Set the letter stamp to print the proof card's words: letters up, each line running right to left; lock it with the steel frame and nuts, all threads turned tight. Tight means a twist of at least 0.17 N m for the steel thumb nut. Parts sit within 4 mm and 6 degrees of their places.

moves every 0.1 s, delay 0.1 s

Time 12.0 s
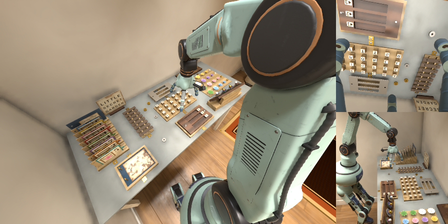C554 R521617358500600500406500466142t500418647i571541647m429541647e539516283

hold
B504497500
B514490500
B526483500
B533478500
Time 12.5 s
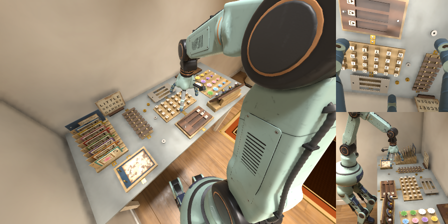C553 R521616359500600501406500466142t500418647i571541647m429541647e539516283

B531479499
B521486499
hold
hold
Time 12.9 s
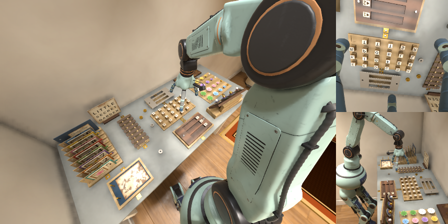C554 R521617358500600500406500466142t500418647i571541647m429541647e539516281

hold
hold
hold
hold
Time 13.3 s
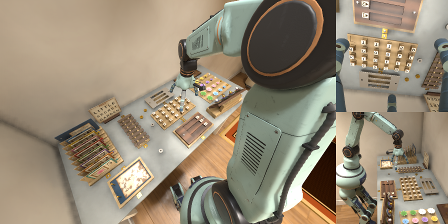C554 R521617358500600500406500466142t500418647i571541647m429541647e539516283

hold
hold
hold
R500500500500519500500t500508500i493496500m507496500
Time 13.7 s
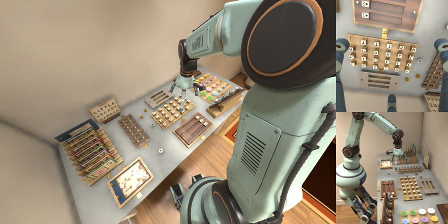C554 R521617358500600500406500466142t500418647i571541647m429541647e539516283

R500500500500538500500t500512500i490494500m510494500
R500500500500544500500t500511500i490495500m510495500
R500500500500544500500t500508499i491495499m509495499
R500500500500545500500t500506500i491495500m509495500
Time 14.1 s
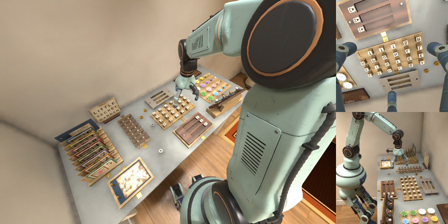C554 R521617358500600500402500519123t500431647i560535647m440535647e539516283

R500500500500544500500t500505500i491494500m509494500
R500500500500544500500t500506500i490494500m510494500
R500501500500543500500t500507500i490494500m510494500
R497506501500534500500t500508500i490494500m510494500
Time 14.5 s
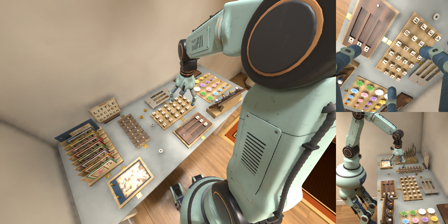C554 R521617358500600500435500576099t500438647i548528647m452528647e539516283

R494511502500524500500t500508500i490494500m510494500
R490517503500520500500t500508500i490494500m510494500
R488522503500519501500t500508500i489494500m511494500
R487525504500519501500t500508500i489494500m511494500
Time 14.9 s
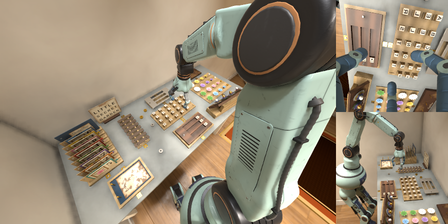C554 R518623359500600500468500595074t500449647i536521647m464521647e538517286

R486525504500519500500t500512500i489494500m511494500
R486525504500519500500t500512500i489494500m511494500
R486525504501518500500t500512500i495497500m505497500
R487525503501518500500t500512500i495497500m505497500
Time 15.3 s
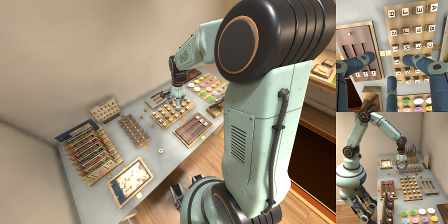C554 R512634361500600500497500600045t500462647i523514647m477514647e534522293

R487525503500519500500t500513500
R486525504500519501500t500504499i493496498m507496498
R486525504500519501500t500512495i482489491m518490491
R487525504500519500500t500505499i495497498m505497498
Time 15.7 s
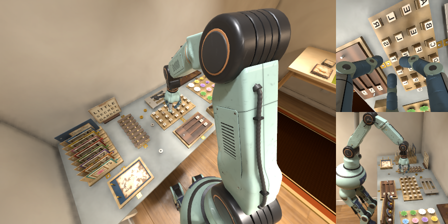C554 R506645363500600500525500597028t500474646i517510646m483510646e530527300

R487525504501519500500t500511497i491495495m509495495
R489526503501519500500t500497502i510506504m490506504
R491526502500519500500t500496502
R494523501500519500500
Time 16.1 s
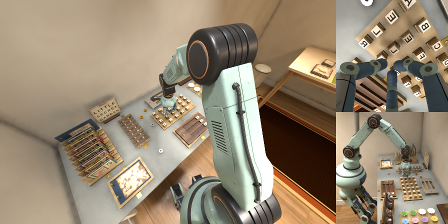C554 R501655364500600500549500587011t500483644i510506642m490506642e525533306

R497519501501518500500m496502502
R499514500501516501500
R500509500500513501500
R500505500500508500500
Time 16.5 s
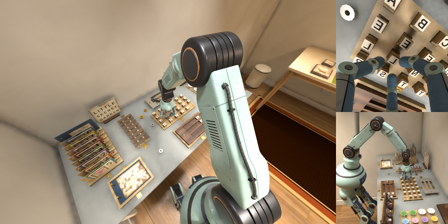C554 R499664365500600500573500569029t500478646i519511646m480511647e523538310

hold
R500500500
hold
R500501500
R499506501
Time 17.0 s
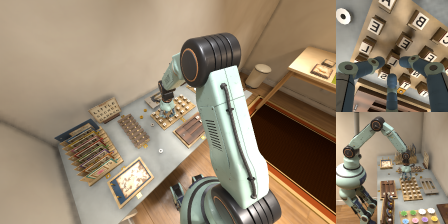C554 R499665365500600500576500565029t500478646i519511646m480511647e523539311

R499511502
R499511502
R500509501
hold
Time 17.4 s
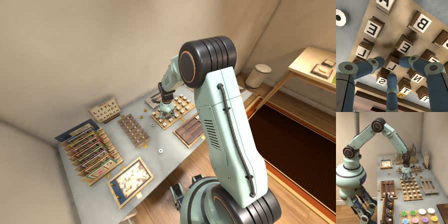C554 R499668365500600500576500566029t500478646i519511646m480511647e522541313

R500501500
hold
hold
Rt500504501i497498501m505497500
R499501499
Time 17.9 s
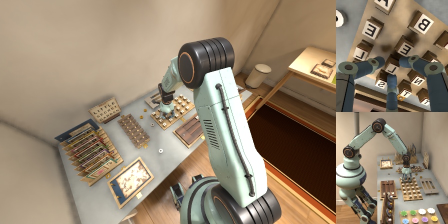C554 R499669365500600500575500566029t500478646i519511646m481511647e521542313

Rt500505500i496498500m505497500
Rt500502499i498499499m502499499
Rt500504498i494497497m506497497
R500499500t500506497i490495495m510495495
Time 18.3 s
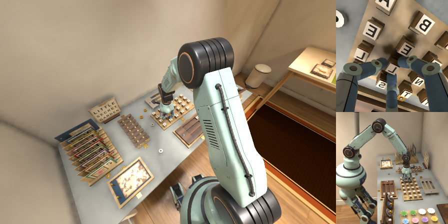C554 R498670365500600500575500566021t500483646i517510647m484509647e521542313

R500491500t500507496i489494494m511494494
R501482500t500506497
R506473500m511496495
R515469499i489497496
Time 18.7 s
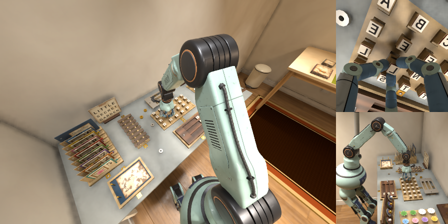C554 R499664365500600500575500566016t500486645i516507645m485507646e522540312

R530478497m511497495
R543491495
R549498495i489497495
R550499495t500503499
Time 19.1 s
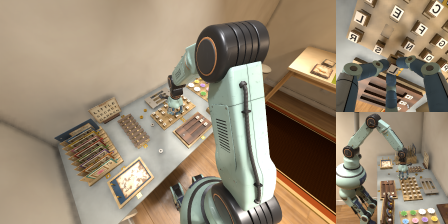C554 R513656364500600501575500566016t500486645i516507646m485507646e529532307

R550499494
R549499494i489498495
R546500495m512497495
R540501496
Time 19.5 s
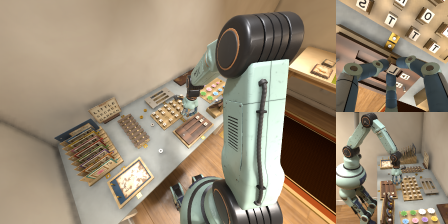C554 R533656361499600500575500566016t500486645i516507646m485507646e539529305

R529503497
R519506497
R509505499i488498495
Rm512498494
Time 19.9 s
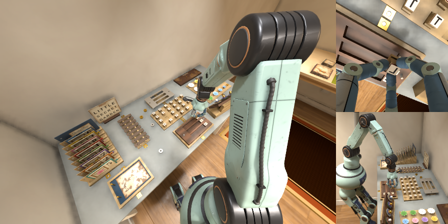C554 R547658359500600500575500566016t500486645i516508646m485507646e545528305

R500500500
hold
R500501500500500499500
R498508498503498497500
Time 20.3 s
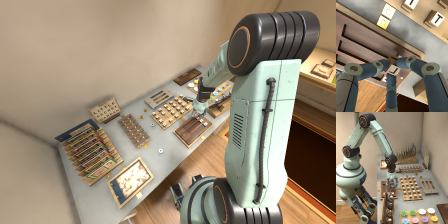C554 R547658360500600500576500566016t500486645i516508646m485507646e545529305

R496516497506497495500
R497515498
R500510500502499499500t500502499
R501508500
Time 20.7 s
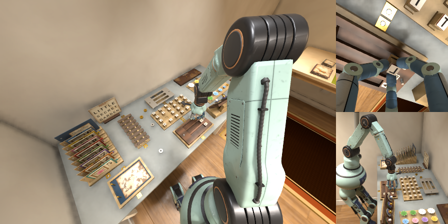C554 R546664359505600506573492567016t500486645i516508646m485507646e543530307

R501507500500500500500m513498495
R501506501
R501506502m512498495
R501504501
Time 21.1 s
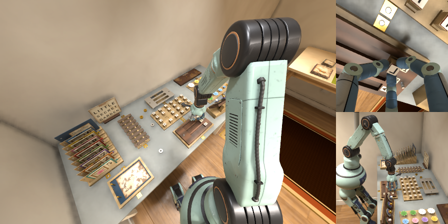C554 R547667359505600506573492568017t500486645i516508646m485508646e543532309

Ri488498495m513498495
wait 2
Rt500501500i494499498m507499498
Rt500499500i500499500m501500500
Rt500498500i502501500m498501500
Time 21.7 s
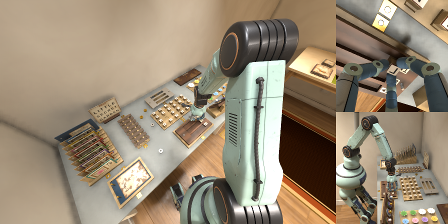C554 R547667359505600506573492568017t500486645i516509646m484508646e543532310

Rt500497500i503502500m497502500
hold
Ri501501500
Rt500497501
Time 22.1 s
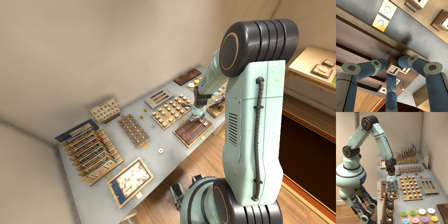C554 R547667359505600506573492568023t500483645i519510646m482509646e543532309

Rt500496501i500501500m500501500
R500494501t500496501
R499485503m500501500
R493483513m499501500
R483490528499500501500
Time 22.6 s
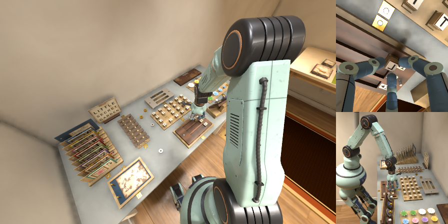C554 R546663361505600506573492568027t500479646i519511646m481510646e543531308

R476497540498501502500t500499500
R473500546
R472501548499501501500
R472502547499501501500
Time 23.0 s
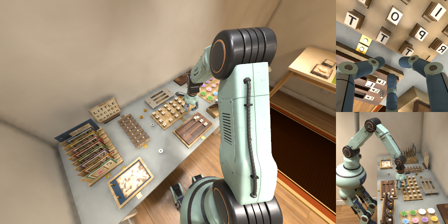C554 R536661378503600504574495567029t500478646i519511646m480511646e540537314

R473503544499500502500
R477503538499500502500
R483506529499501502500
R490510518
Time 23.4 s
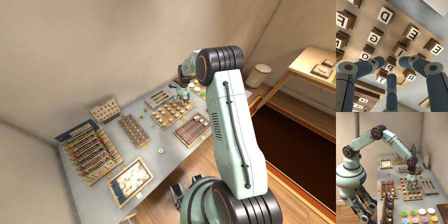C554 R525662396501600501575499566029t500478646i519511646m480511646e535551324

R495512509500500501500
R498512503500500501500
R500510501
R500508500
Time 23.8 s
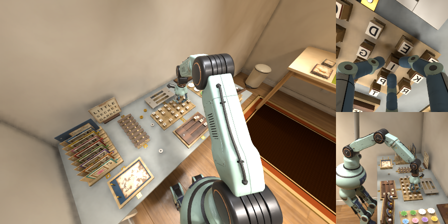C554 R523668400500600500575500566029t500478646i519511646m480511646e534558328

R500505500
hold
Ri501500501
hold
Ri502500501
Rt500504500i497497500m504498500
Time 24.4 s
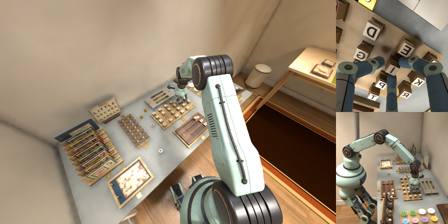C554 R523669400500600500575500566029t500478646i518511646m480511646e534559329

R501501499i496497500
Rt500504500i496497500m504498500
Rt500504500i499500500m501500500
Rt500502499i496498498m504498498
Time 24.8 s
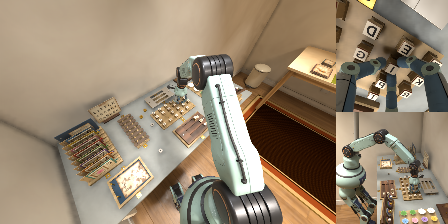C554 R523669400500600500575500566022t500481646i517509647m483509647e534559329

Rt500504498i491496496m508496496
R500495500t500505497i488494494m511494494
R500487500
R502478497i490495495
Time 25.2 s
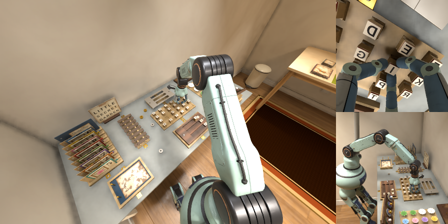C554 R523669400500600500575500566018t500484645i515508646m484508646e534559329

R504470491m510496496
R509473481i490496495m510497496
R515485467
R519495458
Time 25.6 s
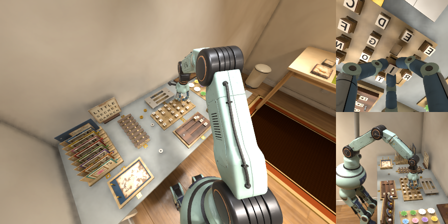C554 R525658395500600501575500566018t500484645i515507646m484508646e536549323

R520498455
R520499455
R521499454
R520499457
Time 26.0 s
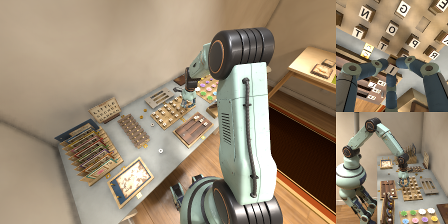C554 R534657376500600501575500566018t500484645i515507646m484508646e540536313

R517499461
R514502469
R510505478
R506506488
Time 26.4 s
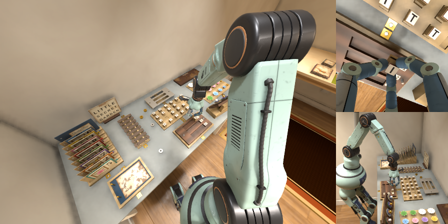C554 R541657359500600501575500566018t500484645i515507646m484508646e543528304

R502503496
hold
hold
R499508501
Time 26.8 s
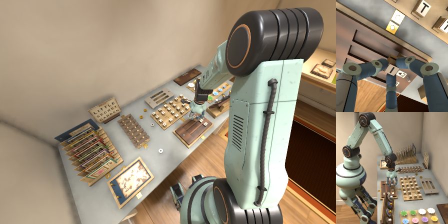C554 R543658356500600500575500566018t500484645i515507646m484508646e543527303

R499515501
R500515501499501500500
R501510501500501500500
R501508501
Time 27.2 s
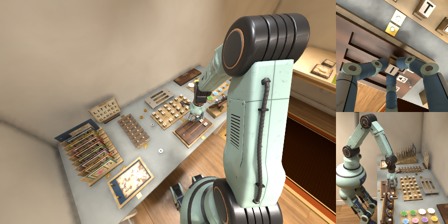C554 R543663356500600500576500566018t500484645i515507646m484508646e543530307

R501507501
R501506501
R501506501
R501504501t500502499i492499497m510498496
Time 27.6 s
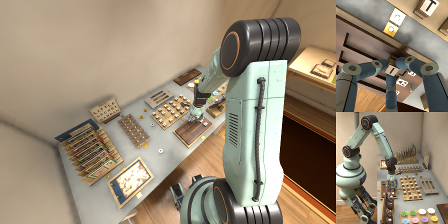C554 R543666357500600500576500565017t500485645i515507645m484507646e543532309

R501501501t500501500i493500498m508499497
hold
hold
hold
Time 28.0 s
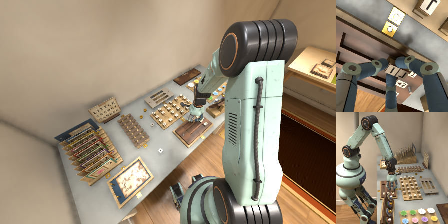C554 R543667357500600500576500565018t500484645i515507646m484508646e543533310

Rt500501500i496500499m504499499
Rt500500499i499500500m501500500
Rt500498500i502501500m498501500
Rt500497500i503502500m498502500
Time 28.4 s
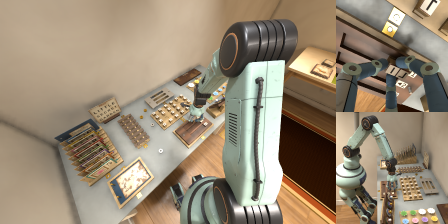C554 R543667357500600500576500565019t500484645i516507646m483508646e543532310

hold
Ri501501500
R500495500
R499487501t500498501i501501500
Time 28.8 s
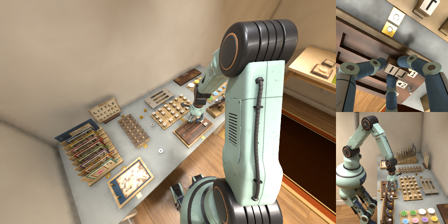C554 R543667357500600500576500565024t500481645i518509646m481509646e543533310

R497485511t500497501i501502500m500501500
R493489526
R490495538
R489500543i500501500m499501500
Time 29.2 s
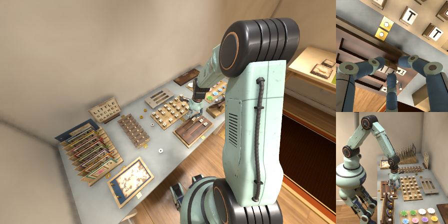C554 R541661365500600500576500565027t500478646i519510646m481510646e543532309

R490503542
R491504536
R493507527t500499500
R495510516501499500500
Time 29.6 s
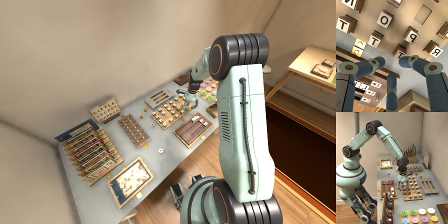C554 R537662382500600500576500565028t500478646i519511646m480511646e541541318

R498512508
R500511503
R500510500
R500508499
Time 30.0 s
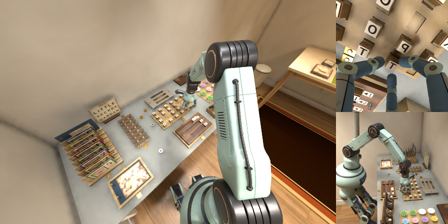C554 R536667385500600500575500566029t500477646i519511646m480511646e540546322

R500505499
R500502500
hold
hold
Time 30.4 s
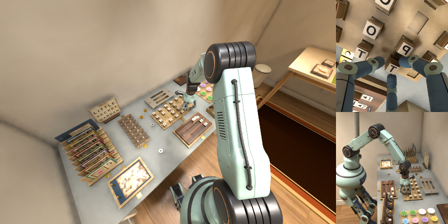C554 R536669385500600500575500566029t500477646i519511646m480511646e540547323

R500501499t500504500i496498500m504498500
hold
Rt500504500m504498500
Rt500504500i500501500m500501500
Rt500501499i496498498m504498498
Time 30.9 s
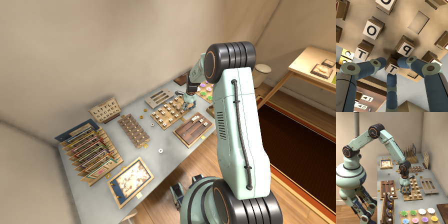C554 R536669385500600500575500566023t500481646i517509647m483509647e540547323

R500499500t500504498i492496496m508496496
R500493500t500506497i489494495m511494495
R500484500
R501475497
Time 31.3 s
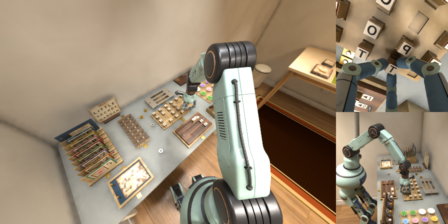C554 R536669384500600500575500566019t500483645i516508646m484508646e540546322

R501470491
R502478477
R503489463
R504495457
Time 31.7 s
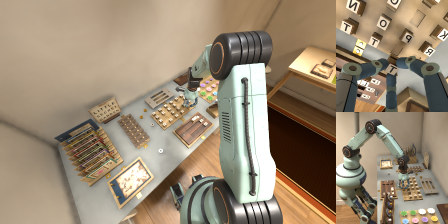C554 R537658379500600501575500566018t500484645i515508646m484508646e541538315

R504497456
R504499459
R503501466
R502504475
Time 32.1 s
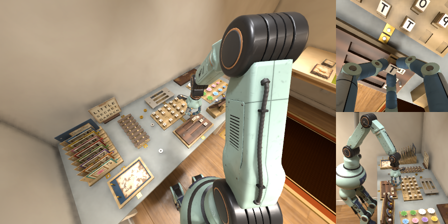C554 R538656363500600501575499566018t500484645i515508646m484508646e541528305

R501506483
R501504492499500500500
hold
Rm511497496
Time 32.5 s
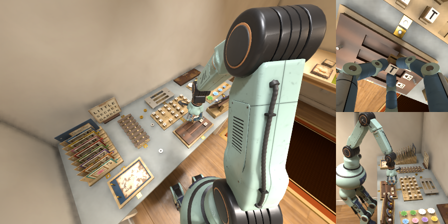C554 R539658352500600500575500566018t500484645i515508646m484508646e542526302

hold
R500502500
R500509500
R500515500501501501500i489497495
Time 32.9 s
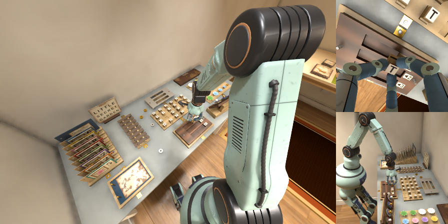C554 R539658353500600500575500566018t500484645i516508646m484508646e542526302

R500514501
R501510501
R500508501t500504498m510496495
R500507501
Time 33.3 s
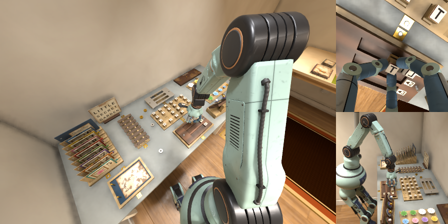C554 R539664353499600501576500565018t500484645i515508646m484508646e541529306

R501506501
R502506501m511497495
hold
R501501501
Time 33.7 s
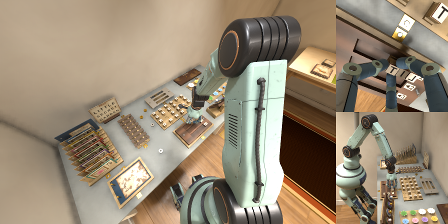C554 R540667353499600501576500565017t500485645i515508645m484508646e542531308

Rm511498495
R500500500
hold
Rt500502499i492498497m508498497
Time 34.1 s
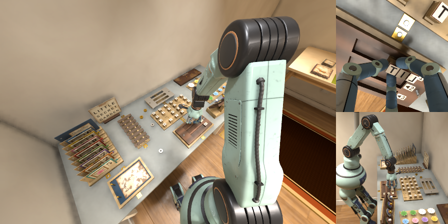C554 R540667353499600501576500565017t500485645i515508645m484508646e542531308

Rt500501500i498499499m502499499
Rt500499500i501501500m499501500
Rt500497500i502501500m498501500
hold
Ri501501500
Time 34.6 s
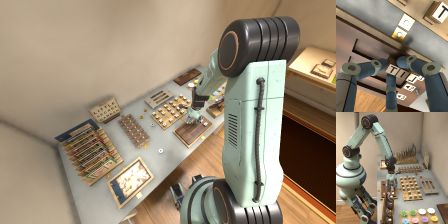C554 R540667353499600501576500565022t500482645i517508646m482508646e542531308

R500498500
R500491501m500501500
R498485504t500498501i501501500m499502500
R490487515t500497501i501502500
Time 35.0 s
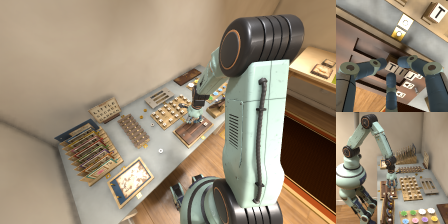C554 R540664354499600501576500565023t500481645i518509646m482509646e542530307

R483493526t500497501
R479498534i501501501m499501501
R478501535
R480503531
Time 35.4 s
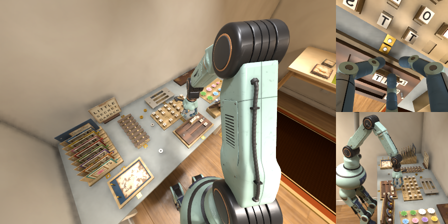C554 R532662366499600500576500565028t500478646i519511646m481511646e539532309

R483505525500499500500
R489509516
R495512509500500499500
R498511503
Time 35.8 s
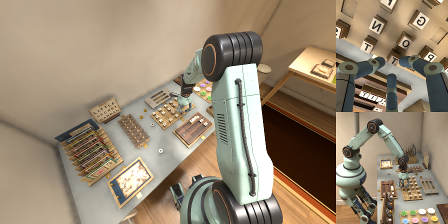C554 R526665375500600500575500566029t500478646i520511647m480511647e536539316

R499510500
R500508500
R501507500
hold
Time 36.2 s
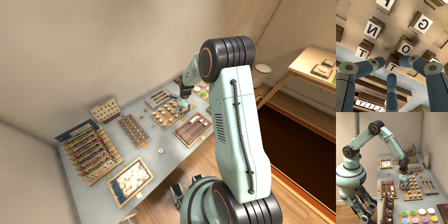C554 R526669376500600500575500566029t500478646i520511647m480511647e535543318

hold
Ri498499500m502499500
R499501500t500504501i495498500m505497500
Ri495498500
Rt500505500i496498500m505498500
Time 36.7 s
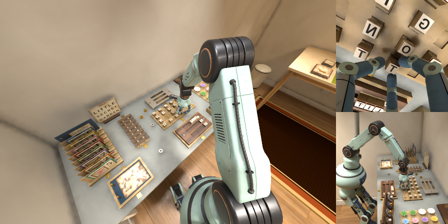C554 R526669376500600500575500566027t500478646i519510647m481511647e535543319

Rt500501499i497498498m504499498
Rt500504498i493496496m508496496
R500499500t500506496i489494493m512494493
R500491500i488495494
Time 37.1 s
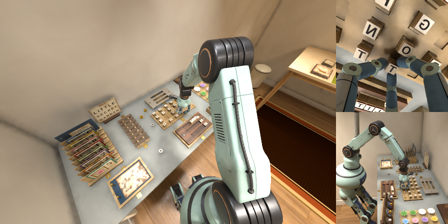C554 R526669376500600500575500566020t500483646i516508647m484508647e535543319

R500482499t500506497i489495495
R502473493i489496495m511496495
R506469485
R511478470t500505498
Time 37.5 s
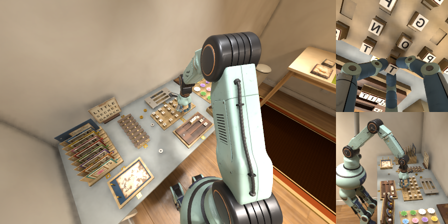C554 R526662374500600500575500566018t500484645i516507646m485507646e536538314

R515491458
R516498457
R514499462
R511503471
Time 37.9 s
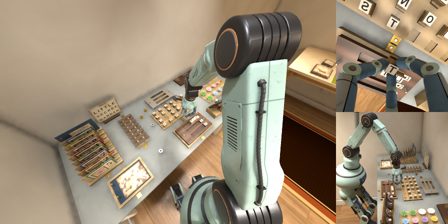C554 R532657359500600501575499566018t500484645i516507646m485507646e539528304

R507506481
R503505491
hold
hold
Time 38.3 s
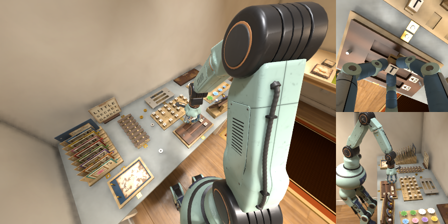C554 R535658349500600500575500566018t500484645i516507646m485507646e540525300

hold
R501508501500499501500
R501515501501499502500
R501515501
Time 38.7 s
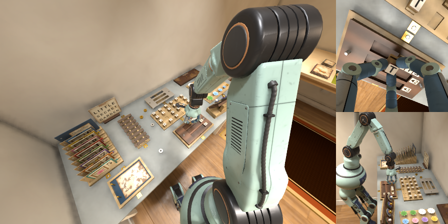C554 R535660349500600500575500566018t500484645i516507646m485507646e540526301

R501511500
R500508500
R500507500
R501506502
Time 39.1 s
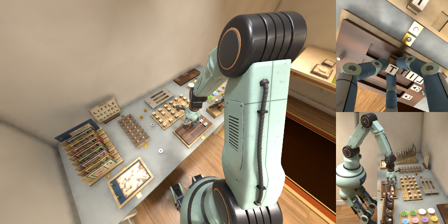C554 R535665350498600501575501566018t500484645i516507646m485507646e540529305

R502505502i488497495m512497495
R502503501
hold
Rm512498495
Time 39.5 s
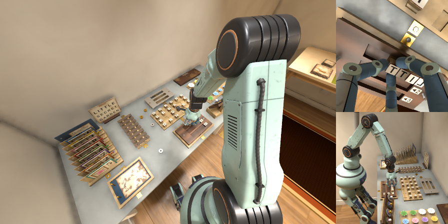C554 R536667350498600501575500566017t500485645i516507646m484507646e540530306

hold
Rt500503499i491498497m509498497
Rt500501500i497499499m503499499
Rt500499500i501501500m499500500
Rt500497500i503502500m497502500
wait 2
R499499500
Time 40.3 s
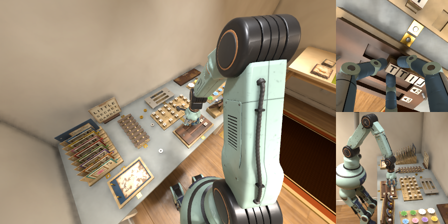C554 R536667350498600501575500566022t500482645i518508646m482508646e540530306

R499492500
R496485501t500499500i500501500m500501500
R482485502t500497501
R467491504i501502500m499502500
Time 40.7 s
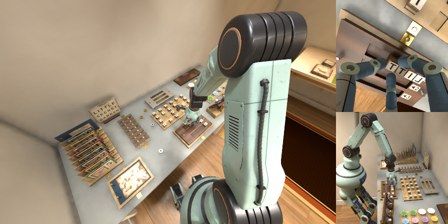C554 R535664350498600501575500566025t500481645i519509646m481509646e540528304

R458497506
R455500506t500499500
R454501505t500499500
R454501505499500500500
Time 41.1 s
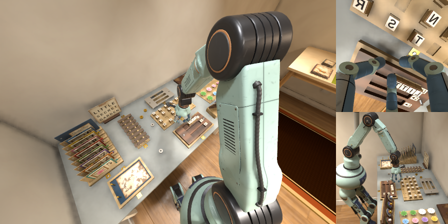C554 R519661352499600501575500566028t500479646i520511646m480511646e533529303

R454501506
R455502506500501500500
R460503504
R467504503
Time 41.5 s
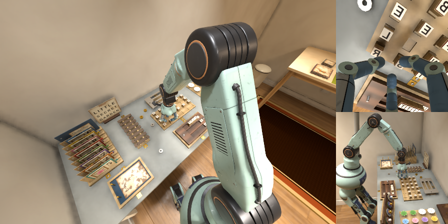C554 R499662355500600500575500566029t500478646i520511646m480511646e523533305

R478508502
R488511502500500500500
R496511501
R500510500
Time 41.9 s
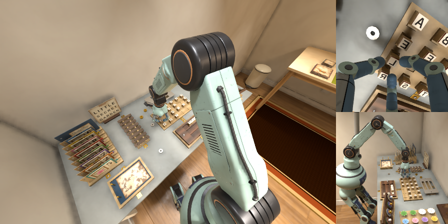C554 R488665356500600500575500566029t500478646i520511646m480511646e517538307

R501509500
R500507500
hold
R500501500
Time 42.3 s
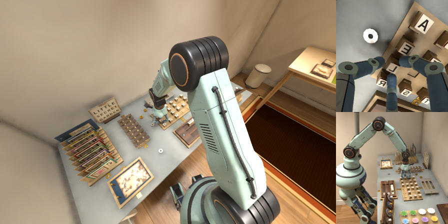C554 R488669356500600500575500566029t500478646i520511646m480511646e516540309

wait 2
Rm501500500
Rt500504500i497498500m504498500
R500501501
Rt500504500i497498500m504498500
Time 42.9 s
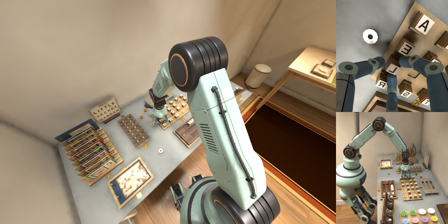C554 R488669356500600500575500566029t500478646i520511646m481511646e516540309

Rt500504500i496498500m501499500
Rt500499500i499500500m502499499
R500499500t500502498i495498497m506497497
R500492500t500505497i491496495m510495495
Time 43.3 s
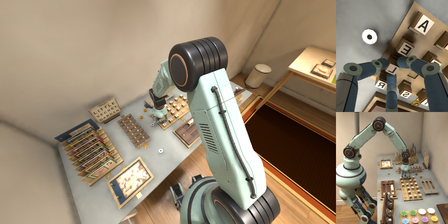C554 R488669356500600500575500566021t500483646i517509647m483509647e516541309

R501483500t500506497i490495495m511495495
R505474499
R512470497
R526478494
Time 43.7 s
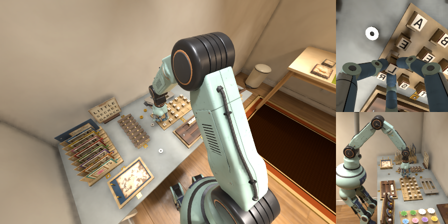C554 R488664356500600500575500566018t500484645i516508645m485508646e518536306

R539490491
R545497489
R545499489
R546499489
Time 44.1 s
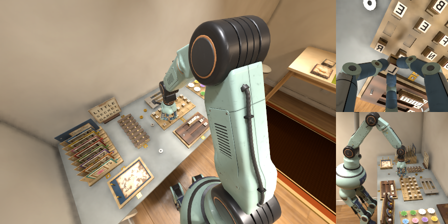C554 R504657353500600500575500566018t500484645i516508645m485508646e527529301

R545499490
R541500491
R535501492
R526504493
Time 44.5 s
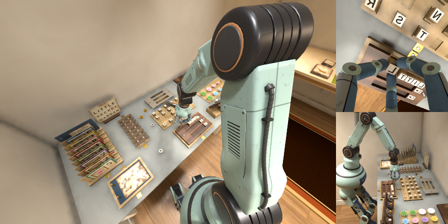C554 R523656348499600500575500566018t500484645i516508645m485508646e535525298

R518506496
R509504498
hold
hold
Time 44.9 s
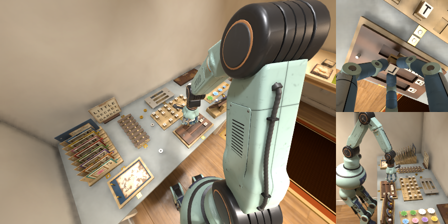C554 R532658346500600500575500566018t500484645i516508645m485508646e538524298

hold
R500509500
R500516500501501500500i490497495
R501515500
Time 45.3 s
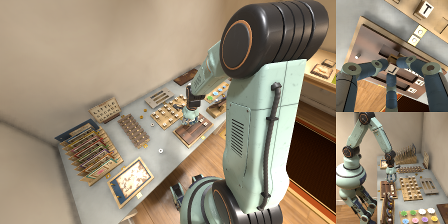C554 R532660346500600500575500566018t500484645i516508645m485508646e538525300

R501510500
R501508500
R500507501
R501506502
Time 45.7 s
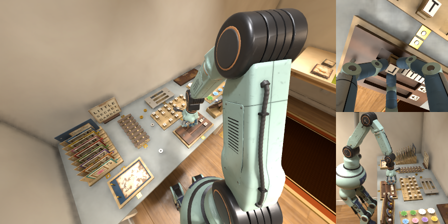C554 R532665346500600501576499565018t500484645i516508645m485507646e538528303

R502506501i490497496m511497495
hold
hold
R500500500
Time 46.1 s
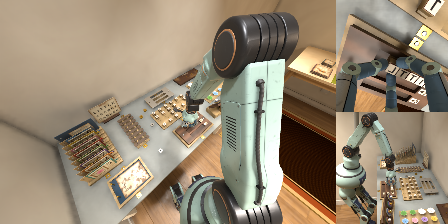C554 R532667346500600501576499565018t500485645i516508645m485508646e538529305

hold
Rt500503499i492498497m508497496
Rt500501500i497499499m503499499
Rt500499500i501501500m499501500
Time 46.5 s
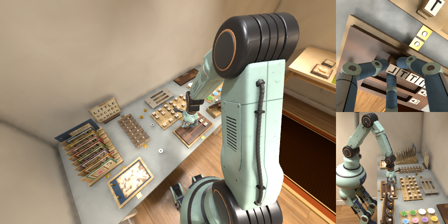C554 R532667347500600501576499565018t500484645i516508645m485508646e538529305

Rt500498500i502501500m498501500
hold
hold
R500499500
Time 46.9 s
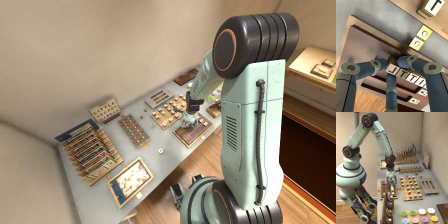C554 R532667347500600501576499565022t500482645i518509645m483509646e538529305

R499491501
R495483502
R480485507t500498500m499501500
R465492512t500497501i500501501m498502501
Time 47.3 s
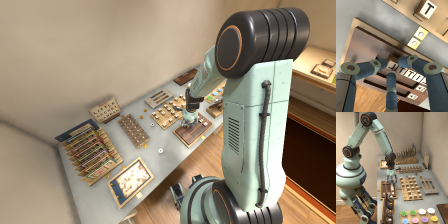C554 R530663347500600501576499565023t500482645i518509645m483509646e538527302

R456498515t500497502i501502501
R453501516t500497502
R451501516m499501500
R452501516t500499500
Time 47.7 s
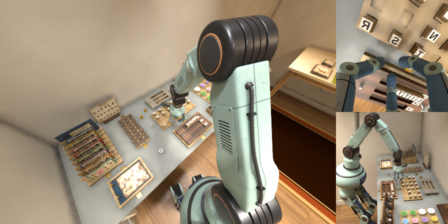C554 R511661354501600501576499565027t500478647i519511646m481510647e530530304

R452501516500499501500
R453502516
R458503514
R465504511
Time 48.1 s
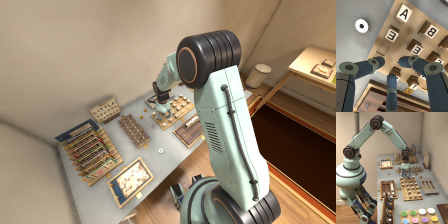C554 R491662361500600500575499566029t500478647i519511646m480511646e520537308

R476507507
R487511505500500500500
R495512502
R499511500
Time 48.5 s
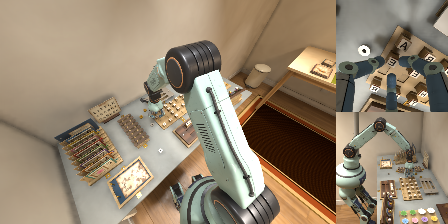C554 R481666364501600500575499566029t500478647i519511646m480511646e514543311

R500508500500500501500
R501507500
hold
R500501500
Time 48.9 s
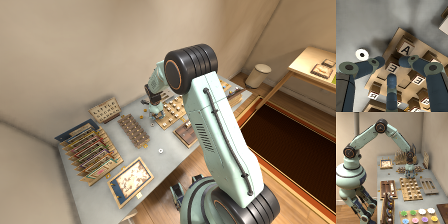C554 R481669364500600500575500566029t500478647i519511646m480511646e513545312

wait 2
Rt500505500i496498500m504498500
R499501500
Rt500505500i496498500m504498500
Rt500501500i499500500m501500500
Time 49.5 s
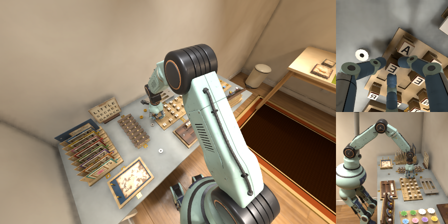C554 R481669364500600500575500566023t500481647i517510647m482510647e513545312

Rt500503499i495498498m505498498
R500499500t500506497i491495496m509495496
R500491500t500507496i489494494m511494494
R501481500
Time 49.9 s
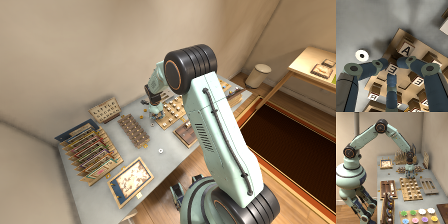C554 R481669364500600500575500566019t500485646i516508646m484509646e513545312

R507473497t500504498i490496495
R516470493m511497496
R530480487i490497496
R542492481
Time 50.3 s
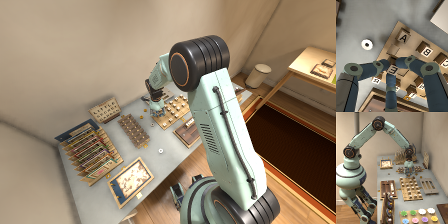C554 R485659362500600500575500566016t500486645i515507646m484507646e517538307

R547498479i490498495m511497495
R547499479i489498495
R547499479
R546499479m511498495
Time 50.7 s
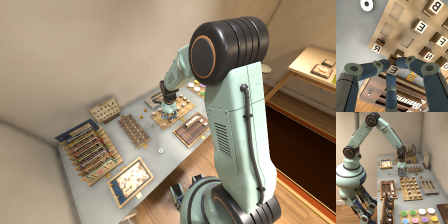C554 R504657354499600501575500566016t500486645i515507646m484507646e527529302

R543500480t500503499
R537501483
R528503487
R519506492
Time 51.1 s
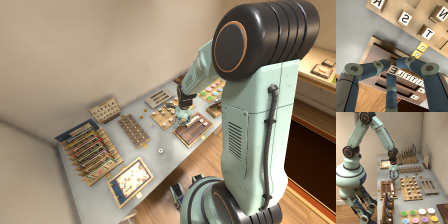C554 R522657345499600501575500566016t500487645i515507646m484508646e535524297

R509505496
Rm512498495
hold
Ri488498495
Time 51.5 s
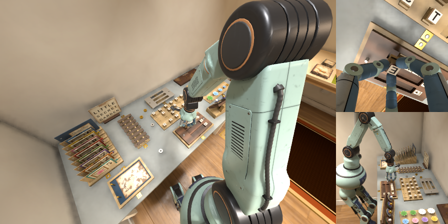C554 R528658342499600500575500566016t500487645i515507646m484508646e537523297

R500501500500500499500t500502499
R499508500503501496500
R498515500506502493500
R497515499505502495500i488498495
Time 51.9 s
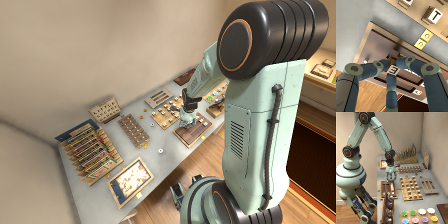C554 R528660343502600502576497565016t500487645i515508646m484508646e536524297

R499510500
R501507500
R501507500
R500507500
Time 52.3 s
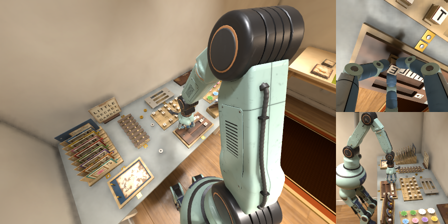C554 R527665343507600506577491564016t500487645i515508646m484508646e533526300

R501506501i488499495
hold
Rt500501499
hold
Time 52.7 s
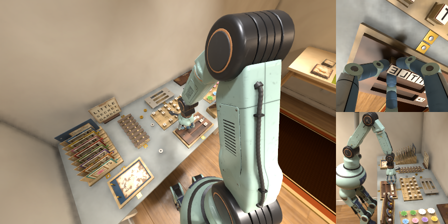C554 R528667343507600506577491563016t500487645i515508646m484508646e533528302

hold
Rt500501500i494499498m506499498
Rt500501500i499500500m501500500
Rt500498500i502501500m498501500
Rt500496500i503502500m497502500
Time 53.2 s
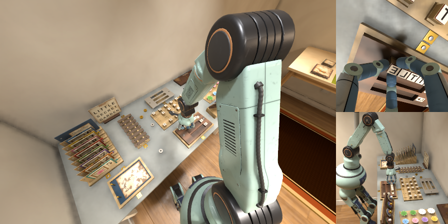C554 R528667343507600506577491563017t500486645i516508646m484508646e533528302

hold
hold
R500496501t500497501
R499487501500500501500t500496501i500501500m500501500
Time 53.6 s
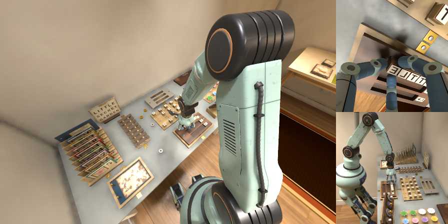C554 R528667343507600506577491564024t500482645i519510646m481510646e533528302

R492484506t500496501
R480488513498499501500i501501500
R469495520498499502500t500499501
R464500524498499502500
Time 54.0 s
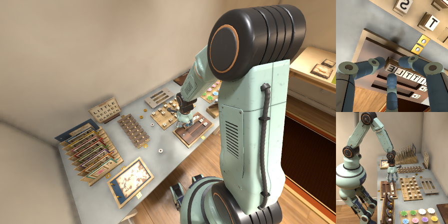C553 R523662346506600505576492564027t500478646i519511646m481511646e533526300

R465503522498499502500
R469504519498499502500
R477506515498500503500
R487510509498500503500
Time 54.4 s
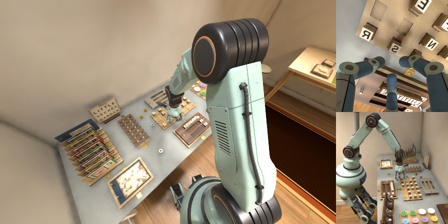C554 R509662355503600502576496565028t500478647i520511646m481511646e527532305

R494511504
R498511501
R500509500
R501508500
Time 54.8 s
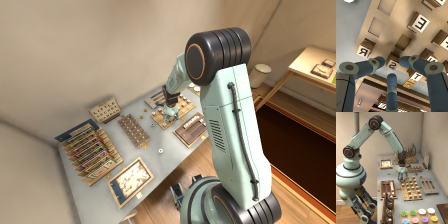C554 R505667358500600500576500565028t500478647i520511646m481511646e525536309

R501506500
hold
R500500500
hold
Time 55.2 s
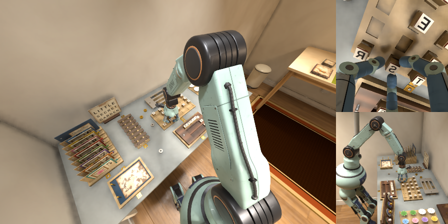C554 R505669358500600500576500565028t500478647i520511646m481511646e524538310

hold
Rt500505500i497498501m504498501
hold
Rt500505500i496498500m504498500
Rt500501499i498499499m502499499
Rt500503498i494497497m506497497
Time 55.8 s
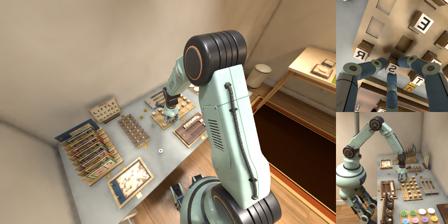C554 R505669358500600500576500565021t500483647i518510647m484509647e524537310

Rt500506497i490495495m510495495
Rt500508497i489494495m512494494
Rt500507497i489495495
R499496501t500505498
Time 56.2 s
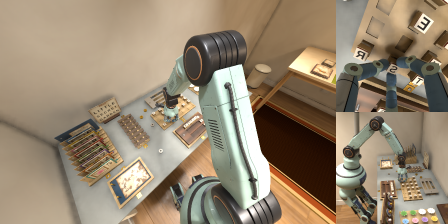C554 R505669358500600500576500565016t500486645i516508646m485507646e524537310

R499488501t500504498
R503478500m511496495
R510470499
R522474497
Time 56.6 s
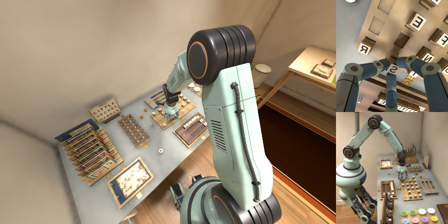C554 R506662358500600500576500565016t500486645i516508646m485507646e526534308

R537486496
R546496495
R550499495i488497495m512497495
R550499495
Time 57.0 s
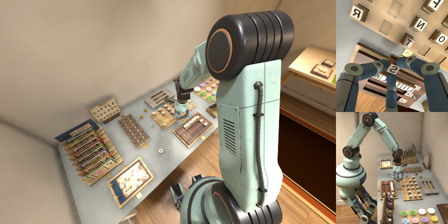C554 R522657356500600500576500565016t500486645i516508646m485507646e533528303

R550499494
R546500494
R542500495i488497495
R533502496
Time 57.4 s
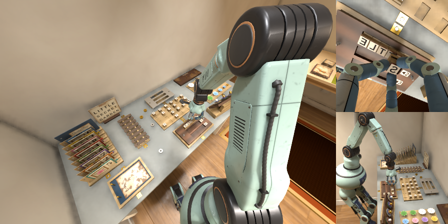C554 R543657353500600500576500565016t500486645i516508646m485508646e543526301

R524505498
R514506499m512497494
hold
R501501500
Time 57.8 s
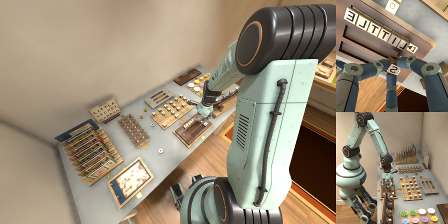C554 R552658352500600500576500565016t500486645i516508646m485508646e547526302

Rt500503499
R500500500
R499504499502499499500
R497510498505499497500i487498494
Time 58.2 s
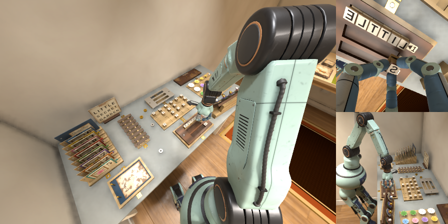C554 R552659352500600501575499566016t500486645i516508646m485508646e547526302

R497512498506499497500
R499511499m512498495
R501509500i488498495
R501507501
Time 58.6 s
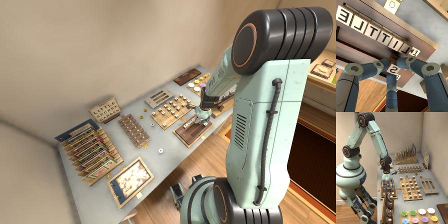C554 R552664352503600507574493566016t500487645i516509646m485508646e546527303

R501506501
R502504500t500502499
R502503501i488497495
hold
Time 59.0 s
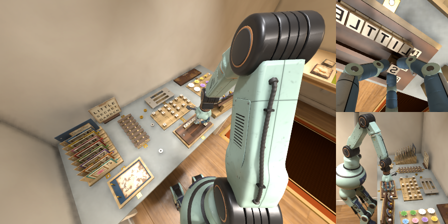C554 R553666352503600507575493566017t500487645i516509646m485508646e546528305

hold
Rm513498495
hold
Rt500501500i494499498m507499498
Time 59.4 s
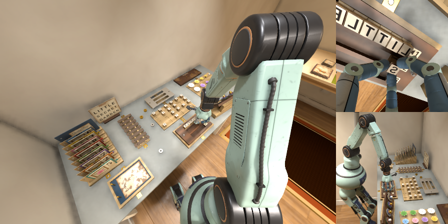C554 R553666352503600507575493566017t500487645i516509646m485508646e546529306

Rt500499500i500499500m500499500
Rt500498500i502501500m498501500
Rt500496500i503502500m497502500
hold
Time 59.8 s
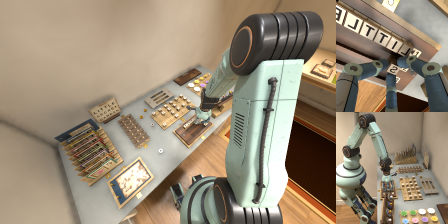C554 R553666352503600507575493566020t500485645i518509646m483508647e546529306

hold
Rt500497501
hold
R499495502t500498500
R498487505
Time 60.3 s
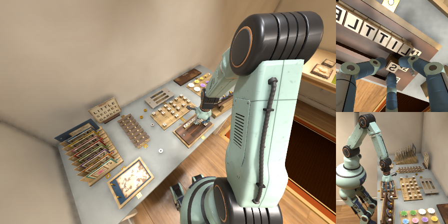C554 R553666352503600507575493566026t500480646i519510646m481510647e546529306

R494486516t500499500m500501500
R487493530499500500500t500498501
R483499542
R481501548499500501500
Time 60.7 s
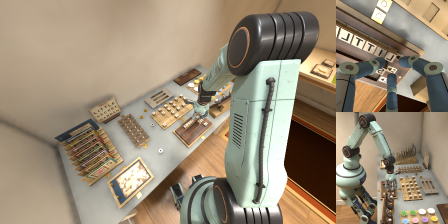C554 R549661362503600506575493566028t500479646i519511646m481511647e545529306

R481501548499500501500
R480501548499500501500
R480501549499501501500
R481502549
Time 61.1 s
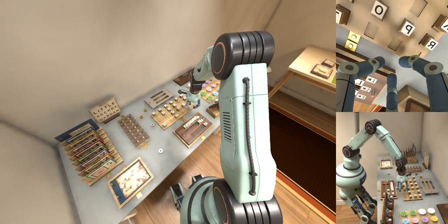C554 R540661383502600503575496566028t500478647i519511646m481511647e542539316

R481502549500500501500
R481501548500500501500
R482502545499500501500
R483503540
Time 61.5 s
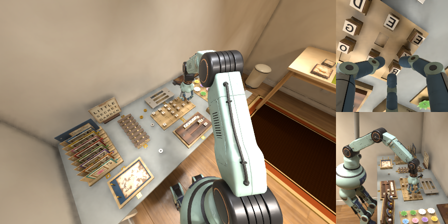C554 R532662405501600501575498566028t500478647i519511646m481511647e539555327

R488505530500500501500
R493509519500500501500
R497511509
R499511503
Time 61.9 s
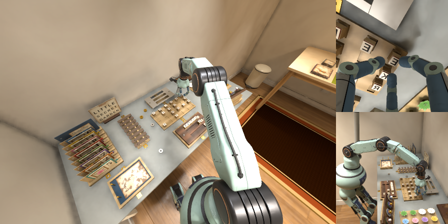C554 R527665416500600499575500566028t500478647i519511646m481511647e537572335

R500510501
R500508500
R500505500
hold
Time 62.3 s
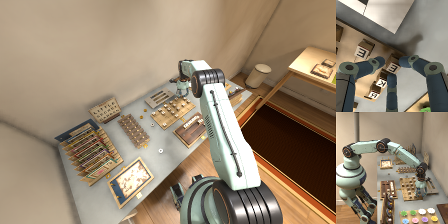C554 R527669416500600500575500566028t500478647i519511646m481511647e537575336

Rm499500500
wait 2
R500500501t500505500i496498500m504497500
hold
Rt500505500
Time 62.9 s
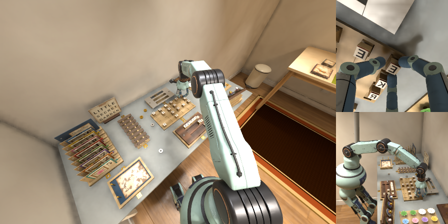C554 R527669416500600500575500566024t500481647i518510646m483510647e537576336

Rt500501499i499500499m502499499
Rt500503498i495498497m506497497
R500499500t500506497i491495496m510495495
R500492500t500507496i489494495m511494494
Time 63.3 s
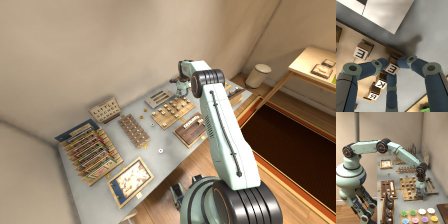C554 R527669416500600500575500566020t500484646i517509646m484508646e537576336

R500482499t500506497m510495495
R502473494i489497495
R505470486
R510479471
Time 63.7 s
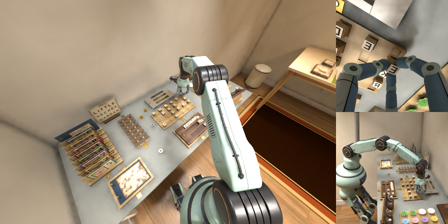C554 R528660414500600501575499566017t500486645i516508645m485507646e537570334

R514491458t500504499m511497496
R515497453
R515499452m511497495
R515500452
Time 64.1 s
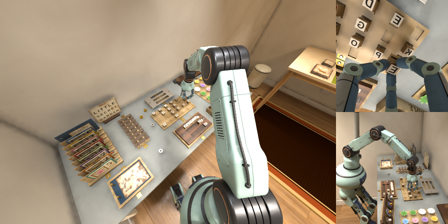C554 R533657397500600501575499566017t500486645i516508645m485507646e539551325

R516499452m511497495
R516499452
R515500452m511498495
R515500453
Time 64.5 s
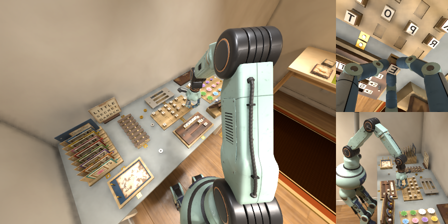C554 R540657376500600501575499566017t500486645i516508645m485507646e542536314

R515499453
R514499457i489497495
R512500463
R509504472i489498495
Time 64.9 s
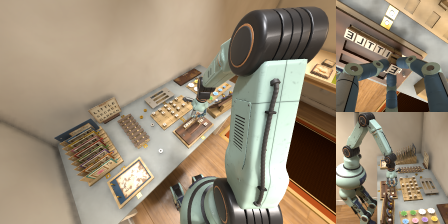C554 R547656356500600501575499566017t500486645i516508645m485508646e544527303

R506506482
R503504491499500500500
R501502497i488497495m512498495
hold
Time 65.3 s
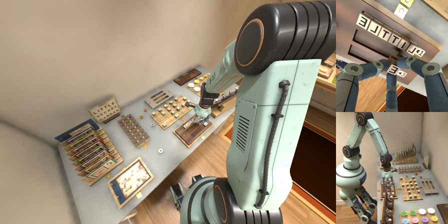C554 R549658349500600500575500566017t500486645i516508645m485508646e546525300

hold
R499508500503500496500t500503498
R497515499506499494500
R497514499504499496500
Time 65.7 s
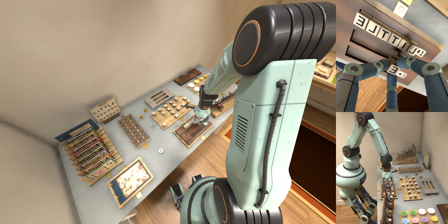C554 R549661349504600503575495566017t500486645i516508645m485508646e545525301

R500510500t500502499
R501508501i488498495
R501506501501500500500
R501504500
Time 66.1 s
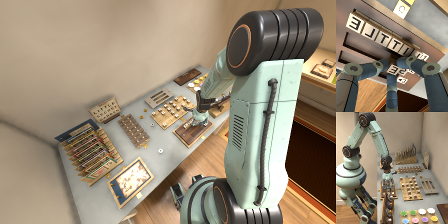C554 R548665349506600505574492566017t500486645i516508645m485508646e544527304

R502502501i488497495
hold
Ri488498495
hold
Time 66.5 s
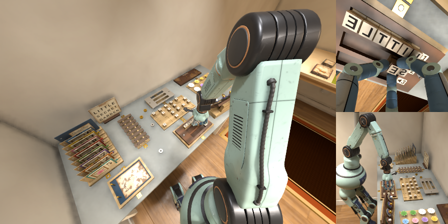C554 R549666349506600506574491566017t500486645i516509645m485508646e544528304

hold
Rt500501500i494499498m506499498
Rt500499500i500499500m501500500
Rt500498500i502501500m498501500
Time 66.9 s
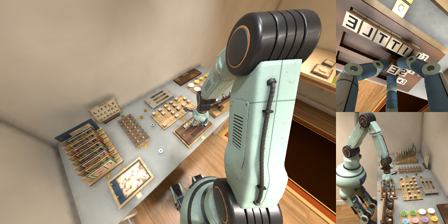C554 R549666349506600506574491566017t500486645i516509646m485508646e544528304

Rt500497500i502502500m497502500
hold
Rm499501500
R499496501
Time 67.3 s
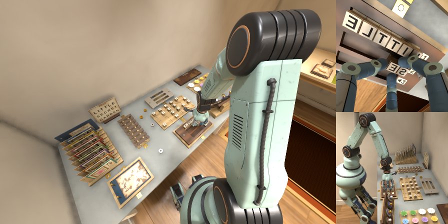C554 R549666349506600506574491566023t500483645i518510646m482510646e544528304

R496488503
R487486509t500497501
R474491519499500500500t500496501m499501500
R464498527498500501500t500496501
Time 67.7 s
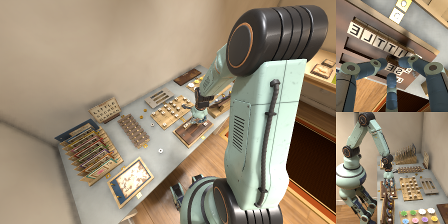C554 R545661352506600506574491566025t500481645i519510646m482510646e543526302

R460501531i501501501
R459501531499500502500
R460501530
R460501530500500502500
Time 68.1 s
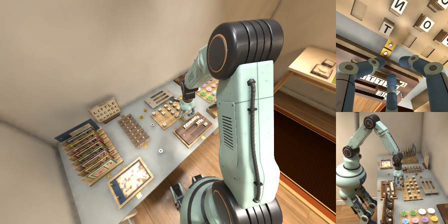C554 R528661365505600503575494566028t500478646i519511647m481511646e536532308

R459501531499500502500
R459502530
R459502531499500501500
R462502529500500502500
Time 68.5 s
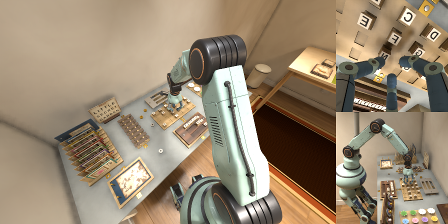C554 R510662379503600502575496566028t500478646i520511647m481511646e528541315

R467502525500500502500
R475505518499501502500
R485510511
R493512506500500501500
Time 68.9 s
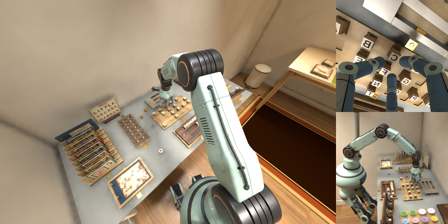C554 R497664388501600500575499566028t500478646i520511647m481511646e522552321

R498511502
R500509500
R501508500
R500505500
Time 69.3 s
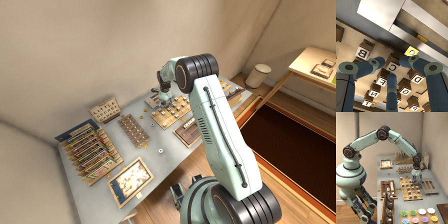C554 R496668390500600500575500566028t500478646i520511647m481511646e520556323

R500502500
hold
hold
Rt500504501i495497500m504498501
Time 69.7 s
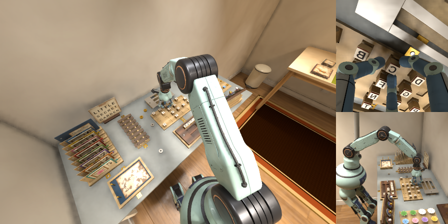C554 R496669390500600500575500566028t500478646i520511647m481511646e520557324

R500501500
Rt500505500i495497500m505498500
Rt500502499i497498498m503499498
Rt500504498i493497496m507496496
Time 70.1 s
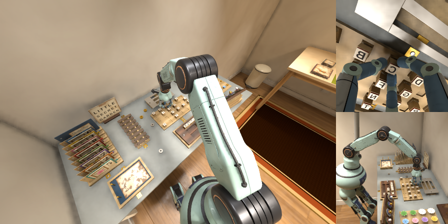C554 R496669390500600500575500566021t500483647i516509647m483509648e520557324

Rt500506496i489495494m511494494
R500495500
R500486500
R504476497m511497495
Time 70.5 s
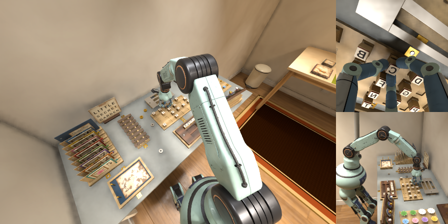C554 R496668389500600500575500566017t500485645i515508646m484507646e521556324

R511470491
R521475482
R532487472t500503499
R539496466
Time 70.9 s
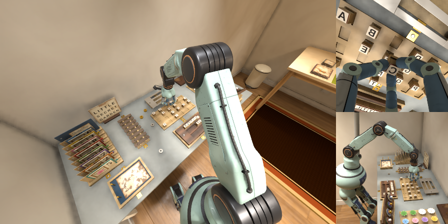C554 R502657384500600501575499566017t500485645i516507646m484508646e524546318

R541498464
R540499464
R540499464499500500500
R540499464
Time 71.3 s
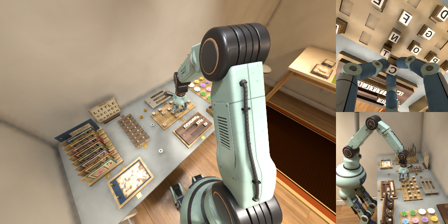C554 R520657368500600501575500566017t500485645i516507646m484508646e533534309

R541499464i489497495
R539499467m511498495
R535500470
R528502475
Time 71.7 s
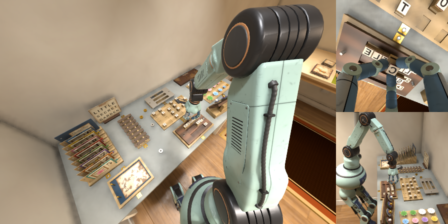C554 R537656352499600500575500566017t500485645i516507646m484508646e540526301

R519505483
R511506490
R505503496
hold
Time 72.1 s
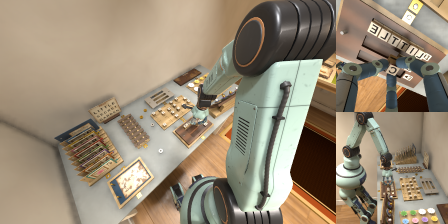C554 R545658346500600500575500566017t500485645i516507646m484508646e544524299

R500500500
hold
R499504500501500499500
R498512500504501499500
R498515500504501499500m512498495
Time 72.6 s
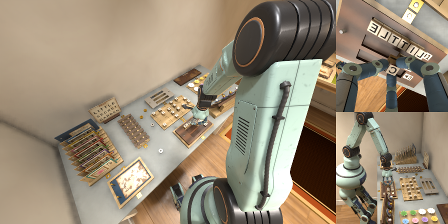C554 R545659346500600500575500566017t500485645i516507646m484508646e544524299

R500512500i488497495
R501508501
R501507501
R501506501
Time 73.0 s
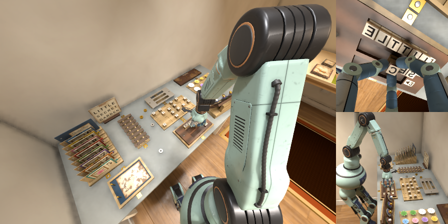C554 R545664346501600504576496565017t500485645i516507646m485508646e543526302

R502503501
hold
Ri488498495
Rm512497495
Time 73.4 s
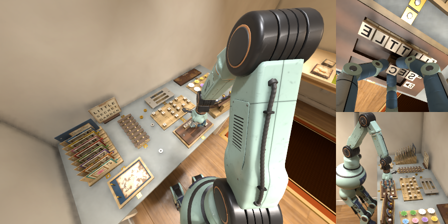C554 R545666346501600504576496565017t500485645i516507646m485508646e543527304

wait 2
Rt500501500i494499498m506499498
Rt500499500i500499500m501500500
Rt500498500i502501500m498501500
Rt500497500i502502500m498502500
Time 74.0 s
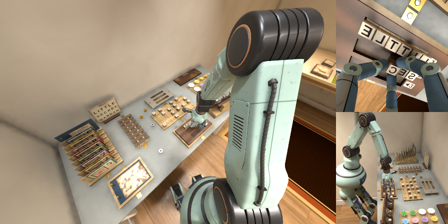C554 R545666346501600504576496565019t500485645i516508646m484508646e544527304

hold
hold
R499496500
R496488500
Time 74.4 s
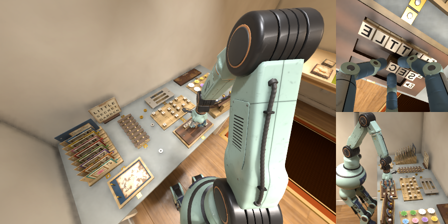C554 R545666346501600504576496565024t500482645i518509646m482510646e543527304

R486486501t500498501i501501500m499500500
R471491502t500497501m499501500
R459497502499500500500t500497501i501501500
R453500502
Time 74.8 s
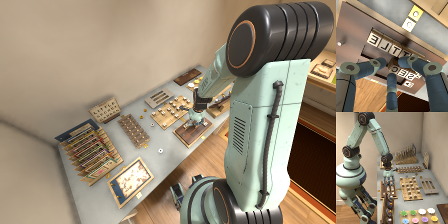C554 R539661347501600504576496565026t500480646i519510646m481510646e541525300

R453501502499500501500
R453501502t500499500i500501500
R453501502499500501500
R452501503
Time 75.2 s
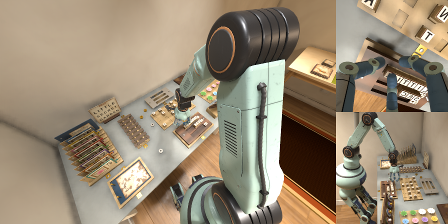C554 R518661347501600503576497565028t500478646i519511646m481511646e532527301

R455502502499500501500
R462503502499500501500
R472506502499499501500
R484510501499499501500
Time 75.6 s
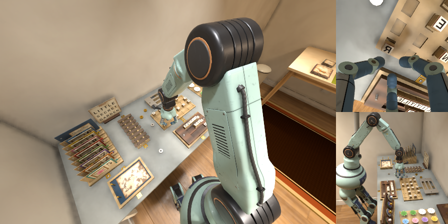C554 R499662349501600501576498565028t500478646i519511646m481511646e523531302

R493512500499500501500
R497511500
R500510500
R501508500
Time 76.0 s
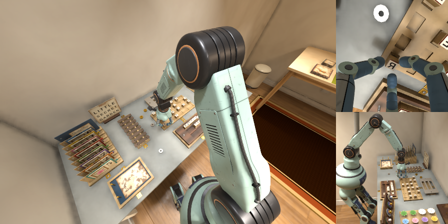C554 R494667349500600500575500566028t500478646i519511646m481511646e520535305

R500505500
hold
R500501500
hold
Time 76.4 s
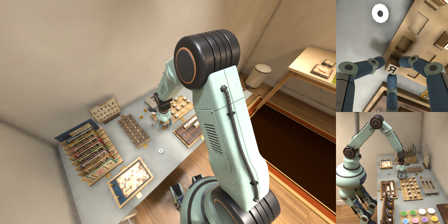C554 R494669349500600500575500566028t500478646i519511646m481511646e519536306

hold
R501500499t500504500i496498500m504498500
R501501499
Rt500504500i496498500m504498500
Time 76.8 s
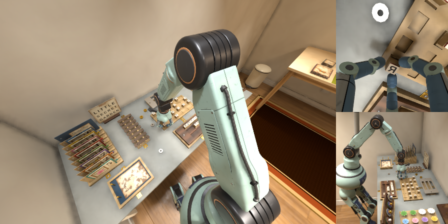C554 R495669349500600500575500566025t500480646i518510646m482510646e519536306

Rt500500501i499499500m501500500
Rt500502499i495497498m505497498
R500499500t500505497i491495495m509495495
R500492500t500507496i489494494m511494494
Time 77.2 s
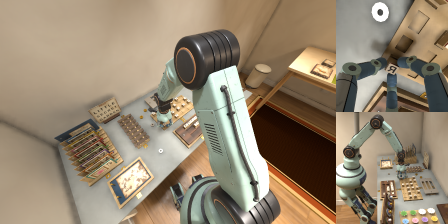C554 R495669349500600500575500566021t500482646i516509647m484509647e519536306

R501482500
R505473499t500505498
R513470498
R528478497i490497496m510497496
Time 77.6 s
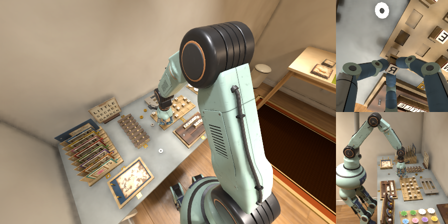C554 R496661348500600500575500566017t500485644i516507645m484507645e522532303

R542490495
R548497494i489497496
R549499494
R548500494m511498495
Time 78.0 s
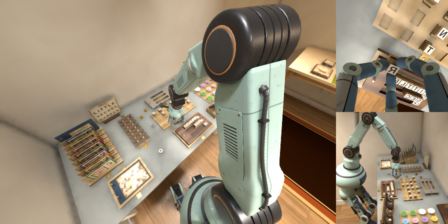C554 R514656346500600500575500566017t500485645i516507646m484507646e530525298

R548500494t500503499i489497495
R544499494
R538500495
R528504496i489498495
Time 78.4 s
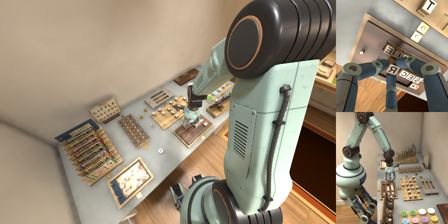C554 R534656343499600500575500566017t500485645i516507646m485507645e539522296

R519507497
R509505499
hold
hold
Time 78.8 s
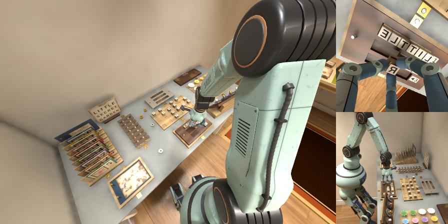C554 R541658342500600500575500566017t500485645i516508646m484507645e542523297

R499508500503500498500i488498495
R498515499506500497500m512498495
R498514499
R500510500t500502499
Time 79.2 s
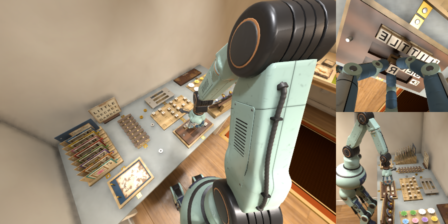C554 R541662342503600505575495566017t500485645i515508646m484507646e541524298

R501508501
R501507501m512499495
R502504501
hold
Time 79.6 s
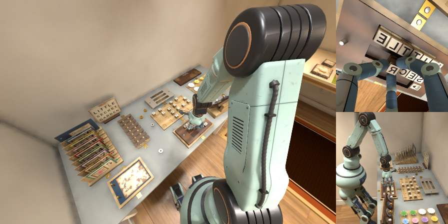C554 R541666343503600505575495566017t500485645i515508646m485508646e541526301

R502500500
hold
hold
Rt500501499i491498496m509498496
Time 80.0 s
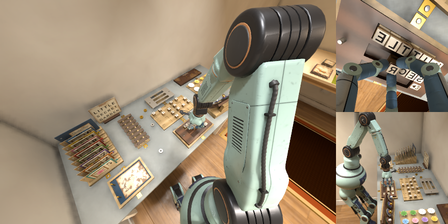C554 R542666343503600505575495565017t500485645i516508646m484508646e541526302

Rt500501500i497499499m503500499
Rt500499500i501501500m499501500
Rt500497500i502502500m497502500
hold
Rm499501500
R499499501t500498500
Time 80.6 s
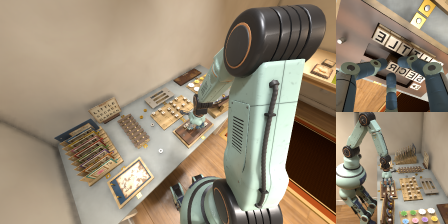C554 R542666343503600505575495566023t500482645i518509646m482509646e541526302

R496492502t500498501i501501500m500501500
R491485505t500497502m499501501
R478488513i501501501m499502501
R465495521499500500500t500498501
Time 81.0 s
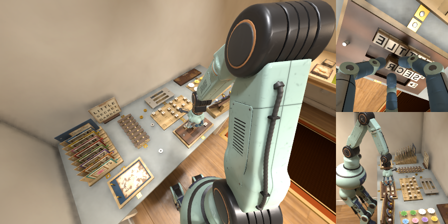C554 R539662345503600505575494565026t500479646i519510646m481510646e541525299

R457500526
R454501528499500501500
R455501527499500502500
R455501527499500502500
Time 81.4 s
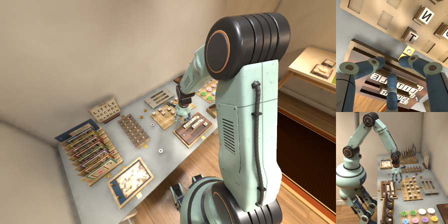C554 R523661354503600504575495565028t500478647i519511647m481511647e533529303

R455502527499500501500
R455502527499500501500
R460502524
R467503519499500501500
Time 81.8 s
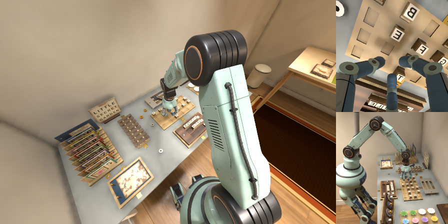C554 R500662368501600501576498565028t500478647i519511647m481511647e524537310

R478508513
R489512508500500501500
R495512503
R499510500500500501500
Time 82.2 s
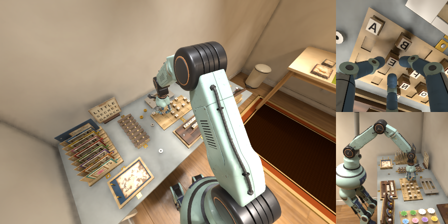C554 R492665373501600500576499565028t500478647i519511647m481511647e519545315

R500509500
R500507500
R500504500
hold
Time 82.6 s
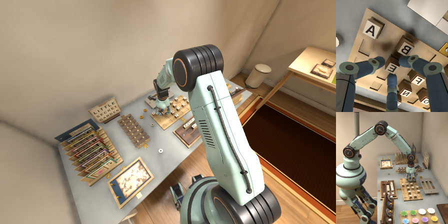C554 R492669373500600500576500565028t500478647i519511647m481511647e518547316

hold
Rt500505500i495497500m504497500
hold
Rt500505500i495497500m504497500
Rt500501499i497499498m503499498
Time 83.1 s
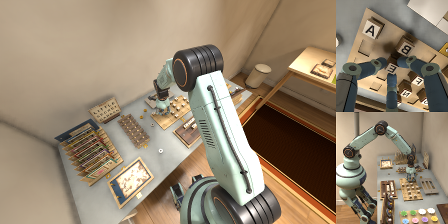C554 R492669373500600500576500565021t500482647i517509647m483509647e518547317

R500499500t500504497i493497495m507497496
R500492500t500507496i489494493m511495494
R500483500i489495495
R504474497
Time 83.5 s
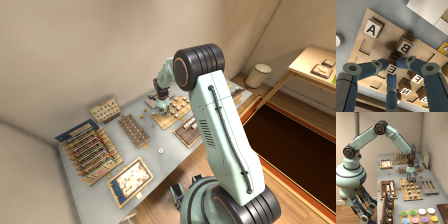C554 R492668373500600500576500565019t500484645i516508646m484508646e519546316

R511471492t500504499
R523479483
R534491476
R538497473i489497495
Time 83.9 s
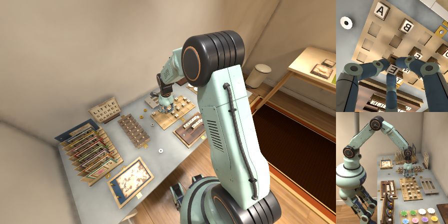C554 R499657367500600500576500566017t500486645i515507646m484508646e523537310

R538499472m511496495
R538499471i489498495
R539499471
R539499472
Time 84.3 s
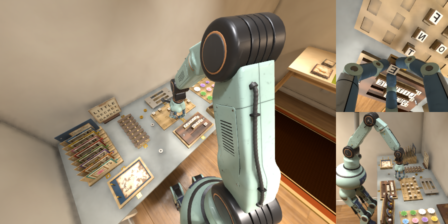C554 R516656355500600501576500565017t500486645i515507646m484508646e531529303

R538499473
R535500475t500503498
R530501477i489498496
R523503483
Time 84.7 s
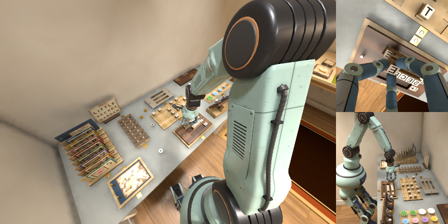C554 R532657343499600500576500566017t500486645i515507646m484508646e538523296

R515506490
R507505495
Rm512497495
hold
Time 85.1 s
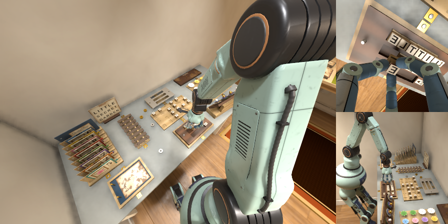C554 R538658339500600500576500565017t500486645i515507646m484508646e541522295

Ri488498495
R500501500
R499508499504499498500
R498515499508499496500
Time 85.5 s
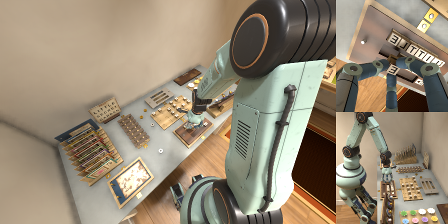C554 R538659339500600501575499566017t500486645i515508646m484508646e541522295

R498514500507500497500
R499510500
R501508500t500502499
R501506500
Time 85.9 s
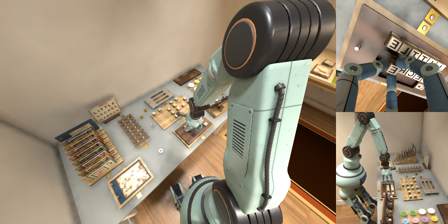C554 R537664339504600509575491566017t500486645i515508646m484508646e539524298

R502504501m513497494
R503502501
hold
Ri488499495
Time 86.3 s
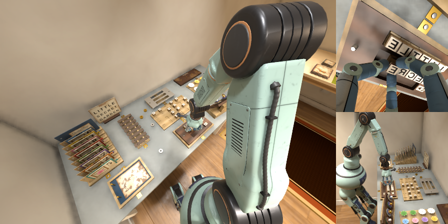C554 R538666339504600508575491566017t500486645i515507646m484508646e539525299

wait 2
Rt500501500i494500498m506498498
Rt500500501i500500501m501500500
Rt500498500i502501500m498501500
Rt500497500i502502500m497502500
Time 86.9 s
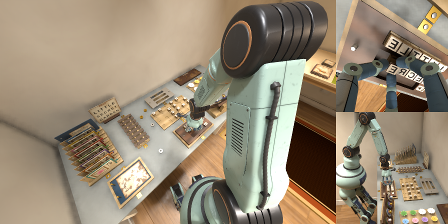C554 R538666339504600509575491566019t500485646i517507647m483508646e539525299

hold
Rt500498500m499501500
Rt500498500i501501500
Rt500497501i501502500m500501500
R498495502t500497501
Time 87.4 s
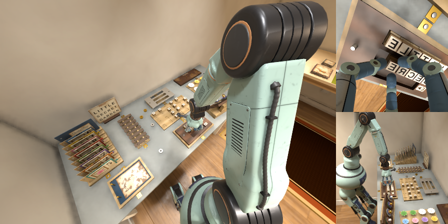C554 R538666339504600509575491566025t500481645i518509646m481510646e539525299

R496487505t500497501i501501500
R489486513499500501500
R478492527498500501500
R470499537497500501500
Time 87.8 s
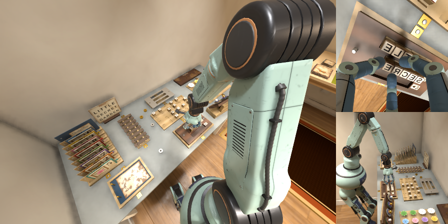C553 R534661344503600508575493566028t500478646i519511646m481511646e539523298

R466502541497500501500
R468502538498500502500
R472503533498500502500
R479506525498501502500
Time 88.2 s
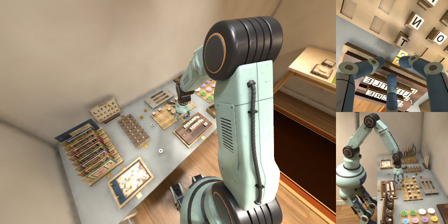C554 R522662359502600504575496566028t500478646i519511646m481511646e533531306

R487511516498501501500
R494513508498500501500
R498511503
R500509500
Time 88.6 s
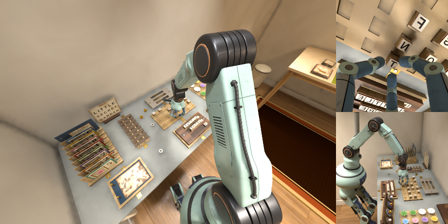C554 R515666367500600499576500565028t500478646i519511646m481511646e530538313

R500508499
R500506500
hold
hold
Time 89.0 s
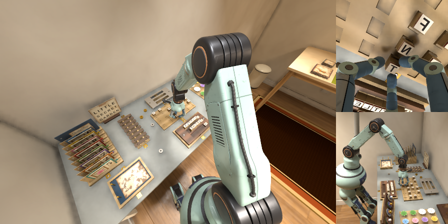C554 R515669367500600500576500565028t500478646i519511646m481511646e530540314

hold
Rt500505500i496498500m503498500
R500501499
Rt500505500i496498500m503498500
Rt500501500i499500500m500501500
Rt500502499i496498498m504498498
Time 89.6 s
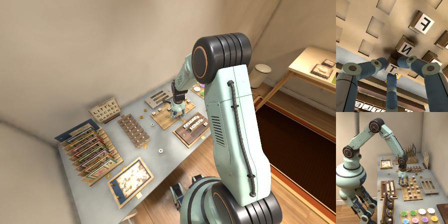C554 R515669367500600500576500565021t500483647i517509647m483509646e530540314

R500499500t500505497i491495495m508496496
R500492500t500507496i489494494m511494495
R501483500
R503474496i490496496
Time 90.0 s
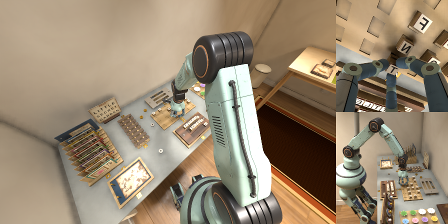C554 R515667366500600500576500565017t500486645i515507645m484508645e530539314

R507470489t500501500i493499498m507498498
R514478476
R521490464m507499497
R525496459t500502499
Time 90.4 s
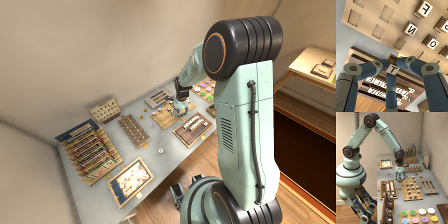C554 R520657359500600500576500565018t500485645i516508646m484508646e533530305

R525498460
R522499463i492498497m508498497
R519501468t500503499i491498496m509497496
R514504476t500502499i492498497m508498497
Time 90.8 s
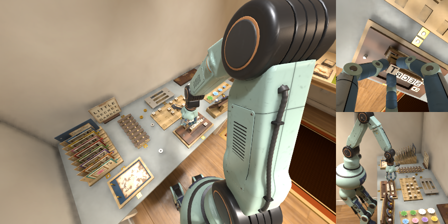C554 R530656342500600500576500565018t500485645i516508646m484508646e538523296

R509506484i492499497
R505505492
hold
R500500500t500501500
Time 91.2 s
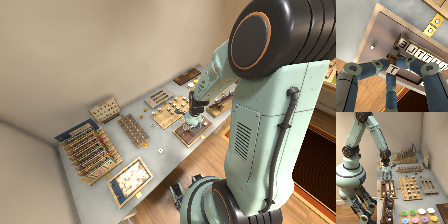C554 R534658336500600500576500565018t500485645i515508646m484508646e539521293

hold
R500501500500499499500
R500508500503499498500
R499515500506499498500
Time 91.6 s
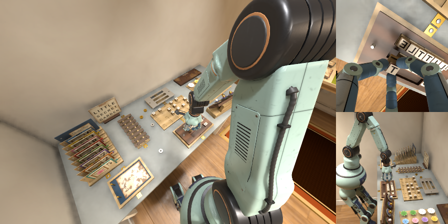C554 R534659336501600501575499566018t500485645i515508646m484508646e539521294

R499514500505499498500
R500510500
R500507500m509499496
R500506500
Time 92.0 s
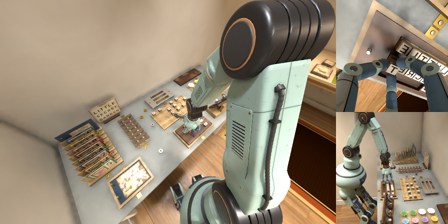C554 R534664336503600506574494566018t500485645i515508646m484508646e538523297

R501504501
R502502501
hold
hold
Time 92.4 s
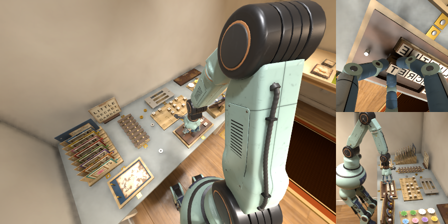C554 R534666336503600506574494566018t500485645i516508646m484508645e537524298

Ri494499498m506499498
Rt500501500i498500499m502500499
Rt500499500i501501500m499501500
Rt500497500i503502500m497502500
Rt500497500
hold
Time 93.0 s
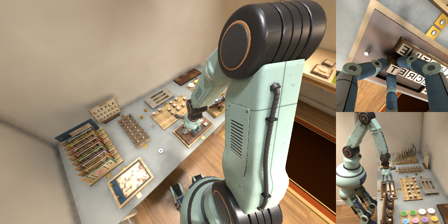C554 R534666336503600506574494566022t500483646i518509646m482509645e537524298

R500499500t500497500m500500501
R499492503t500496501m500501501
R496485510i500501501
R490488524500500501500
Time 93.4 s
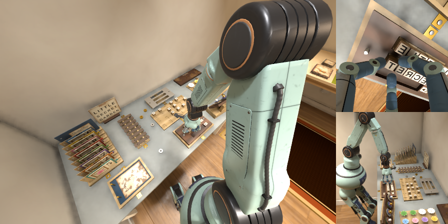C554 R534663337503600506574494566027t500479646i519510646m481510646e538524297

R485496538499500501500i500501500
R482501547t500499500m499501500
R480501550499500501500
R480501550499501501500
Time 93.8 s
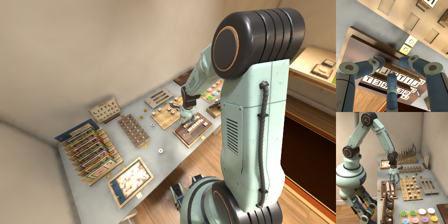C554 R527661354502600504574495567028t500478647i519511646m481511646e536527302

R481501550499501501500
R481502550499500501500
R480502549
R482502543500500501500
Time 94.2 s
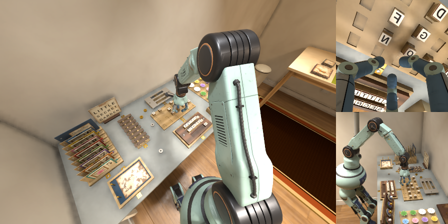C554 R519662376501600502575498566029t500477647i519511646m480511646e532538313

R486503535499500501500
R491508525
R495512514500501501500
R498511506
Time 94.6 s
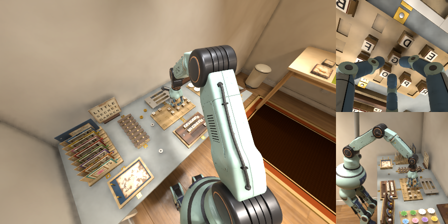C554 R513664390500600500575500566029t500477647i519511646m480511646e530550322

R500510502500500500500
R500509499
R500507499
R500503500
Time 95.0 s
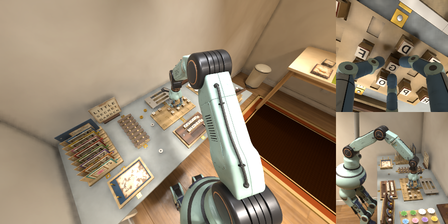C554 R513668391500600500575500566029t500477647i519511646m480511646e529553325

hold
hold
R500501500t500505500i496498500m504498500
R500502500
Rt500505500i496498500m504498500
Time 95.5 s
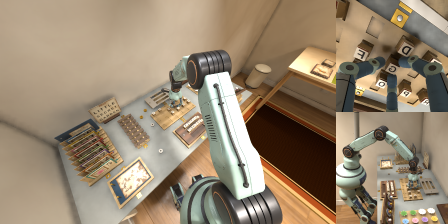C554 R513669391500600500575500566025t500480647i518510646m482511647e529554325

Rt500502500i499500500m501500500
Rt500502499i496498498m504497498
R500499500t500505497i492495495m509495495
R500491500t500507496i489494494m511494494
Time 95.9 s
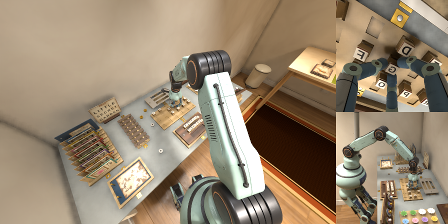C554 R513669391500600500575500566020t500483646i516509646m483509646e529554325

R501481499i490495495
R506473494m510496496
R514471487t500504498
R524479477i490497496
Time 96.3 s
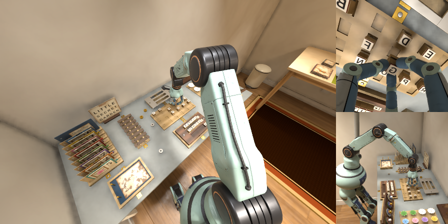C554 R514662390500600500575500566017t500485645i516507645m484508645e530549322

R533492467
R538498463
R538499463
R538499463i489497496
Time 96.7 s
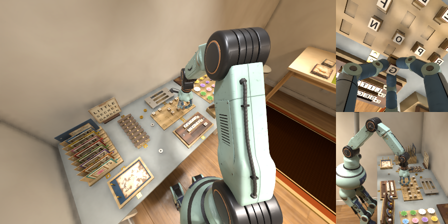C554 R529657375500600500575500566017t500485645i515508645m484508646e536537313

R538499463m511497496
R538499463m511497495
R537499464
R534499467t500504499
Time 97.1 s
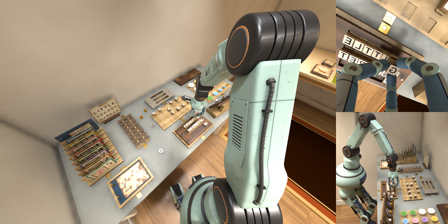C554 R546657358499600500575500566017t500485645i515508646m484508646e544528305

R529500471i489497495
R522504478
R515507486
R507505493
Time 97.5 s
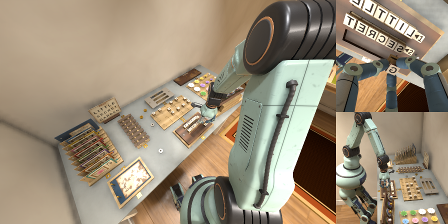C554 R557657348500600500575500566017t500486645i515508646m484508646e549524299

hold
R500500500
hold
R500501500501499499500
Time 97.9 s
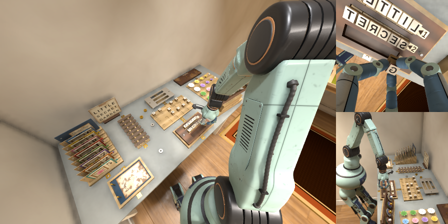C554 R559658346500600500575500566017t500486645i515508646m484508646e550524299

R499507499504499498500
R498514498506499497500t500503498i488497495
R499514499505499498500m511498495
R500510500
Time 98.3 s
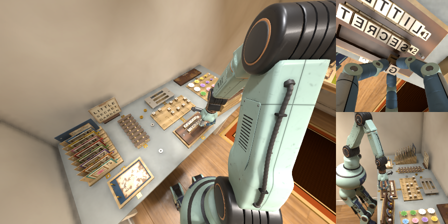C554 R558662345503600506574494567017t500485645i515508646m484508646e549525300

R501507501
R501506501m512497495
R501504501t500503499
R502502501
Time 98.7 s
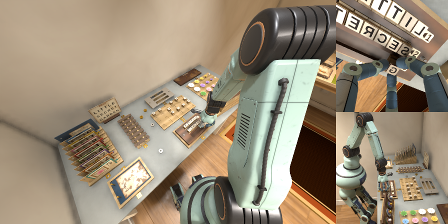C554 R559666346503600507574493567017t500485645i515508646m484508646e549526303

hold
Ri488497494
hold
hold
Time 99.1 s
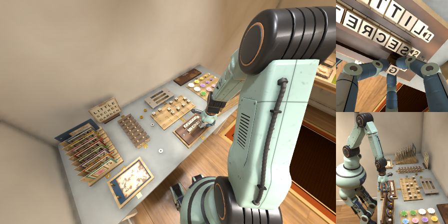C554 R559666346503600507574493567017t500485645i515508646m484508646e550527303

Rt500501500i494499498m506499498
Rt500501500i500500501m501500500
Rt500498500i502501500m498501500
Rt500497500i502502500m497502500
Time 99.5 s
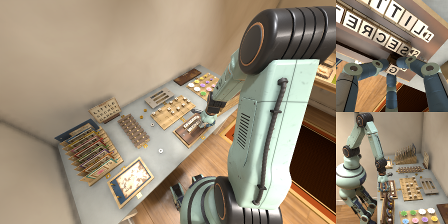C554 R559666346503600507574493567019t500485645i516508647m483508646e550527303

hold
Ri501501500m499501500
Rt500497500
Rt500497501i501501500m500501500
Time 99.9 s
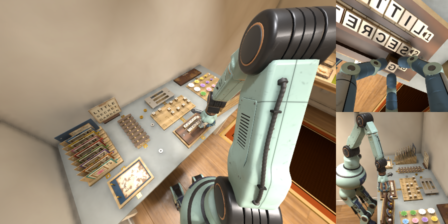C554 R559666346503600507574493567024t500482645i518510646m481510646e550527303

R498495500t500497501
R496487501t500498501
R485486504i501501500
R470492509t500499500
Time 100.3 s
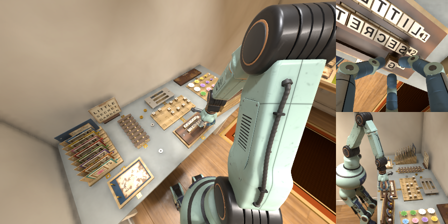C554 R557662346503600507574493567027t500479646i519511646m481511646e549525301

R459497513
R453500515499500501500
R452501514
R452501514499501501500
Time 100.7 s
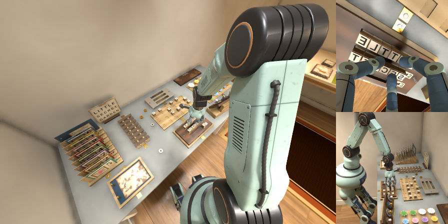C554 R542661351503600506574493567028t500478646i519511646m481511646e542526301

R451501515
R451501515499500501500
R452501515498500501500
R453501514
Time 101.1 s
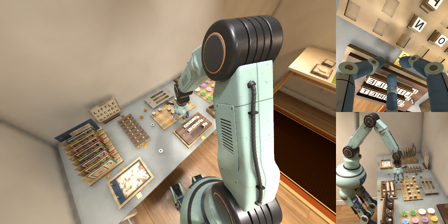C554 R521661358503600505575495566029t500478646i519511646m481511646e532530305

R452501514499500502500
R452501514
R452501515499500501500
R452501515
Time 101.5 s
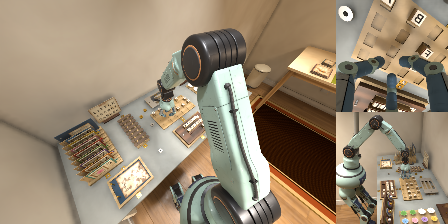C554 R497662365502600502575497566029t500478646i520511646m481511646e523536309

R456501514499501501500
R461502512
R471506508
R483510505499500501500
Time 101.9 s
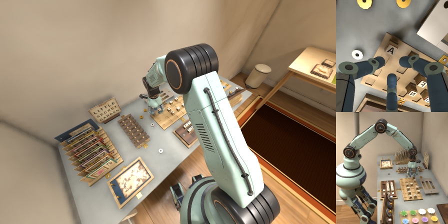C554 R478662371501600501576498566029t500478646i520511646m481511646e514545312

R492511503
R497511502500500501500
R500510500
R501508500
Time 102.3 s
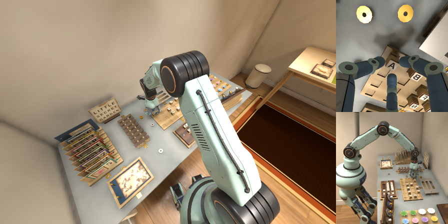C554 R475667372500600500576500565029t500478646i520511646m481511646e510550315

R501505500
R500502500
hold
hold
R500501500t500504500i496498500m503498500
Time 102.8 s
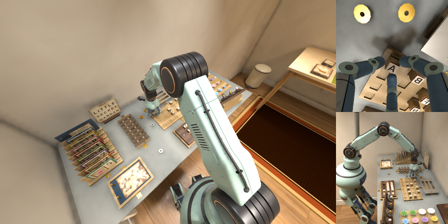C554 R475669372500600500576500565029t500478646i520511646m481511646e510551316

R499502500
Rt500504500i496498500m504498500
Rt500504500i499499500m501500500
Rt500502499i496498498m504498498
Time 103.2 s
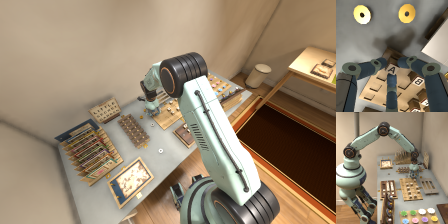C554 R475669372500600500576500565022t500482646i517510647m483509647e510552316

R500499500t500504497i492496496m508496496
R500491500t500505497i491495495m509495495
R501482499m508496496
R507473497
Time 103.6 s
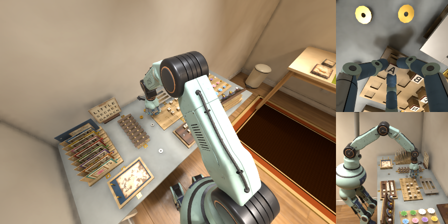C554 R475667372500600500576500565018t500484645i516508646m484508645e510551315

R516470494m508497497
R530479490
R543491485i491497496m509496496
R548498483
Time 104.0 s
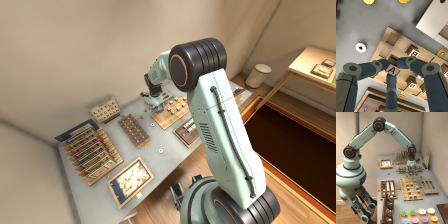C554 R485657368500600500576500565018t500485645i516508645m484508646e516541310

R549499482
R549499482t500505498m510496496
R549499482
R549500482
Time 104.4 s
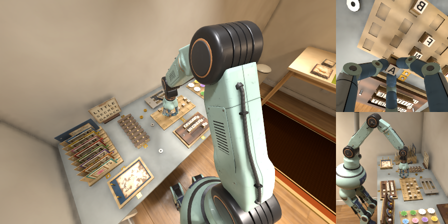C554 R506656360500600500576500566018t500485645i516508645m484508646e526532305

R549500482t500504498
R549499482
R548499483
R549499482
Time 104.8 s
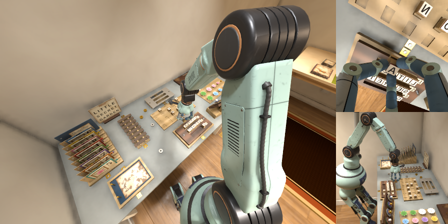C554 R528656352500600500576500565018t500485645i516508645m484508646e536526301

R548499483
R544500484
R538501486
R529504490
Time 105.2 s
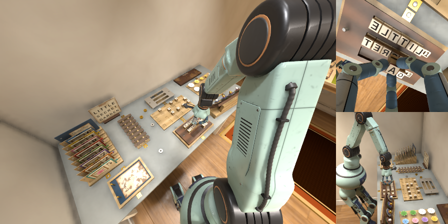C554 R548656345499600500576500565018t500485645i516508645m484508646e544523297

R519506494
R509505497
hold
hold
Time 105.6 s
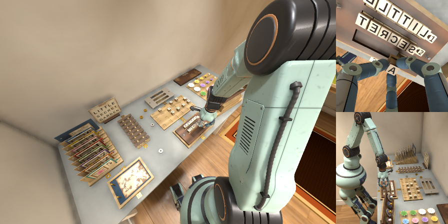C554 R555658342500600500576500566018t500485645i516508645m484508646e548523297

hold
R499508500
R499515500501499499500
R499515501
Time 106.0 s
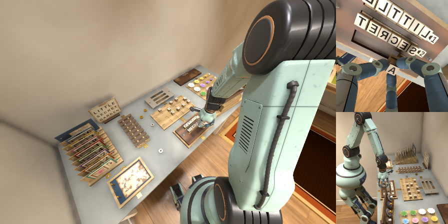C554 R555661342500600500575500566018t500485645i516508645m484508646e548523298

R500511501500500500500
R501508501i490497496m511497495
R501506500
R501503500
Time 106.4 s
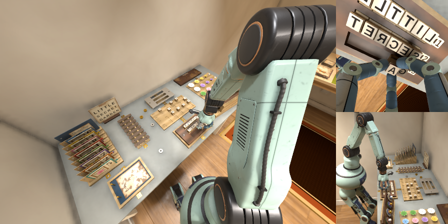C554 R555665343501600500575499566018t500485645i516508645m484508646e548526302

R502501501
hold
hold
Rt500503499
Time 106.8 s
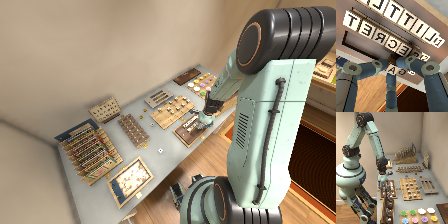C554 R555666343501600500575499566018t500485645i516508645m484508646e548527303

hold
Ri492498497m508497496
Rt500501499i497499499m503499499
Rt500499500i501501500m499501500
Rt500497500i502501500m498502500
Rt500498500
Rm499501500
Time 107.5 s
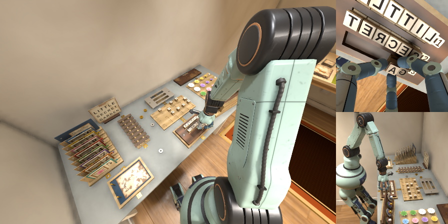C554 R555666343501600501575499566022t500483645i518509646m482509646e548527303

R500499501
R499491504t500498500i500501500
R498484509t500497501i501501500
R494488525t500497502i501502501m499501501
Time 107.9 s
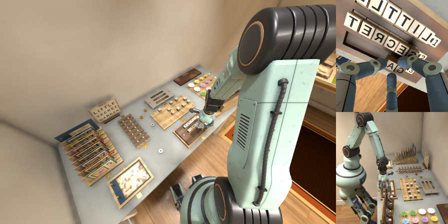C554 R555663344501600501575499566024t500481645i518510646m482510646e548526302

R489496541t500497501
R487501550i501501501
R486501553t500499500
R486501553
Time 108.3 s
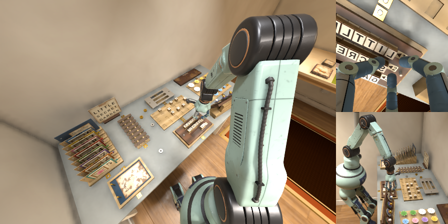C554 R551661362501600500575499566028t500478646i519511647m481511647e547530307

R486501553
R486502553501501501500
R487502552
R488502546
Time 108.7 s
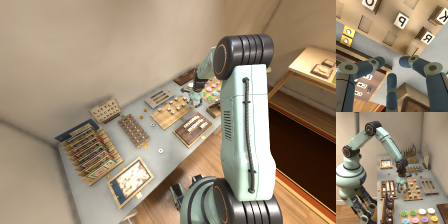C554 R544661385500600500576500565028t500478646i519511647m481511647e544542319

R490504539
R493508527500500500500
R496511515
R499512506
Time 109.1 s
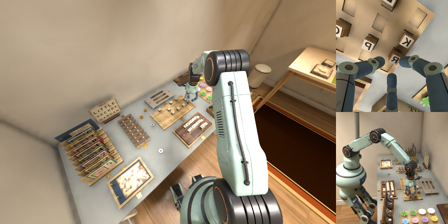C554 R541664400500600499576500565028t500478646i519511647m481511647e543554327

R500510501
R500509500
R500507500
R500504500
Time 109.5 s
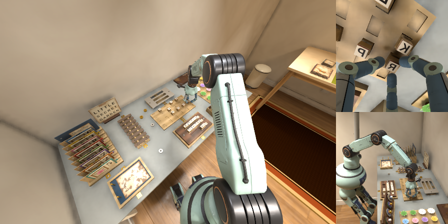C554 R540668401500600500576500565028t500478646i519511647m481511647e543558330

hold
hold
R499500500t500504500i495497500m505498500
R499501500
Rt500505500i495497500m505497500
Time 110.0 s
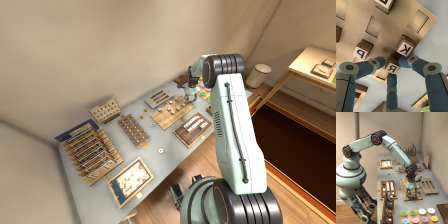C554 R540669401500600500576500565024t500480646i517510647m483510647e543559330

Rt500501500i497499499m502499499
Rt500503498i493497496m506497496
R500499500t500505497i489494494m510495494
R500491500t500507497i488494494m512494494
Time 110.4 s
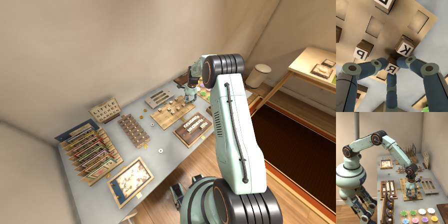C554 R540669401500600500576500565020t500483646i516508647m484508646e543559330

R500482498
R501473491m511495495
R503471482t500504498
R506480468m511497495
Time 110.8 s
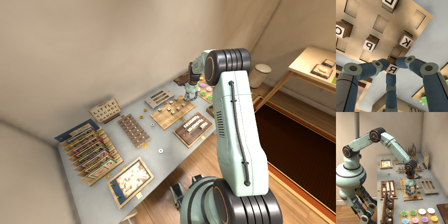C554 R540660398500600500576500565017t500485645i516507646m484507646e543553327

R508492455i488497494
R509497450m512497495
R509498449
R509499449i488497495
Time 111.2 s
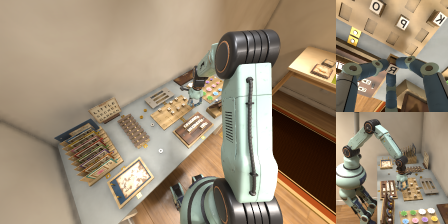C554 R544657379500600501576500565017t500485645i515507646m484507646e544538316

R509499449
R509499448499499500500
R509499449m512497495
R508500454
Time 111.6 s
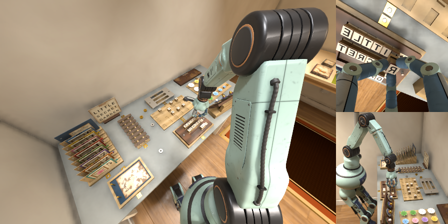C554 R548656356500600501575500566017t500485645i515507646m484507646e545527304

R507500460t500503499
R506503470
R504506480m512498495
R502505491
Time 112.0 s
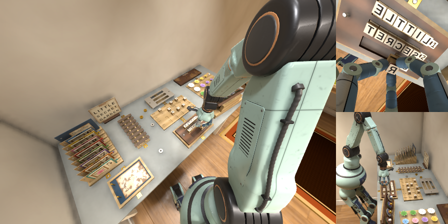C554 R551657340500600500575500566017t500485645i516507646m484507646e546522296

R500502497m513498495
Ri487497494
hold
R500501500501500500500
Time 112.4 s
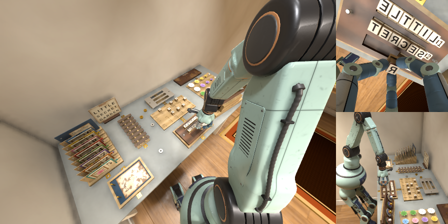C554 R551658339500600500575500566017t500485645i516507646m485508646e546521295

R500508500504501498500
R499515500506503497500i487498495
R499514500505502498500
R500510500t500502499
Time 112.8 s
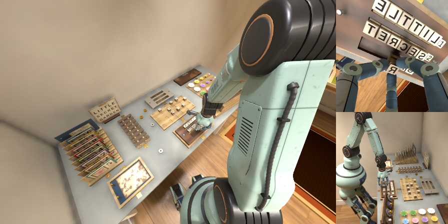C554 R551663339503600506577494564017t500485645i516508646m485508646e546522297

R501507500i487497494
R501506501
R501504501
R502502500
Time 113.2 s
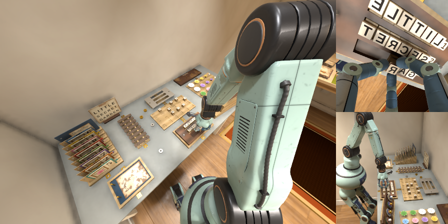C554 R551666339503600507577493564017t500485645i515508646m485508646e546524300

R502500500
Ri487498494
Rm513497494
hold
Rt500501499i490498496m510498496
Rt500501500i497500499m503499499
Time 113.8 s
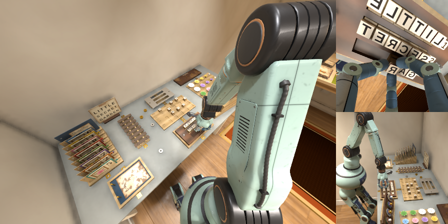C554 R552666339503600507577493564018t500485645i516508646m485508646e546525300

Rt500499500i501501500m499501500
Rt500497500i502502500m497502500
Rt500497500i502502500
hold
R500499500m499501500
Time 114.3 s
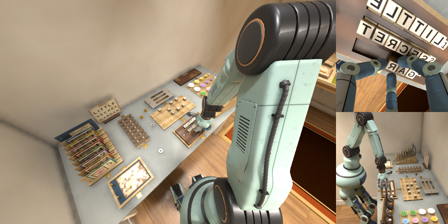C554 R552666339503600507577493564024t500482645i518509646m482509646e546525300

R498492502t500498500i501501500
R495485506t500497501m499501500
R486488518t500497501i501501500
R477494530499500500500
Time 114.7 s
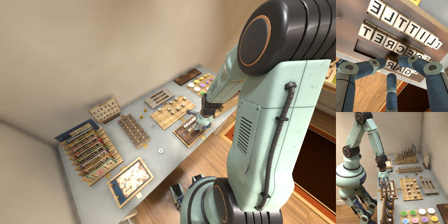C554 R550662341503600507577493564027t500479646i519510646m481510646e545523298

R472499536m500501500
R471501539499500501500i500501500
R470501539
R470501538499499501500
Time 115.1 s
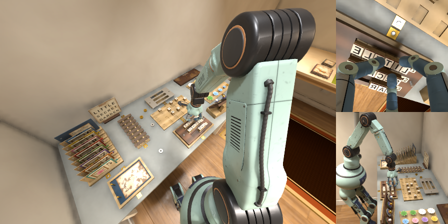C554 R538661357503600505577495564028t500478646i520511646m481511646e541527303

R470501539
R470502539499500501500
R470501539
R470501539500499501500
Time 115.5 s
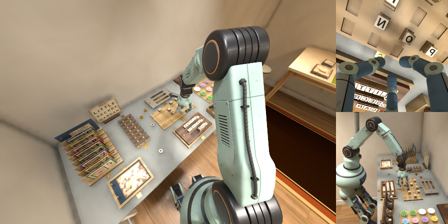C554 R524661374502600503577497564028t500478646i519511646m481511646e535536312

R471501538500499501500
R472502538499500501500
R474503534499500501500
R478504528
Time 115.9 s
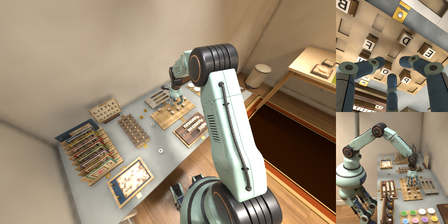C554 R513661389501600501576498565028t500478646i519511646m481511646e529548321

R486507518500499501500
R492511510
R497512505500500501500
R499510502
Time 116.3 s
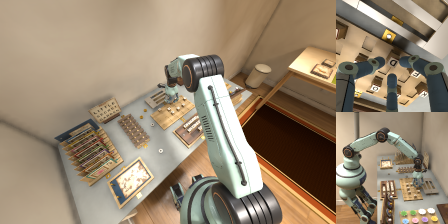C554 R506665398501600500576500565029t500478646i519511646m481511646e526558327

R500508500
R500507499
hold
R501502500
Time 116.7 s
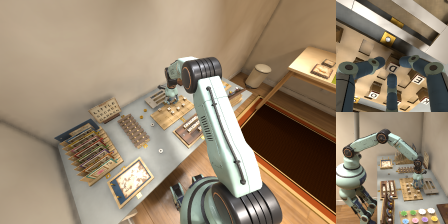C554 R506669398500600500576500565029t500478646i519511646m481511646e526561328

hold
R500500500
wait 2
Rt500504500i496498500m504498500
hold
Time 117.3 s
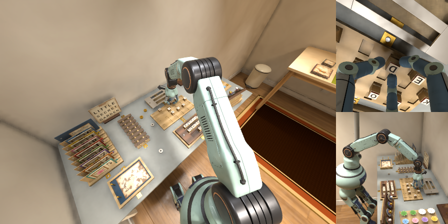C554 R506669398500600500576500565028t500478646i519511646m481511646e526561328

R499501500t500504500i496498500m504498500
Rt500499500i499499500m501500500
Rt500502499i495497498m505497498
R500498500t500505497i491495495m509495495
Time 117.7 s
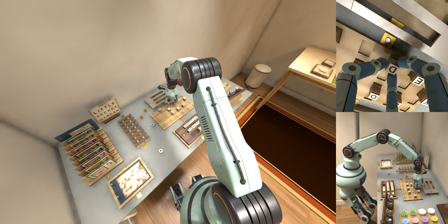C554 R506669398500600500576500565022t500482646i517510647m483510647e526561328

R500491500t500507497i489494494m511494494
R501482499
R505474493
R510471485i490496496
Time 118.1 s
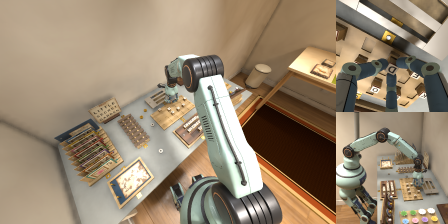C554 R506664398500600500576500565018t500484645i516508646m484508646e526559327

R519479472
R526492461
R529498456
R529499456
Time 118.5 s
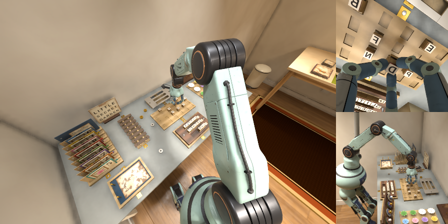C554 R515657384500600501576500565018t500484645i516508646m484508646e530544318

R528499457
R529499456
R528499456
R528499457
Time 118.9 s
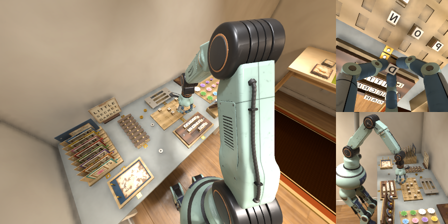C554 R526657367500600501576500565018t500484645i516508646m484508646e536532308

R529499457
R528499457
R526500460i489497495m510497496
R523500465499499500500
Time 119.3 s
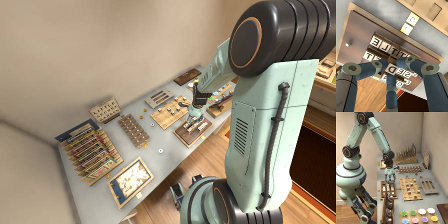C554 R540656346500600501576500565018t500484645i516508646m484508646e542523298

R517503475
R511506483
R505505492
R502502498
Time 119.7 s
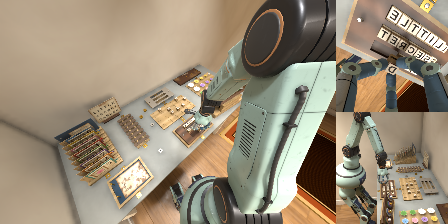C554 R547658336499600500575500566018t500484645i515508646m484508646e545520293

Rm511497495
hold
R499501500
R500508501500500501500
R500515501500500503500
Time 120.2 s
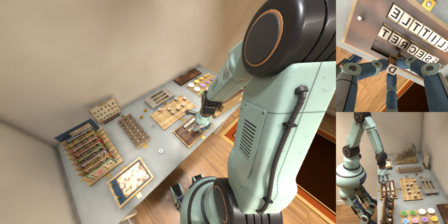C554 R547658335500600500575500566018t500485645i515508646m484508646e545521294

R501514501
R501510501i489497495
R501508501
R501506501
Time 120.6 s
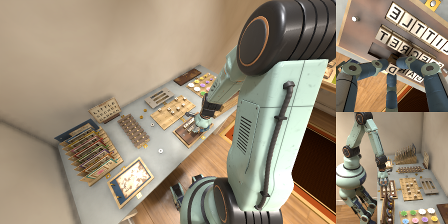C554 R547664336497600500575503566018t500485645i515508646m484508646e546524299

R501504500
R502501500
hold
R501500500
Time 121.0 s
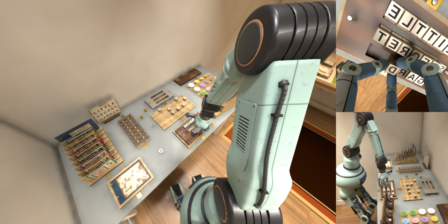C554 R548666336497600500575502566018t500485645i515508646m484508646e546525300

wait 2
Rt500503499i492498497m508498497
Rt500501500i497499499m503499499
Rt500499500i501501500m499501500
Rt500497500i502501500m498501500
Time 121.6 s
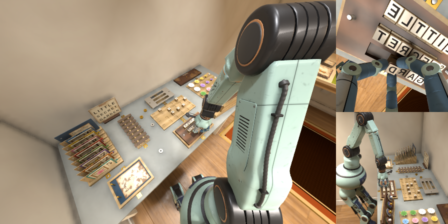C554 R548666336497600500575502566019t500484645i516508646m484508646e546525300

hold
hold
R500499501i500501500
R499492503
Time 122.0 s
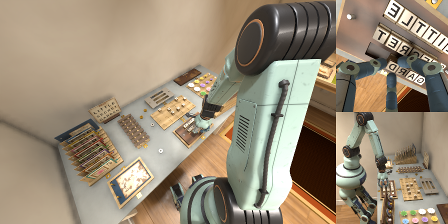C554 R548666336497600500575502566023t500482645i518509646m482509646e546525300

R496485508
R490488521t500498501i501501500m499501500
R484495535t500497501
R481499544t500497501m499502500
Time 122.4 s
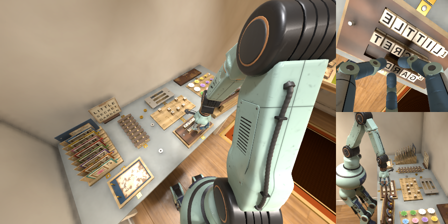C554 R547662339497600500575502566024t500481645i518510646m482509646e545524299

R480501546
R479501546i501501501
R479501546501501500500
R479501546501501499500
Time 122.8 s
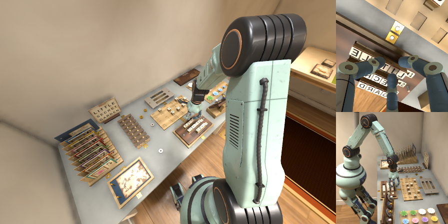C554 R537661361497600499575502566028t500478646i519511646m481511646e541531308

R479502547
R479502546
R480501546
R479501546
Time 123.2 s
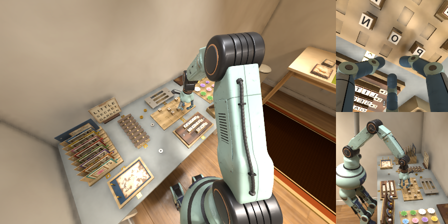C554 R528661381498600500576501565029t500478646i520511647m481511646e537542318

R480501546501500499500
R482502541
R485504534
R490508523
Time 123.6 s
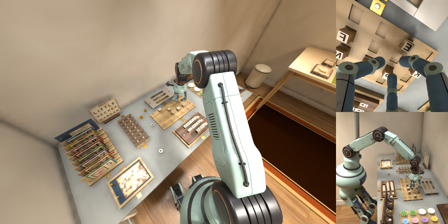C554 R521662398500600500576501565029t500478646i520511647m481511646e533556327

R495511512
R498511505
R499510502500500500500
R500508501
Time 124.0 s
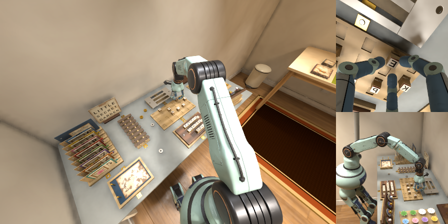C554 R517666407499600500576500565029t500478646i520511647m481511646e532565331

R500507500
hold
hold
R500500500
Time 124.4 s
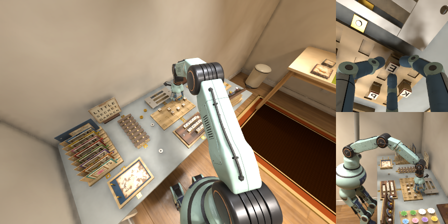C554 R517669407500600500576501565029t500478646i520511647m481511646e531567332

hold
Rt500504501i495497500m503498501
R500501500
R500502500t500505500i495497499m504497500
Rt500502499m502499499
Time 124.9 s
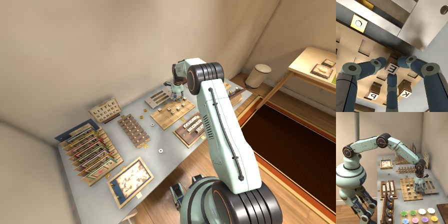C554 R517669407500600500576500565022t500482647i517509647m483510647e531567332

Rt500504498i493497497m506497497
Rt500506497i489495495m510495495
R500499499t500507496i488494493m511494494
R500492500t500506497i489494494
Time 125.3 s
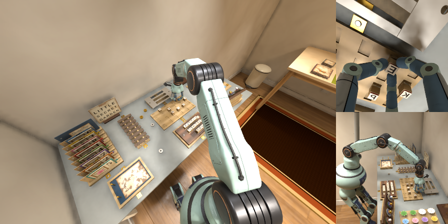C554 R517669407500600500576500565018t500484646i515508647m484509646e531567332

R500483499i489495495m511496495
R502474494i489496495
R505470487
R510478473
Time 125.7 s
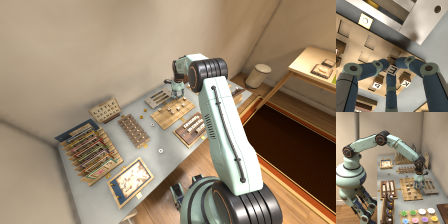C554 R517663406500600500576500565017t500485645i515507646m484508646e532562330

R514491460
R516497455
R517498454
R517499454
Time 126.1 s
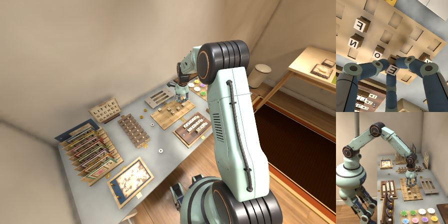C554 R523657388499600500576500565017t500485645i515507646m484508646e535546321

R516499454
R516499454
R517499454i488497495m512497495
R517500454
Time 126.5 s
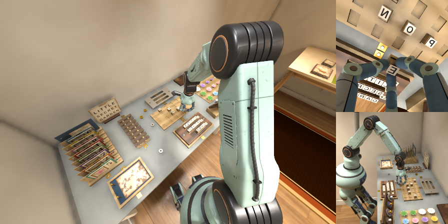C554 R531657368499600501576500565017t500485645i515507646m484508646e538533310

R516500454
R516499455
R516499455
R515499459499499499500
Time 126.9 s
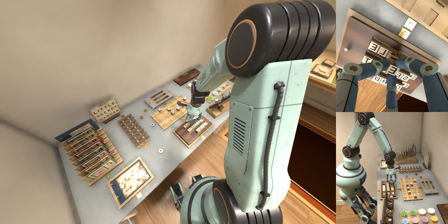C554 R538657348499600501576500565017t500486645i515507646m484508646e541524299

R513500464i488497494
R510504473
R507506482t500504499m512497495
R503505492
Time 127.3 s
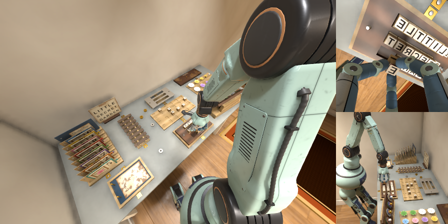C554 R543658333500600500575500566017t500486645i515507646m484508646e543520292

hold
R500500500i487497495
hold
R500501500t500503498
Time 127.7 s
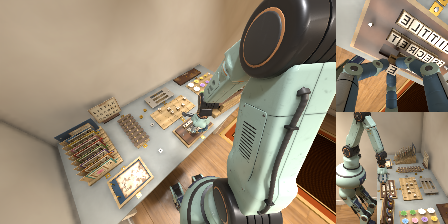C554 R543658332500600500575500566017t500486645i515507646m484508646e543520292

R499508500502501500500i487497494
R498514500504501499500
R499514500
R500510501m512497495
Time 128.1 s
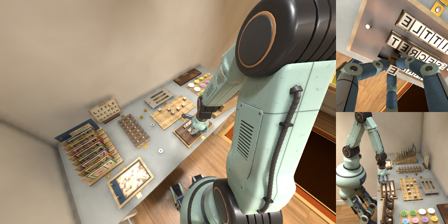C554 R543662332501600503576497565017t500486645i515508646m484508646e543521294

R500508501
R500506501
R501504501
R503502501
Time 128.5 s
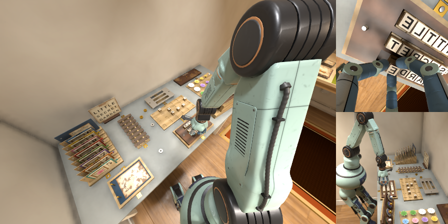C554 R543666333501600503576497565017t500486645i515508646m484508646e542523298

hold
Ri487498494m513497494
hold
Rt500502499
Ri490498496m509498496
Rt500501500i497499499m503499499
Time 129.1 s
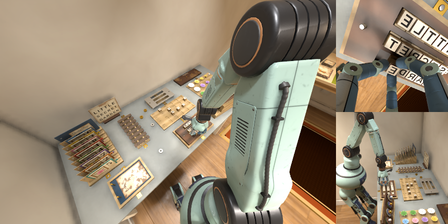C554 R544666333501600503576497565017t500485645i515508646m484508646e543524298

Rt500499500i501501500m499501500
Rt500497500i503502500m497502500
Rt500497500
hold
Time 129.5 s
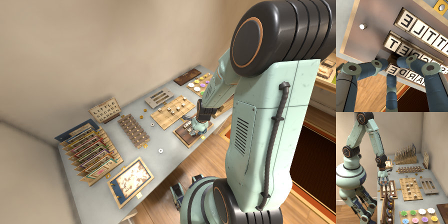C554 R544666333501600503576497565022t500483645i517509646m482510646e543524298

R500498500t500498500i501501500
R498491502t500498500i501501500
R495485506t500497501i501501500
R485488517i501501500
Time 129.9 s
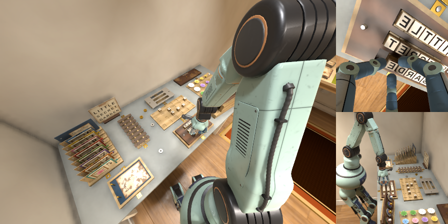C554 R543663333501600503576497565026t500481645i519510646m481510646e543523297

R475495529t500498501
R470500536499500501500m500501500
R468501538i500501500
R468501538t500499500
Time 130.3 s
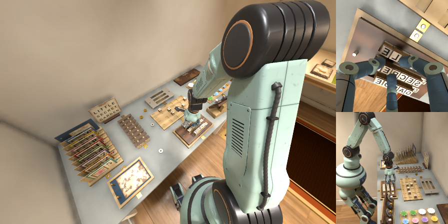C554 R532661346501600502576498565028t500478646i519511646m481511646e539524299

R468501538500500500500
R468502538
R468502538499500501500
R472502534
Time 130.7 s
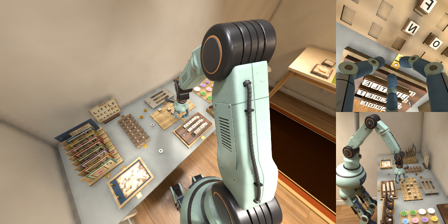C554 R518661363501600501576499565029t500478646i519511646m481511646e533532307

R476504528
R484508518
R492512510500499501500
R497512504
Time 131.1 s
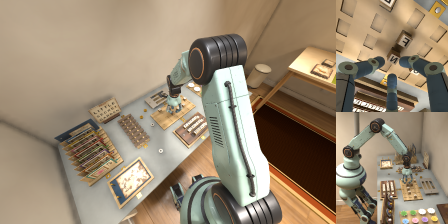C554 R509664374500600500576500565029t500478646i519511646m481511646e528541314

R499510501
R500509500
R500507500
R501504500
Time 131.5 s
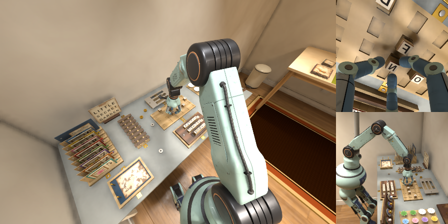C554 R509668374500600500575500566029t500478646i519511646m481511646e527544317

hold
hold
hold
R499500500t500504500i496498500m503498500
R499501500
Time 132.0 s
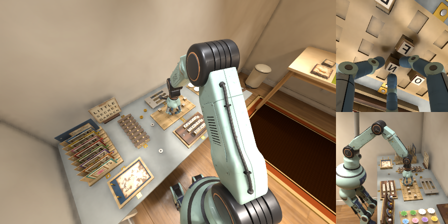C554 R509669374500600500575500566029t500478646i519511646m481511646e527544317

R499501500t500504500i496498500m503498500
Rt500504500i501500500m501499500
Rt500502499i496498498m504498498
R500499500t500504497i492495496m508496496
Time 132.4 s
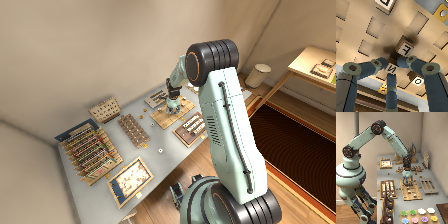C554 R509669374500600500575500566022t500483646i517510647m483510647e527545318

R500491500t500505497i491495496m509495496
R501481499
R505472492
R512470483i491497496
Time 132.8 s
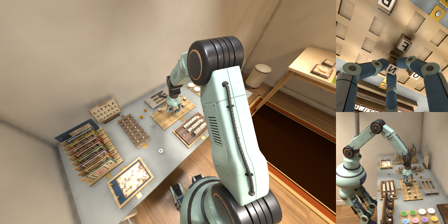C554 R509665374500600500575500566018t500484645i516508646m484508646e527542316

R521480470
R527493460i490496496m509496496
R530498456
R531499455
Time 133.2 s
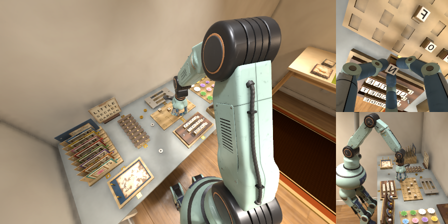C554 R517657362499600501575500566018t500484645i515508646m484508646e532531306

R531499455
R531499455
R528499459499500499500
R524500465
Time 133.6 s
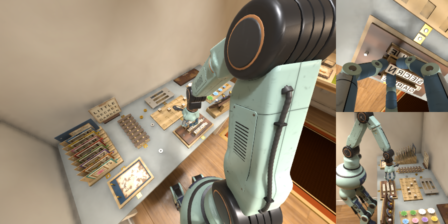C554 R532656340499600501575500566018t500484645i515508646m484508646e539522295

R518504473
R512506483m510497495
R506505491
R502502497i491496495m510497496
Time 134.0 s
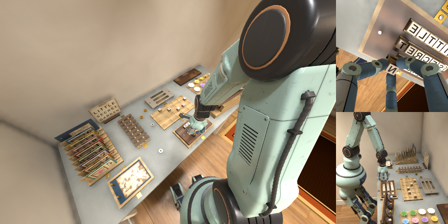C554 R539658329500600500575500566018t500484645i515508646m484508645e542519290

hold
hold
R500508502502500501500
R501515502504501502500
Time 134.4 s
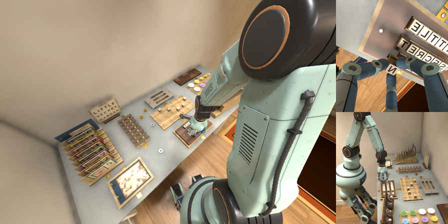C554 R540659329500600500575500566018t500484645i515508645m484508645e542519290

R501514501503501502500
R501510501
R501508500
R500506500
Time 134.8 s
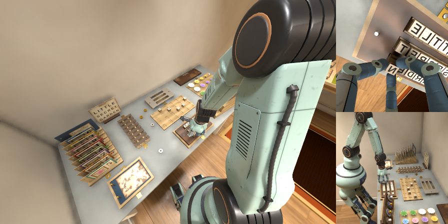C554 R540664330497600504576499565018t500484645i515508645m484508645e542522295

R501503501
R502501501
hold
Ri490497496
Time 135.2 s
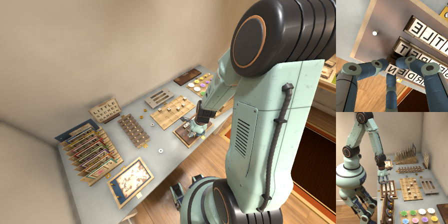C554 R540666330497600504576499565018t500484645i515507645m484508645e542523297

hold
hold
Rt500502499i495499498m505499498
Rt500499500i499500500m501500500
Rt500498500i502501500m498501500
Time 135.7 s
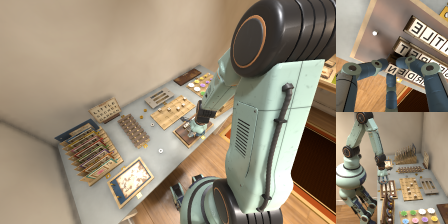C554 R540666330497600504576499565019t500484645i516507646m484508646e542523297

Rt500498500m498501500
hold
hold
R500496500t500499500
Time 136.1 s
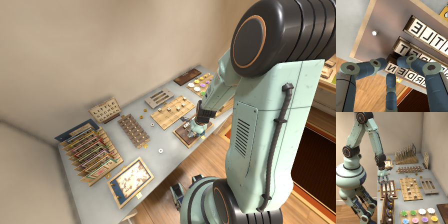C554 R540666330497600504576499565023t500482645i518508646m482509646e542523297

R500488500499500499500t500498501i501502501m500501501
R495481503498500499500t500497501m499502501
R486476509498499499500i502502501
R481478512498499499500
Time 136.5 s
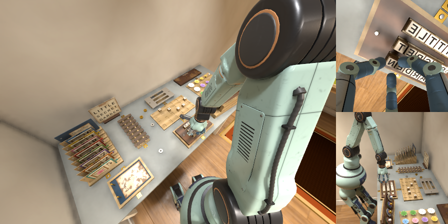C554 R539660331498600502576500565026t500479646i518510646m481510647e542520293

R482484511498500499500t500499500i501501500
R488491508m500501500
hold
Rt500499501
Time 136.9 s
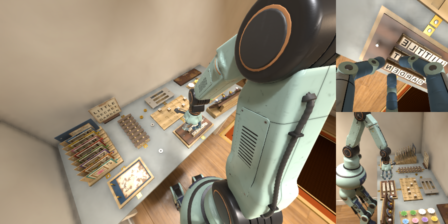C554 R533653335500600500576500566028t500478646i519511646m481511647e540518289

hold
hold
R491501512t500488500i511507500m489506500
R481503524t500476500i521512500m479512500
R473504534t500467500i529517500m471517500
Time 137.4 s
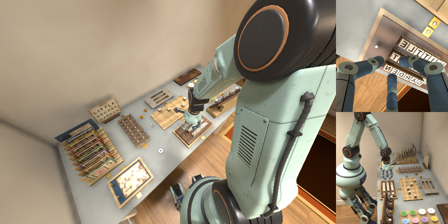C554 R531654337500600500576500566034t500474647i521512646m479512647e539519290

R468504540t500465500i532519500m467519500
R466504543t500464499i533519499m466519499
R466504544m477513499
R466504544t500489499i512507499
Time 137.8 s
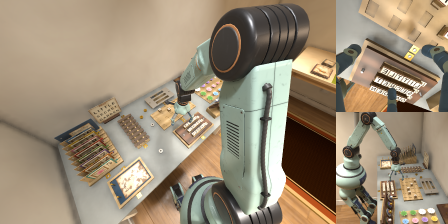C554 R518655353500600500576500565122t500430648i559534648m441534648e533527301

R466504543t500497499
R466504543t500499500
R466504543
R467504543
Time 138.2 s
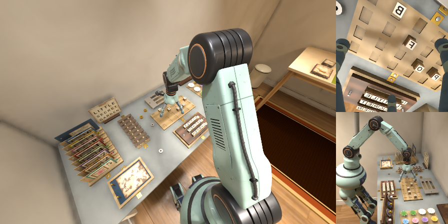C554 R503657373500600499575500566142t500418646i571541647m429541647e526538312

R466504544
R466504544
R467504543
R470504538
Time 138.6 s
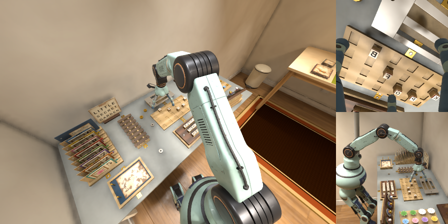C554 R488658392500600499576500565142t500418647i571541647m429541647e518556322

R476504531
R484507522
R490508514
R495505507
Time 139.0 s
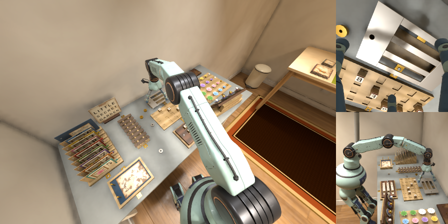C554 R478660405500600499576500565142t500418647i571541647m429541647e513577329

hold
hold
R500500500
R500501500
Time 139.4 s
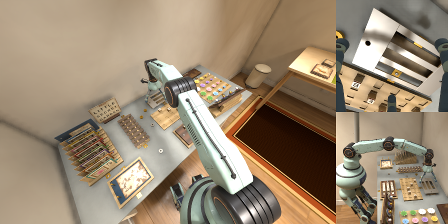C554 R476662407500600500576500566142t500418647i571541647m429541647e512581330

R499507501
R498513502
R498517502
R499518502
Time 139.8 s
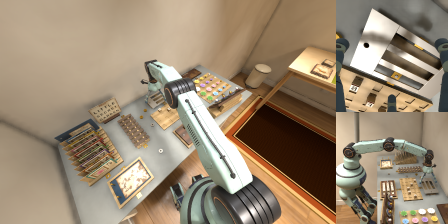C554 R476665407500600500576500566142t500418647i571541647m429541647e511584331

R499515501
R500509500
hold
R500501500
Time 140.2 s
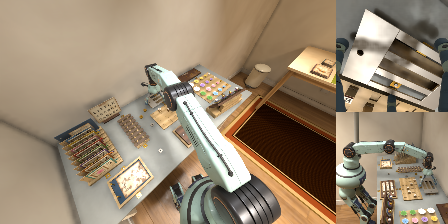C554 R476671408500600500576500566142t500418647i571541647m429541647e511588331

hold
hold
Rt500504500i498499499m502499499
hold
Ri497498500m503498500
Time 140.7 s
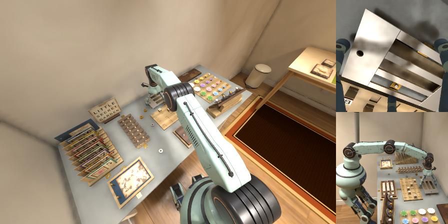C554 R476671408500600500576500566142t500420647i569540647m431540647e511588331

Ri494497501m506497501
Ri493496501m507496501
Ri493496500m506497500
Ri493497500m507497500
Ri490497501m510497501
Rt500502501i485496502m514496502
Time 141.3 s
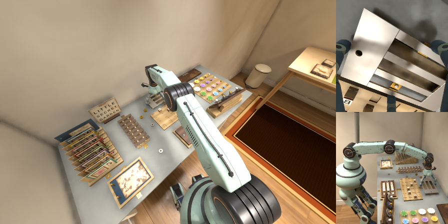C554 R476671408500600500576500566137t500421646i566537646m434537646e511589331

Ri482495503m518495503
Rt500503501m520495503
Rt500504501
R500498500
R500490500
R501481498
R509477490
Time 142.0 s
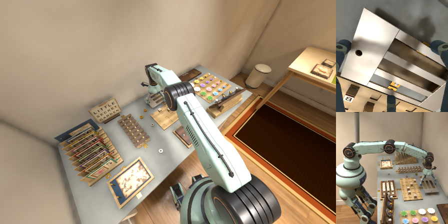C554 R476670408499600500576500566136t500422647i565536645m435536646e511587331

R519478479
R528486468
R534494461
R536498458
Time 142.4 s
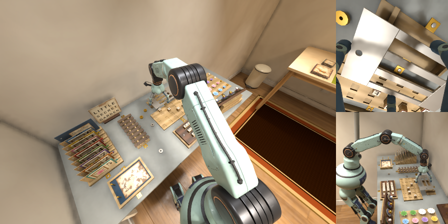C554 R485662397499600501575500566136t500422647i565536645m435536646e515566326

R536499457
R537499457
R537499457
R536500458
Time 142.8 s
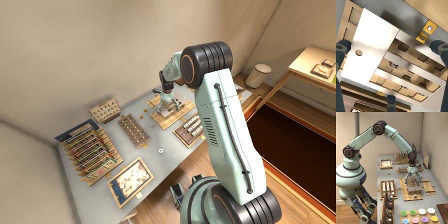C554 R501661379499600501575500566136t500422647i565536645m435536646e523546317

R536500459
R536499458
R536499458
R536499458499500499500
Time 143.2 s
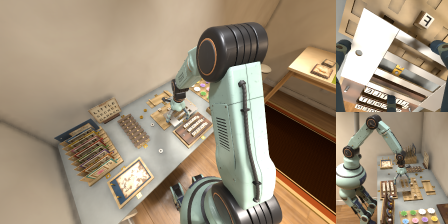C554 R517662360499600501575500566136t500422647i565536645m435536646e531534308

R535499459
R532499463
R527500469
R519504478
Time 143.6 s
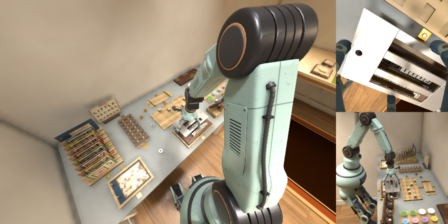C554 R531662343499600500575500566136t500422647i565536645m435536646e537526300

R512507487
R506506494
hold
hold
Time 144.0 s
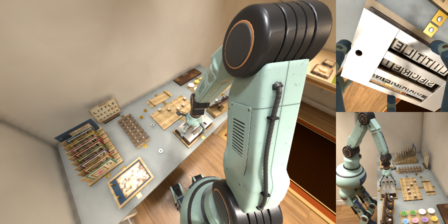C554 R536664338500600500575500566136t500422647i565536645m435536646e540524299

hold
R500501501
R500502501501500501500
R500503501
R500504500
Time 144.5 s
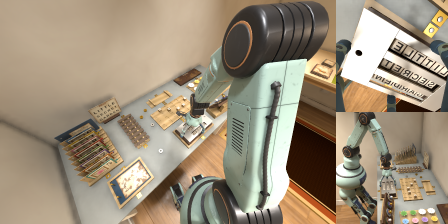C554 R536665338499600500575501566136t500422647i565536645m435536646e540525300

R500505500
R500504500
R500502500
hold
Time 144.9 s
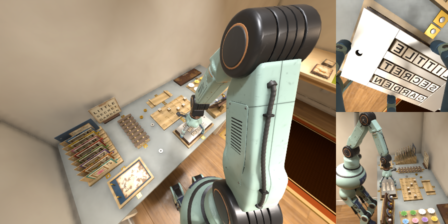C554 R536667338499600501575501566136t500422647i565536645m435536646e540526301

hold
R501502500
R501504500
R500504500
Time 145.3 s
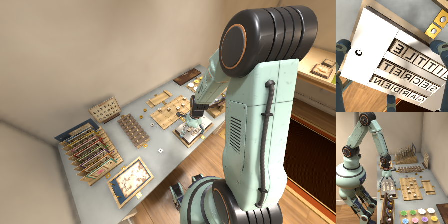C554 R536668338499600501575501566136t500422647i565536645m435536646e540527302

R500503500
R500502500
R500502500
hold
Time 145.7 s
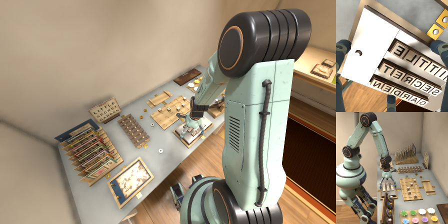C554 R536669338499600501575501566136t500422647i565536645m435536646e539528303

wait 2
R500500500500500500500t500500499i491498502m510497502
R500499500t500499500i500500501m500500501
R501492500t500498500i502501500m498501500
R500485500t500496501i503502500m497502500
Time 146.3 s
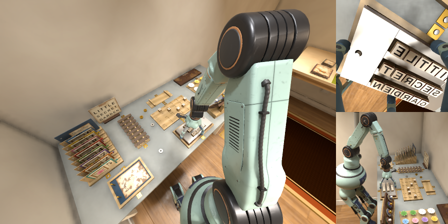C554 R536669338499600500575501566137t500421646i566536645m434536646e539528304

R500482500t500497500i507505500m493505500
R500483500t500499500i505504500m495504500
R500490500i501502501m498502501
R500497500m501500501
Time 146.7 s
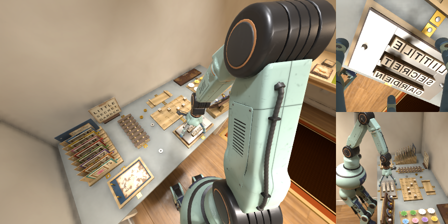C554 R536662338499600501575501566142t500417647i573541645m427541646e540524298

hold
hold
R497496498t500512500i489494500m511494500
R493493495500499500500t500513500
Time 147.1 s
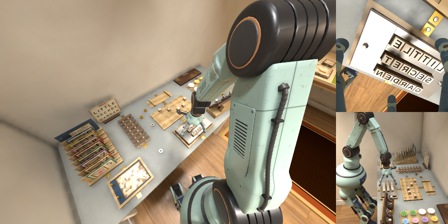C554 R536661338499600500576501566142t500418647i571541647m429541647e540523297

R486495490500493500500t500511500i490495500m510495500
R480498486500486500500t500507500i490495500m509495500
R476500484500482500500t500505500i490494500m510495500
R475501484500481500500t500505500i490494500m510495500
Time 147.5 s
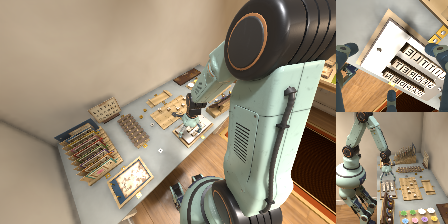C554 R529659333499600501565500576115t500433647i556533647m443533647e538521293

R475501483500482500500t500506500i490494500m510495500
R475501483500482501500t500507500i490494500m510494500
R475501482500481501500t500508500i490494500m510494500
R475501482500481500500t500508500i490494500m510494500
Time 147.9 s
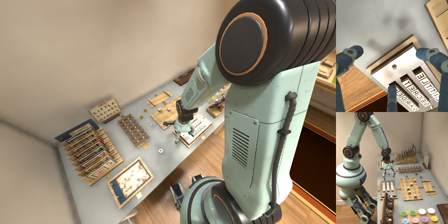C554 R518660326499600501541500591091t500441647i544525647m456526647e534520290

R475501483499481500500t500509500i490494500m510494500
R475501483499481500500t500509500i489494500m510494500
R475501483500482500500t500509500i489494500m511494500
R475502482500481500500t500512500i489494500m511494500
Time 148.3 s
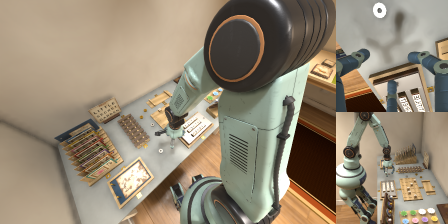C554 R507660318499600500513500599065t500452647i531518647m467519647e529520288

R475502482500481501500t500512500i493496500m511494500
R475502483500481501500t500513500i495497500m505497500
R476504483500482500500t500513500i496498500m504497500
R478507484499481500500t500504499i494497498m506496498
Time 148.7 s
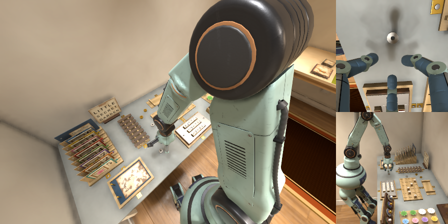C554 R496661311499600501484499599040t500468647i522513647m478513647e523520285

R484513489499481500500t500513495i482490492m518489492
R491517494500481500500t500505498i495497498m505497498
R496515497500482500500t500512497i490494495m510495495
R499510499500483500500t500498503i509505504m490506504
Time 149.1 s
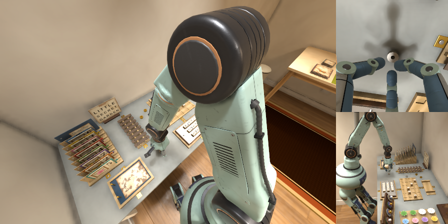C554 R490667306500600500457500590016t500479644i511507643m489506643e516524287

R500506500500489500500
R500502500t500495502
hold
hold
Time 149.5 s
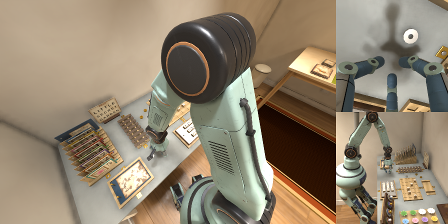C554 R490669306500600500445500584029t500477647i519511646m481511646e514526289

R493499495500498500500
R485499491500495500500i501500500
R478499487500493500500
R476498485500492500500
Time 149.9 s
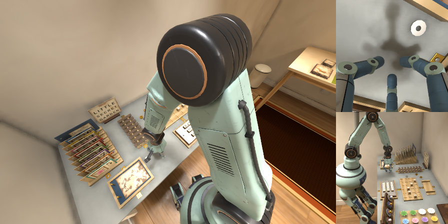C554 R486669304500600500441500581031t500477646i520511646m480512647e512526288

R480500488500491501500
R486502492500492501500
R493502496500496500500
hold
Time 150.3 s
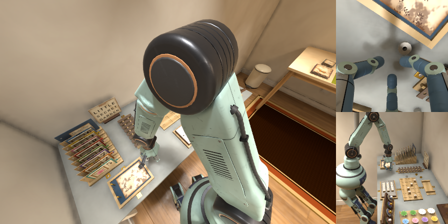C554 R478669299500600500432500573031t500477646i520511647m480512647e508527285

hold
hold
R499501500499507500500t500496500i504502500m496502500
R497501499500515500500
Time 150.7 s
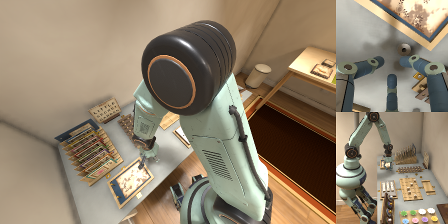C554 R478669299500600500433500574031t500476646i520512646m480512647e507527285

R495502498500519500500i503502500
R493503496500519500500
R492504496500519500500
R492506496500519500500
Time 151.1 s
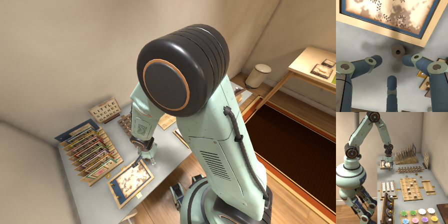C554 R475670298500600500456500590039t500473646i524514647m476514647e506528285

R494508497500519500500
R496509498500517501500
R498509499500512501500
R500507500500506500500
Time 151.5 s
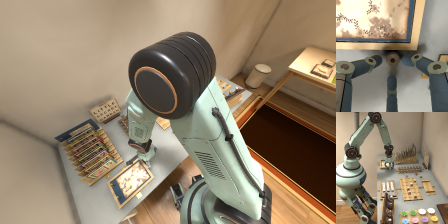C554 R473674297500600500481500598039t500473646i524514647m476514647e502531286

R500504501
R500502500500501500500
hold
R500501500
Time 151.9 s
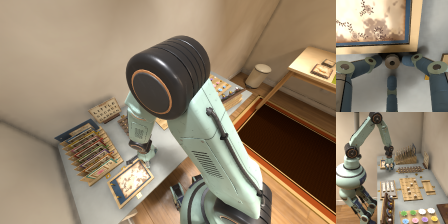C554 R473675297500600500485500599039t500473646i524514647m476514647e501532286

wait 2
Rt500505500i496498500m504498500
hold
Rt500505500i496498500m504498500
Rt500501500i499499500m502499500
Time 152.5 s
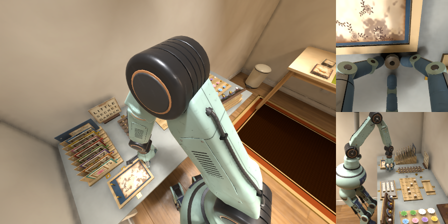C554 R473676297500600500485500599032t500477646i521512647m479512647e501532287

Rt500503499i495497498m505497498
Rt500507497i491495496m509495496
hold
R502499501
R503499502i496494498m502499500
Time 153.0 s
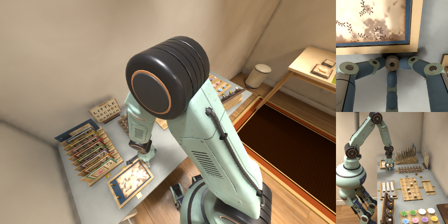C554 R473676297500600500485500599023t500480646i517512645m485508644e501532287

R504500504i496493498
R505500505
R505500504
R503500503
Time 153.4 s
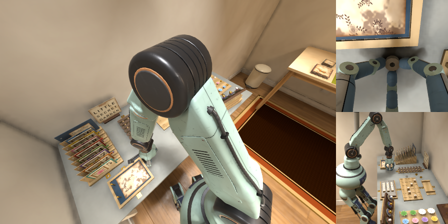C554 R475676298500600500485500599020t500480645i517512646m488507643e502532288

hold
hold
Rt500505499i496492497
hold
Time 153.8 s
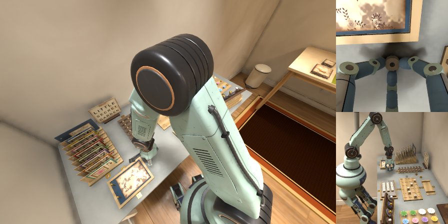C554 R475676299500600500485500599020t500480645i517512646m488507643e502532288

Rt500504499i497494498
Rt500502499i498499499
Rt500499499i500501500m499501500
Rt500498499i502502500m497502500
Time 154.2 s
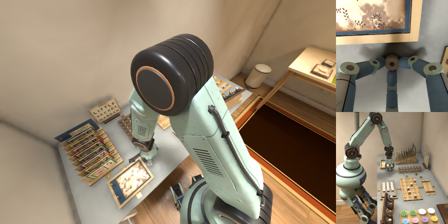C554 R475676299500600500485500599020t500479646i517511646m488507643e502532288

hold
Rt500499500m498501500
Rm498501500
R499500499t500499501i501500501m495502502
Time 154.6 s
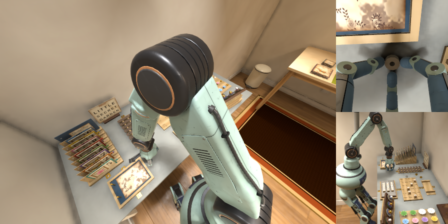C554 R475676299500600500485500599026t500477645i519513646m486508643e502532288

R497500497t500498501i502499501m494503503
R495500497
R496500497m497502501
R498501498
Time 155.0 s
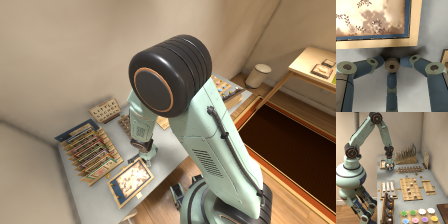C554 R474676298500600500485500599032t500476646i521512647m480511646e502532287

hold
R500501500i501500500
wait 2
R499501500t500505500i497497500m503498500
hold
Rt500505500i497497500m503498500
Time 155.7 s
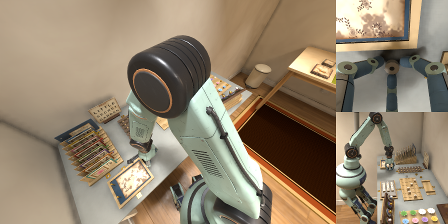C554 R473676298500600500485500599029t500478647i519512646m480511646e501532287

Rt500505500i496498500m503498500
R500501500t500505500i496498500m503498500
Ri496498500m503498500
Rt500503499i497498499m503499499
R500500500t500507496i491494495m509495495
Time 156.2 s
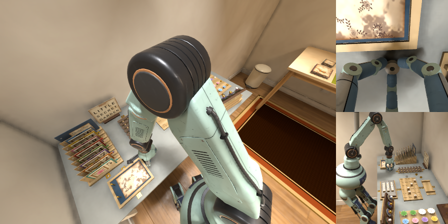C554 R473676298500600500485500599022t500482647i516510647m483510647e501532287

R500495500t500512493i485491491m515492491
R500486501500499500500t500512493i484491490m515491491
R500476501500493500500t500512494i484491491m514491492
R501470501500486500500
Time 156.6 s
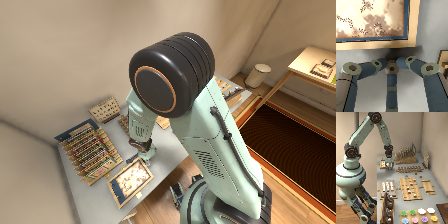C554 R473673298500600500485500599019t500483646i515509646m485509645e503530286

R506470504500482500500i485492492
R514474509500481500500
R523484514500481500500
R529493517500481500500
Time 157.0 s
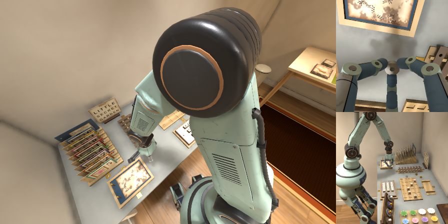C554 R476660300500600500461500592019t500483646i515509646m484509645e513522281

R530498519500481499500
R531500519500481499500
R531500519500481500500
R532500519501481500500
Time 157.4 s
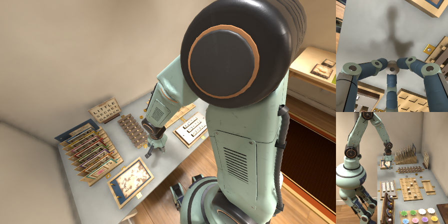C554 R490659307500600499436500577019t500483646i515509646m484509645e521520283

R531500519501481499500
R531500518500481499500
R531500518500481499500
R532500519501481500500
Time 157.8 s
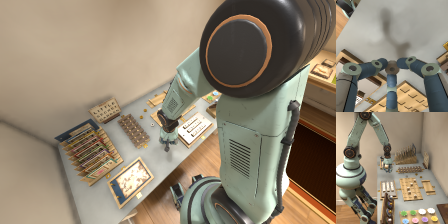C554 R503659316500600499417500556019t500483646i515509646m484509645e527519285

R532500519501480500500
R531500518500480499500
R527500516500481499500
R522501514501481499500
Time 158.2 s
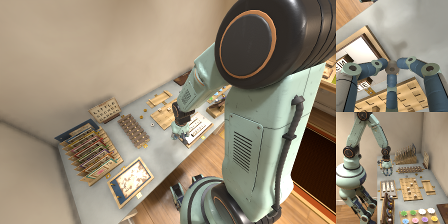C554 R516659323499600500405499533019t500483646i515509646m484509645e533519288

R516502510501481499500
R511502507500482500500
R506502503500489500500
R502501501
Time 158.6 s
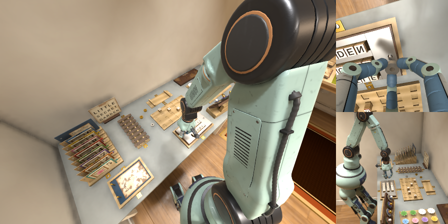C554 R525659328500600500400500501019t500483646i515509646m484509645e536520291

hold
hold
R500507499
R500514499
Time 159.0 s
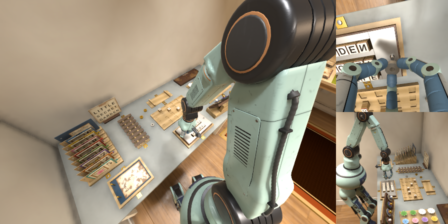C554 R525660329500600500400500498019t500483646i515509646m484509645e536520291

R500513500
R500509500
R500506500
R500505500
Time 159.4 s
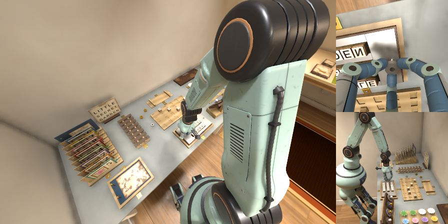C554 R525665328500600500400500498019t500483646i515509646m484509645e535523295

R500504500
R500503500
hold
hold
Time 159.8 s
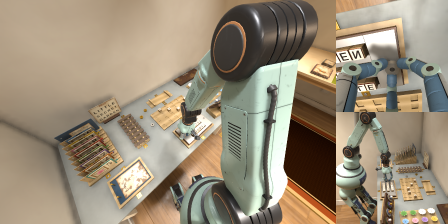C554 R525667328500600500400500498019t500483646i515509646m484509645e534524297

R500502500500508500500t500511495i485491491m515492492
R500503500500518500500
R500503500500534500500
R500503500500548500500
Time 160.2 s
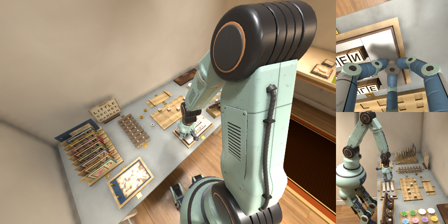C554 R525667329500600500401500511019t500483646i515508645m485509645e534524297

R500502500500554500500
R500502500500555500500
R500502500500555500500m513490493
R500502500500556500500
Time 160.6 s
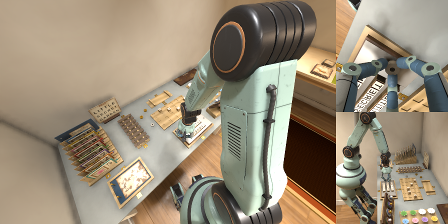C554 R525667329500600500436500577019t500483646i516508645m485510645e534524297

R500502500500555500500
R500502500500556500500
R501502500500555500500i484493492
R501502500500556500500
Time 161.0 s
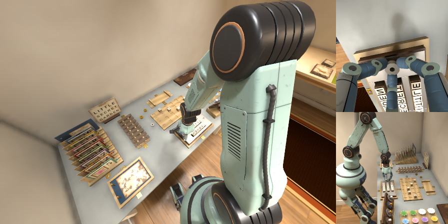C554 R525667329500600500513500599019t500483646i516508645m485509645e534524297

R501502500500555500500
R501502500500555500500
R501502500500556500500
R501502499500556500500
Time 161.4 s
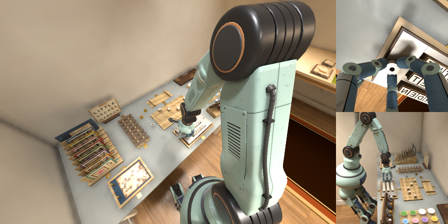C554 R525667329500600500582500557019t500483646i516508645m485509645e534524298

R501502499500556500500
R501502499500555500500
R501502499500555500500
R501502499500555500500i483494492m512490493
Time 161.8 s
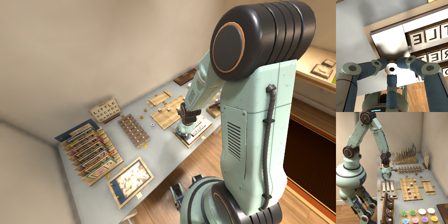C554 R525667329500600500597500478019t500483646i516508645m485509645e534524297

R501502500500556500500
R500502499500552500500
R500502499499533500500
hold
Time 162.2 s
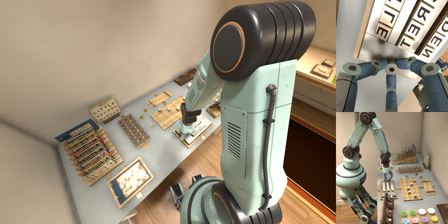C554 R525667329500600501551501414019t500483646i515509645m484508645e534524297

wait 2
Rt500506498i492496497m507496497
Rt500501500i499500500m501500500
Rt500498500i502501500m498501500
Rt500497500i502502500m497501500
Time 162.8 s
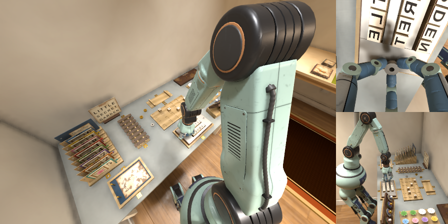C554 R525667329500600500542500409021t500482647i516509646m483508646e534524298

hold
Rm499500500
R500497500500496500500
R500492500500488500500m501500500
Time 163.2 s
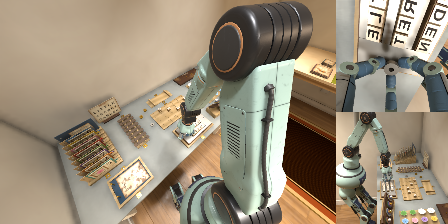C554 R525667328500600500543500410026t500479646i517511646m481509646e534525298

R500491500500475500500t500499500i501500500
R500495500500460500500m500501500
R500499500500451500500i501500500
R500500500500447500500t500499500i502501501m499502501
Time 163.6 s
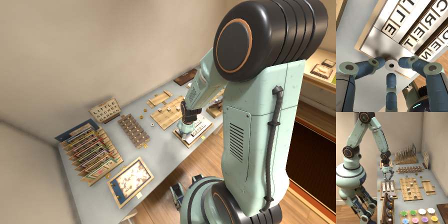C554 R525665328500600500579500438026t500478646i518511646m482509646e534523296

R500500500500447500500
R500500500500447500500
R500501500500447500500m499501500
R500501500500448500500
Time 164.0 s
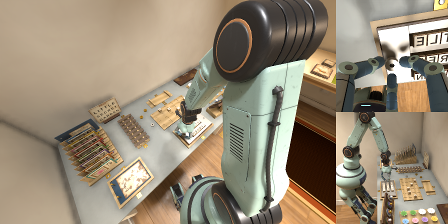C554 R525665328500600500599500515029t500477646i519511647m481511646e534523295

R500500500500447500500
R500500500500447501500
R500500500500447501500
R500500501500448500500
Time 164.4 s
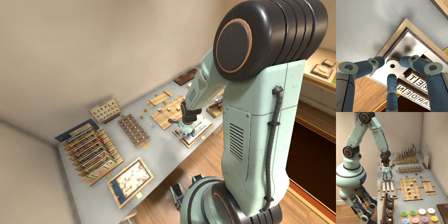C554 R525665328500600500566500575030t500477646i519511647m480511646e534523295

R500500501500447500500
R500500500500447500500
R500500500500447500500
R500500500500447500500
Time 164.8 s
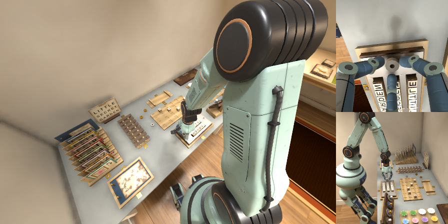C554 R525665328500600500492500600030t500477646i519511647m480511646e535523295

R500500500500448500500
R500500500500447500500
R500500500500447500500
R500500500500447500500
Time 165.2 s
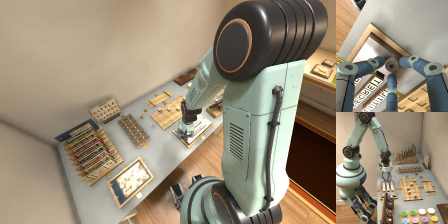C554 R525665329500600500417500555030t500477646i519511647m480511646e535523296

R500500500500448500500
R500500500500448500500
R500500499500447500500
R500500499500446500500
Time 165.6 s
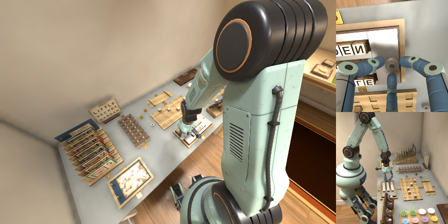C554 R525665329500600500402500479030t500477646i519511647m480511646e535523296

R500500500500447500500
R500500500501448500500
R500500500501448500500
R500500500500447500500
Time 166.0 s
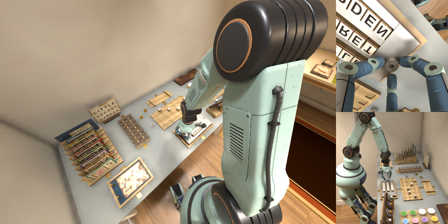C554 R525665328500600500439500421030t500477646i519511647m480511646e534523295

R500504500500455500500
R501511500500468500500
R500512500500482500500
R500506500500493500500
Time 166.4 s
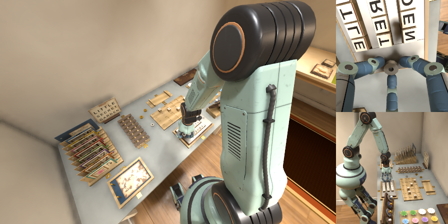C554 R525668328500600500504500400029t500478646i519512646m480511646e534524297

hold
Rt500499501i502499501
hold
R499501501
R499497502t500498501i503499501
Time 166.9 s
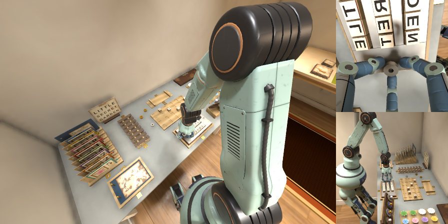C554 R525668328500600500507500400029t500478646i519512646m480511646e534525298

R499495502
Ri501500500
Rt500500499i499501499
R500499500
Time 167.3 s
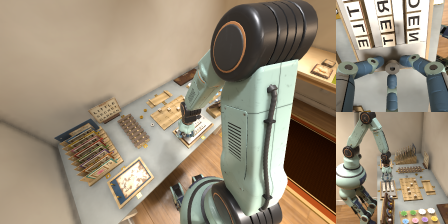C554 R525666329500600500507500400031t500476647i521511647m480511646e534524297

Rt500501500i499500500
Rt500505500i496498500m504498500
hold
Rt500505500i496498500m504498500
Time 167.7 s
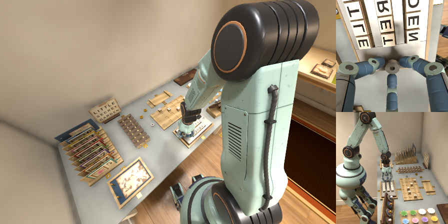C554 R525666329500600500507500400028t500478647i519511646m481511646e534524297

Rt500504500i496498500m504498500
Rt500503499i496498498m504498498
Rt500507496i490494494m510494494
Rt500511494i485491491m516491491
Rt500512494i485491491
R500500500500504500500t500511495
R500501500500512500500
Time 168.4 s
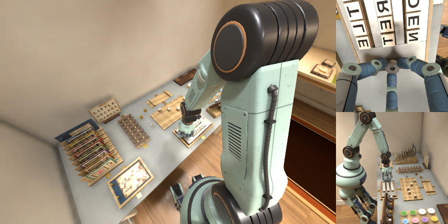C554 R525666329500600500506500400020t500483646i516509646m484509646e534524297

R500501500500526500500i485492492
R500501500500541500500
R500501500500550500500
R500501500500554500500
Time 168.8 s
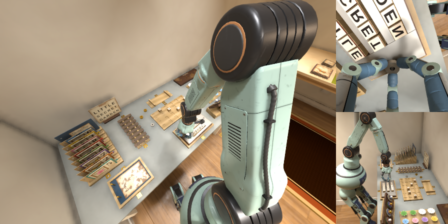C554 R525666329500600500460500408019t500483646i516508645m485510646e534524297

R500501500500555500500
R500501500500555500500i484494492m513490492
R500501500500554500500
R499501500500554500500
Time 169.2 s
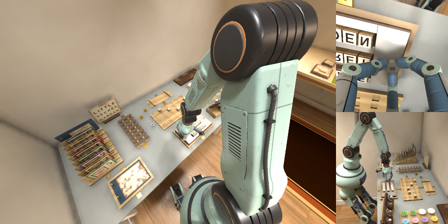C554 R525666329500600500405500468019t500483646i516508645m486510646e534524297

R499500501499555500500
R500500501499554500500
R500501501500554500500
R500501500501554500500
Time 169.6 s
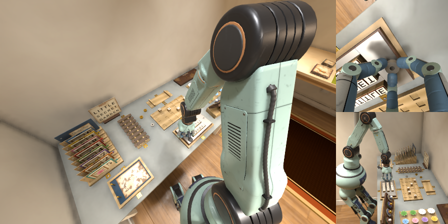C554 R525666329500600500412500547019t500483646i516508645m485509645e534524297

R500500500500555500500i484495493m512490493
R499500501500554500500
R499501501500554500500
R500501501500555500500
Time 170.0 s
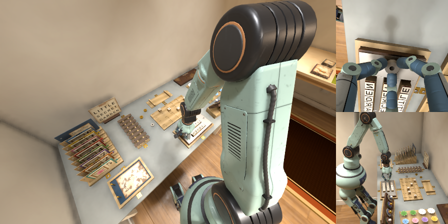C554 R525666329500600500474500597019t500483646i515508646m485508646e534524297

R500500500500555500500
R500500500500554500500
R500501500500554500500
R500501500500554500500
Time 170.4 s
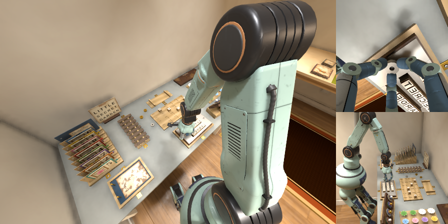C554 R525666329500600500554500584019t500483646i515509646m484508646e534524297

R500500500500555500500
R500500500500555500500
R500500500500554500500
R500500500500554499500
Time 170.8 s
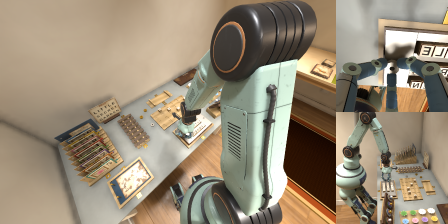C554 R525666329500600500599500517019t500483646i515509646m484508646e534524297

R500500500500554499500
R500500500501554500500
R500500500501554500500
R500500500500555500500
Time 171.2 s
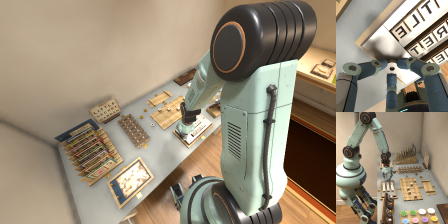C554 R525667329500600500580500440019t500483646i515509646m484508646e534524297

R500500500500543500500
R500500500500520500500
R500500500500505500500
hold
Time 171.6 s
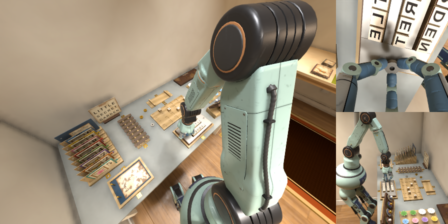C554 R525667329500600500542500409019t500483646i515509646m484508646e534524297

Rt500512494i486493492m514491492
Rt500506497i493496496m507496496
Rt500500501i499500500m500499500
Rt500498500i502501500m498501500
Rt500497500i502502500m497501500
hold
Ri501501500
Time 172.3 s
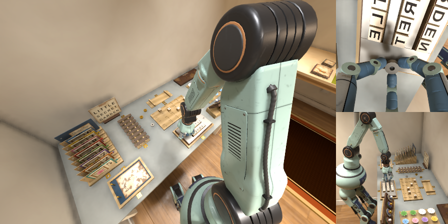C554 R525666329500600500542500409024t500480646i517510646m482510646e534524297

Rt500498500i501500500m499501500
Ri502500500
R500498500500495500500
R500495500500487500500t500499500
R500495500500475500500
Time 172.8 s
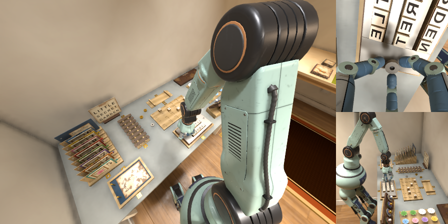C554 R525666329500600500547500412029t500478646i519511646m481511646e534524297

R500497500500460500500i500501501
R500499500500450500500
R500500500500447500500
R500500500500447500500
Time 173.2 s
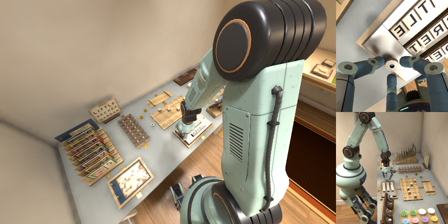C554 R525665329500600500590500456030t500477646i520512647m481511646e534523296

R500500500500447500500
R500500500500446500500
R500500500500447500500
R500500500500447500500
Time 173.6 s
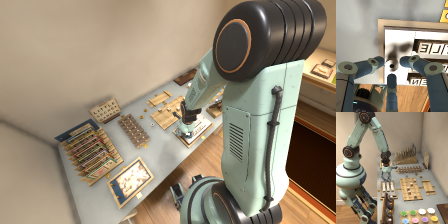C554 R525665329500600500594500535030t500477646i520512647m481511646e534523296

R500500500500447500500
R500500500500447500500
R500500501500447500500
R500500501500447500500
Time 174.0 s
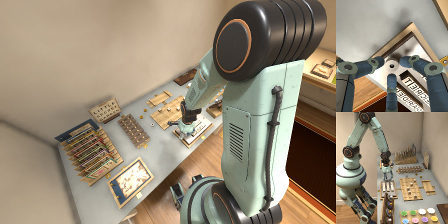C554 R525665329500600500549500587030t500477646i520512647m481511646e534523296

R500500500500447500500
R500500500500447500500
R500500500500447500500
R500500500500447500500
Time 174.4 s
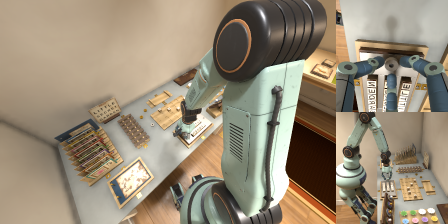C554 R525665329500600500462500592030t500477646i520512647m481511646e534523296

R500500500500447499500
R500500500500446499500
R500500500500446500500
R500500500500447500500
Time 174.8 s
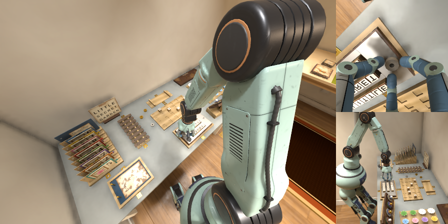C554 R525665329500600500407500536030t500477646i520512647m481511646e534523296

R500500500500447500500
R500500500500447500500
R500500500500447500500
R500500499500447500500
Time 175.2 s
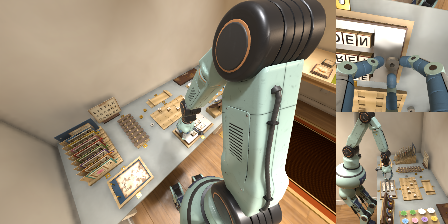C554 R525665329500600500409500457030t500477646i520512647m481511646e534523296

R500500499500447500500
R500500500500447500500
R500500500500447500500
R500502500500454500500
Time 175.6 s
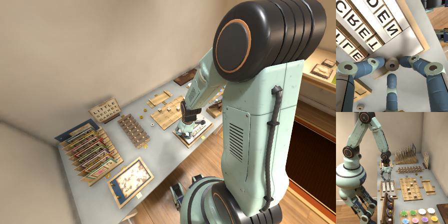C554 R525665329500600500468500405030t500477646i520512647m481511646e534523296

R500505500500468500500
R500505500500482500500
hold
R500501500
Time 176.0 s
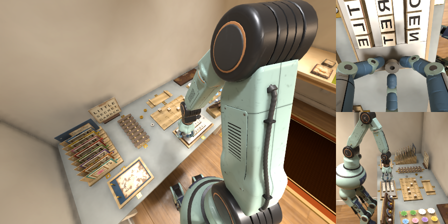C554 R525666329500600500509500400030t500477646i520512647m481511646e534524297

hold
R500500500500500500500
Rt500504501i495497500m503498501
hold
Rt500505500i495497500m504498500
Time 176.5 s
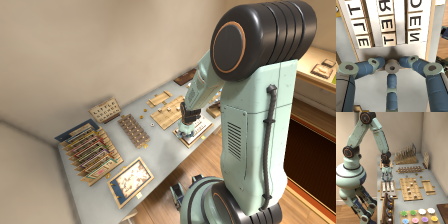C554 R525666329500600500509500400026t500479647i518511647m482510647e534524297

Rt500502499i498498499m502499499
Rt500505497i493496496m506497497
Rt500508496i489493494m510495495
R500500500500504500500t500509496i488493493m511494494
R500501500500512500500
R500501500500526500500
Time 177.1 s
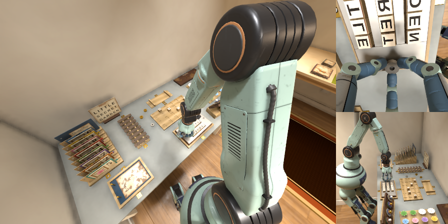C554 R525667329500600500507500400020t500482646i516509646m484509646e534524297

R500501501500542500500m510494495
R500501501500551500500
R500500500500553500500t500509496i487493493m511493494
R500500500500554500500t500510495i485492492m513492493
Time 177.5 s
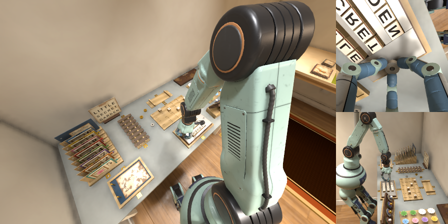C554 R525667329500600500452500412020t500482646i516509646m485509646e534525298

R500501500500554500500t500512495i483491491m515491492
R500500500500555500500
R500500500500554500500
R500500500500554500500
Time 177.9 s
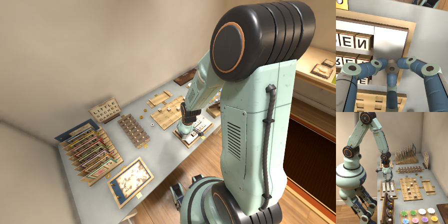C554 R525667329500600500406500465019t500483646i515509646m485509646e534524297

R500500501500554500500
R500500501499555500500
R500500500500555500500
R500500500500555500500
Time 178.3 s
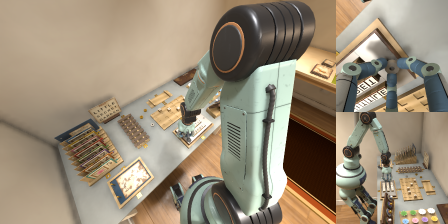C554 R525667329500600500416500554019t500482646i515509646m485508646e534524298

R500500500500555500500
R500500500500554500500
R500500500500554500500
R500500500500555500500
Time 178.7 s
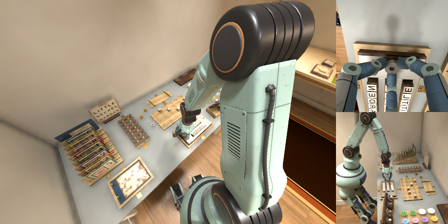C554 R525667329500600500483500599019t500482646i515509646m484508646e534524298

R500500500500555500500
R500500500500555500500
R500500500500555500500
R500500500500555500500
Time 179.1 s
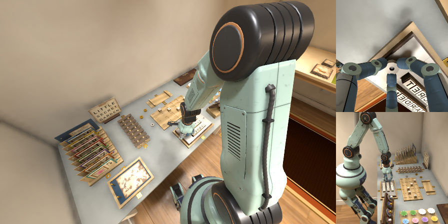C554 R525667329500600500561500579019t500482646i515509646m484508646e534525298

R500500500500555500500
R500500500500554500500
R500500500500554500500
R500500500500555499500
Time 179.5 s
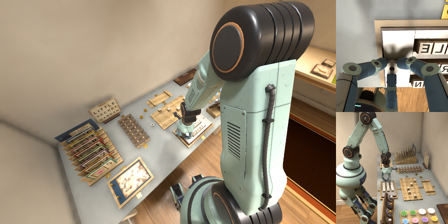C554 R525667329500600500600500508019t500483646i515509646m484508646e534525298

R500500500500554499500
R500500500500555500500
R500500500500555500500
R500500500500542500500
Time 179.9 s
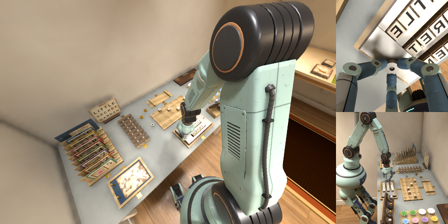C554 R525667329500600500573500432019t500483646i515509646m484508646e534525298

R500500500500520499500
Rt500510495i487492493m513494493
R500500500500500500500t500508496i490493495m511495495
hold
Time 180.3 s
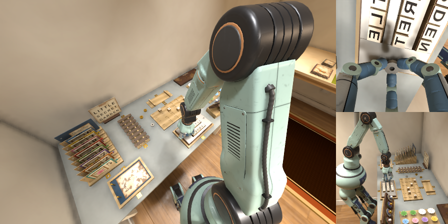C554 R525667329500600500542500409019t500483646i515509646m484508646e534525298

hold
Rt500504499i495496498m506498498
Rt500501500i499500500m501500500
Rt500498500i502501500m498501500
Rt500497500i503502500m497502500
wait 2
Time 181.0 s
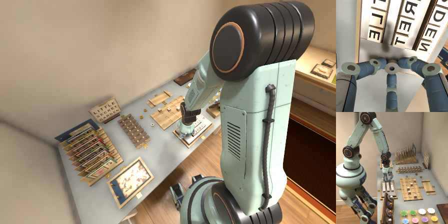C554 R525667329500600500542500409024t500480647i516511647m482509646e534525298

Rt500499500i501500500
Rt500499500i501500500
R500498500500496500500t500499500i501500500
R500494500500488500500t500499500i501500500
R500494500500475500500
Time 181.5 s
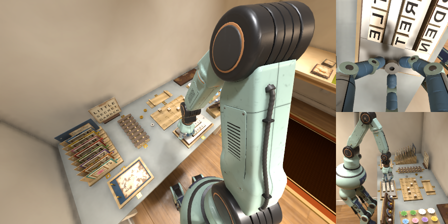C554 R525667329500600500544500410028t500478647i519512647m481511646e534524297

R500497501500459500500
R500499501500450500500m499501500
R500500500500447500500
R500500499500447500500
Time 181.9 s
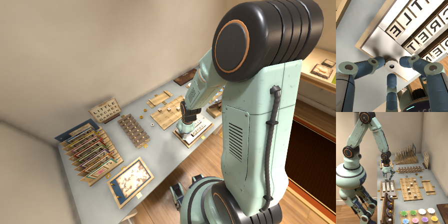C554 R525665329500600500585500447029t500477647i519512647m480511646e534523296

R500500500500447500500
R500500500500447501500
R500500500500447501500
R500500500500447500500
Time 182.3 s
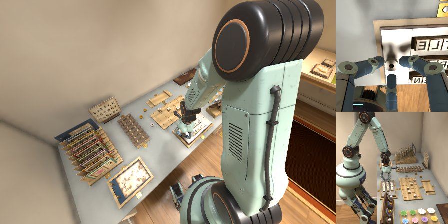C554 R525665329500600500597500525030t500477647i519512647m480512647e534523296

R500500500500447500500
R500500500500447500500
R500500500500447500500
R500500500500447500500
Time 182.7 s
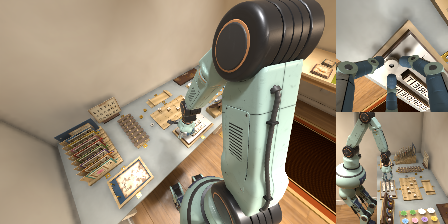C554 R525665329500600500558500582030t500477647i519512647m480512647e534523296

R500500500500447500500
R500500500500447500500
R500500500500447500500
R500500500500447500500
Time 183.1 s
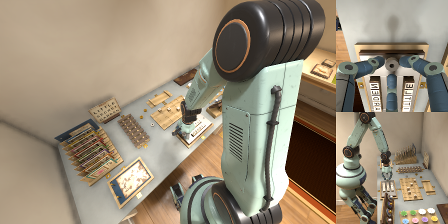C554 R525665329500600500471500596030t500477647i519512647m480512647e534523296

R500500500500447500500
R500500501500447500500
R500500501500447500500
R500500500500446500500
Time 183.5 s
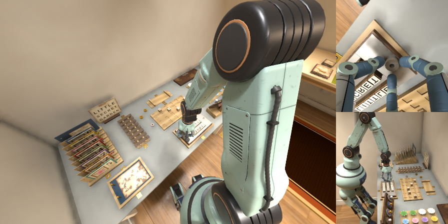C554 R525665329500600500411500546030t500477647i519512647m480512647e534523296

R500500499500447500500
R500500500500447500500
R500500500500448500500
R500500500500447500500
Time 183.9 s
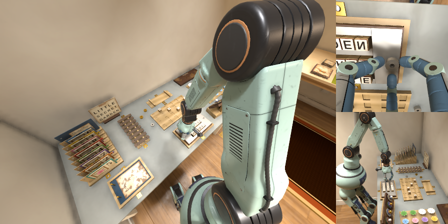C554 R525665329500600500406500467030t500477647i519512647m480512647e534523296

R500500500500447500500
R500500500501446500500
R500500500501446500500
R500502500500455500500
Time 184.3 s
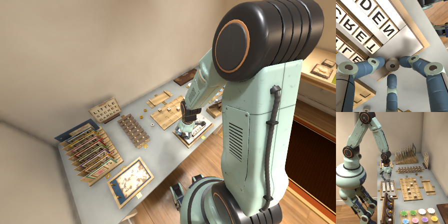C554 R525665329500600500459500409030t500477647i519512647m480512647e534523296

R500505500500469500500
R500505500500482500500
R500503500500492500500
hold
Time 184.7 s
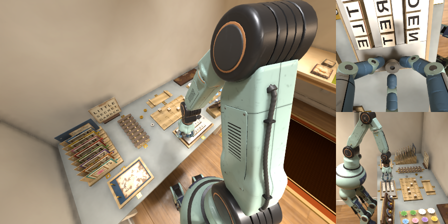C554 R525667329500600500508500400030t500477647i519512647m480512647e534524297

hold
hold
Rt500505500i496497500m504498500
hold
Rt500505500i495497500m504498500
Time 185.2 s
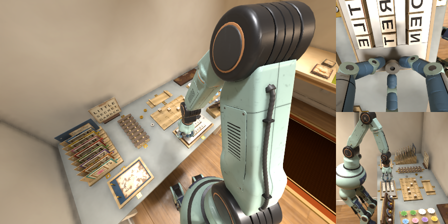C554 R525667329500600500510500400026t500480647i518510647m481511647e534524298

Rt500504500i499500500m504498500
Rt500503498i495497497m504498498
Rt500506497i491494495m508495496
Rt500509495i487492493m511493493
Ri488493494m511494494
R500500500500505500500t500508496
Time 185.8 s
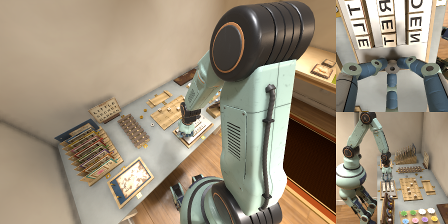C554 R525667329500600500510500400020t500483646i516509646m484509646e534524298

R500501500500512500500m510495495
R500501500500525500500
R500500500500541500500m509494495
R501500500500551500500
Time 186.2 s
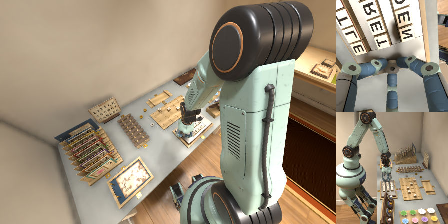C554 R525667329500600500481500402019t500483646i516508646m485510646e534525298

R500501500500555500500i487494494m510493495
R500501500500556500500t500510496i486493493m512492494
R500500500500554500500t500511495i484492492m513491493
R500500500500554500500i483492491m514490492
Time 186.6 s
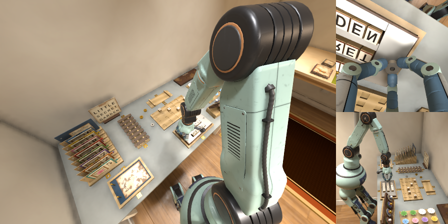C554 R525667329500600500415500447019t500483646i516508646m485509646e534525298

R500500500500555500500t500511495
R500500500500555500500
R500500500500554500500
R500500500500554500500
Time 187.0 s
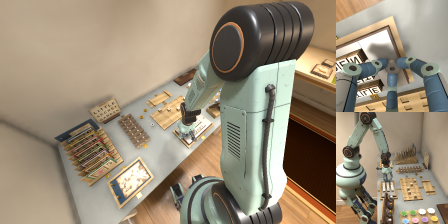C554 R525667329500600500401500517019t500483646i516508646m485509646e534525298

R500500500500555500500
R500500501500555500500
R500500501500555500500
R500500501500554500500
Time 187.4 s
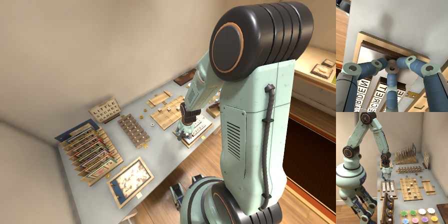C554 R525667329500600500455500589019t500483646i516508646m485509646e534525298

R500500500500554500500
R500500500500555500500
R500500501500554500500
R501500501500554500500
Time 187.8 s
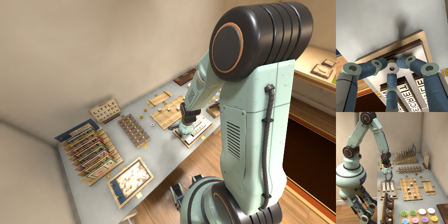C554 R525667329500600500535500594019t500483646i516508646m485509646e534525298

R501500500501555500500
R500500500501555500500t500513494i484493492m513492493
R500500500500555500500
R500500500500555500500
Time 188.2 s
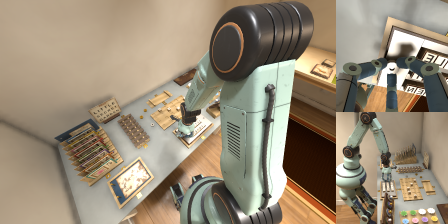C554 R525667329500600500593500538019t500483646i515508646m485508646e534525298

R501500500500554500500
R501500500500554500500
R500500500500555500500
R500500500500554500500
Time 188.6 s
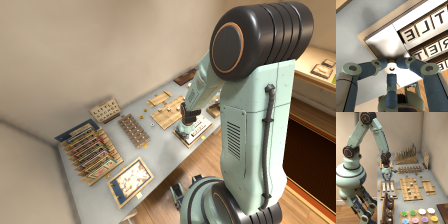C554 R525667329500600500590500457019t500483646i515508646m484508646e534525298

R500500500500555500500
R500500500500543500500
R500500500500520500500
Rt500510495i486494493m511492494
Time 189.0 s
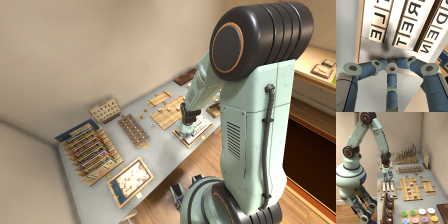C554 R525667329500600500543500410019t500483646i515508646m485509646e534525298

Rt500508496i489495494m509494495
hold
Rt500504499i494497498m505497498
Rt500501500i499500500m501500500
Rt500498500i502501500m498501500
Rt500496500i503502500m497502500
hold
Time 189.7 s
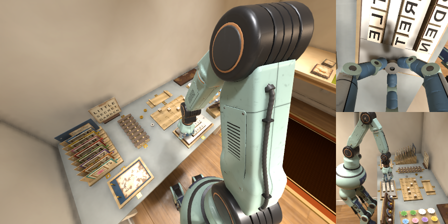C554 R525667329500600500542500409022t500482647i517509647m483510646e534525298

Rm499500500
Rt500499500i501501500m499500500
Rt500499500
R500498500500496500500m499501500
R500494500500488500500t500499500
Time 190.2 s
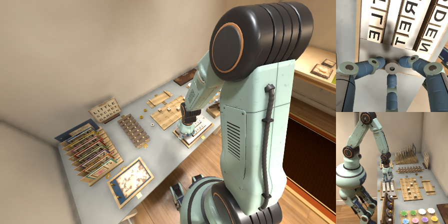C554 R525667329500600500542500409028t500478647i519511647m481511646e534525298

R500494500500475500500i501500500
R500497500500459500500
R500499500500450500500
R500500500500447500500
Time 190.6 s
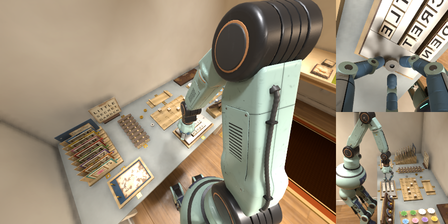C554 R525665329500600500572500431030t500477647i520511647m480511646e534524296

R500500500500447500500
R500500500500447500500
R500500500500446500500
R500500500500447500500
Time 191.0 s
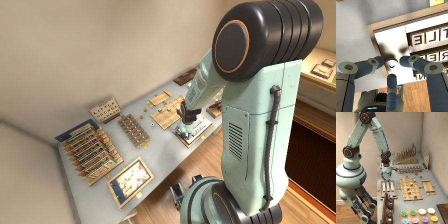C554 R525665329500600500600500504030t500477647i520511647m480511646e534523296

R500500500500447500500
R500500500500447500500
R500500500500447500500
R500500500500447500500
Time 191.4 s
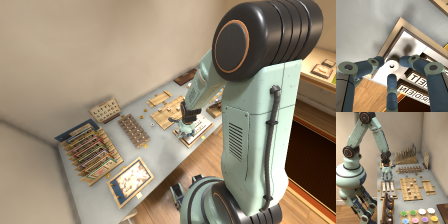C554 R525665329500600500566500575030t500477647i520511647m480511646e534523296

R500500500500447500500
R500500500500447500500
R500500500500446500500
R500500500500447500500
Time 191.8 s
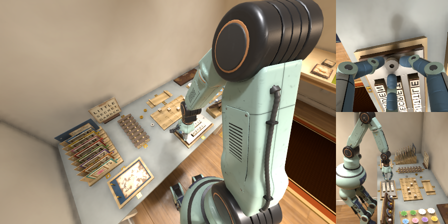C554 R525665329500600500491500600030t500477647i520511647m480511646e534523296

R500500500500448500500
R500500500500447500500
R500500500500447500500
R500500501500447500500
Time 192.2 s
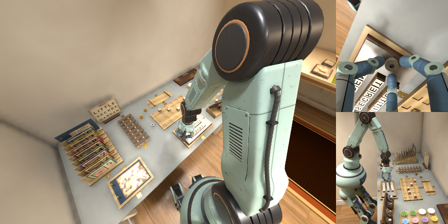C554 R525665329500600500422500563030t500477647i520511647m480511646e534523296

R500500501500447499500
R500500500500447499500
R500500499500447500500
R500500500500447500500
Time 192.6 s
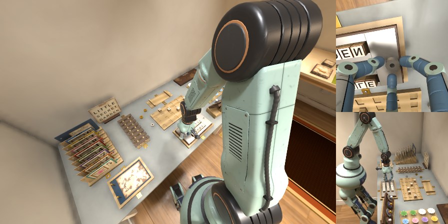C554 R525665329500600500401500487030t500477647i520511647m480511646e534524296

R501500500500447500500
R500500500500447500500
R500500500500447500500
R500500500500448500500
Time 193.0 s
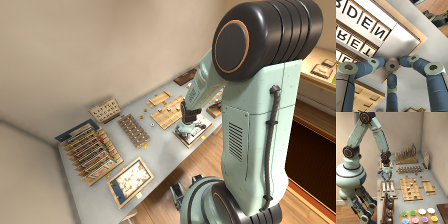C554 R525665329500600500441500419030t500477647i520511647m480511646e534524296

R500502500500455500500
R500505500500468500500
R500505500500482500500
hold
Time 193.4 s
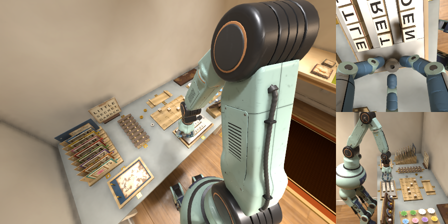C554 R525666329500600500502500400030t500477647i520511647m480511646e534524297

hold
R500500500500500500500
R500500500
Rt500505500i495498500m504498500
hold
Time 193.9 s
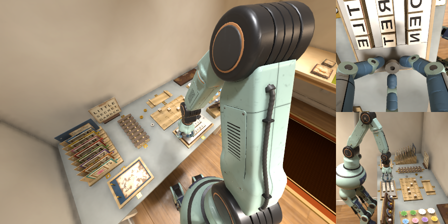C554 R525667329500600500509500400030t500477647i520511647m480511646e534525298

Rt500505500i495498500m504498500
Rt500504500i499499500m504498500
Rt500504498i494496497m505497497
Rt500509495i488493493m511493494
Rt500511494i485491491m514492492
Rt500508496i488493494m511494495
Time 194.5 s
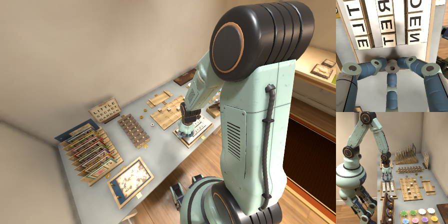C554 R525667329500600500509500400020t500483646i516509646m484509646e534525298

R500500500500504500500m511495495
R500501500500512500500
R500501500500526500500t500508496m511494494
R500500500500541500500
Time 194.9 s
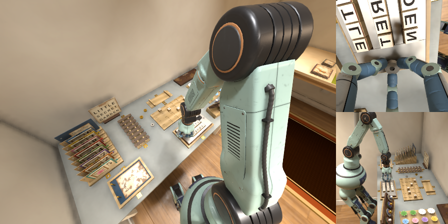C554 R525667329500600500495500400020t500483646i516508646m485510646e534525298

R500500500500551500500
R500500500500555500500t500509496i486494493m510492494
R500500500500554500500t500510495i484494492m512491493
R500500500500555500500t500512494i483493491m513490492
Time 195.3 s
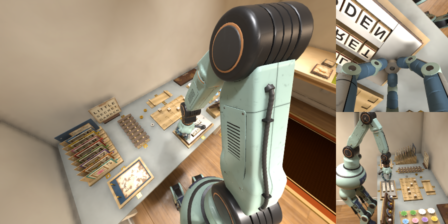C554 R525667329500600500427500431019t500483646i516508646m485510646e534525298

R500500500500555500500
R500500500500555500500t500511495
R500500500500554500500
R500500500500555500500
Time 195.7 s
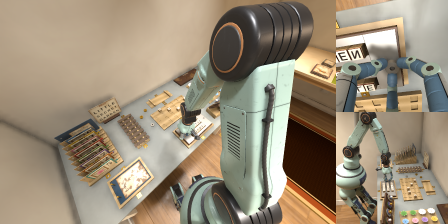C554 R525667329500600500400500508019t500483646i516508646m485509645e534525298

R500500500500555500500
R500500500500555500500
R500500500500554500500
R500500500500555500500
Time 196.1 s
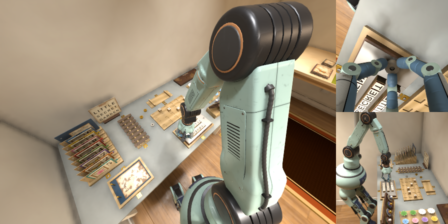C554 R525667329500600500438500579019t500483646i516508646m485509645e534525298

R500500501500555500500
R500500501500554500500
R500500500500542500500
R500500500500521500500
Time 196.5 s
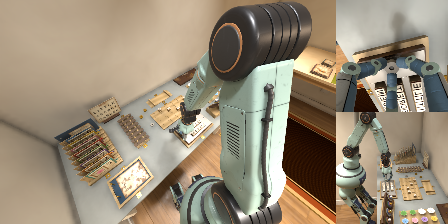C554 R525667329500600500514500599019t500483646i516508646m485509645e534525298

Rt500512495i483494492
hold
hold
Rt500518490i476489485m521486486
Rt500520489i474488483m523484484
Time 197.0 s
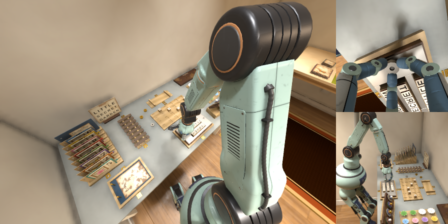C554 R525667329500600500524500597019t500483646i515508646m485509645e534525298

R501500500500504500500t500516491i478490487m519487488
R501500500500512500500
R500501500500517500500t500518491i476489486m520486487
R500501500500519500500
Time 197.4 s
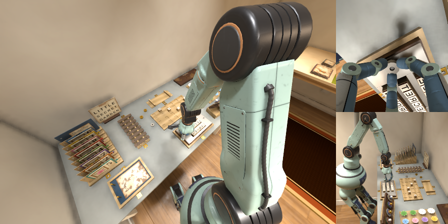C554 R525667329500600500536500593018t500483646i515508646m485509645e534525298

R500500500500519500500
R500500500500519500500t500520489i474488483m523485484
R500500500500518500500t500516492i478490487m519487488
R501500500500514500500t500517491i477490486m520486487
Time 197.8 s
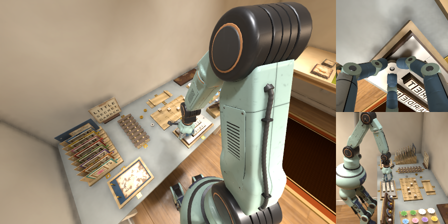C554 R525667329500600500560500580018t500483646i515508646m485509645e534525298

R501500500500512500500t500520489i474488483m522484484
R501500500500512500500t500522487i471487480m525482481
R501500500500512500500t500523486i469487479m526481480
R501500499500511500500
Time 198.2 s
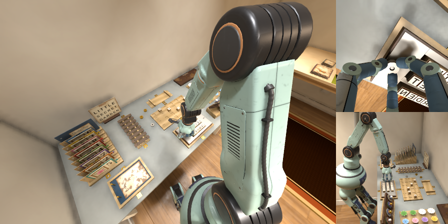C554 R525667329500600500573500568018t500483646i516507646m486509645e534525298

R500500499500511500500
R500500500500512500500
R501500500500512500500
R501500500500511500500
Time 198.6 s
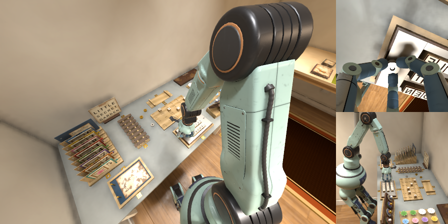C554 R525668328500600500584501555018t500484645i516507646m487510645e534525298

R500500500500511499500i468489479m523479481
R500500500500512499500
R500500500500512500500
R500500500500512500500i467490479m522478481
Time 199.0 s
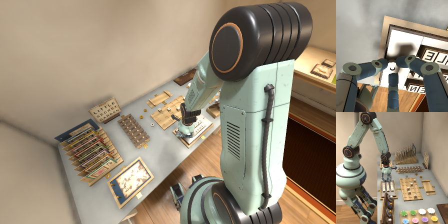C554 R525668328500600500593500538018t500484645i516506646m487510645e534525298

R500500500500512500500
R500500500500512500500t501523487i466491478m522477480
R500500499500512500500
R500500499500512500500
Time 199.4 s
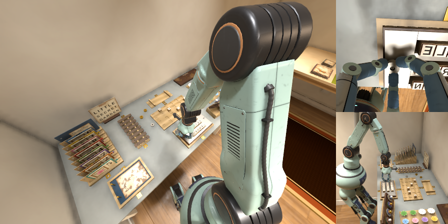C554 R525668328500600500598500521018t500484645i516506646m487511645e534525298

R500500500500512500500t501522487i466492479m521476481
R500500500500512500500
R500500500500513500500t501522487i465493478m521474480
R500500500500513500500
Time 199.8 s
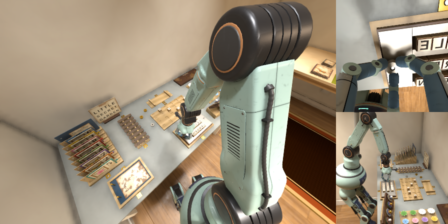C554 R525668328500600500600500505018t500484645i517506646m488511645e534525298

R500500499500512500500t501523487i464495478m520473480
R500500498500512500500t501523487i467496480m521472479
R500500498500510500500
Rt501522487i467498480m521470478
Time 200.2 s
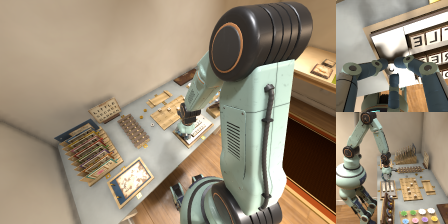C554 R525668329500600500599500487017t500484645i515504645m487513645e534525298

hold
Rt501522487i466500480m520468478
Rt501523487
Rt501512494i483496491m515484490
Rt500500499i500499500m501500500
Rt500498500i502501500m498501500
Rt500497500i502503500m496501500
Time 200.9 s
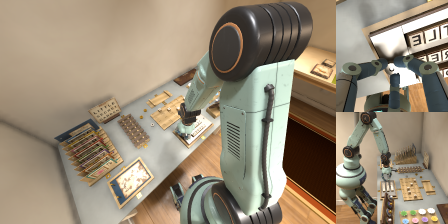C554 R525667329500600500599500485018t500483645i516503645m487514645e534525298

Rm496500500
hold
Rm499500500
Ri498501500
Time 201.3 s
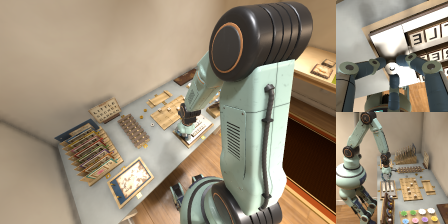C554 R525668328500600500599500485025t500480645i519505645m484515646e534525298

R500495500i498501499
R500486500500498500500
R493482503500494500500
R480483509500489500500t500499500i502502500m499499500
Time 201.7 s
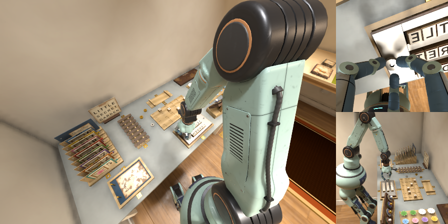C554 R525664328500600500599500487025t500480645i517506645m484515646e534523295

R468490515500486500500t500498501i503504502m498498501
R460497519500485500500t500498501i502504502m497498501
R456501520500485500500t500498501
R455502519500485500500i501502500m498499500
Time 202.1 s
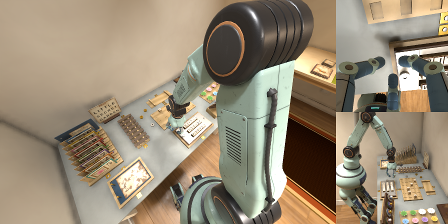C554 R510660335500600500600500508029t500478646i520510646m481513646e530523294

R455502519500485501500t500499500
R456502519500485501500
R456502520500485501500
R456503520500485500500
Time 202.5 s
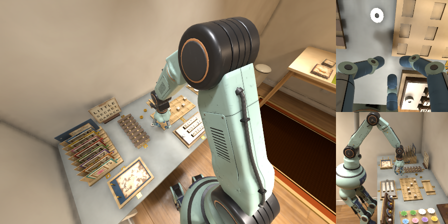C554 R490661344500600500595500531031t500477646i520511646m480512646e521529299

R461507517500484500500
R470514513500485501500
R481517509500485501500
R492517504501485501500
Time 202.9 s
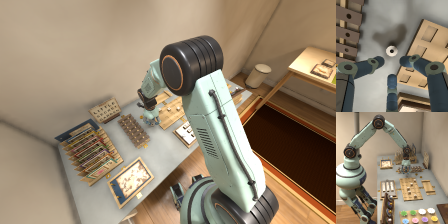C554 R476664350501600499587500549031t500477646i521511646m480512646e512538304

R498512501501488501500
R500505500
hold
hold
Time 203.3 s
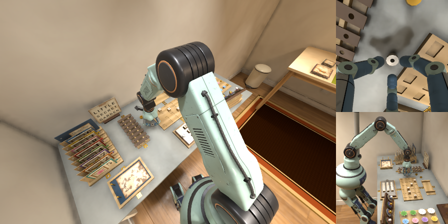C554 R474669351500600500578500563031t500477646i521511646m480512646e509542307

R500504500
R499508500
R499512500
R500514500
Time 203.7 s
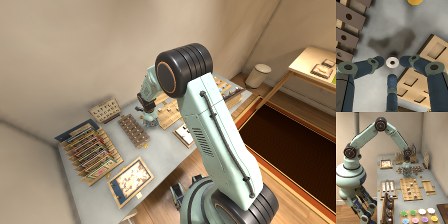C554 R474671351500600500578500563031t500477646i521511646m480512646e509543307

R500511501
R500507501
R500503500
hold
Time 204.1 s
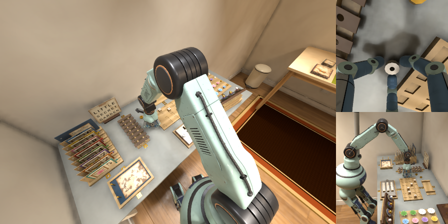C554 R474675352500600500578500563031t500477646i521511646m480512646e507546309

hold
Rt500504500i496499500m503498500
hold
Rt500504500i497498500
Rt500504500i497498500m503498500
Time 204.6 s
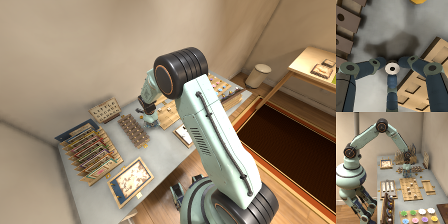C554 R473675352500600500578500563025t500480646i518511646m482511646e507546309

Rt500504500i497498500m503498500
Rt500499500i501500500m501499500
Rt500504498i495497497m505497497
Rt500509496i488493494m511493494
Rt500513494i484491492m515491492
hold
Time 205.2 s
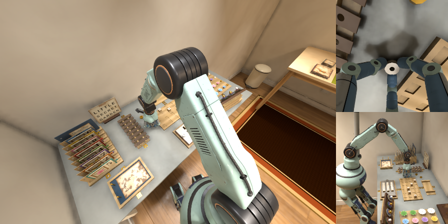C554 R473675352500600500578500563021t500482646i516509646m484509646e507546309

R500496500
R500488500
R500476500500497500500
R501466500500491500500
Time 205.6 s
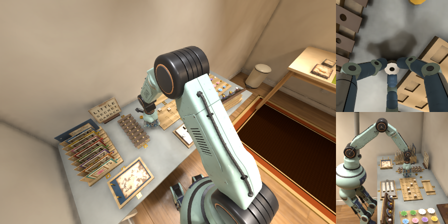C554 R474673351500600500578500563019t500483646i516509646m485509645e508544308

R511466501500486500500
R526476503500484500500
R538487505499483500500
R544495505499482499500
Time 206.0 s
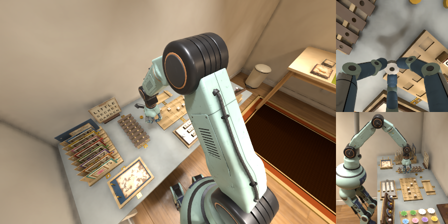C554 R479660352499600501565500576019t500483646i516508646m485509645e514536304

R545499505500482499500
R545500505500482500500
R545499505500482500500
R546500505500482499500
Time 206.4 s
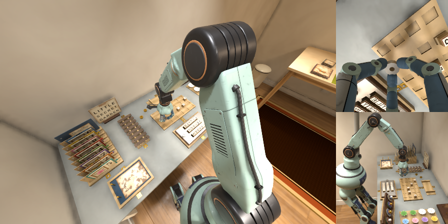C554 R498659354499600500542500591019t500483646i516508646m485509645e524532303

R545500505500483499500
R545500505500482499500
R545500505500482500500
R545500504500482500500
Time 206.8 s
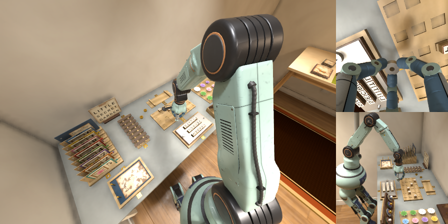C554 R518659356500600500516500599019t500483646i516508646m485509645e533529304

R545500504500483499500
R545500505500482499500
R545500505500482499500
R545500505500482499500
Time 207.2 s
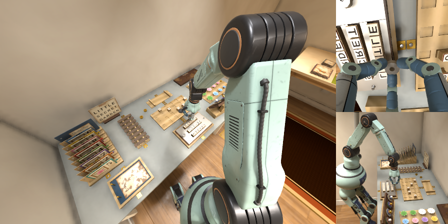C554 R536659358499600500493500600019t500483646i516508646m485509645e541529305

R542500504500482500500
R536500503500483500500
R528501503500482499500
R519503502500482499500
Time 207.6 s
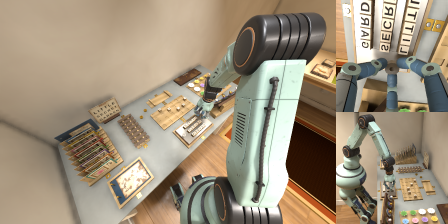C554 R557659360499600500463500593019t500483646i516508646m485509645e549529307

R512503501500486499500
hold
hold
hold
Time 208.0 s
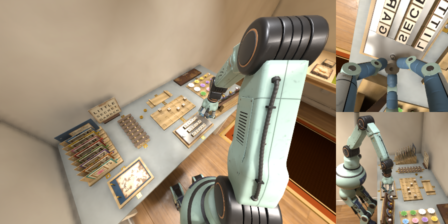C554 R562660360500600500446500584019t500483646i516508646m485509645e552530308

R499506500i485493492m513491493
R499512499
R499512499
R499509499
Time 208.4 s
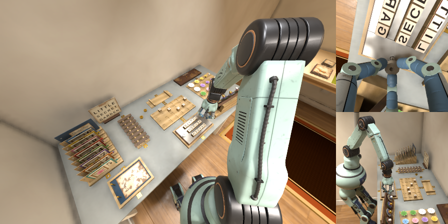C554 R562662360500600500446501584019t500483646i515509646m484509645e552532309

R500506500
R500505500
R500504500
R500504500
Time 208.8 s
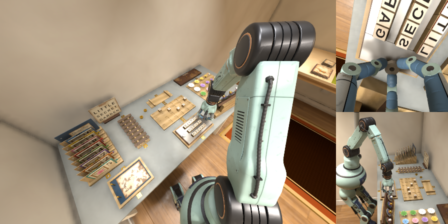C554 R562666360500600500446501584019t500483646i515509646m484509645e552533311

R500502500
hold
hold
R500502500500508500500
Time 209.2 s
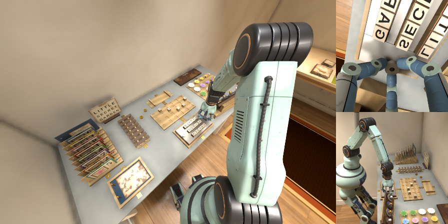C554 R562666360500600500446500584019t500483646i515509645m484508645e552534312

R500503500501518500500
R500503500501533500500
R500502500500546500500
R500502500500552501500
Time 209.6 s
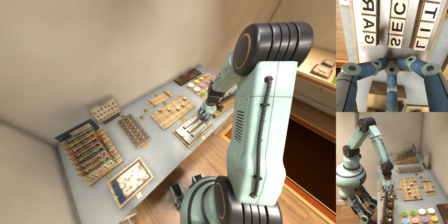C554 R562667360500600501479500598019t500483646i515508645m485509645e552534312

R500502500500554501500
R500502500500554500500
R500502500499554500500
R500502500500554500500
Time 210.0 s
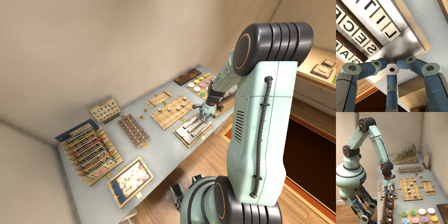C554 R562667360500600500555500583019t500483646i515508645m485509645e552534312

R501502500500554500500
R500502500500553500500
R500502500500554500500
R500502500500554500500
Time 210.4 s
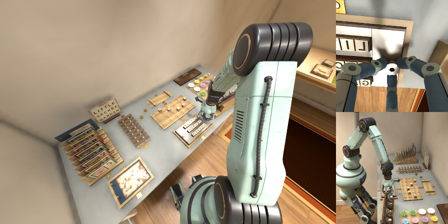C554 R562667360500600500598500518019t500483646i515508645m485509645e552534312

R500502500500554500500
R500502500500553500500
R500502500500553500500
R500502500500553500500
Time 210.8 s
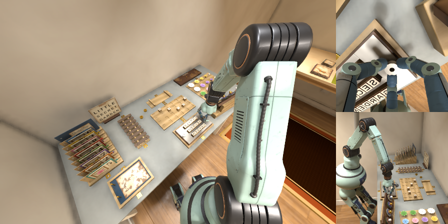C554 R562667361500600500581500442019t500483646i515508645m485509645e552534312

R500502499500554500500
R500502499500553500500
R500502500500550500500
R500502500500531500500
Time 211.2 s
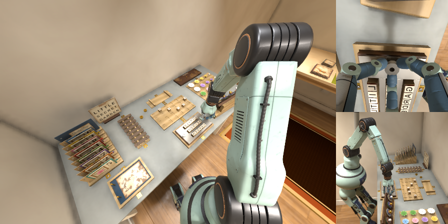C554 R562667360500600500516500401019t500483646i515508645m485509645e552534312

R500502500500512500500
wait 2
Rt500509496i489495495m510494495
Rt500503499i496498499m503498499
Rt500499500i501500500m499500500
Rt500497500i502501500m498501500
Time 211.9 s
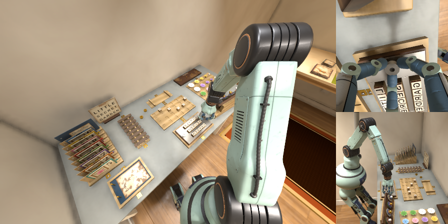C554 R562667361500600501497501400020t500482646i516509646m484510646e552534312

Rm498501500
hold
R500499500500498500500
R500494500500492500500
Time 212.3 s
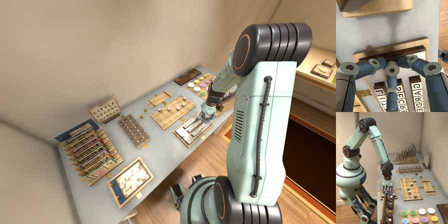C554 R562667360500600500497500400025t500480646i518510646m482510646e552534312

R500490500500483500500
R500493499500467500500
R500498500500454500500t500499500
R500500500500448500500t500498500i501501500m499500500
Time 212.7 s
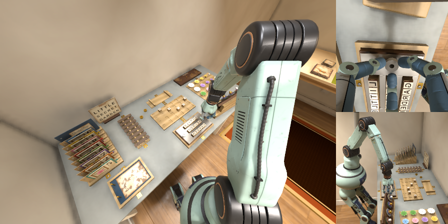C554 R562664360500600500534500406025t500480646i518510646m482511646e552533310

R500500500500447500500t500498501i502501501m499501501
R500500500500448500500i502502501m499501501
R500500500500447500500
R500500500500447500500m499500500
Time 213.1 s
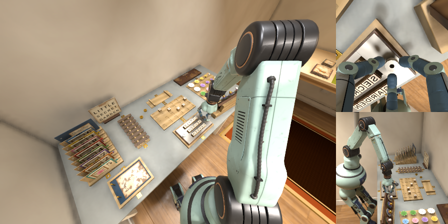C554 R562664360500600500586500450029t500478647i519511646m481511646e552533310

R500500500500447500500
R500500500500447500500
R500500500500447500500
R500500500500448500500
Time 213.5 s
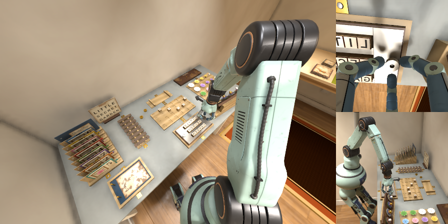C554 R562664360500600500593500537030t500477647i520511647m480511646e552533310

R500500500500447500500
R500500500500447500500
R500500500500447500500
R500500500500447500500
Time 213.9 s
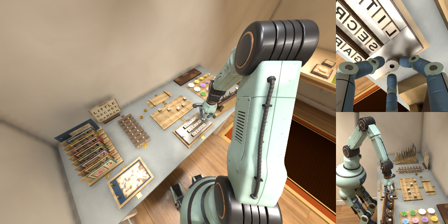C554 R562664360500600500537500593030t500477647i520511647m480511646e552532310

R500500500500448500500
R500500500500448500500
R500500500500447500500
R500500500500447499500
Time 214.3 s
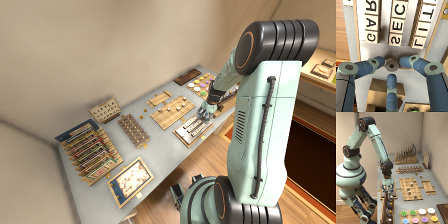C554 R562664360500600500469500595030t500477647i520511647m480511646e552532310

R500500500500447499500
R500500500500448500500
R500500500500447500500
R500500500500447500500
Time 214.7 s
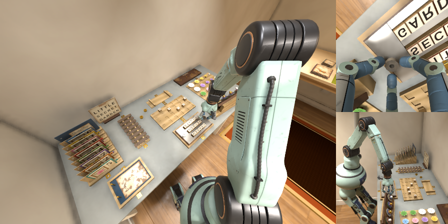C554 R562664360500600500406500535030t500477647i520511647m480511646e552532310

R500500500500447500500
R500500500500447500500
R500500500500447500500
R500500500500447500500
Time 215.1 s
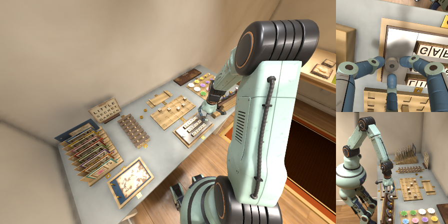C554 R562664360500600500410500456030t500477647i520511647m480511646e552533310

R500502500500450500500
R500508500500462500500
R500513500500475500500
R500509500500488500500
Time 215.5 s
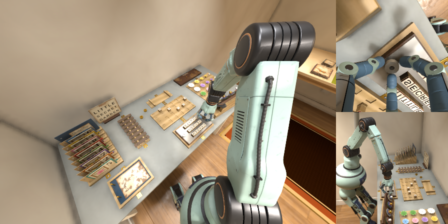C554 R562667360500600500455500411030t500477647i520511647m480511646e552533311

R500503500
hold
R500503500500500500500m500501501
Rm500502501
R500502500
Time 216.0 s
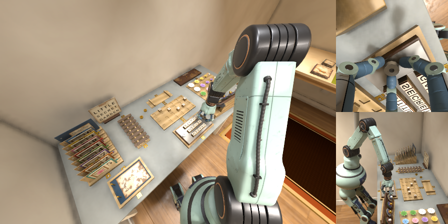C554 R562667360500600500461500408029t500477647i519512646m480510646e552534312

R501498501i502499501
R501494501
Ri501500501
Ri499500500
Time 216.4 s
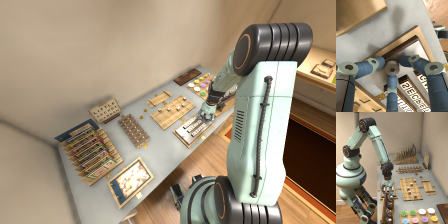C554 R562666360500600500461499408030t500477647i521511647m480512647e552534311

Rm500499500
hold
Rt500505500i495497500m505497500
hold
Rt500505500i495497500m505497500
Rt500502499i496498498m504498498
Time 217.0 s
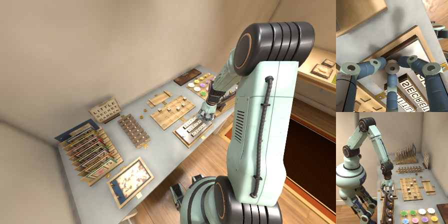C554 R562666360500600500461500408023t500481647i517509647m483510647e552534311

Rt500506497i491495495m509495495
R500500500t500510495i486493492m514492492
R500499500500501500500t500511495i486493492m515491492
R500500500500508500500t500510495m514492492
R500501500500518499500t500508496i489495494m512494494
R500501500500534499500t500507497i489496495
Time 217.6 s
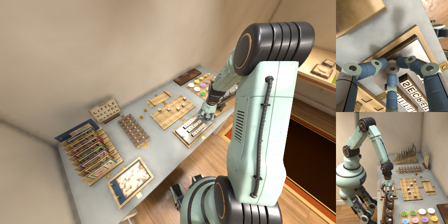C554 R562666360500600500456500410020t500483646i516508646m484509646e552534311

R500500500500547500500m511493494
R500500500500553500500i487495494m511492494
R500500500500554500500t500509496i485495493m512491493
R500500500500555500500t500510495i484494492m514490492
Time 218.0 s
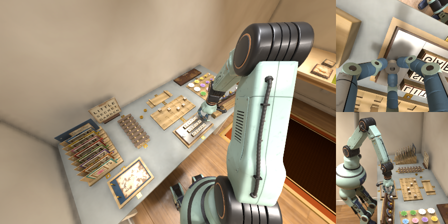C554 R562666360500600500411500454020t500483646i517508646m485510646e552534311

R500500500500555500500t500511494i483494491
R500500500500555500500t500511495
R500500501500554500500
R500500501500555500500
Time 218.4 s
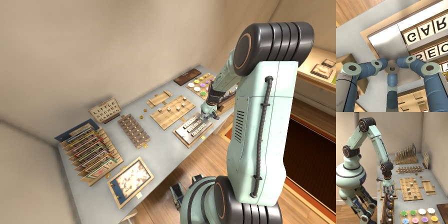C554 R562666360500600500403500524019t500483646i516508646m485510646e552534311

R500500501500555500500
R500500501500555500500
R500500501500554500500
R500500501500554500500
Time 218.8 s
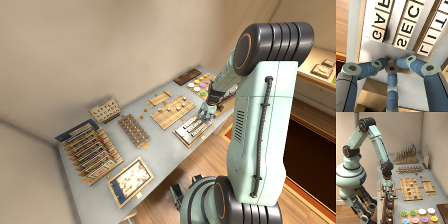C554 R562666360500600500462500592019t500483646i516508646m485509646e552534311

R500500501500554500500
R500500501500555500500
R500500501500554500500
R501500501500554500500
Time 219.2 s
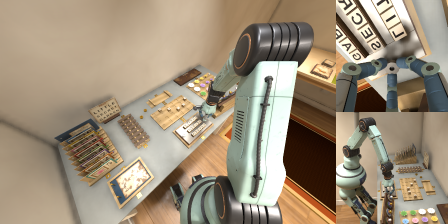C554 R562666360500600500542500591019t500483646i516508646m485509646e552534312

R501500500500555499500
R500499500500555499500
R500499500500554500500
R500500500501555500500t500512494i483495492m514490492
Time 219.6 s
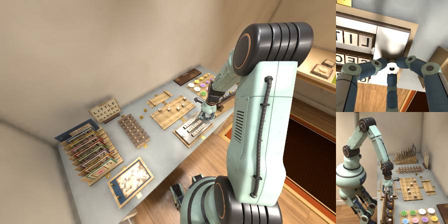C554 R562666360500600500595500531019t500483646i516508646m485509646e552534311

R500500500501554500500
R500499500500554500500
R501499500500554500500
R501500500500554500500
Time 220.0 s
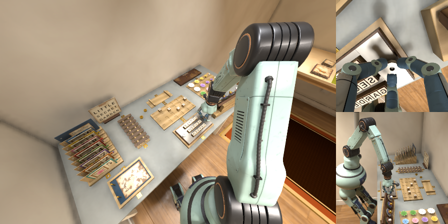C554 R562666360500600500587500451019t500483646i515509646m484509646e552534311

R500500500500555500500
R500499500500555500500
R500499500500551500500
R500500500500532500500
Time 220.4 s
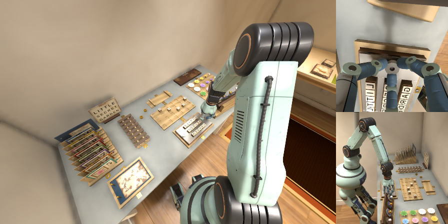C554 R562666360500600500523500403019t500483646i515509646m484509646e552534311

Ri485493492m515490491
R500499500
hold
hold
hold
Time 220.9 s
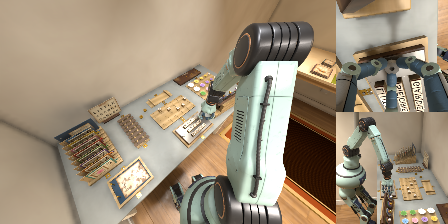C554 R562666360500600500495500400019t500483646i516509646m484509646e552534311

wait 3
Rt500506497i492497496m508495496
Rt500501500i499500500m501500500
Rt500498500i502501500m498501500
R500499499t500497500i503502500m497501500
hold
Ri501501500
Rt500499500
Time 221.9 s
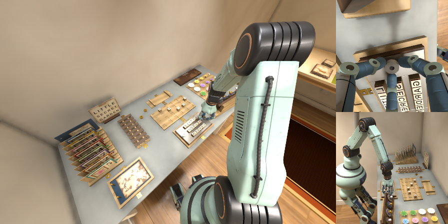C554 R562666360500600500495500400027t500480646i519511646m481511647e552533311

Rt500498500m499501500
R500498500500496500500i501501500
R500495500500488500500
R500494500500475500500
R500497500500460500500
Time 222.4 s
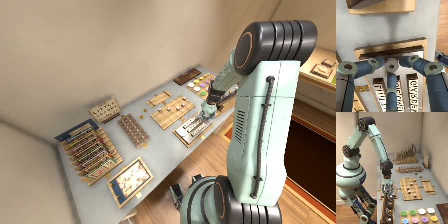C554 R562665360500600500508500400029t500478646i520511646m480511647e552533310

R500499501500450500500t500499501
R500500500500448500500
R500500500500447500500
R500500500500447500500
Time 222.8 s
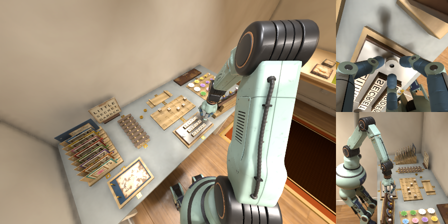C554 R562664360500600500573500432030t500477647i520511646m480511647e552533310

R500500500500447500500
R500500500500447500500
R500500500500447500500
R500500500500447500500
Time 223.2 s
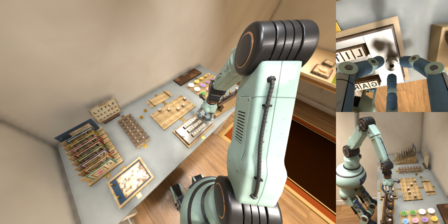C554 R562664360500600500600500506030t500477647i520511646m480511647e552533310

R500500500500447500500
R500500500500447500500
R500500500500447500500
R500500500500447500500
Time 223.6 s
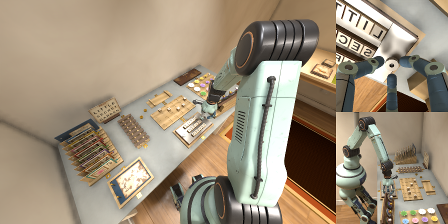C554 R562664360500600500572500569030t500477647i520511646m480511647e552532310

R500500500500447500500
R500500500500447500500
R500500500500447500500
R500500500500447500500
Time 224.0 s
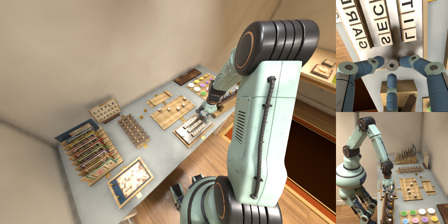C554 R562664360500600500490500599030t500477647i520511646m480511647e552532310

R500500500500447500500
R500500500500447500500
R500500500500447500500
R500500500500447499500
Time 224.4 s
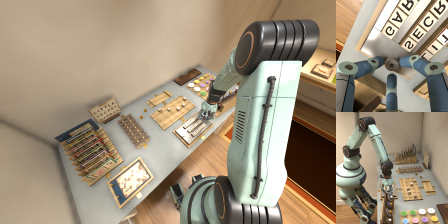C554 R562664360499600500421499561030t500477647i520511646m480511647e552532310

R500500500500447499500
R500500500500447500500
R500500500500447500500
R500500500500447500500
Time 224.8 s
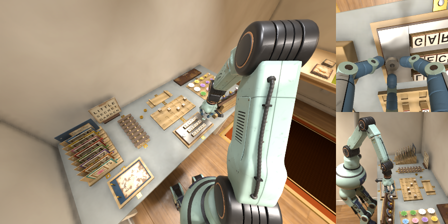C554 R562664360500600500401500486030t500477647i520511646m480511647e552532310

R500500500500447500500
R500500500500447500500
R500502500500454500500
R500505500500468500500
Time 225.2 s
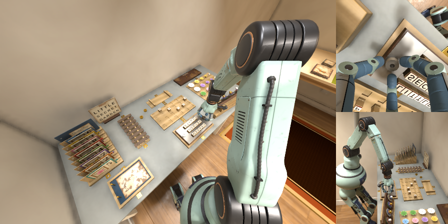C554 R562664360500600500440500420030t500477647i520511646m480511647e552533310

R500505500500482500500
R500503500500493500500
hold
hold
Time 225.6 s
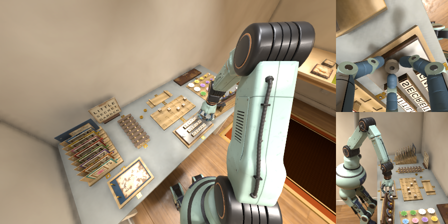C554 R562666360500600500461500408030t500477647i520511646m480511647e552534311

hold
Rt500506500i496498501m504498500
hold
Rt500506500i496498500m505497500
Rt500502499i498499499m501499499
Rt500506497i493496496m506496496
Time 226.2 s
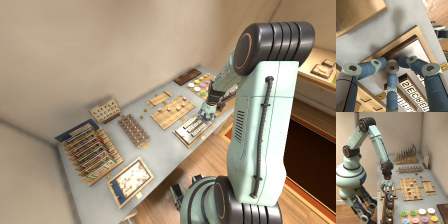C554 R562666360500600500461500408022t500482647i517510647m483510647e552534311

Rt500510495i488493494m511493494
Rt500512494i486492492m514492492
Rt500509496i489494495m511493495
R500500500500504500500i490494495m510494495
R500500500500512500500
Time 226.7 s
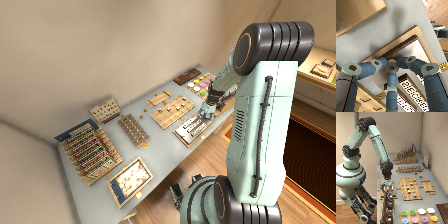C554 R562666360500600500461500408020t500483646i515509646m484509646e552534311

R500501500500526500500
R500501500500541500500
R499500500500551500500
R499500500500554500500t500510495i488494494m512492494
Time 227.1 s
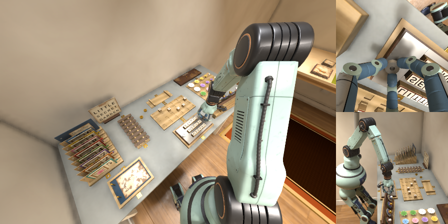C554 R562666360500600500422500437020t500483646i516509646m484509646e552534311

R500501500500554500500t500511495i486493493m513492493
R500500500500555500500t500513494i485492492m514491492
R500500500500554500500
R500500500500554500500
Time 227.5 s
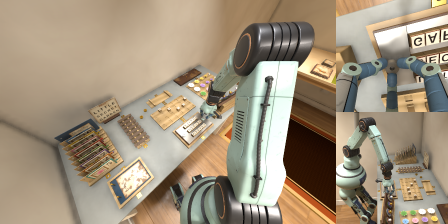C554 R562666360500600500401500514019t500483646i516509646m485509646e552534311

R500500500500555500500i485492492
R499500500500555500500
R500500501500555500500
R500500501500555500500
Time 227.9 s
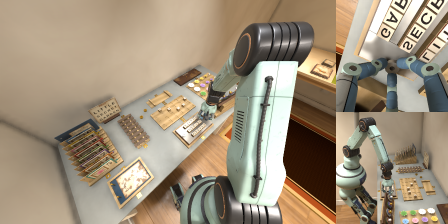C554 R562666360500600500435500576019t500483646i515509646m484509646e552534311

R500500501500555500500
R500500501500555500500
R500500500500554500500
R500500500501554500500
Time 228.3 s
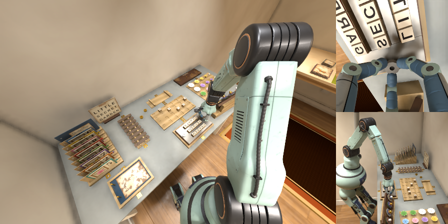C554 R562666360500600500522500598019t500483646i515509646m484509646e552534312

R500500500501555500500
R500500500500555500500
R500500500500554500500
R500500500500554500500
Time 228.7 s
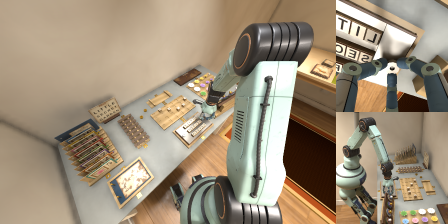C554 R562666360500600500587500550019t500483646i515509646m484509646e552534311

R500500500500555500500
R501500500500555500500
R500500500500554500500
R500500500500555500500
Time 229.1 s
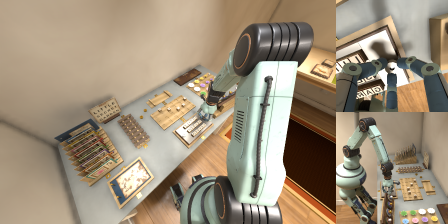C554 R562666360500600500595500470019t500483646i515509646m484509646e552534311

R500500500500554500500
R500500500500555500500
R500499500500555500500
R500499500500554499500
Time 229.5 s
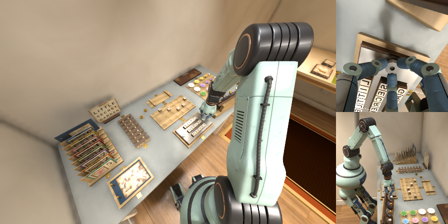C554 R562666360500600500542500409019t500483646i515509646m485509646e552534311

R500500500500542499500
R500500500500520500500
Rt500510495i488493494m512492494
Rt500509496i490494495m509493495
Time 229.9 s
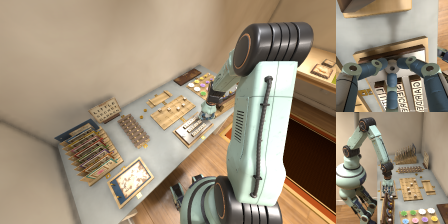C554 R562666360500600500495500400019t500483646i515509646m484509646e552534311

R500499500500500500500
Rt500504498i495497498m505497498
Rt500501500i499500500m501500500
Rt500498500i502501500m499501500
Rt500497500i503502500m497502500
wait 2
Rt500498500
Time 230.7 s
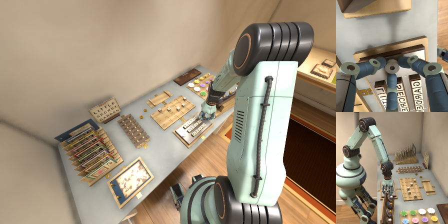C554 R562666360500600500495500400027t500479647i519511647m481511646e552534311

Ri501500500
R500499500500496500500
R500495500500488500500t500499500
R500494500500475500500
R500497499500460500500
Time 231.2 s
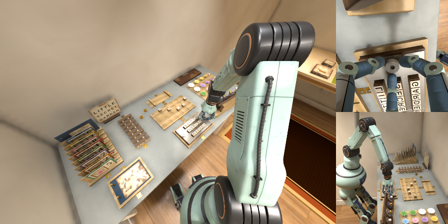C554 R562666360500600500500500400029t500478647i519511647m481511646e552533311

R500500500500450500500
R500500500500447500500
R500500500500448500500
R500500500500447500500
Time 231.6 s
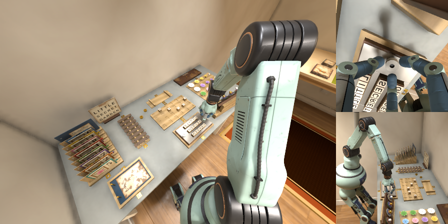C554 R562664360500600500567500426029t500477647i520511647m481511646e552533310

R500500500500447500500
R500500500500447500500
R500500500500447500500
R500500500500446500500
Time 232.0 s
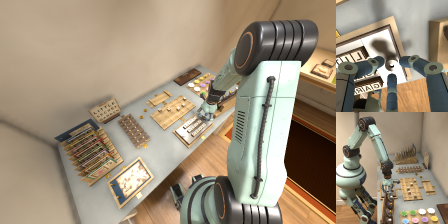C554 R562664360500600500600500496029t500477647i520511647m481511646e552533310

R500500500499447500500
R500500500499448500500
R500500500500446500500
R500500500500447500500
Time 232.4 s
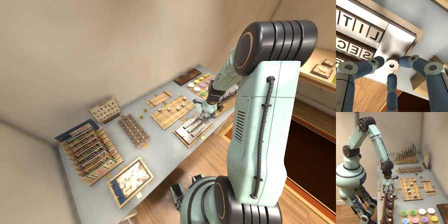C554 R562664360500600500572500570029t500477647i520511647m481511646e552533310

R500500500500447500500
R500500500500447500500
R500500500500447500500
R500500500500447500500
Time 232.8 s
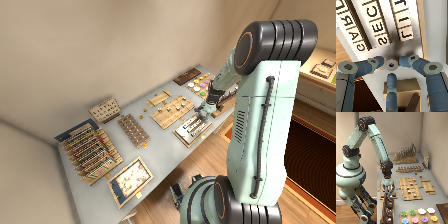C554 R562664360500600500499500600029t500477647i520511647m481511646e552533310

R500500500500446500500
R500500500499447500500
R500500500499448500500
R500501500500447500500
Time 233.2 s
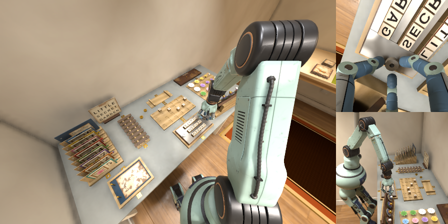C554 R562664360500600500427500568029t500477647i520511647m481511646e552533310

R500500500500447500500
R500500500500447500500
R500500500500447500500
R500500500500446500500
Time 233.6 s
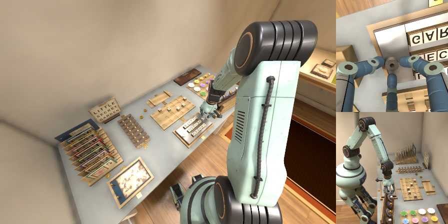C554 R562665360500600500400500496029t500477647i520511647m481511646e552533310

R500500500500446500500
R500500500500447500500
R500502500500454500500
R500505500500468500500
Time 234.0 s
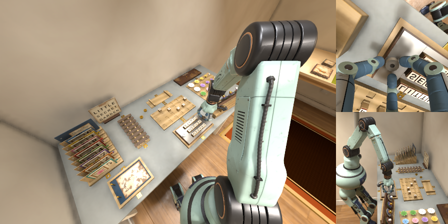C554 R562665360500600500434500425029t500477647i520511647m481511646e552533310

R500505500500483500500
R500502500500493500500
hold
R500500500
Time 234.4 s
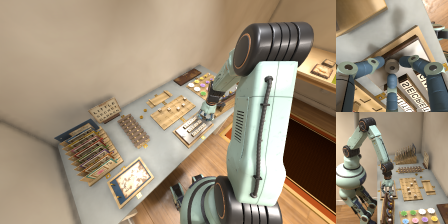C554 R562666360500600500461500408029t500477647i520511647m481511646e552534311

hold
hold
hold
R500501500
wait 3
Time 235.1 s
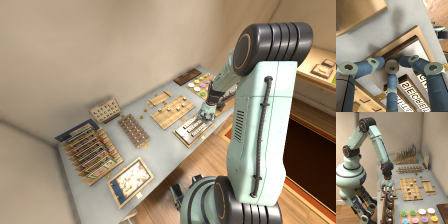C554 R562666360500600500462500408029t500477647i520511647m481511646e552534312

Rt500505500i496498500m504498500
hold
Rt500505500i495498500m504498500
Rt500501500i499499500m500499500
Rt500505498i493496497m506496497
Rt500510495i487492493m512493493
Rt500513493i484491490m516491491
Rt500512494
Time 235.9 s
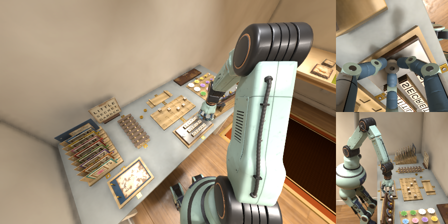C554 R562667360500600500462500408019t500483646i515509646m484509646e552534312

R500500500500504500500i485491491
R500500500500512500500t500511495
R500501500500526500500
R500501500500541500500
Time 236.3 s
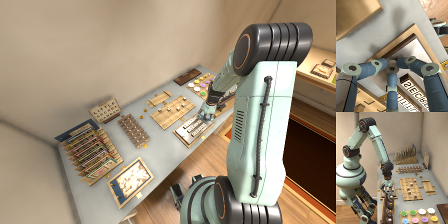C554 R562667360500600500449500414019t500483646i515508646m485509646e552534312

R500500500500551500500
R500500500500554500500
R500501500500555500500
R500501500500554500500
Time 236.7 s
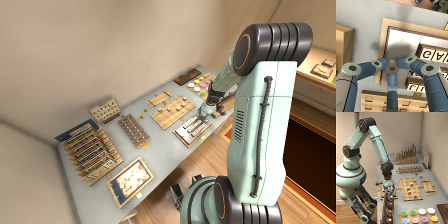C554 R562667360500600500404500472019t500483646i516508646m485509645e552534312

R500500500500555500500
R500500500500555500500i484493492m513491493
R500500500500554500500
R500500500500555500500
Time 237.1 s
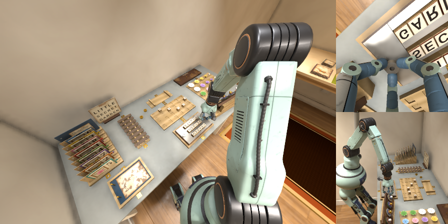C554 R562667360500600500410500543019t500483646i515508646m485509645e552534312

R500500501500554500500
R500500501500554500500
R500500500500555500500
R500500500500555500500
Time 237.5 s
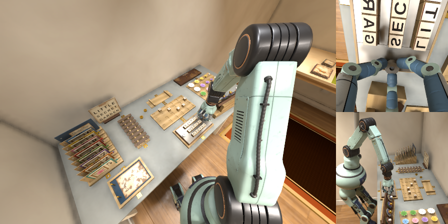C554 R562667360500600500480500598019t500483646i515509646m485509646e552534312

R500500501500554500500
R500500501500554500500
R500500500500554500500
R500500500500554500500
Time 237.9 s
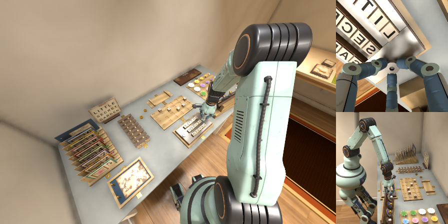C554 R562667360500600500559500581019t500483646i515508646m485509646e552534312

R500500500500554500500
R500500500500555500500
R500500500500554500500
R500500500500554499500
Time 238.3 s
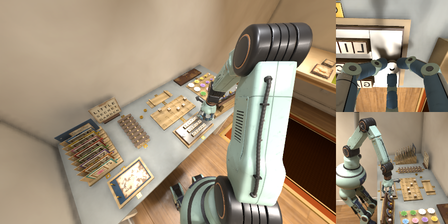C554 R562667360500600500598500522019t500483646i515509646m485509646e552534312

R500500500500554499500
R500500500500554500500
R500500500500555500500
R500500500500555500500
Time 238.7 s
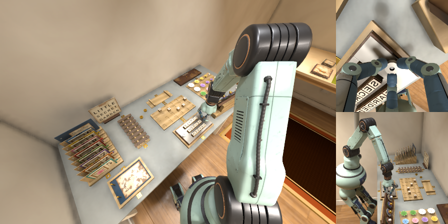C554 R562667360500600500583500444019t500483646i515509646m485509646e552534312

R500500500500554500500
R500500500500554499500
R500500500500542499500
R500500500500521500500
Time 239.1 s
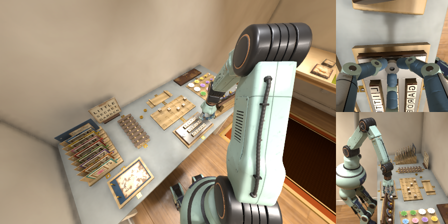C554 R562667360500600500506500400019t500483646i515509646m485509646e552534312

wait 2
Rt500509496i489494494m511493494
Rt500503498i496498498m504498498
Rt500499500i501501500m499501500
Rt500497500i502502500m497501500
Rt500497500i502501500m497501500
hold
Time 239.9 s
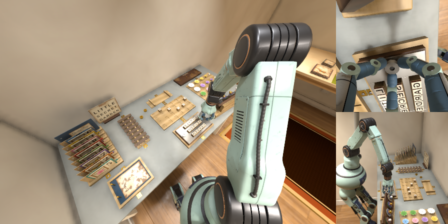C554 R562667360500600500496500400024t500480646i517510646m482510646e552534312

R500499500500499500500i502501500
R500496500500492500500t500499500
R500494500500482500500t500498500m499501500
R500496500500467500500
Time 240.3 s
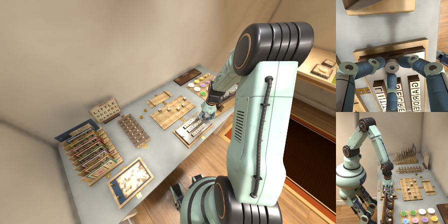C554 R562666360500600500505500400028t500479646i519511646m481511646e552534311

R500499500500454500500t500499501m499501501
R500500500500448500500
R500500500500447500500i501500500
R500500500500447500500
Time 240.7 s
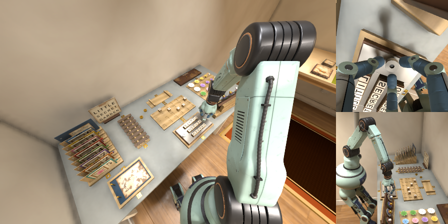C554 R562665360500600500567500426030t500477647i519511646m480512647e552533311

R500500500500446500500
R500500500500447500500
R500500500500447500500
R500500500500447501500
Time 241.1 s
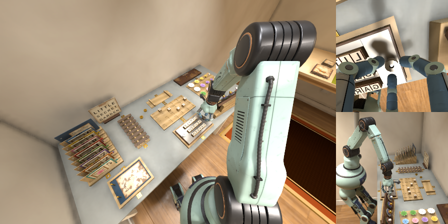C554 R562665361500600500600500497030t500477647i520511646m480512647e552533311

R500500500500447501500
R500500500500447500500
R500500500500447499500
R500500500500447500500
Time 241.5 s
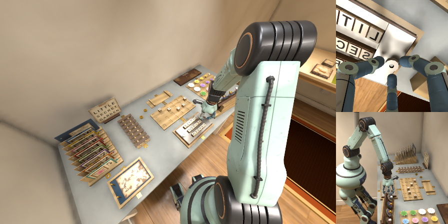C554 R562665361500600500571500570030t500477647i520511646m480512647e552533311

R500500500500447500500
R500500500500447500500
R500500500499447500500
R500500500500447500500
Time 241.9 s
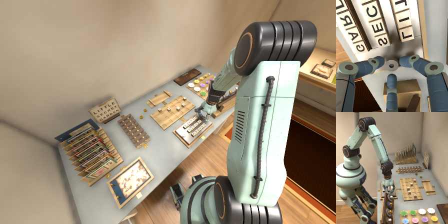C554 R562665360500600500499500600030t500477647i520511646m480512647e552533311

R500500500500447500500
R500500500500447500500
R500500500500447500500
R500500500500447500500
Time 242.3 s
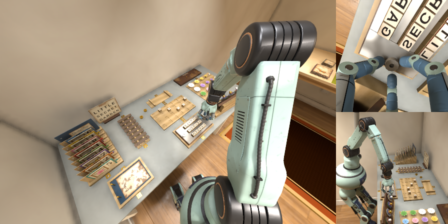C554 R562665361500600500427500568030t500477647i520511646m480512647e552533311

R500500500500447500500
R500500500500447500500
R500500500500447500500
R500500500500448500500
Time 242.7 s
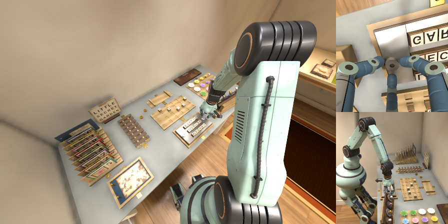C554 R562665361500600500400500495030t500477647i520511646m480512647e552533311

R500500500500447500500
R500500500500447500500
R500501500500449500500
R500503500500461500500
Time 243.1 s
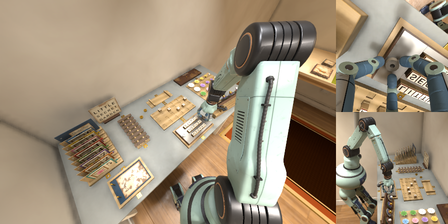C554 R562665361500600500434500425030t500477647i520511646m480512647e552533311

R500505500500475500500
R500504500500488500500
hold
hold
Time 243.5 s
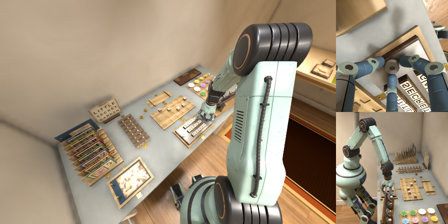C554 R562667360500600499462499408030t500477647i520511646m480512647e552534312

R500500500501500500500t500506500i496498501m505497500
hold
Rt500506500i496498500m505497500
Rt500503498i497498498m503498498
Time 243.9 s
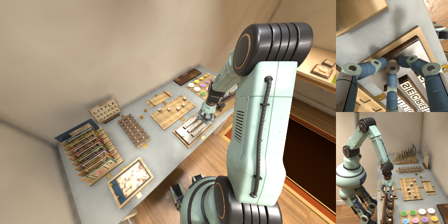C554 R562667361500600500462500408023t500482647i518510647m483510647e552534312

Rt500507496i491495495m509495495
Rt500512494i485492492m515492492
R500500500500501500500t500513494i484491491m516491491
R500500500500508500500
R500500500500518500500
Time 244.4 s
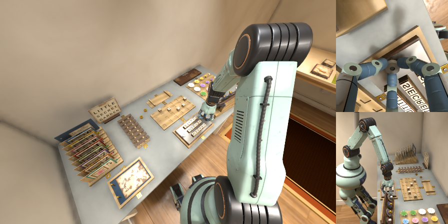C554 R562667361500600500459500409019t500483646i516509646m485509646e552534312

R500500500500532500500
R500500499500544500500m514490492
R500500499500549500500
R500500500499552500500
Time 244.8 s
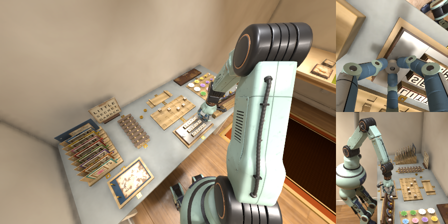C554 R562667360500600501419500442019t500483646i516508646m485509646e552534312

R500500500499551500500
R500500500500552500500
R499500500500551500500
R499500500500551500500
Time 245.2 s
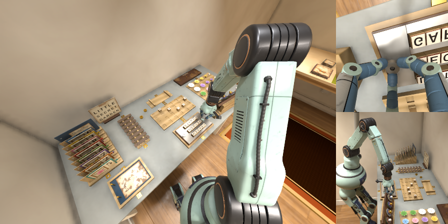C554 R562667360500600500401500516019t500483646i516508646m485509646e552534312

R500500500500551500500i484494492m514490492
R500500500500551500500
R499500500500551500500
R499500500500552500500
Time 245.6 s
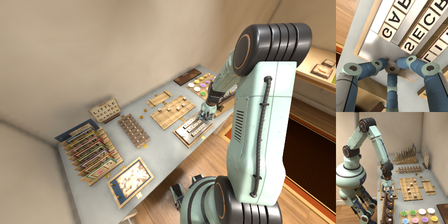C554 R562667360500600500441500580019t500483646i516508646m485509646e552534312

R500500501500551500500
R500500501500551500500
R500500501500551500500
R500500501501552500500
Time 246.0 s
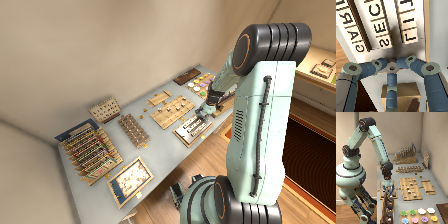C554 R562667360500600500514501599019t500483646i516509646m485509646e552534312

R500500501501551500500
R500500501500551500500
R500500500500551500500
R500500500500547500500m514489492
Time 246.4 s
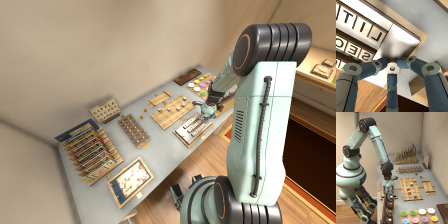C554 R562667360500600500573500568019t500483646i516509646m485509646e552534312

R501500500500529500500
hold
R500500500500502500500
hold
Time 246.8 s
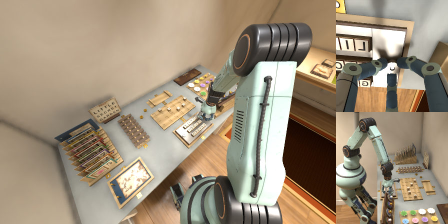C554 R562667360500600500596500529019t500483646i516509646m485508646e553534312

hold
Rt500515492i481491490m517488489
Rt500523487i473486482m526483481
R501500500500501500500t500524486i471485480m528482479
R501500500500508500500
R501500500500515500500
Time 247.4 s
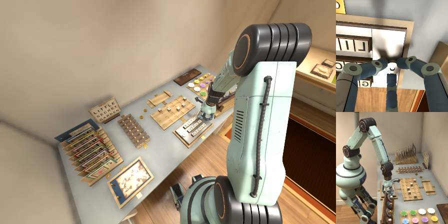C554 R562667360500600500596500528018t500484646i515509646m485508646e552534312

R500500500500518500500
R500500500500519500500
R501500500500519499500
R501500500500519499500
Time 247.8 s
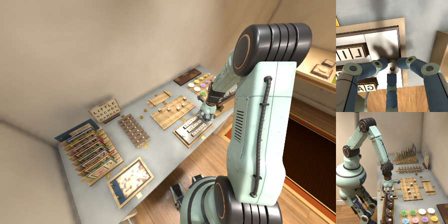C554 R562667360500600500600500507018t500484646i515508646m485508646e552534312

R500500500500516500500
R500500499500513500500
R500500499500512500500
R499500499500512500500
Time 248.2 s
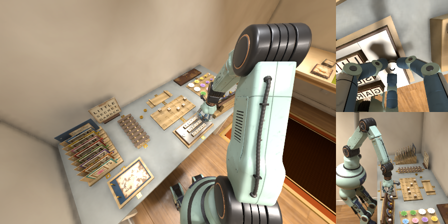C554 R562667360500600500598500478018t500484646i516508646m486509646e552534312

R500500499500512500500
R500500499500512500500
R499500499500512500500
R499500499500512500500t500524486m525480480
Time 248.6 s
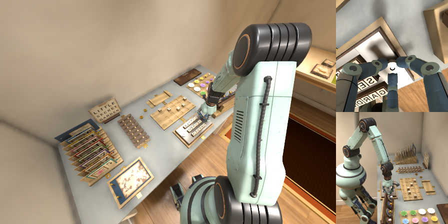C554 R562667360500600500593500463018t500484646i517507646m487509646e552534312

R500500499500512500500
R500500500500512500500i468489480m524479480
R500500500500512500500
R500500500500512500500
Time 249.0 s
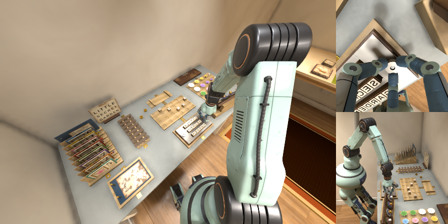C554 R562667360500600500584500445018t500484646i517506646m488510645e552534312

R500500500500512500500i467490479m523478480
R500500500500512500500
R500500500500512500500
R499500500500512500500
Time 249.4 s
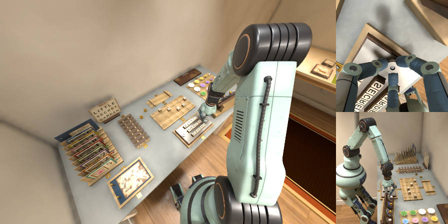C554 R562667360500600500572500431018t500484646i517506646m488510645e552534312

R499500500500512500500t501524486i467491479m522477480
R500500500500512500500
R500500500499513500500
R500500500499513500500t501524486i466493479m521475480
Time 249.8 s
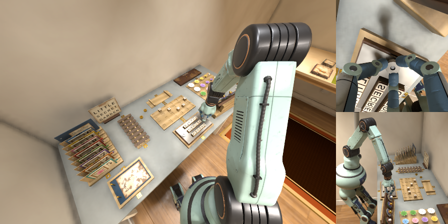C554 R562667360500600501559500420018t500484646i518505646m488510645e552534312

R500500500500512500500
R500500500500512500500
R500500500500508500500t501524486i465494479m520473480
hold
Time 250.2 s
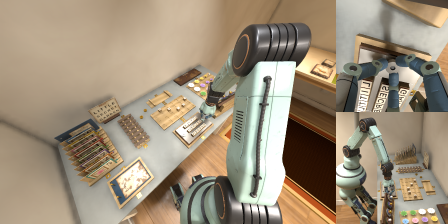C554 R562667360500600500544500410018t500484646i518505646m488511645e552534312

Rt501524486i464495479
Rt501524485i464496478m520472479
Rt501524485m519472479
Rt501524486
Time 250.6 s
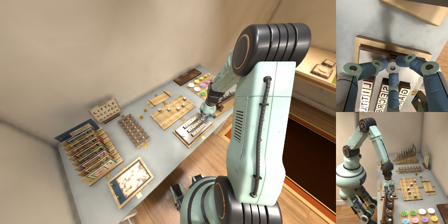C554 R562667360500600500543500410018t500484646i518505646m488510645e552534312

R500499499t501523486i464496478m519471479
Rt501523486
Rt502524486i463497478
Rt502522486m524486482
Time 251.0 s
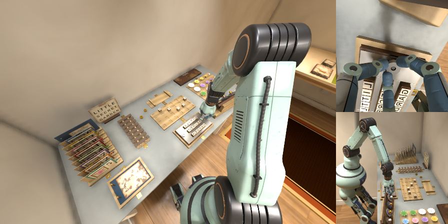C554 R562667361500600501543501410014t500487644i515509646m490490639e552534312

Rt500519489i474483480m521504490
Rt500518489
Rt500513493i481488487m515502493
Rt500504498i493499497m504500498
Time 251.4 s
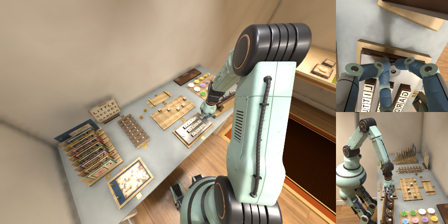C554 R562667361500600501542501409011t500489643i513507645m491490638e552534311

Rt500499500i499503500m499500500
Rt500497500i501504500m497502501
Rt500498499i501504499m497502500
Ri499503499
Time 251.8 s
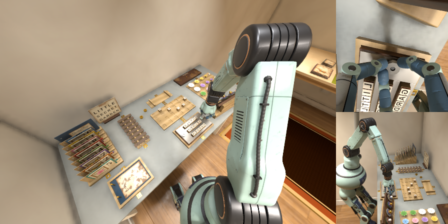C554 R562667361500600500542500409018t500483645i517509646m488490638e552534312

R499500499i498502499
Ri498501499
R500499500500498500500t500502498i498501499
R501496500500491500500t500503498i498500499
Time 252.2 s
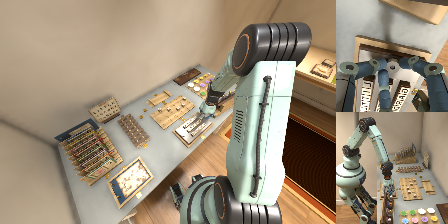C554 R562667360500600500542500409021t500482644i517513645m487491638e552534312

R502494500500481500500i498500499
R501496500500465500500
R500500501500455500500t500499501i501499501m497506503
R500503501500463500500t500496503i503499502m495512506
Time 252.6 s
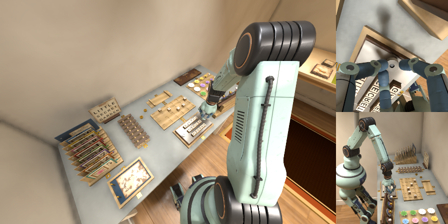C554 R562665360500600500574500433019t500484643i515513645m486491638e552533311

R500505500500477500500t500494503i504499501m494513506
R500504500500489500500m494511505
R501504499i502499500m492513507
Rm491514508
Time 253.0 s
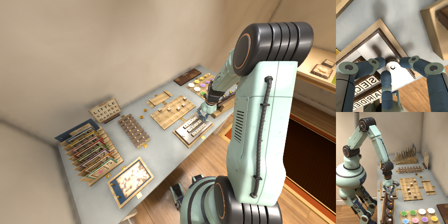C554 R562666361500600500591500458023t500479646i519512646m485497640e552534311

Rm490516508
Rm488518509
R502506499m487520509
R502507499m486521509
R501508499m485523510
Rm484525510
R502508499500500500500m483526511
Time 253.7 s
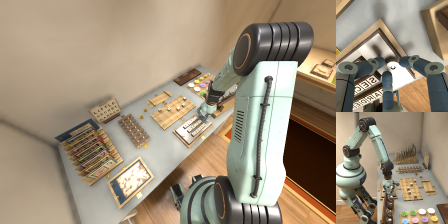C554 R562666361500600500591500458024t500478646i519511646m485499641e552534312

Rm481528511
Rm480530511
Rt500503501i497498501m493520510
Rm498511507
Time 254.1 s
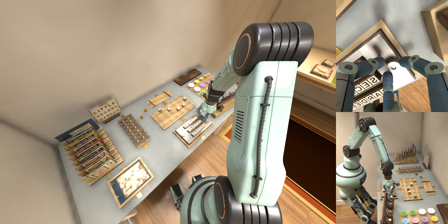C554 R562666361500600500591500459024t500478646i519511646m485500642e552534312

Rt500504500i496498500m500509505
Rt500505500i499500500m500509506
Rt500505500m500509506
Rt500503500
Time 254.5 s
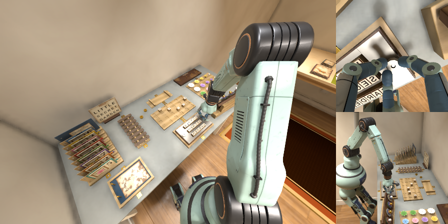C553 R562666361500600500591500459018t500483647i518510647m487498641e552534312

Rt500499499m500509505
Rt500499499
hold
Rt500506498i492496497m502508503
R502508502500502500500i491496496m503508503
R502509502500506500500
R502509501500510499500
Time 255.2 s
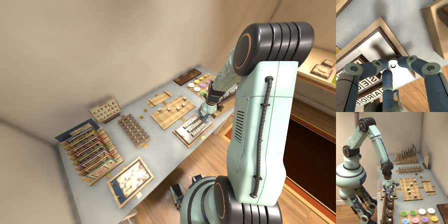C553 R562666361499600500590500457016t500484646i517509647m487498641e552534312

R502509501501511499500
R501509500500511500500
R501509500500512500500
R501508499500512500500
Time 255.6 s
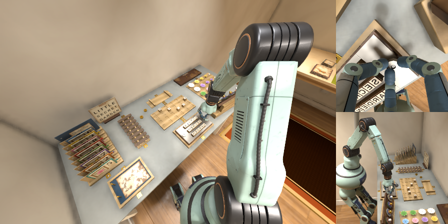C553 R562666361500600500583500444012t500484646i518508646m493500640e552534312

R501508499500512500500
R501508499499512500500
R501508499499512499500
R501508499499512499500
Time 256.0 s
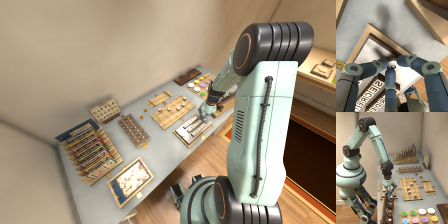C554 R562666361500600500573501431012t500484646i519507646m493501640e552534312

R501508499500512500500
R501508499500512500500
R501508499499512500500
R501508499499511500500
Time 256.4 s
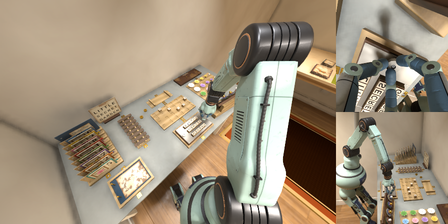C553 R562666361500600501560501420012t500484646i519506646m493502640e552534312

R501508498499507500500
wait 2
Rt500503499i493500499m498503503
Rt500501500i498500500m500501501
Rt500499500i501501500m499501500
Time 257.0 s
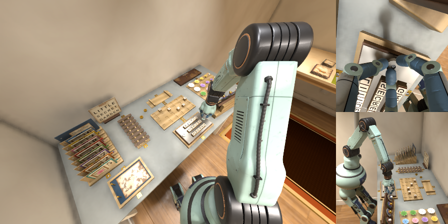C554 R562666361500600501554500416012t500484646i519506646m494502640e552534312

Rt500497499i503502499m497502501
Rt500497499i503502499m495503502
hold
R501503501500499500500i499500500m495504505
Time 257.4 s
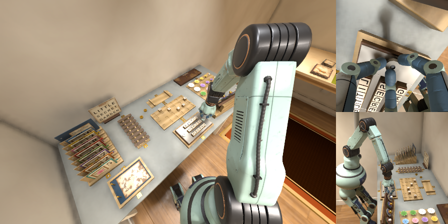C554 R562667360500600500554500416017t500480646i522507646m494500636e552534312

R501498501500492500500m494505506
R502494501500484500500m494506506
R502496500500474500500m494506505
R501499500500468500500t500498500
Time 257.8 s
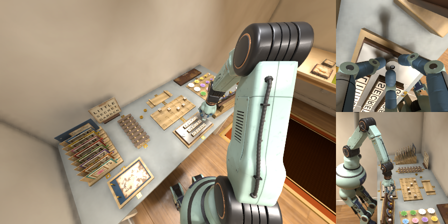C554 R562666360500600500565500424020t500480646i521507646m490504640e552533311

R500504500500472500500i499502500m496502502
R500506500500480500500m497502502
R500506500500489500500m496503503
R500505501m496504505
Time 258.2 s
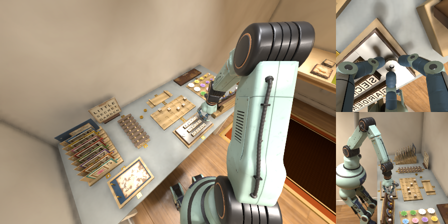C554 R562666361500600500590500456023t500478646i520509646m487505641e552534311

Rm495505505
Rm494506506
Rm494506506
R500507501m493507507
R500509501
Rm492508507
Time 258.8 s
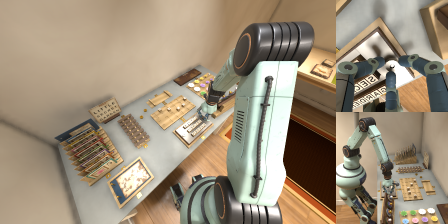C553 R562666361500600500591500459023t500478646i520509646m488505641e552534312

R501509501m491508508
Rm490509508
Rm490510509
Rt500504501i496500501m492508509
Rm495505507
Rt500504500i496500500m496504505
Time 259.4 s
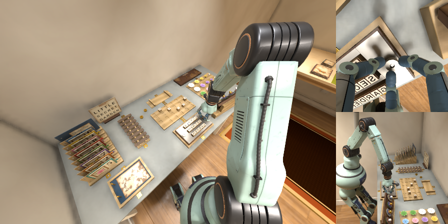C553 R562666361500600500591500459020t500480647i519509646m489505641e552534312

Rt500503500i499501500m497504506
Rt500501500
hold
Rm497504505
Rt500501499
Rt500503499i498499499m494506505
Rt500513495i486492493m505499500
Rt500515493i483490491m508498498
Rt500511495i488493494m505499500
R501509501500502500500t500505498i495497498m498503504
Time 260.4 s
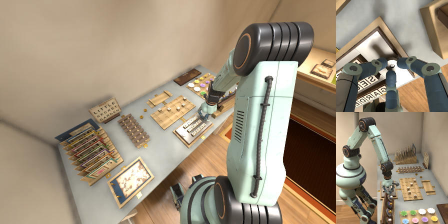C553 R562666361500600500591500459014t500483646i515509646m491504640e552534312

R501509501500506500500
R500510501500510500500i495496498
R500510501500511500500
R501510501500511500500
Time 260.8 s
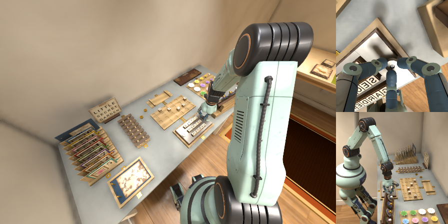C553 R562666361500600500588500452014t500483647i516509646m491504640e552534312

R500510501500512500500
R500510500500512500500
R500509500500512500500
R500509500500512500500
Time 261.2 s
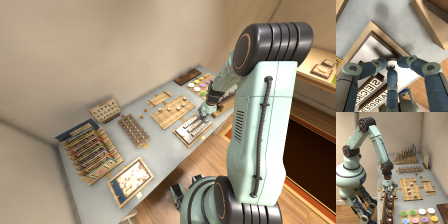C553 R562666361500600500579500439014t500483647i517508646m493505640e552534312

R500509500500512500500t500507497i491496497m497501504
R500509500499512500500t500508497i490496496m498501503
R500509499499512500500t500508496i489496495m499500503
R500509500500512500500t500509496i488495495
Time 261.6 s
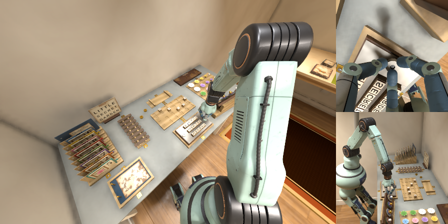C553 R562666361500600500568500427013t500483646i517508646m493505639e552534312

R500509500500512500500t500510495i487495494m501499502
R500509500499511500500t500511495i486495494m502498501
R500509500499507501500i484495493m502497501
hold
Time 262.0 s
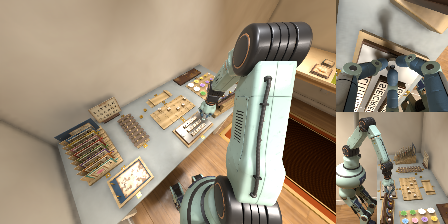C553 R562666361500600500555500417013t500484646i518506645m494506639e552534312

hold
R501505500t500508496i488497495m502497500
R501501500t500502499i496499499m501499500
R501500499t500498500i502500500m498502500
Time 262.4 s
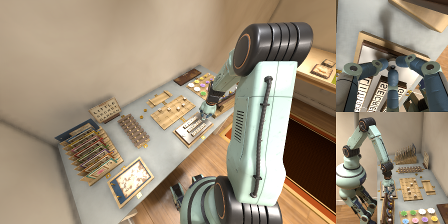C554 R562666361500600500554500416011t500485646i517506645m494505639e552534312

R501500499500500500500t500496500i504501500m496503500
R500496499500495500500t500496500i504502500m498502500
R500493500500489500500t500498500
R500494500500485500500t500497501i501502501m497501503
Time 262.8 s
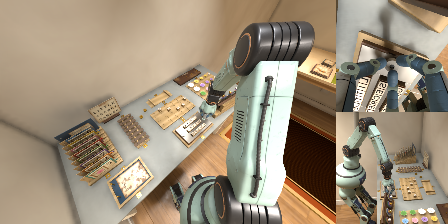C554 R562666361500600500555500417017t500481646i519506645m492506639e552533311

R500497500500481500500t500497501i500502501m493503505
R500499500500467500500i499503501m491504505
R500500500500453500500m492503504
R500500500500447500500t500499500i500502500m494502502
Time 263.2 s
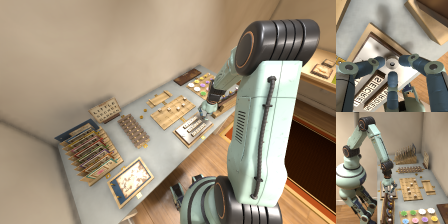C554 R562664361500600500581500442025t500478647i521510646m486509644e552532310

R500500500500450500500i500501500m496501502
R500500500500469500500
R500500500500489500500
hold
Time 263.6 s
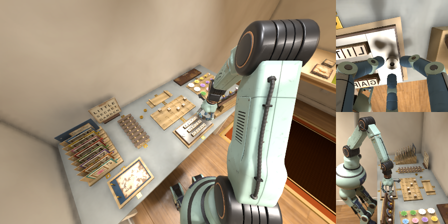C554 R562664361500600500600500504030t500477647i520511646m480511646e552532310

hold
R500505500
R500509500
R500508500
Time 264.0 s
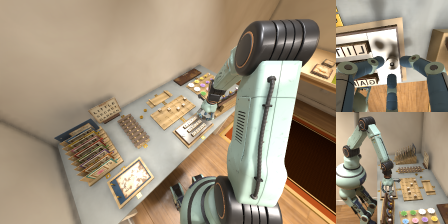C554 R562664361500600500600500506031t500477647i520511646m480511647e552533310

R500506500
hold
hold
hold
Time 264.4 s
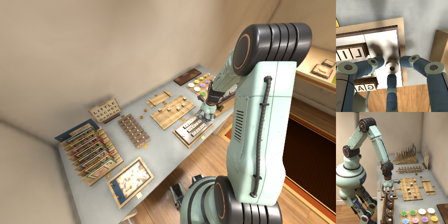C554 R562667361500600500600500505031t500477647i520511646m480511647e552534312

Rt500505500i496498500m505497500
hold
Rt500505500i496498500m505497500
Rt500505500i496498500m501500499
Rt500500499i496498500
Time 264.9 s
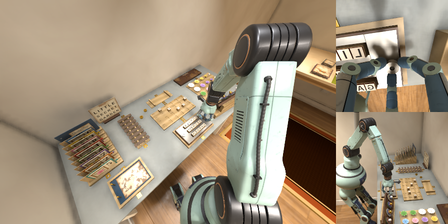C554 R562667361500600500600500505023t500481647i517510646m483510647e552534312

Rt500509495i489494494m513492493
Rt500516491i480489487m523487487
Rt500518491i479488485m524486485
R500500500500502500500i479489487m523486486
R500501500500507500500
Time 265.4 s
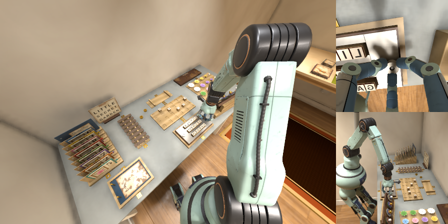C554 R562667361500600500600500505018t500483646i515508646m485509646e552534312

R500501499500510500500t500518491i478489486m523485485
R500501499500511500500t500521489i474487483m525483482
R500501499500511500500t500523487i471487480m527481480
R500501499500511500500t500524486i469487478m527479478
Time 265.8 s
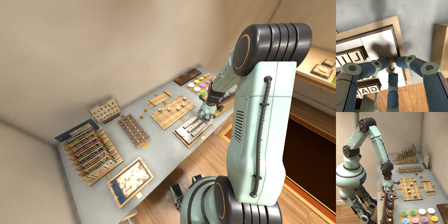C554 R562667360500600500600500491018t500483646i516506646m487511646e552534312

R500500499500511500500m526478479
R500500499500511500500i468489479
R499500499500511500500
R499500499500511500500i467492479m524475479
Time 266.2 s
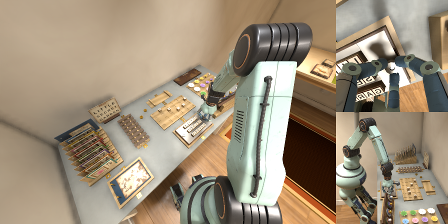C554 R562667360500600500597500474018t500483645i517504645m488512646e552534312

R500500499500511500500
R500500499500511500500t500523487i466494479m524473479
R500500499500511500500
R500500499500511500500i465496478
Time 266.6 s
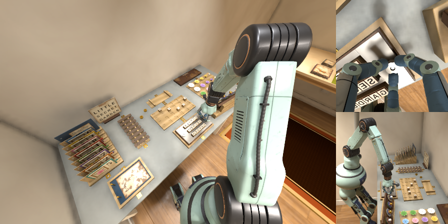C554 R562667360500600500592500461018t500484645i518503645m487510646e552534312

R500500499500508500500
R500500499500504500500t501522487i463497478m525474477
hold
Rt501522487i463498478m524473477
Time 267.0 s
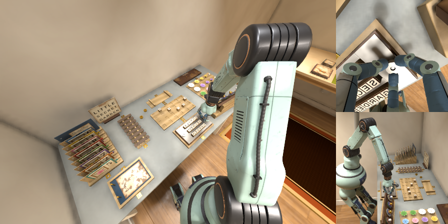C554 R562667360500600500587500451018t500484645i518504645m487511646e552534312

hold
R500500499500503500500
R500500499500508500500
R500500499499512500500
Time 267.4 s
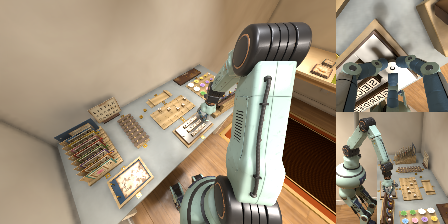C554 R562667360500600500586500449018t500484645i516507646m487510646e552534312

R500500499499513500500
R500500499500510500500t501522487i464495477m523472477
hold
hold
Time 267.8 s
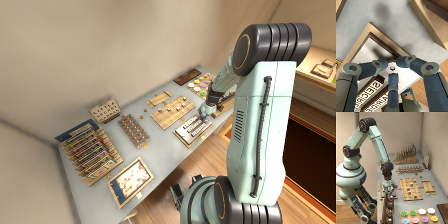C554 R562667360500600500578500437018t500484645i517507646m487510646e552534312

Rt501517491i470494483m521479483
Rt500506497i490498496m507492496
Rt500499500i501501500m499500500
Rt500497500i502502500m497501500
Rt500496500i503504500m495502500
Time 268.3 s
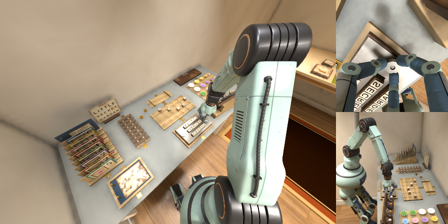C554 R562667360500600500577500437022t500482646i520506646m487512646e552534312

Rt500494500i503505500m492502500
Ri502505500m494501500
hold
R500499500i500501500
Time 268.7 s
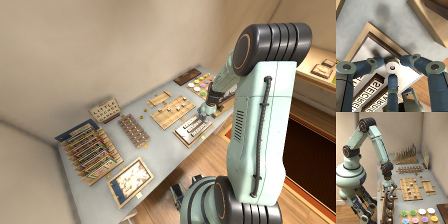C554 R562667360500600500577500436033t500476646i522512646m480513646e552534312

R500491500t500500501
R500480500t500500501
R499471500m499499500
R498467499
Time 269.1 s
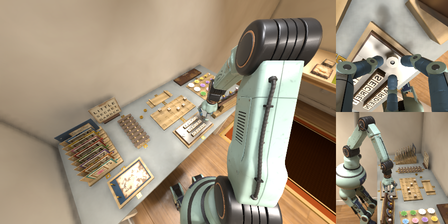C554 R562663360500600500577500436034t500475647i522512646m479513646e552532309

R499478499
R500493500
hold
hold
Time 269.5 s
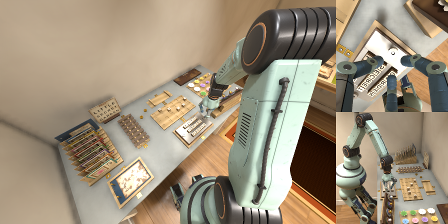C554 R561654360500600500577500436034t500475647i522512646m478512646e551527303

R492483496t500494500i505503501m495503501
R483465491t500482500i515509501m484509501
R476460487t500471500i525515500m475515500
R474464487t500465500i531518500m469518500
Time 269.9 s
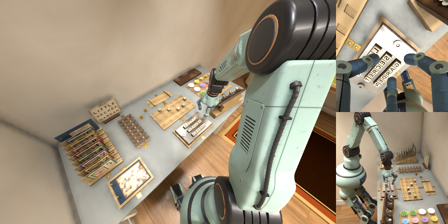C554 R556644357500600500577500436056t500463647i531518647m469518647e549523298

R476469488t500463499i533519499m467519499
R480475490t500474500i526515499m474515499
R485482493t500487500
R490488495t500493499
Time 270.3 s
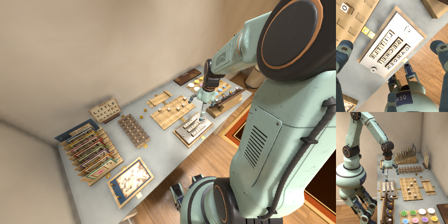C554 R547631352500600501577500436142t500421647i569539647m432539647e545516285

R495494497
Rt500499499
R500500500
hold
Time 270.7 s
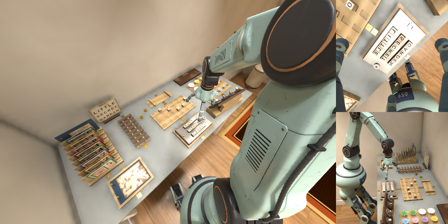C554 R545629351500600500577500436142t500418646i571541647m429541647e545515282

hold
hold
hold
hold
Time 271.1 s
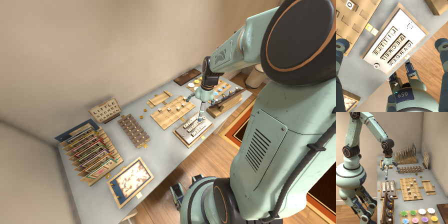C554 R545629351500600500577500436142t500418646i571541647m429541647e545515282

hold
hold
hold
hold
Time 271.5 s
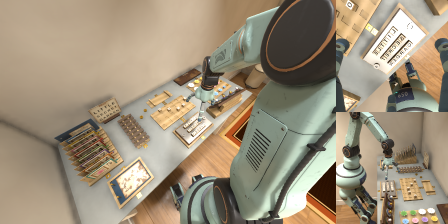C554 R545629351500600500577500436142t500418646i571541647m429541647e545515282

done
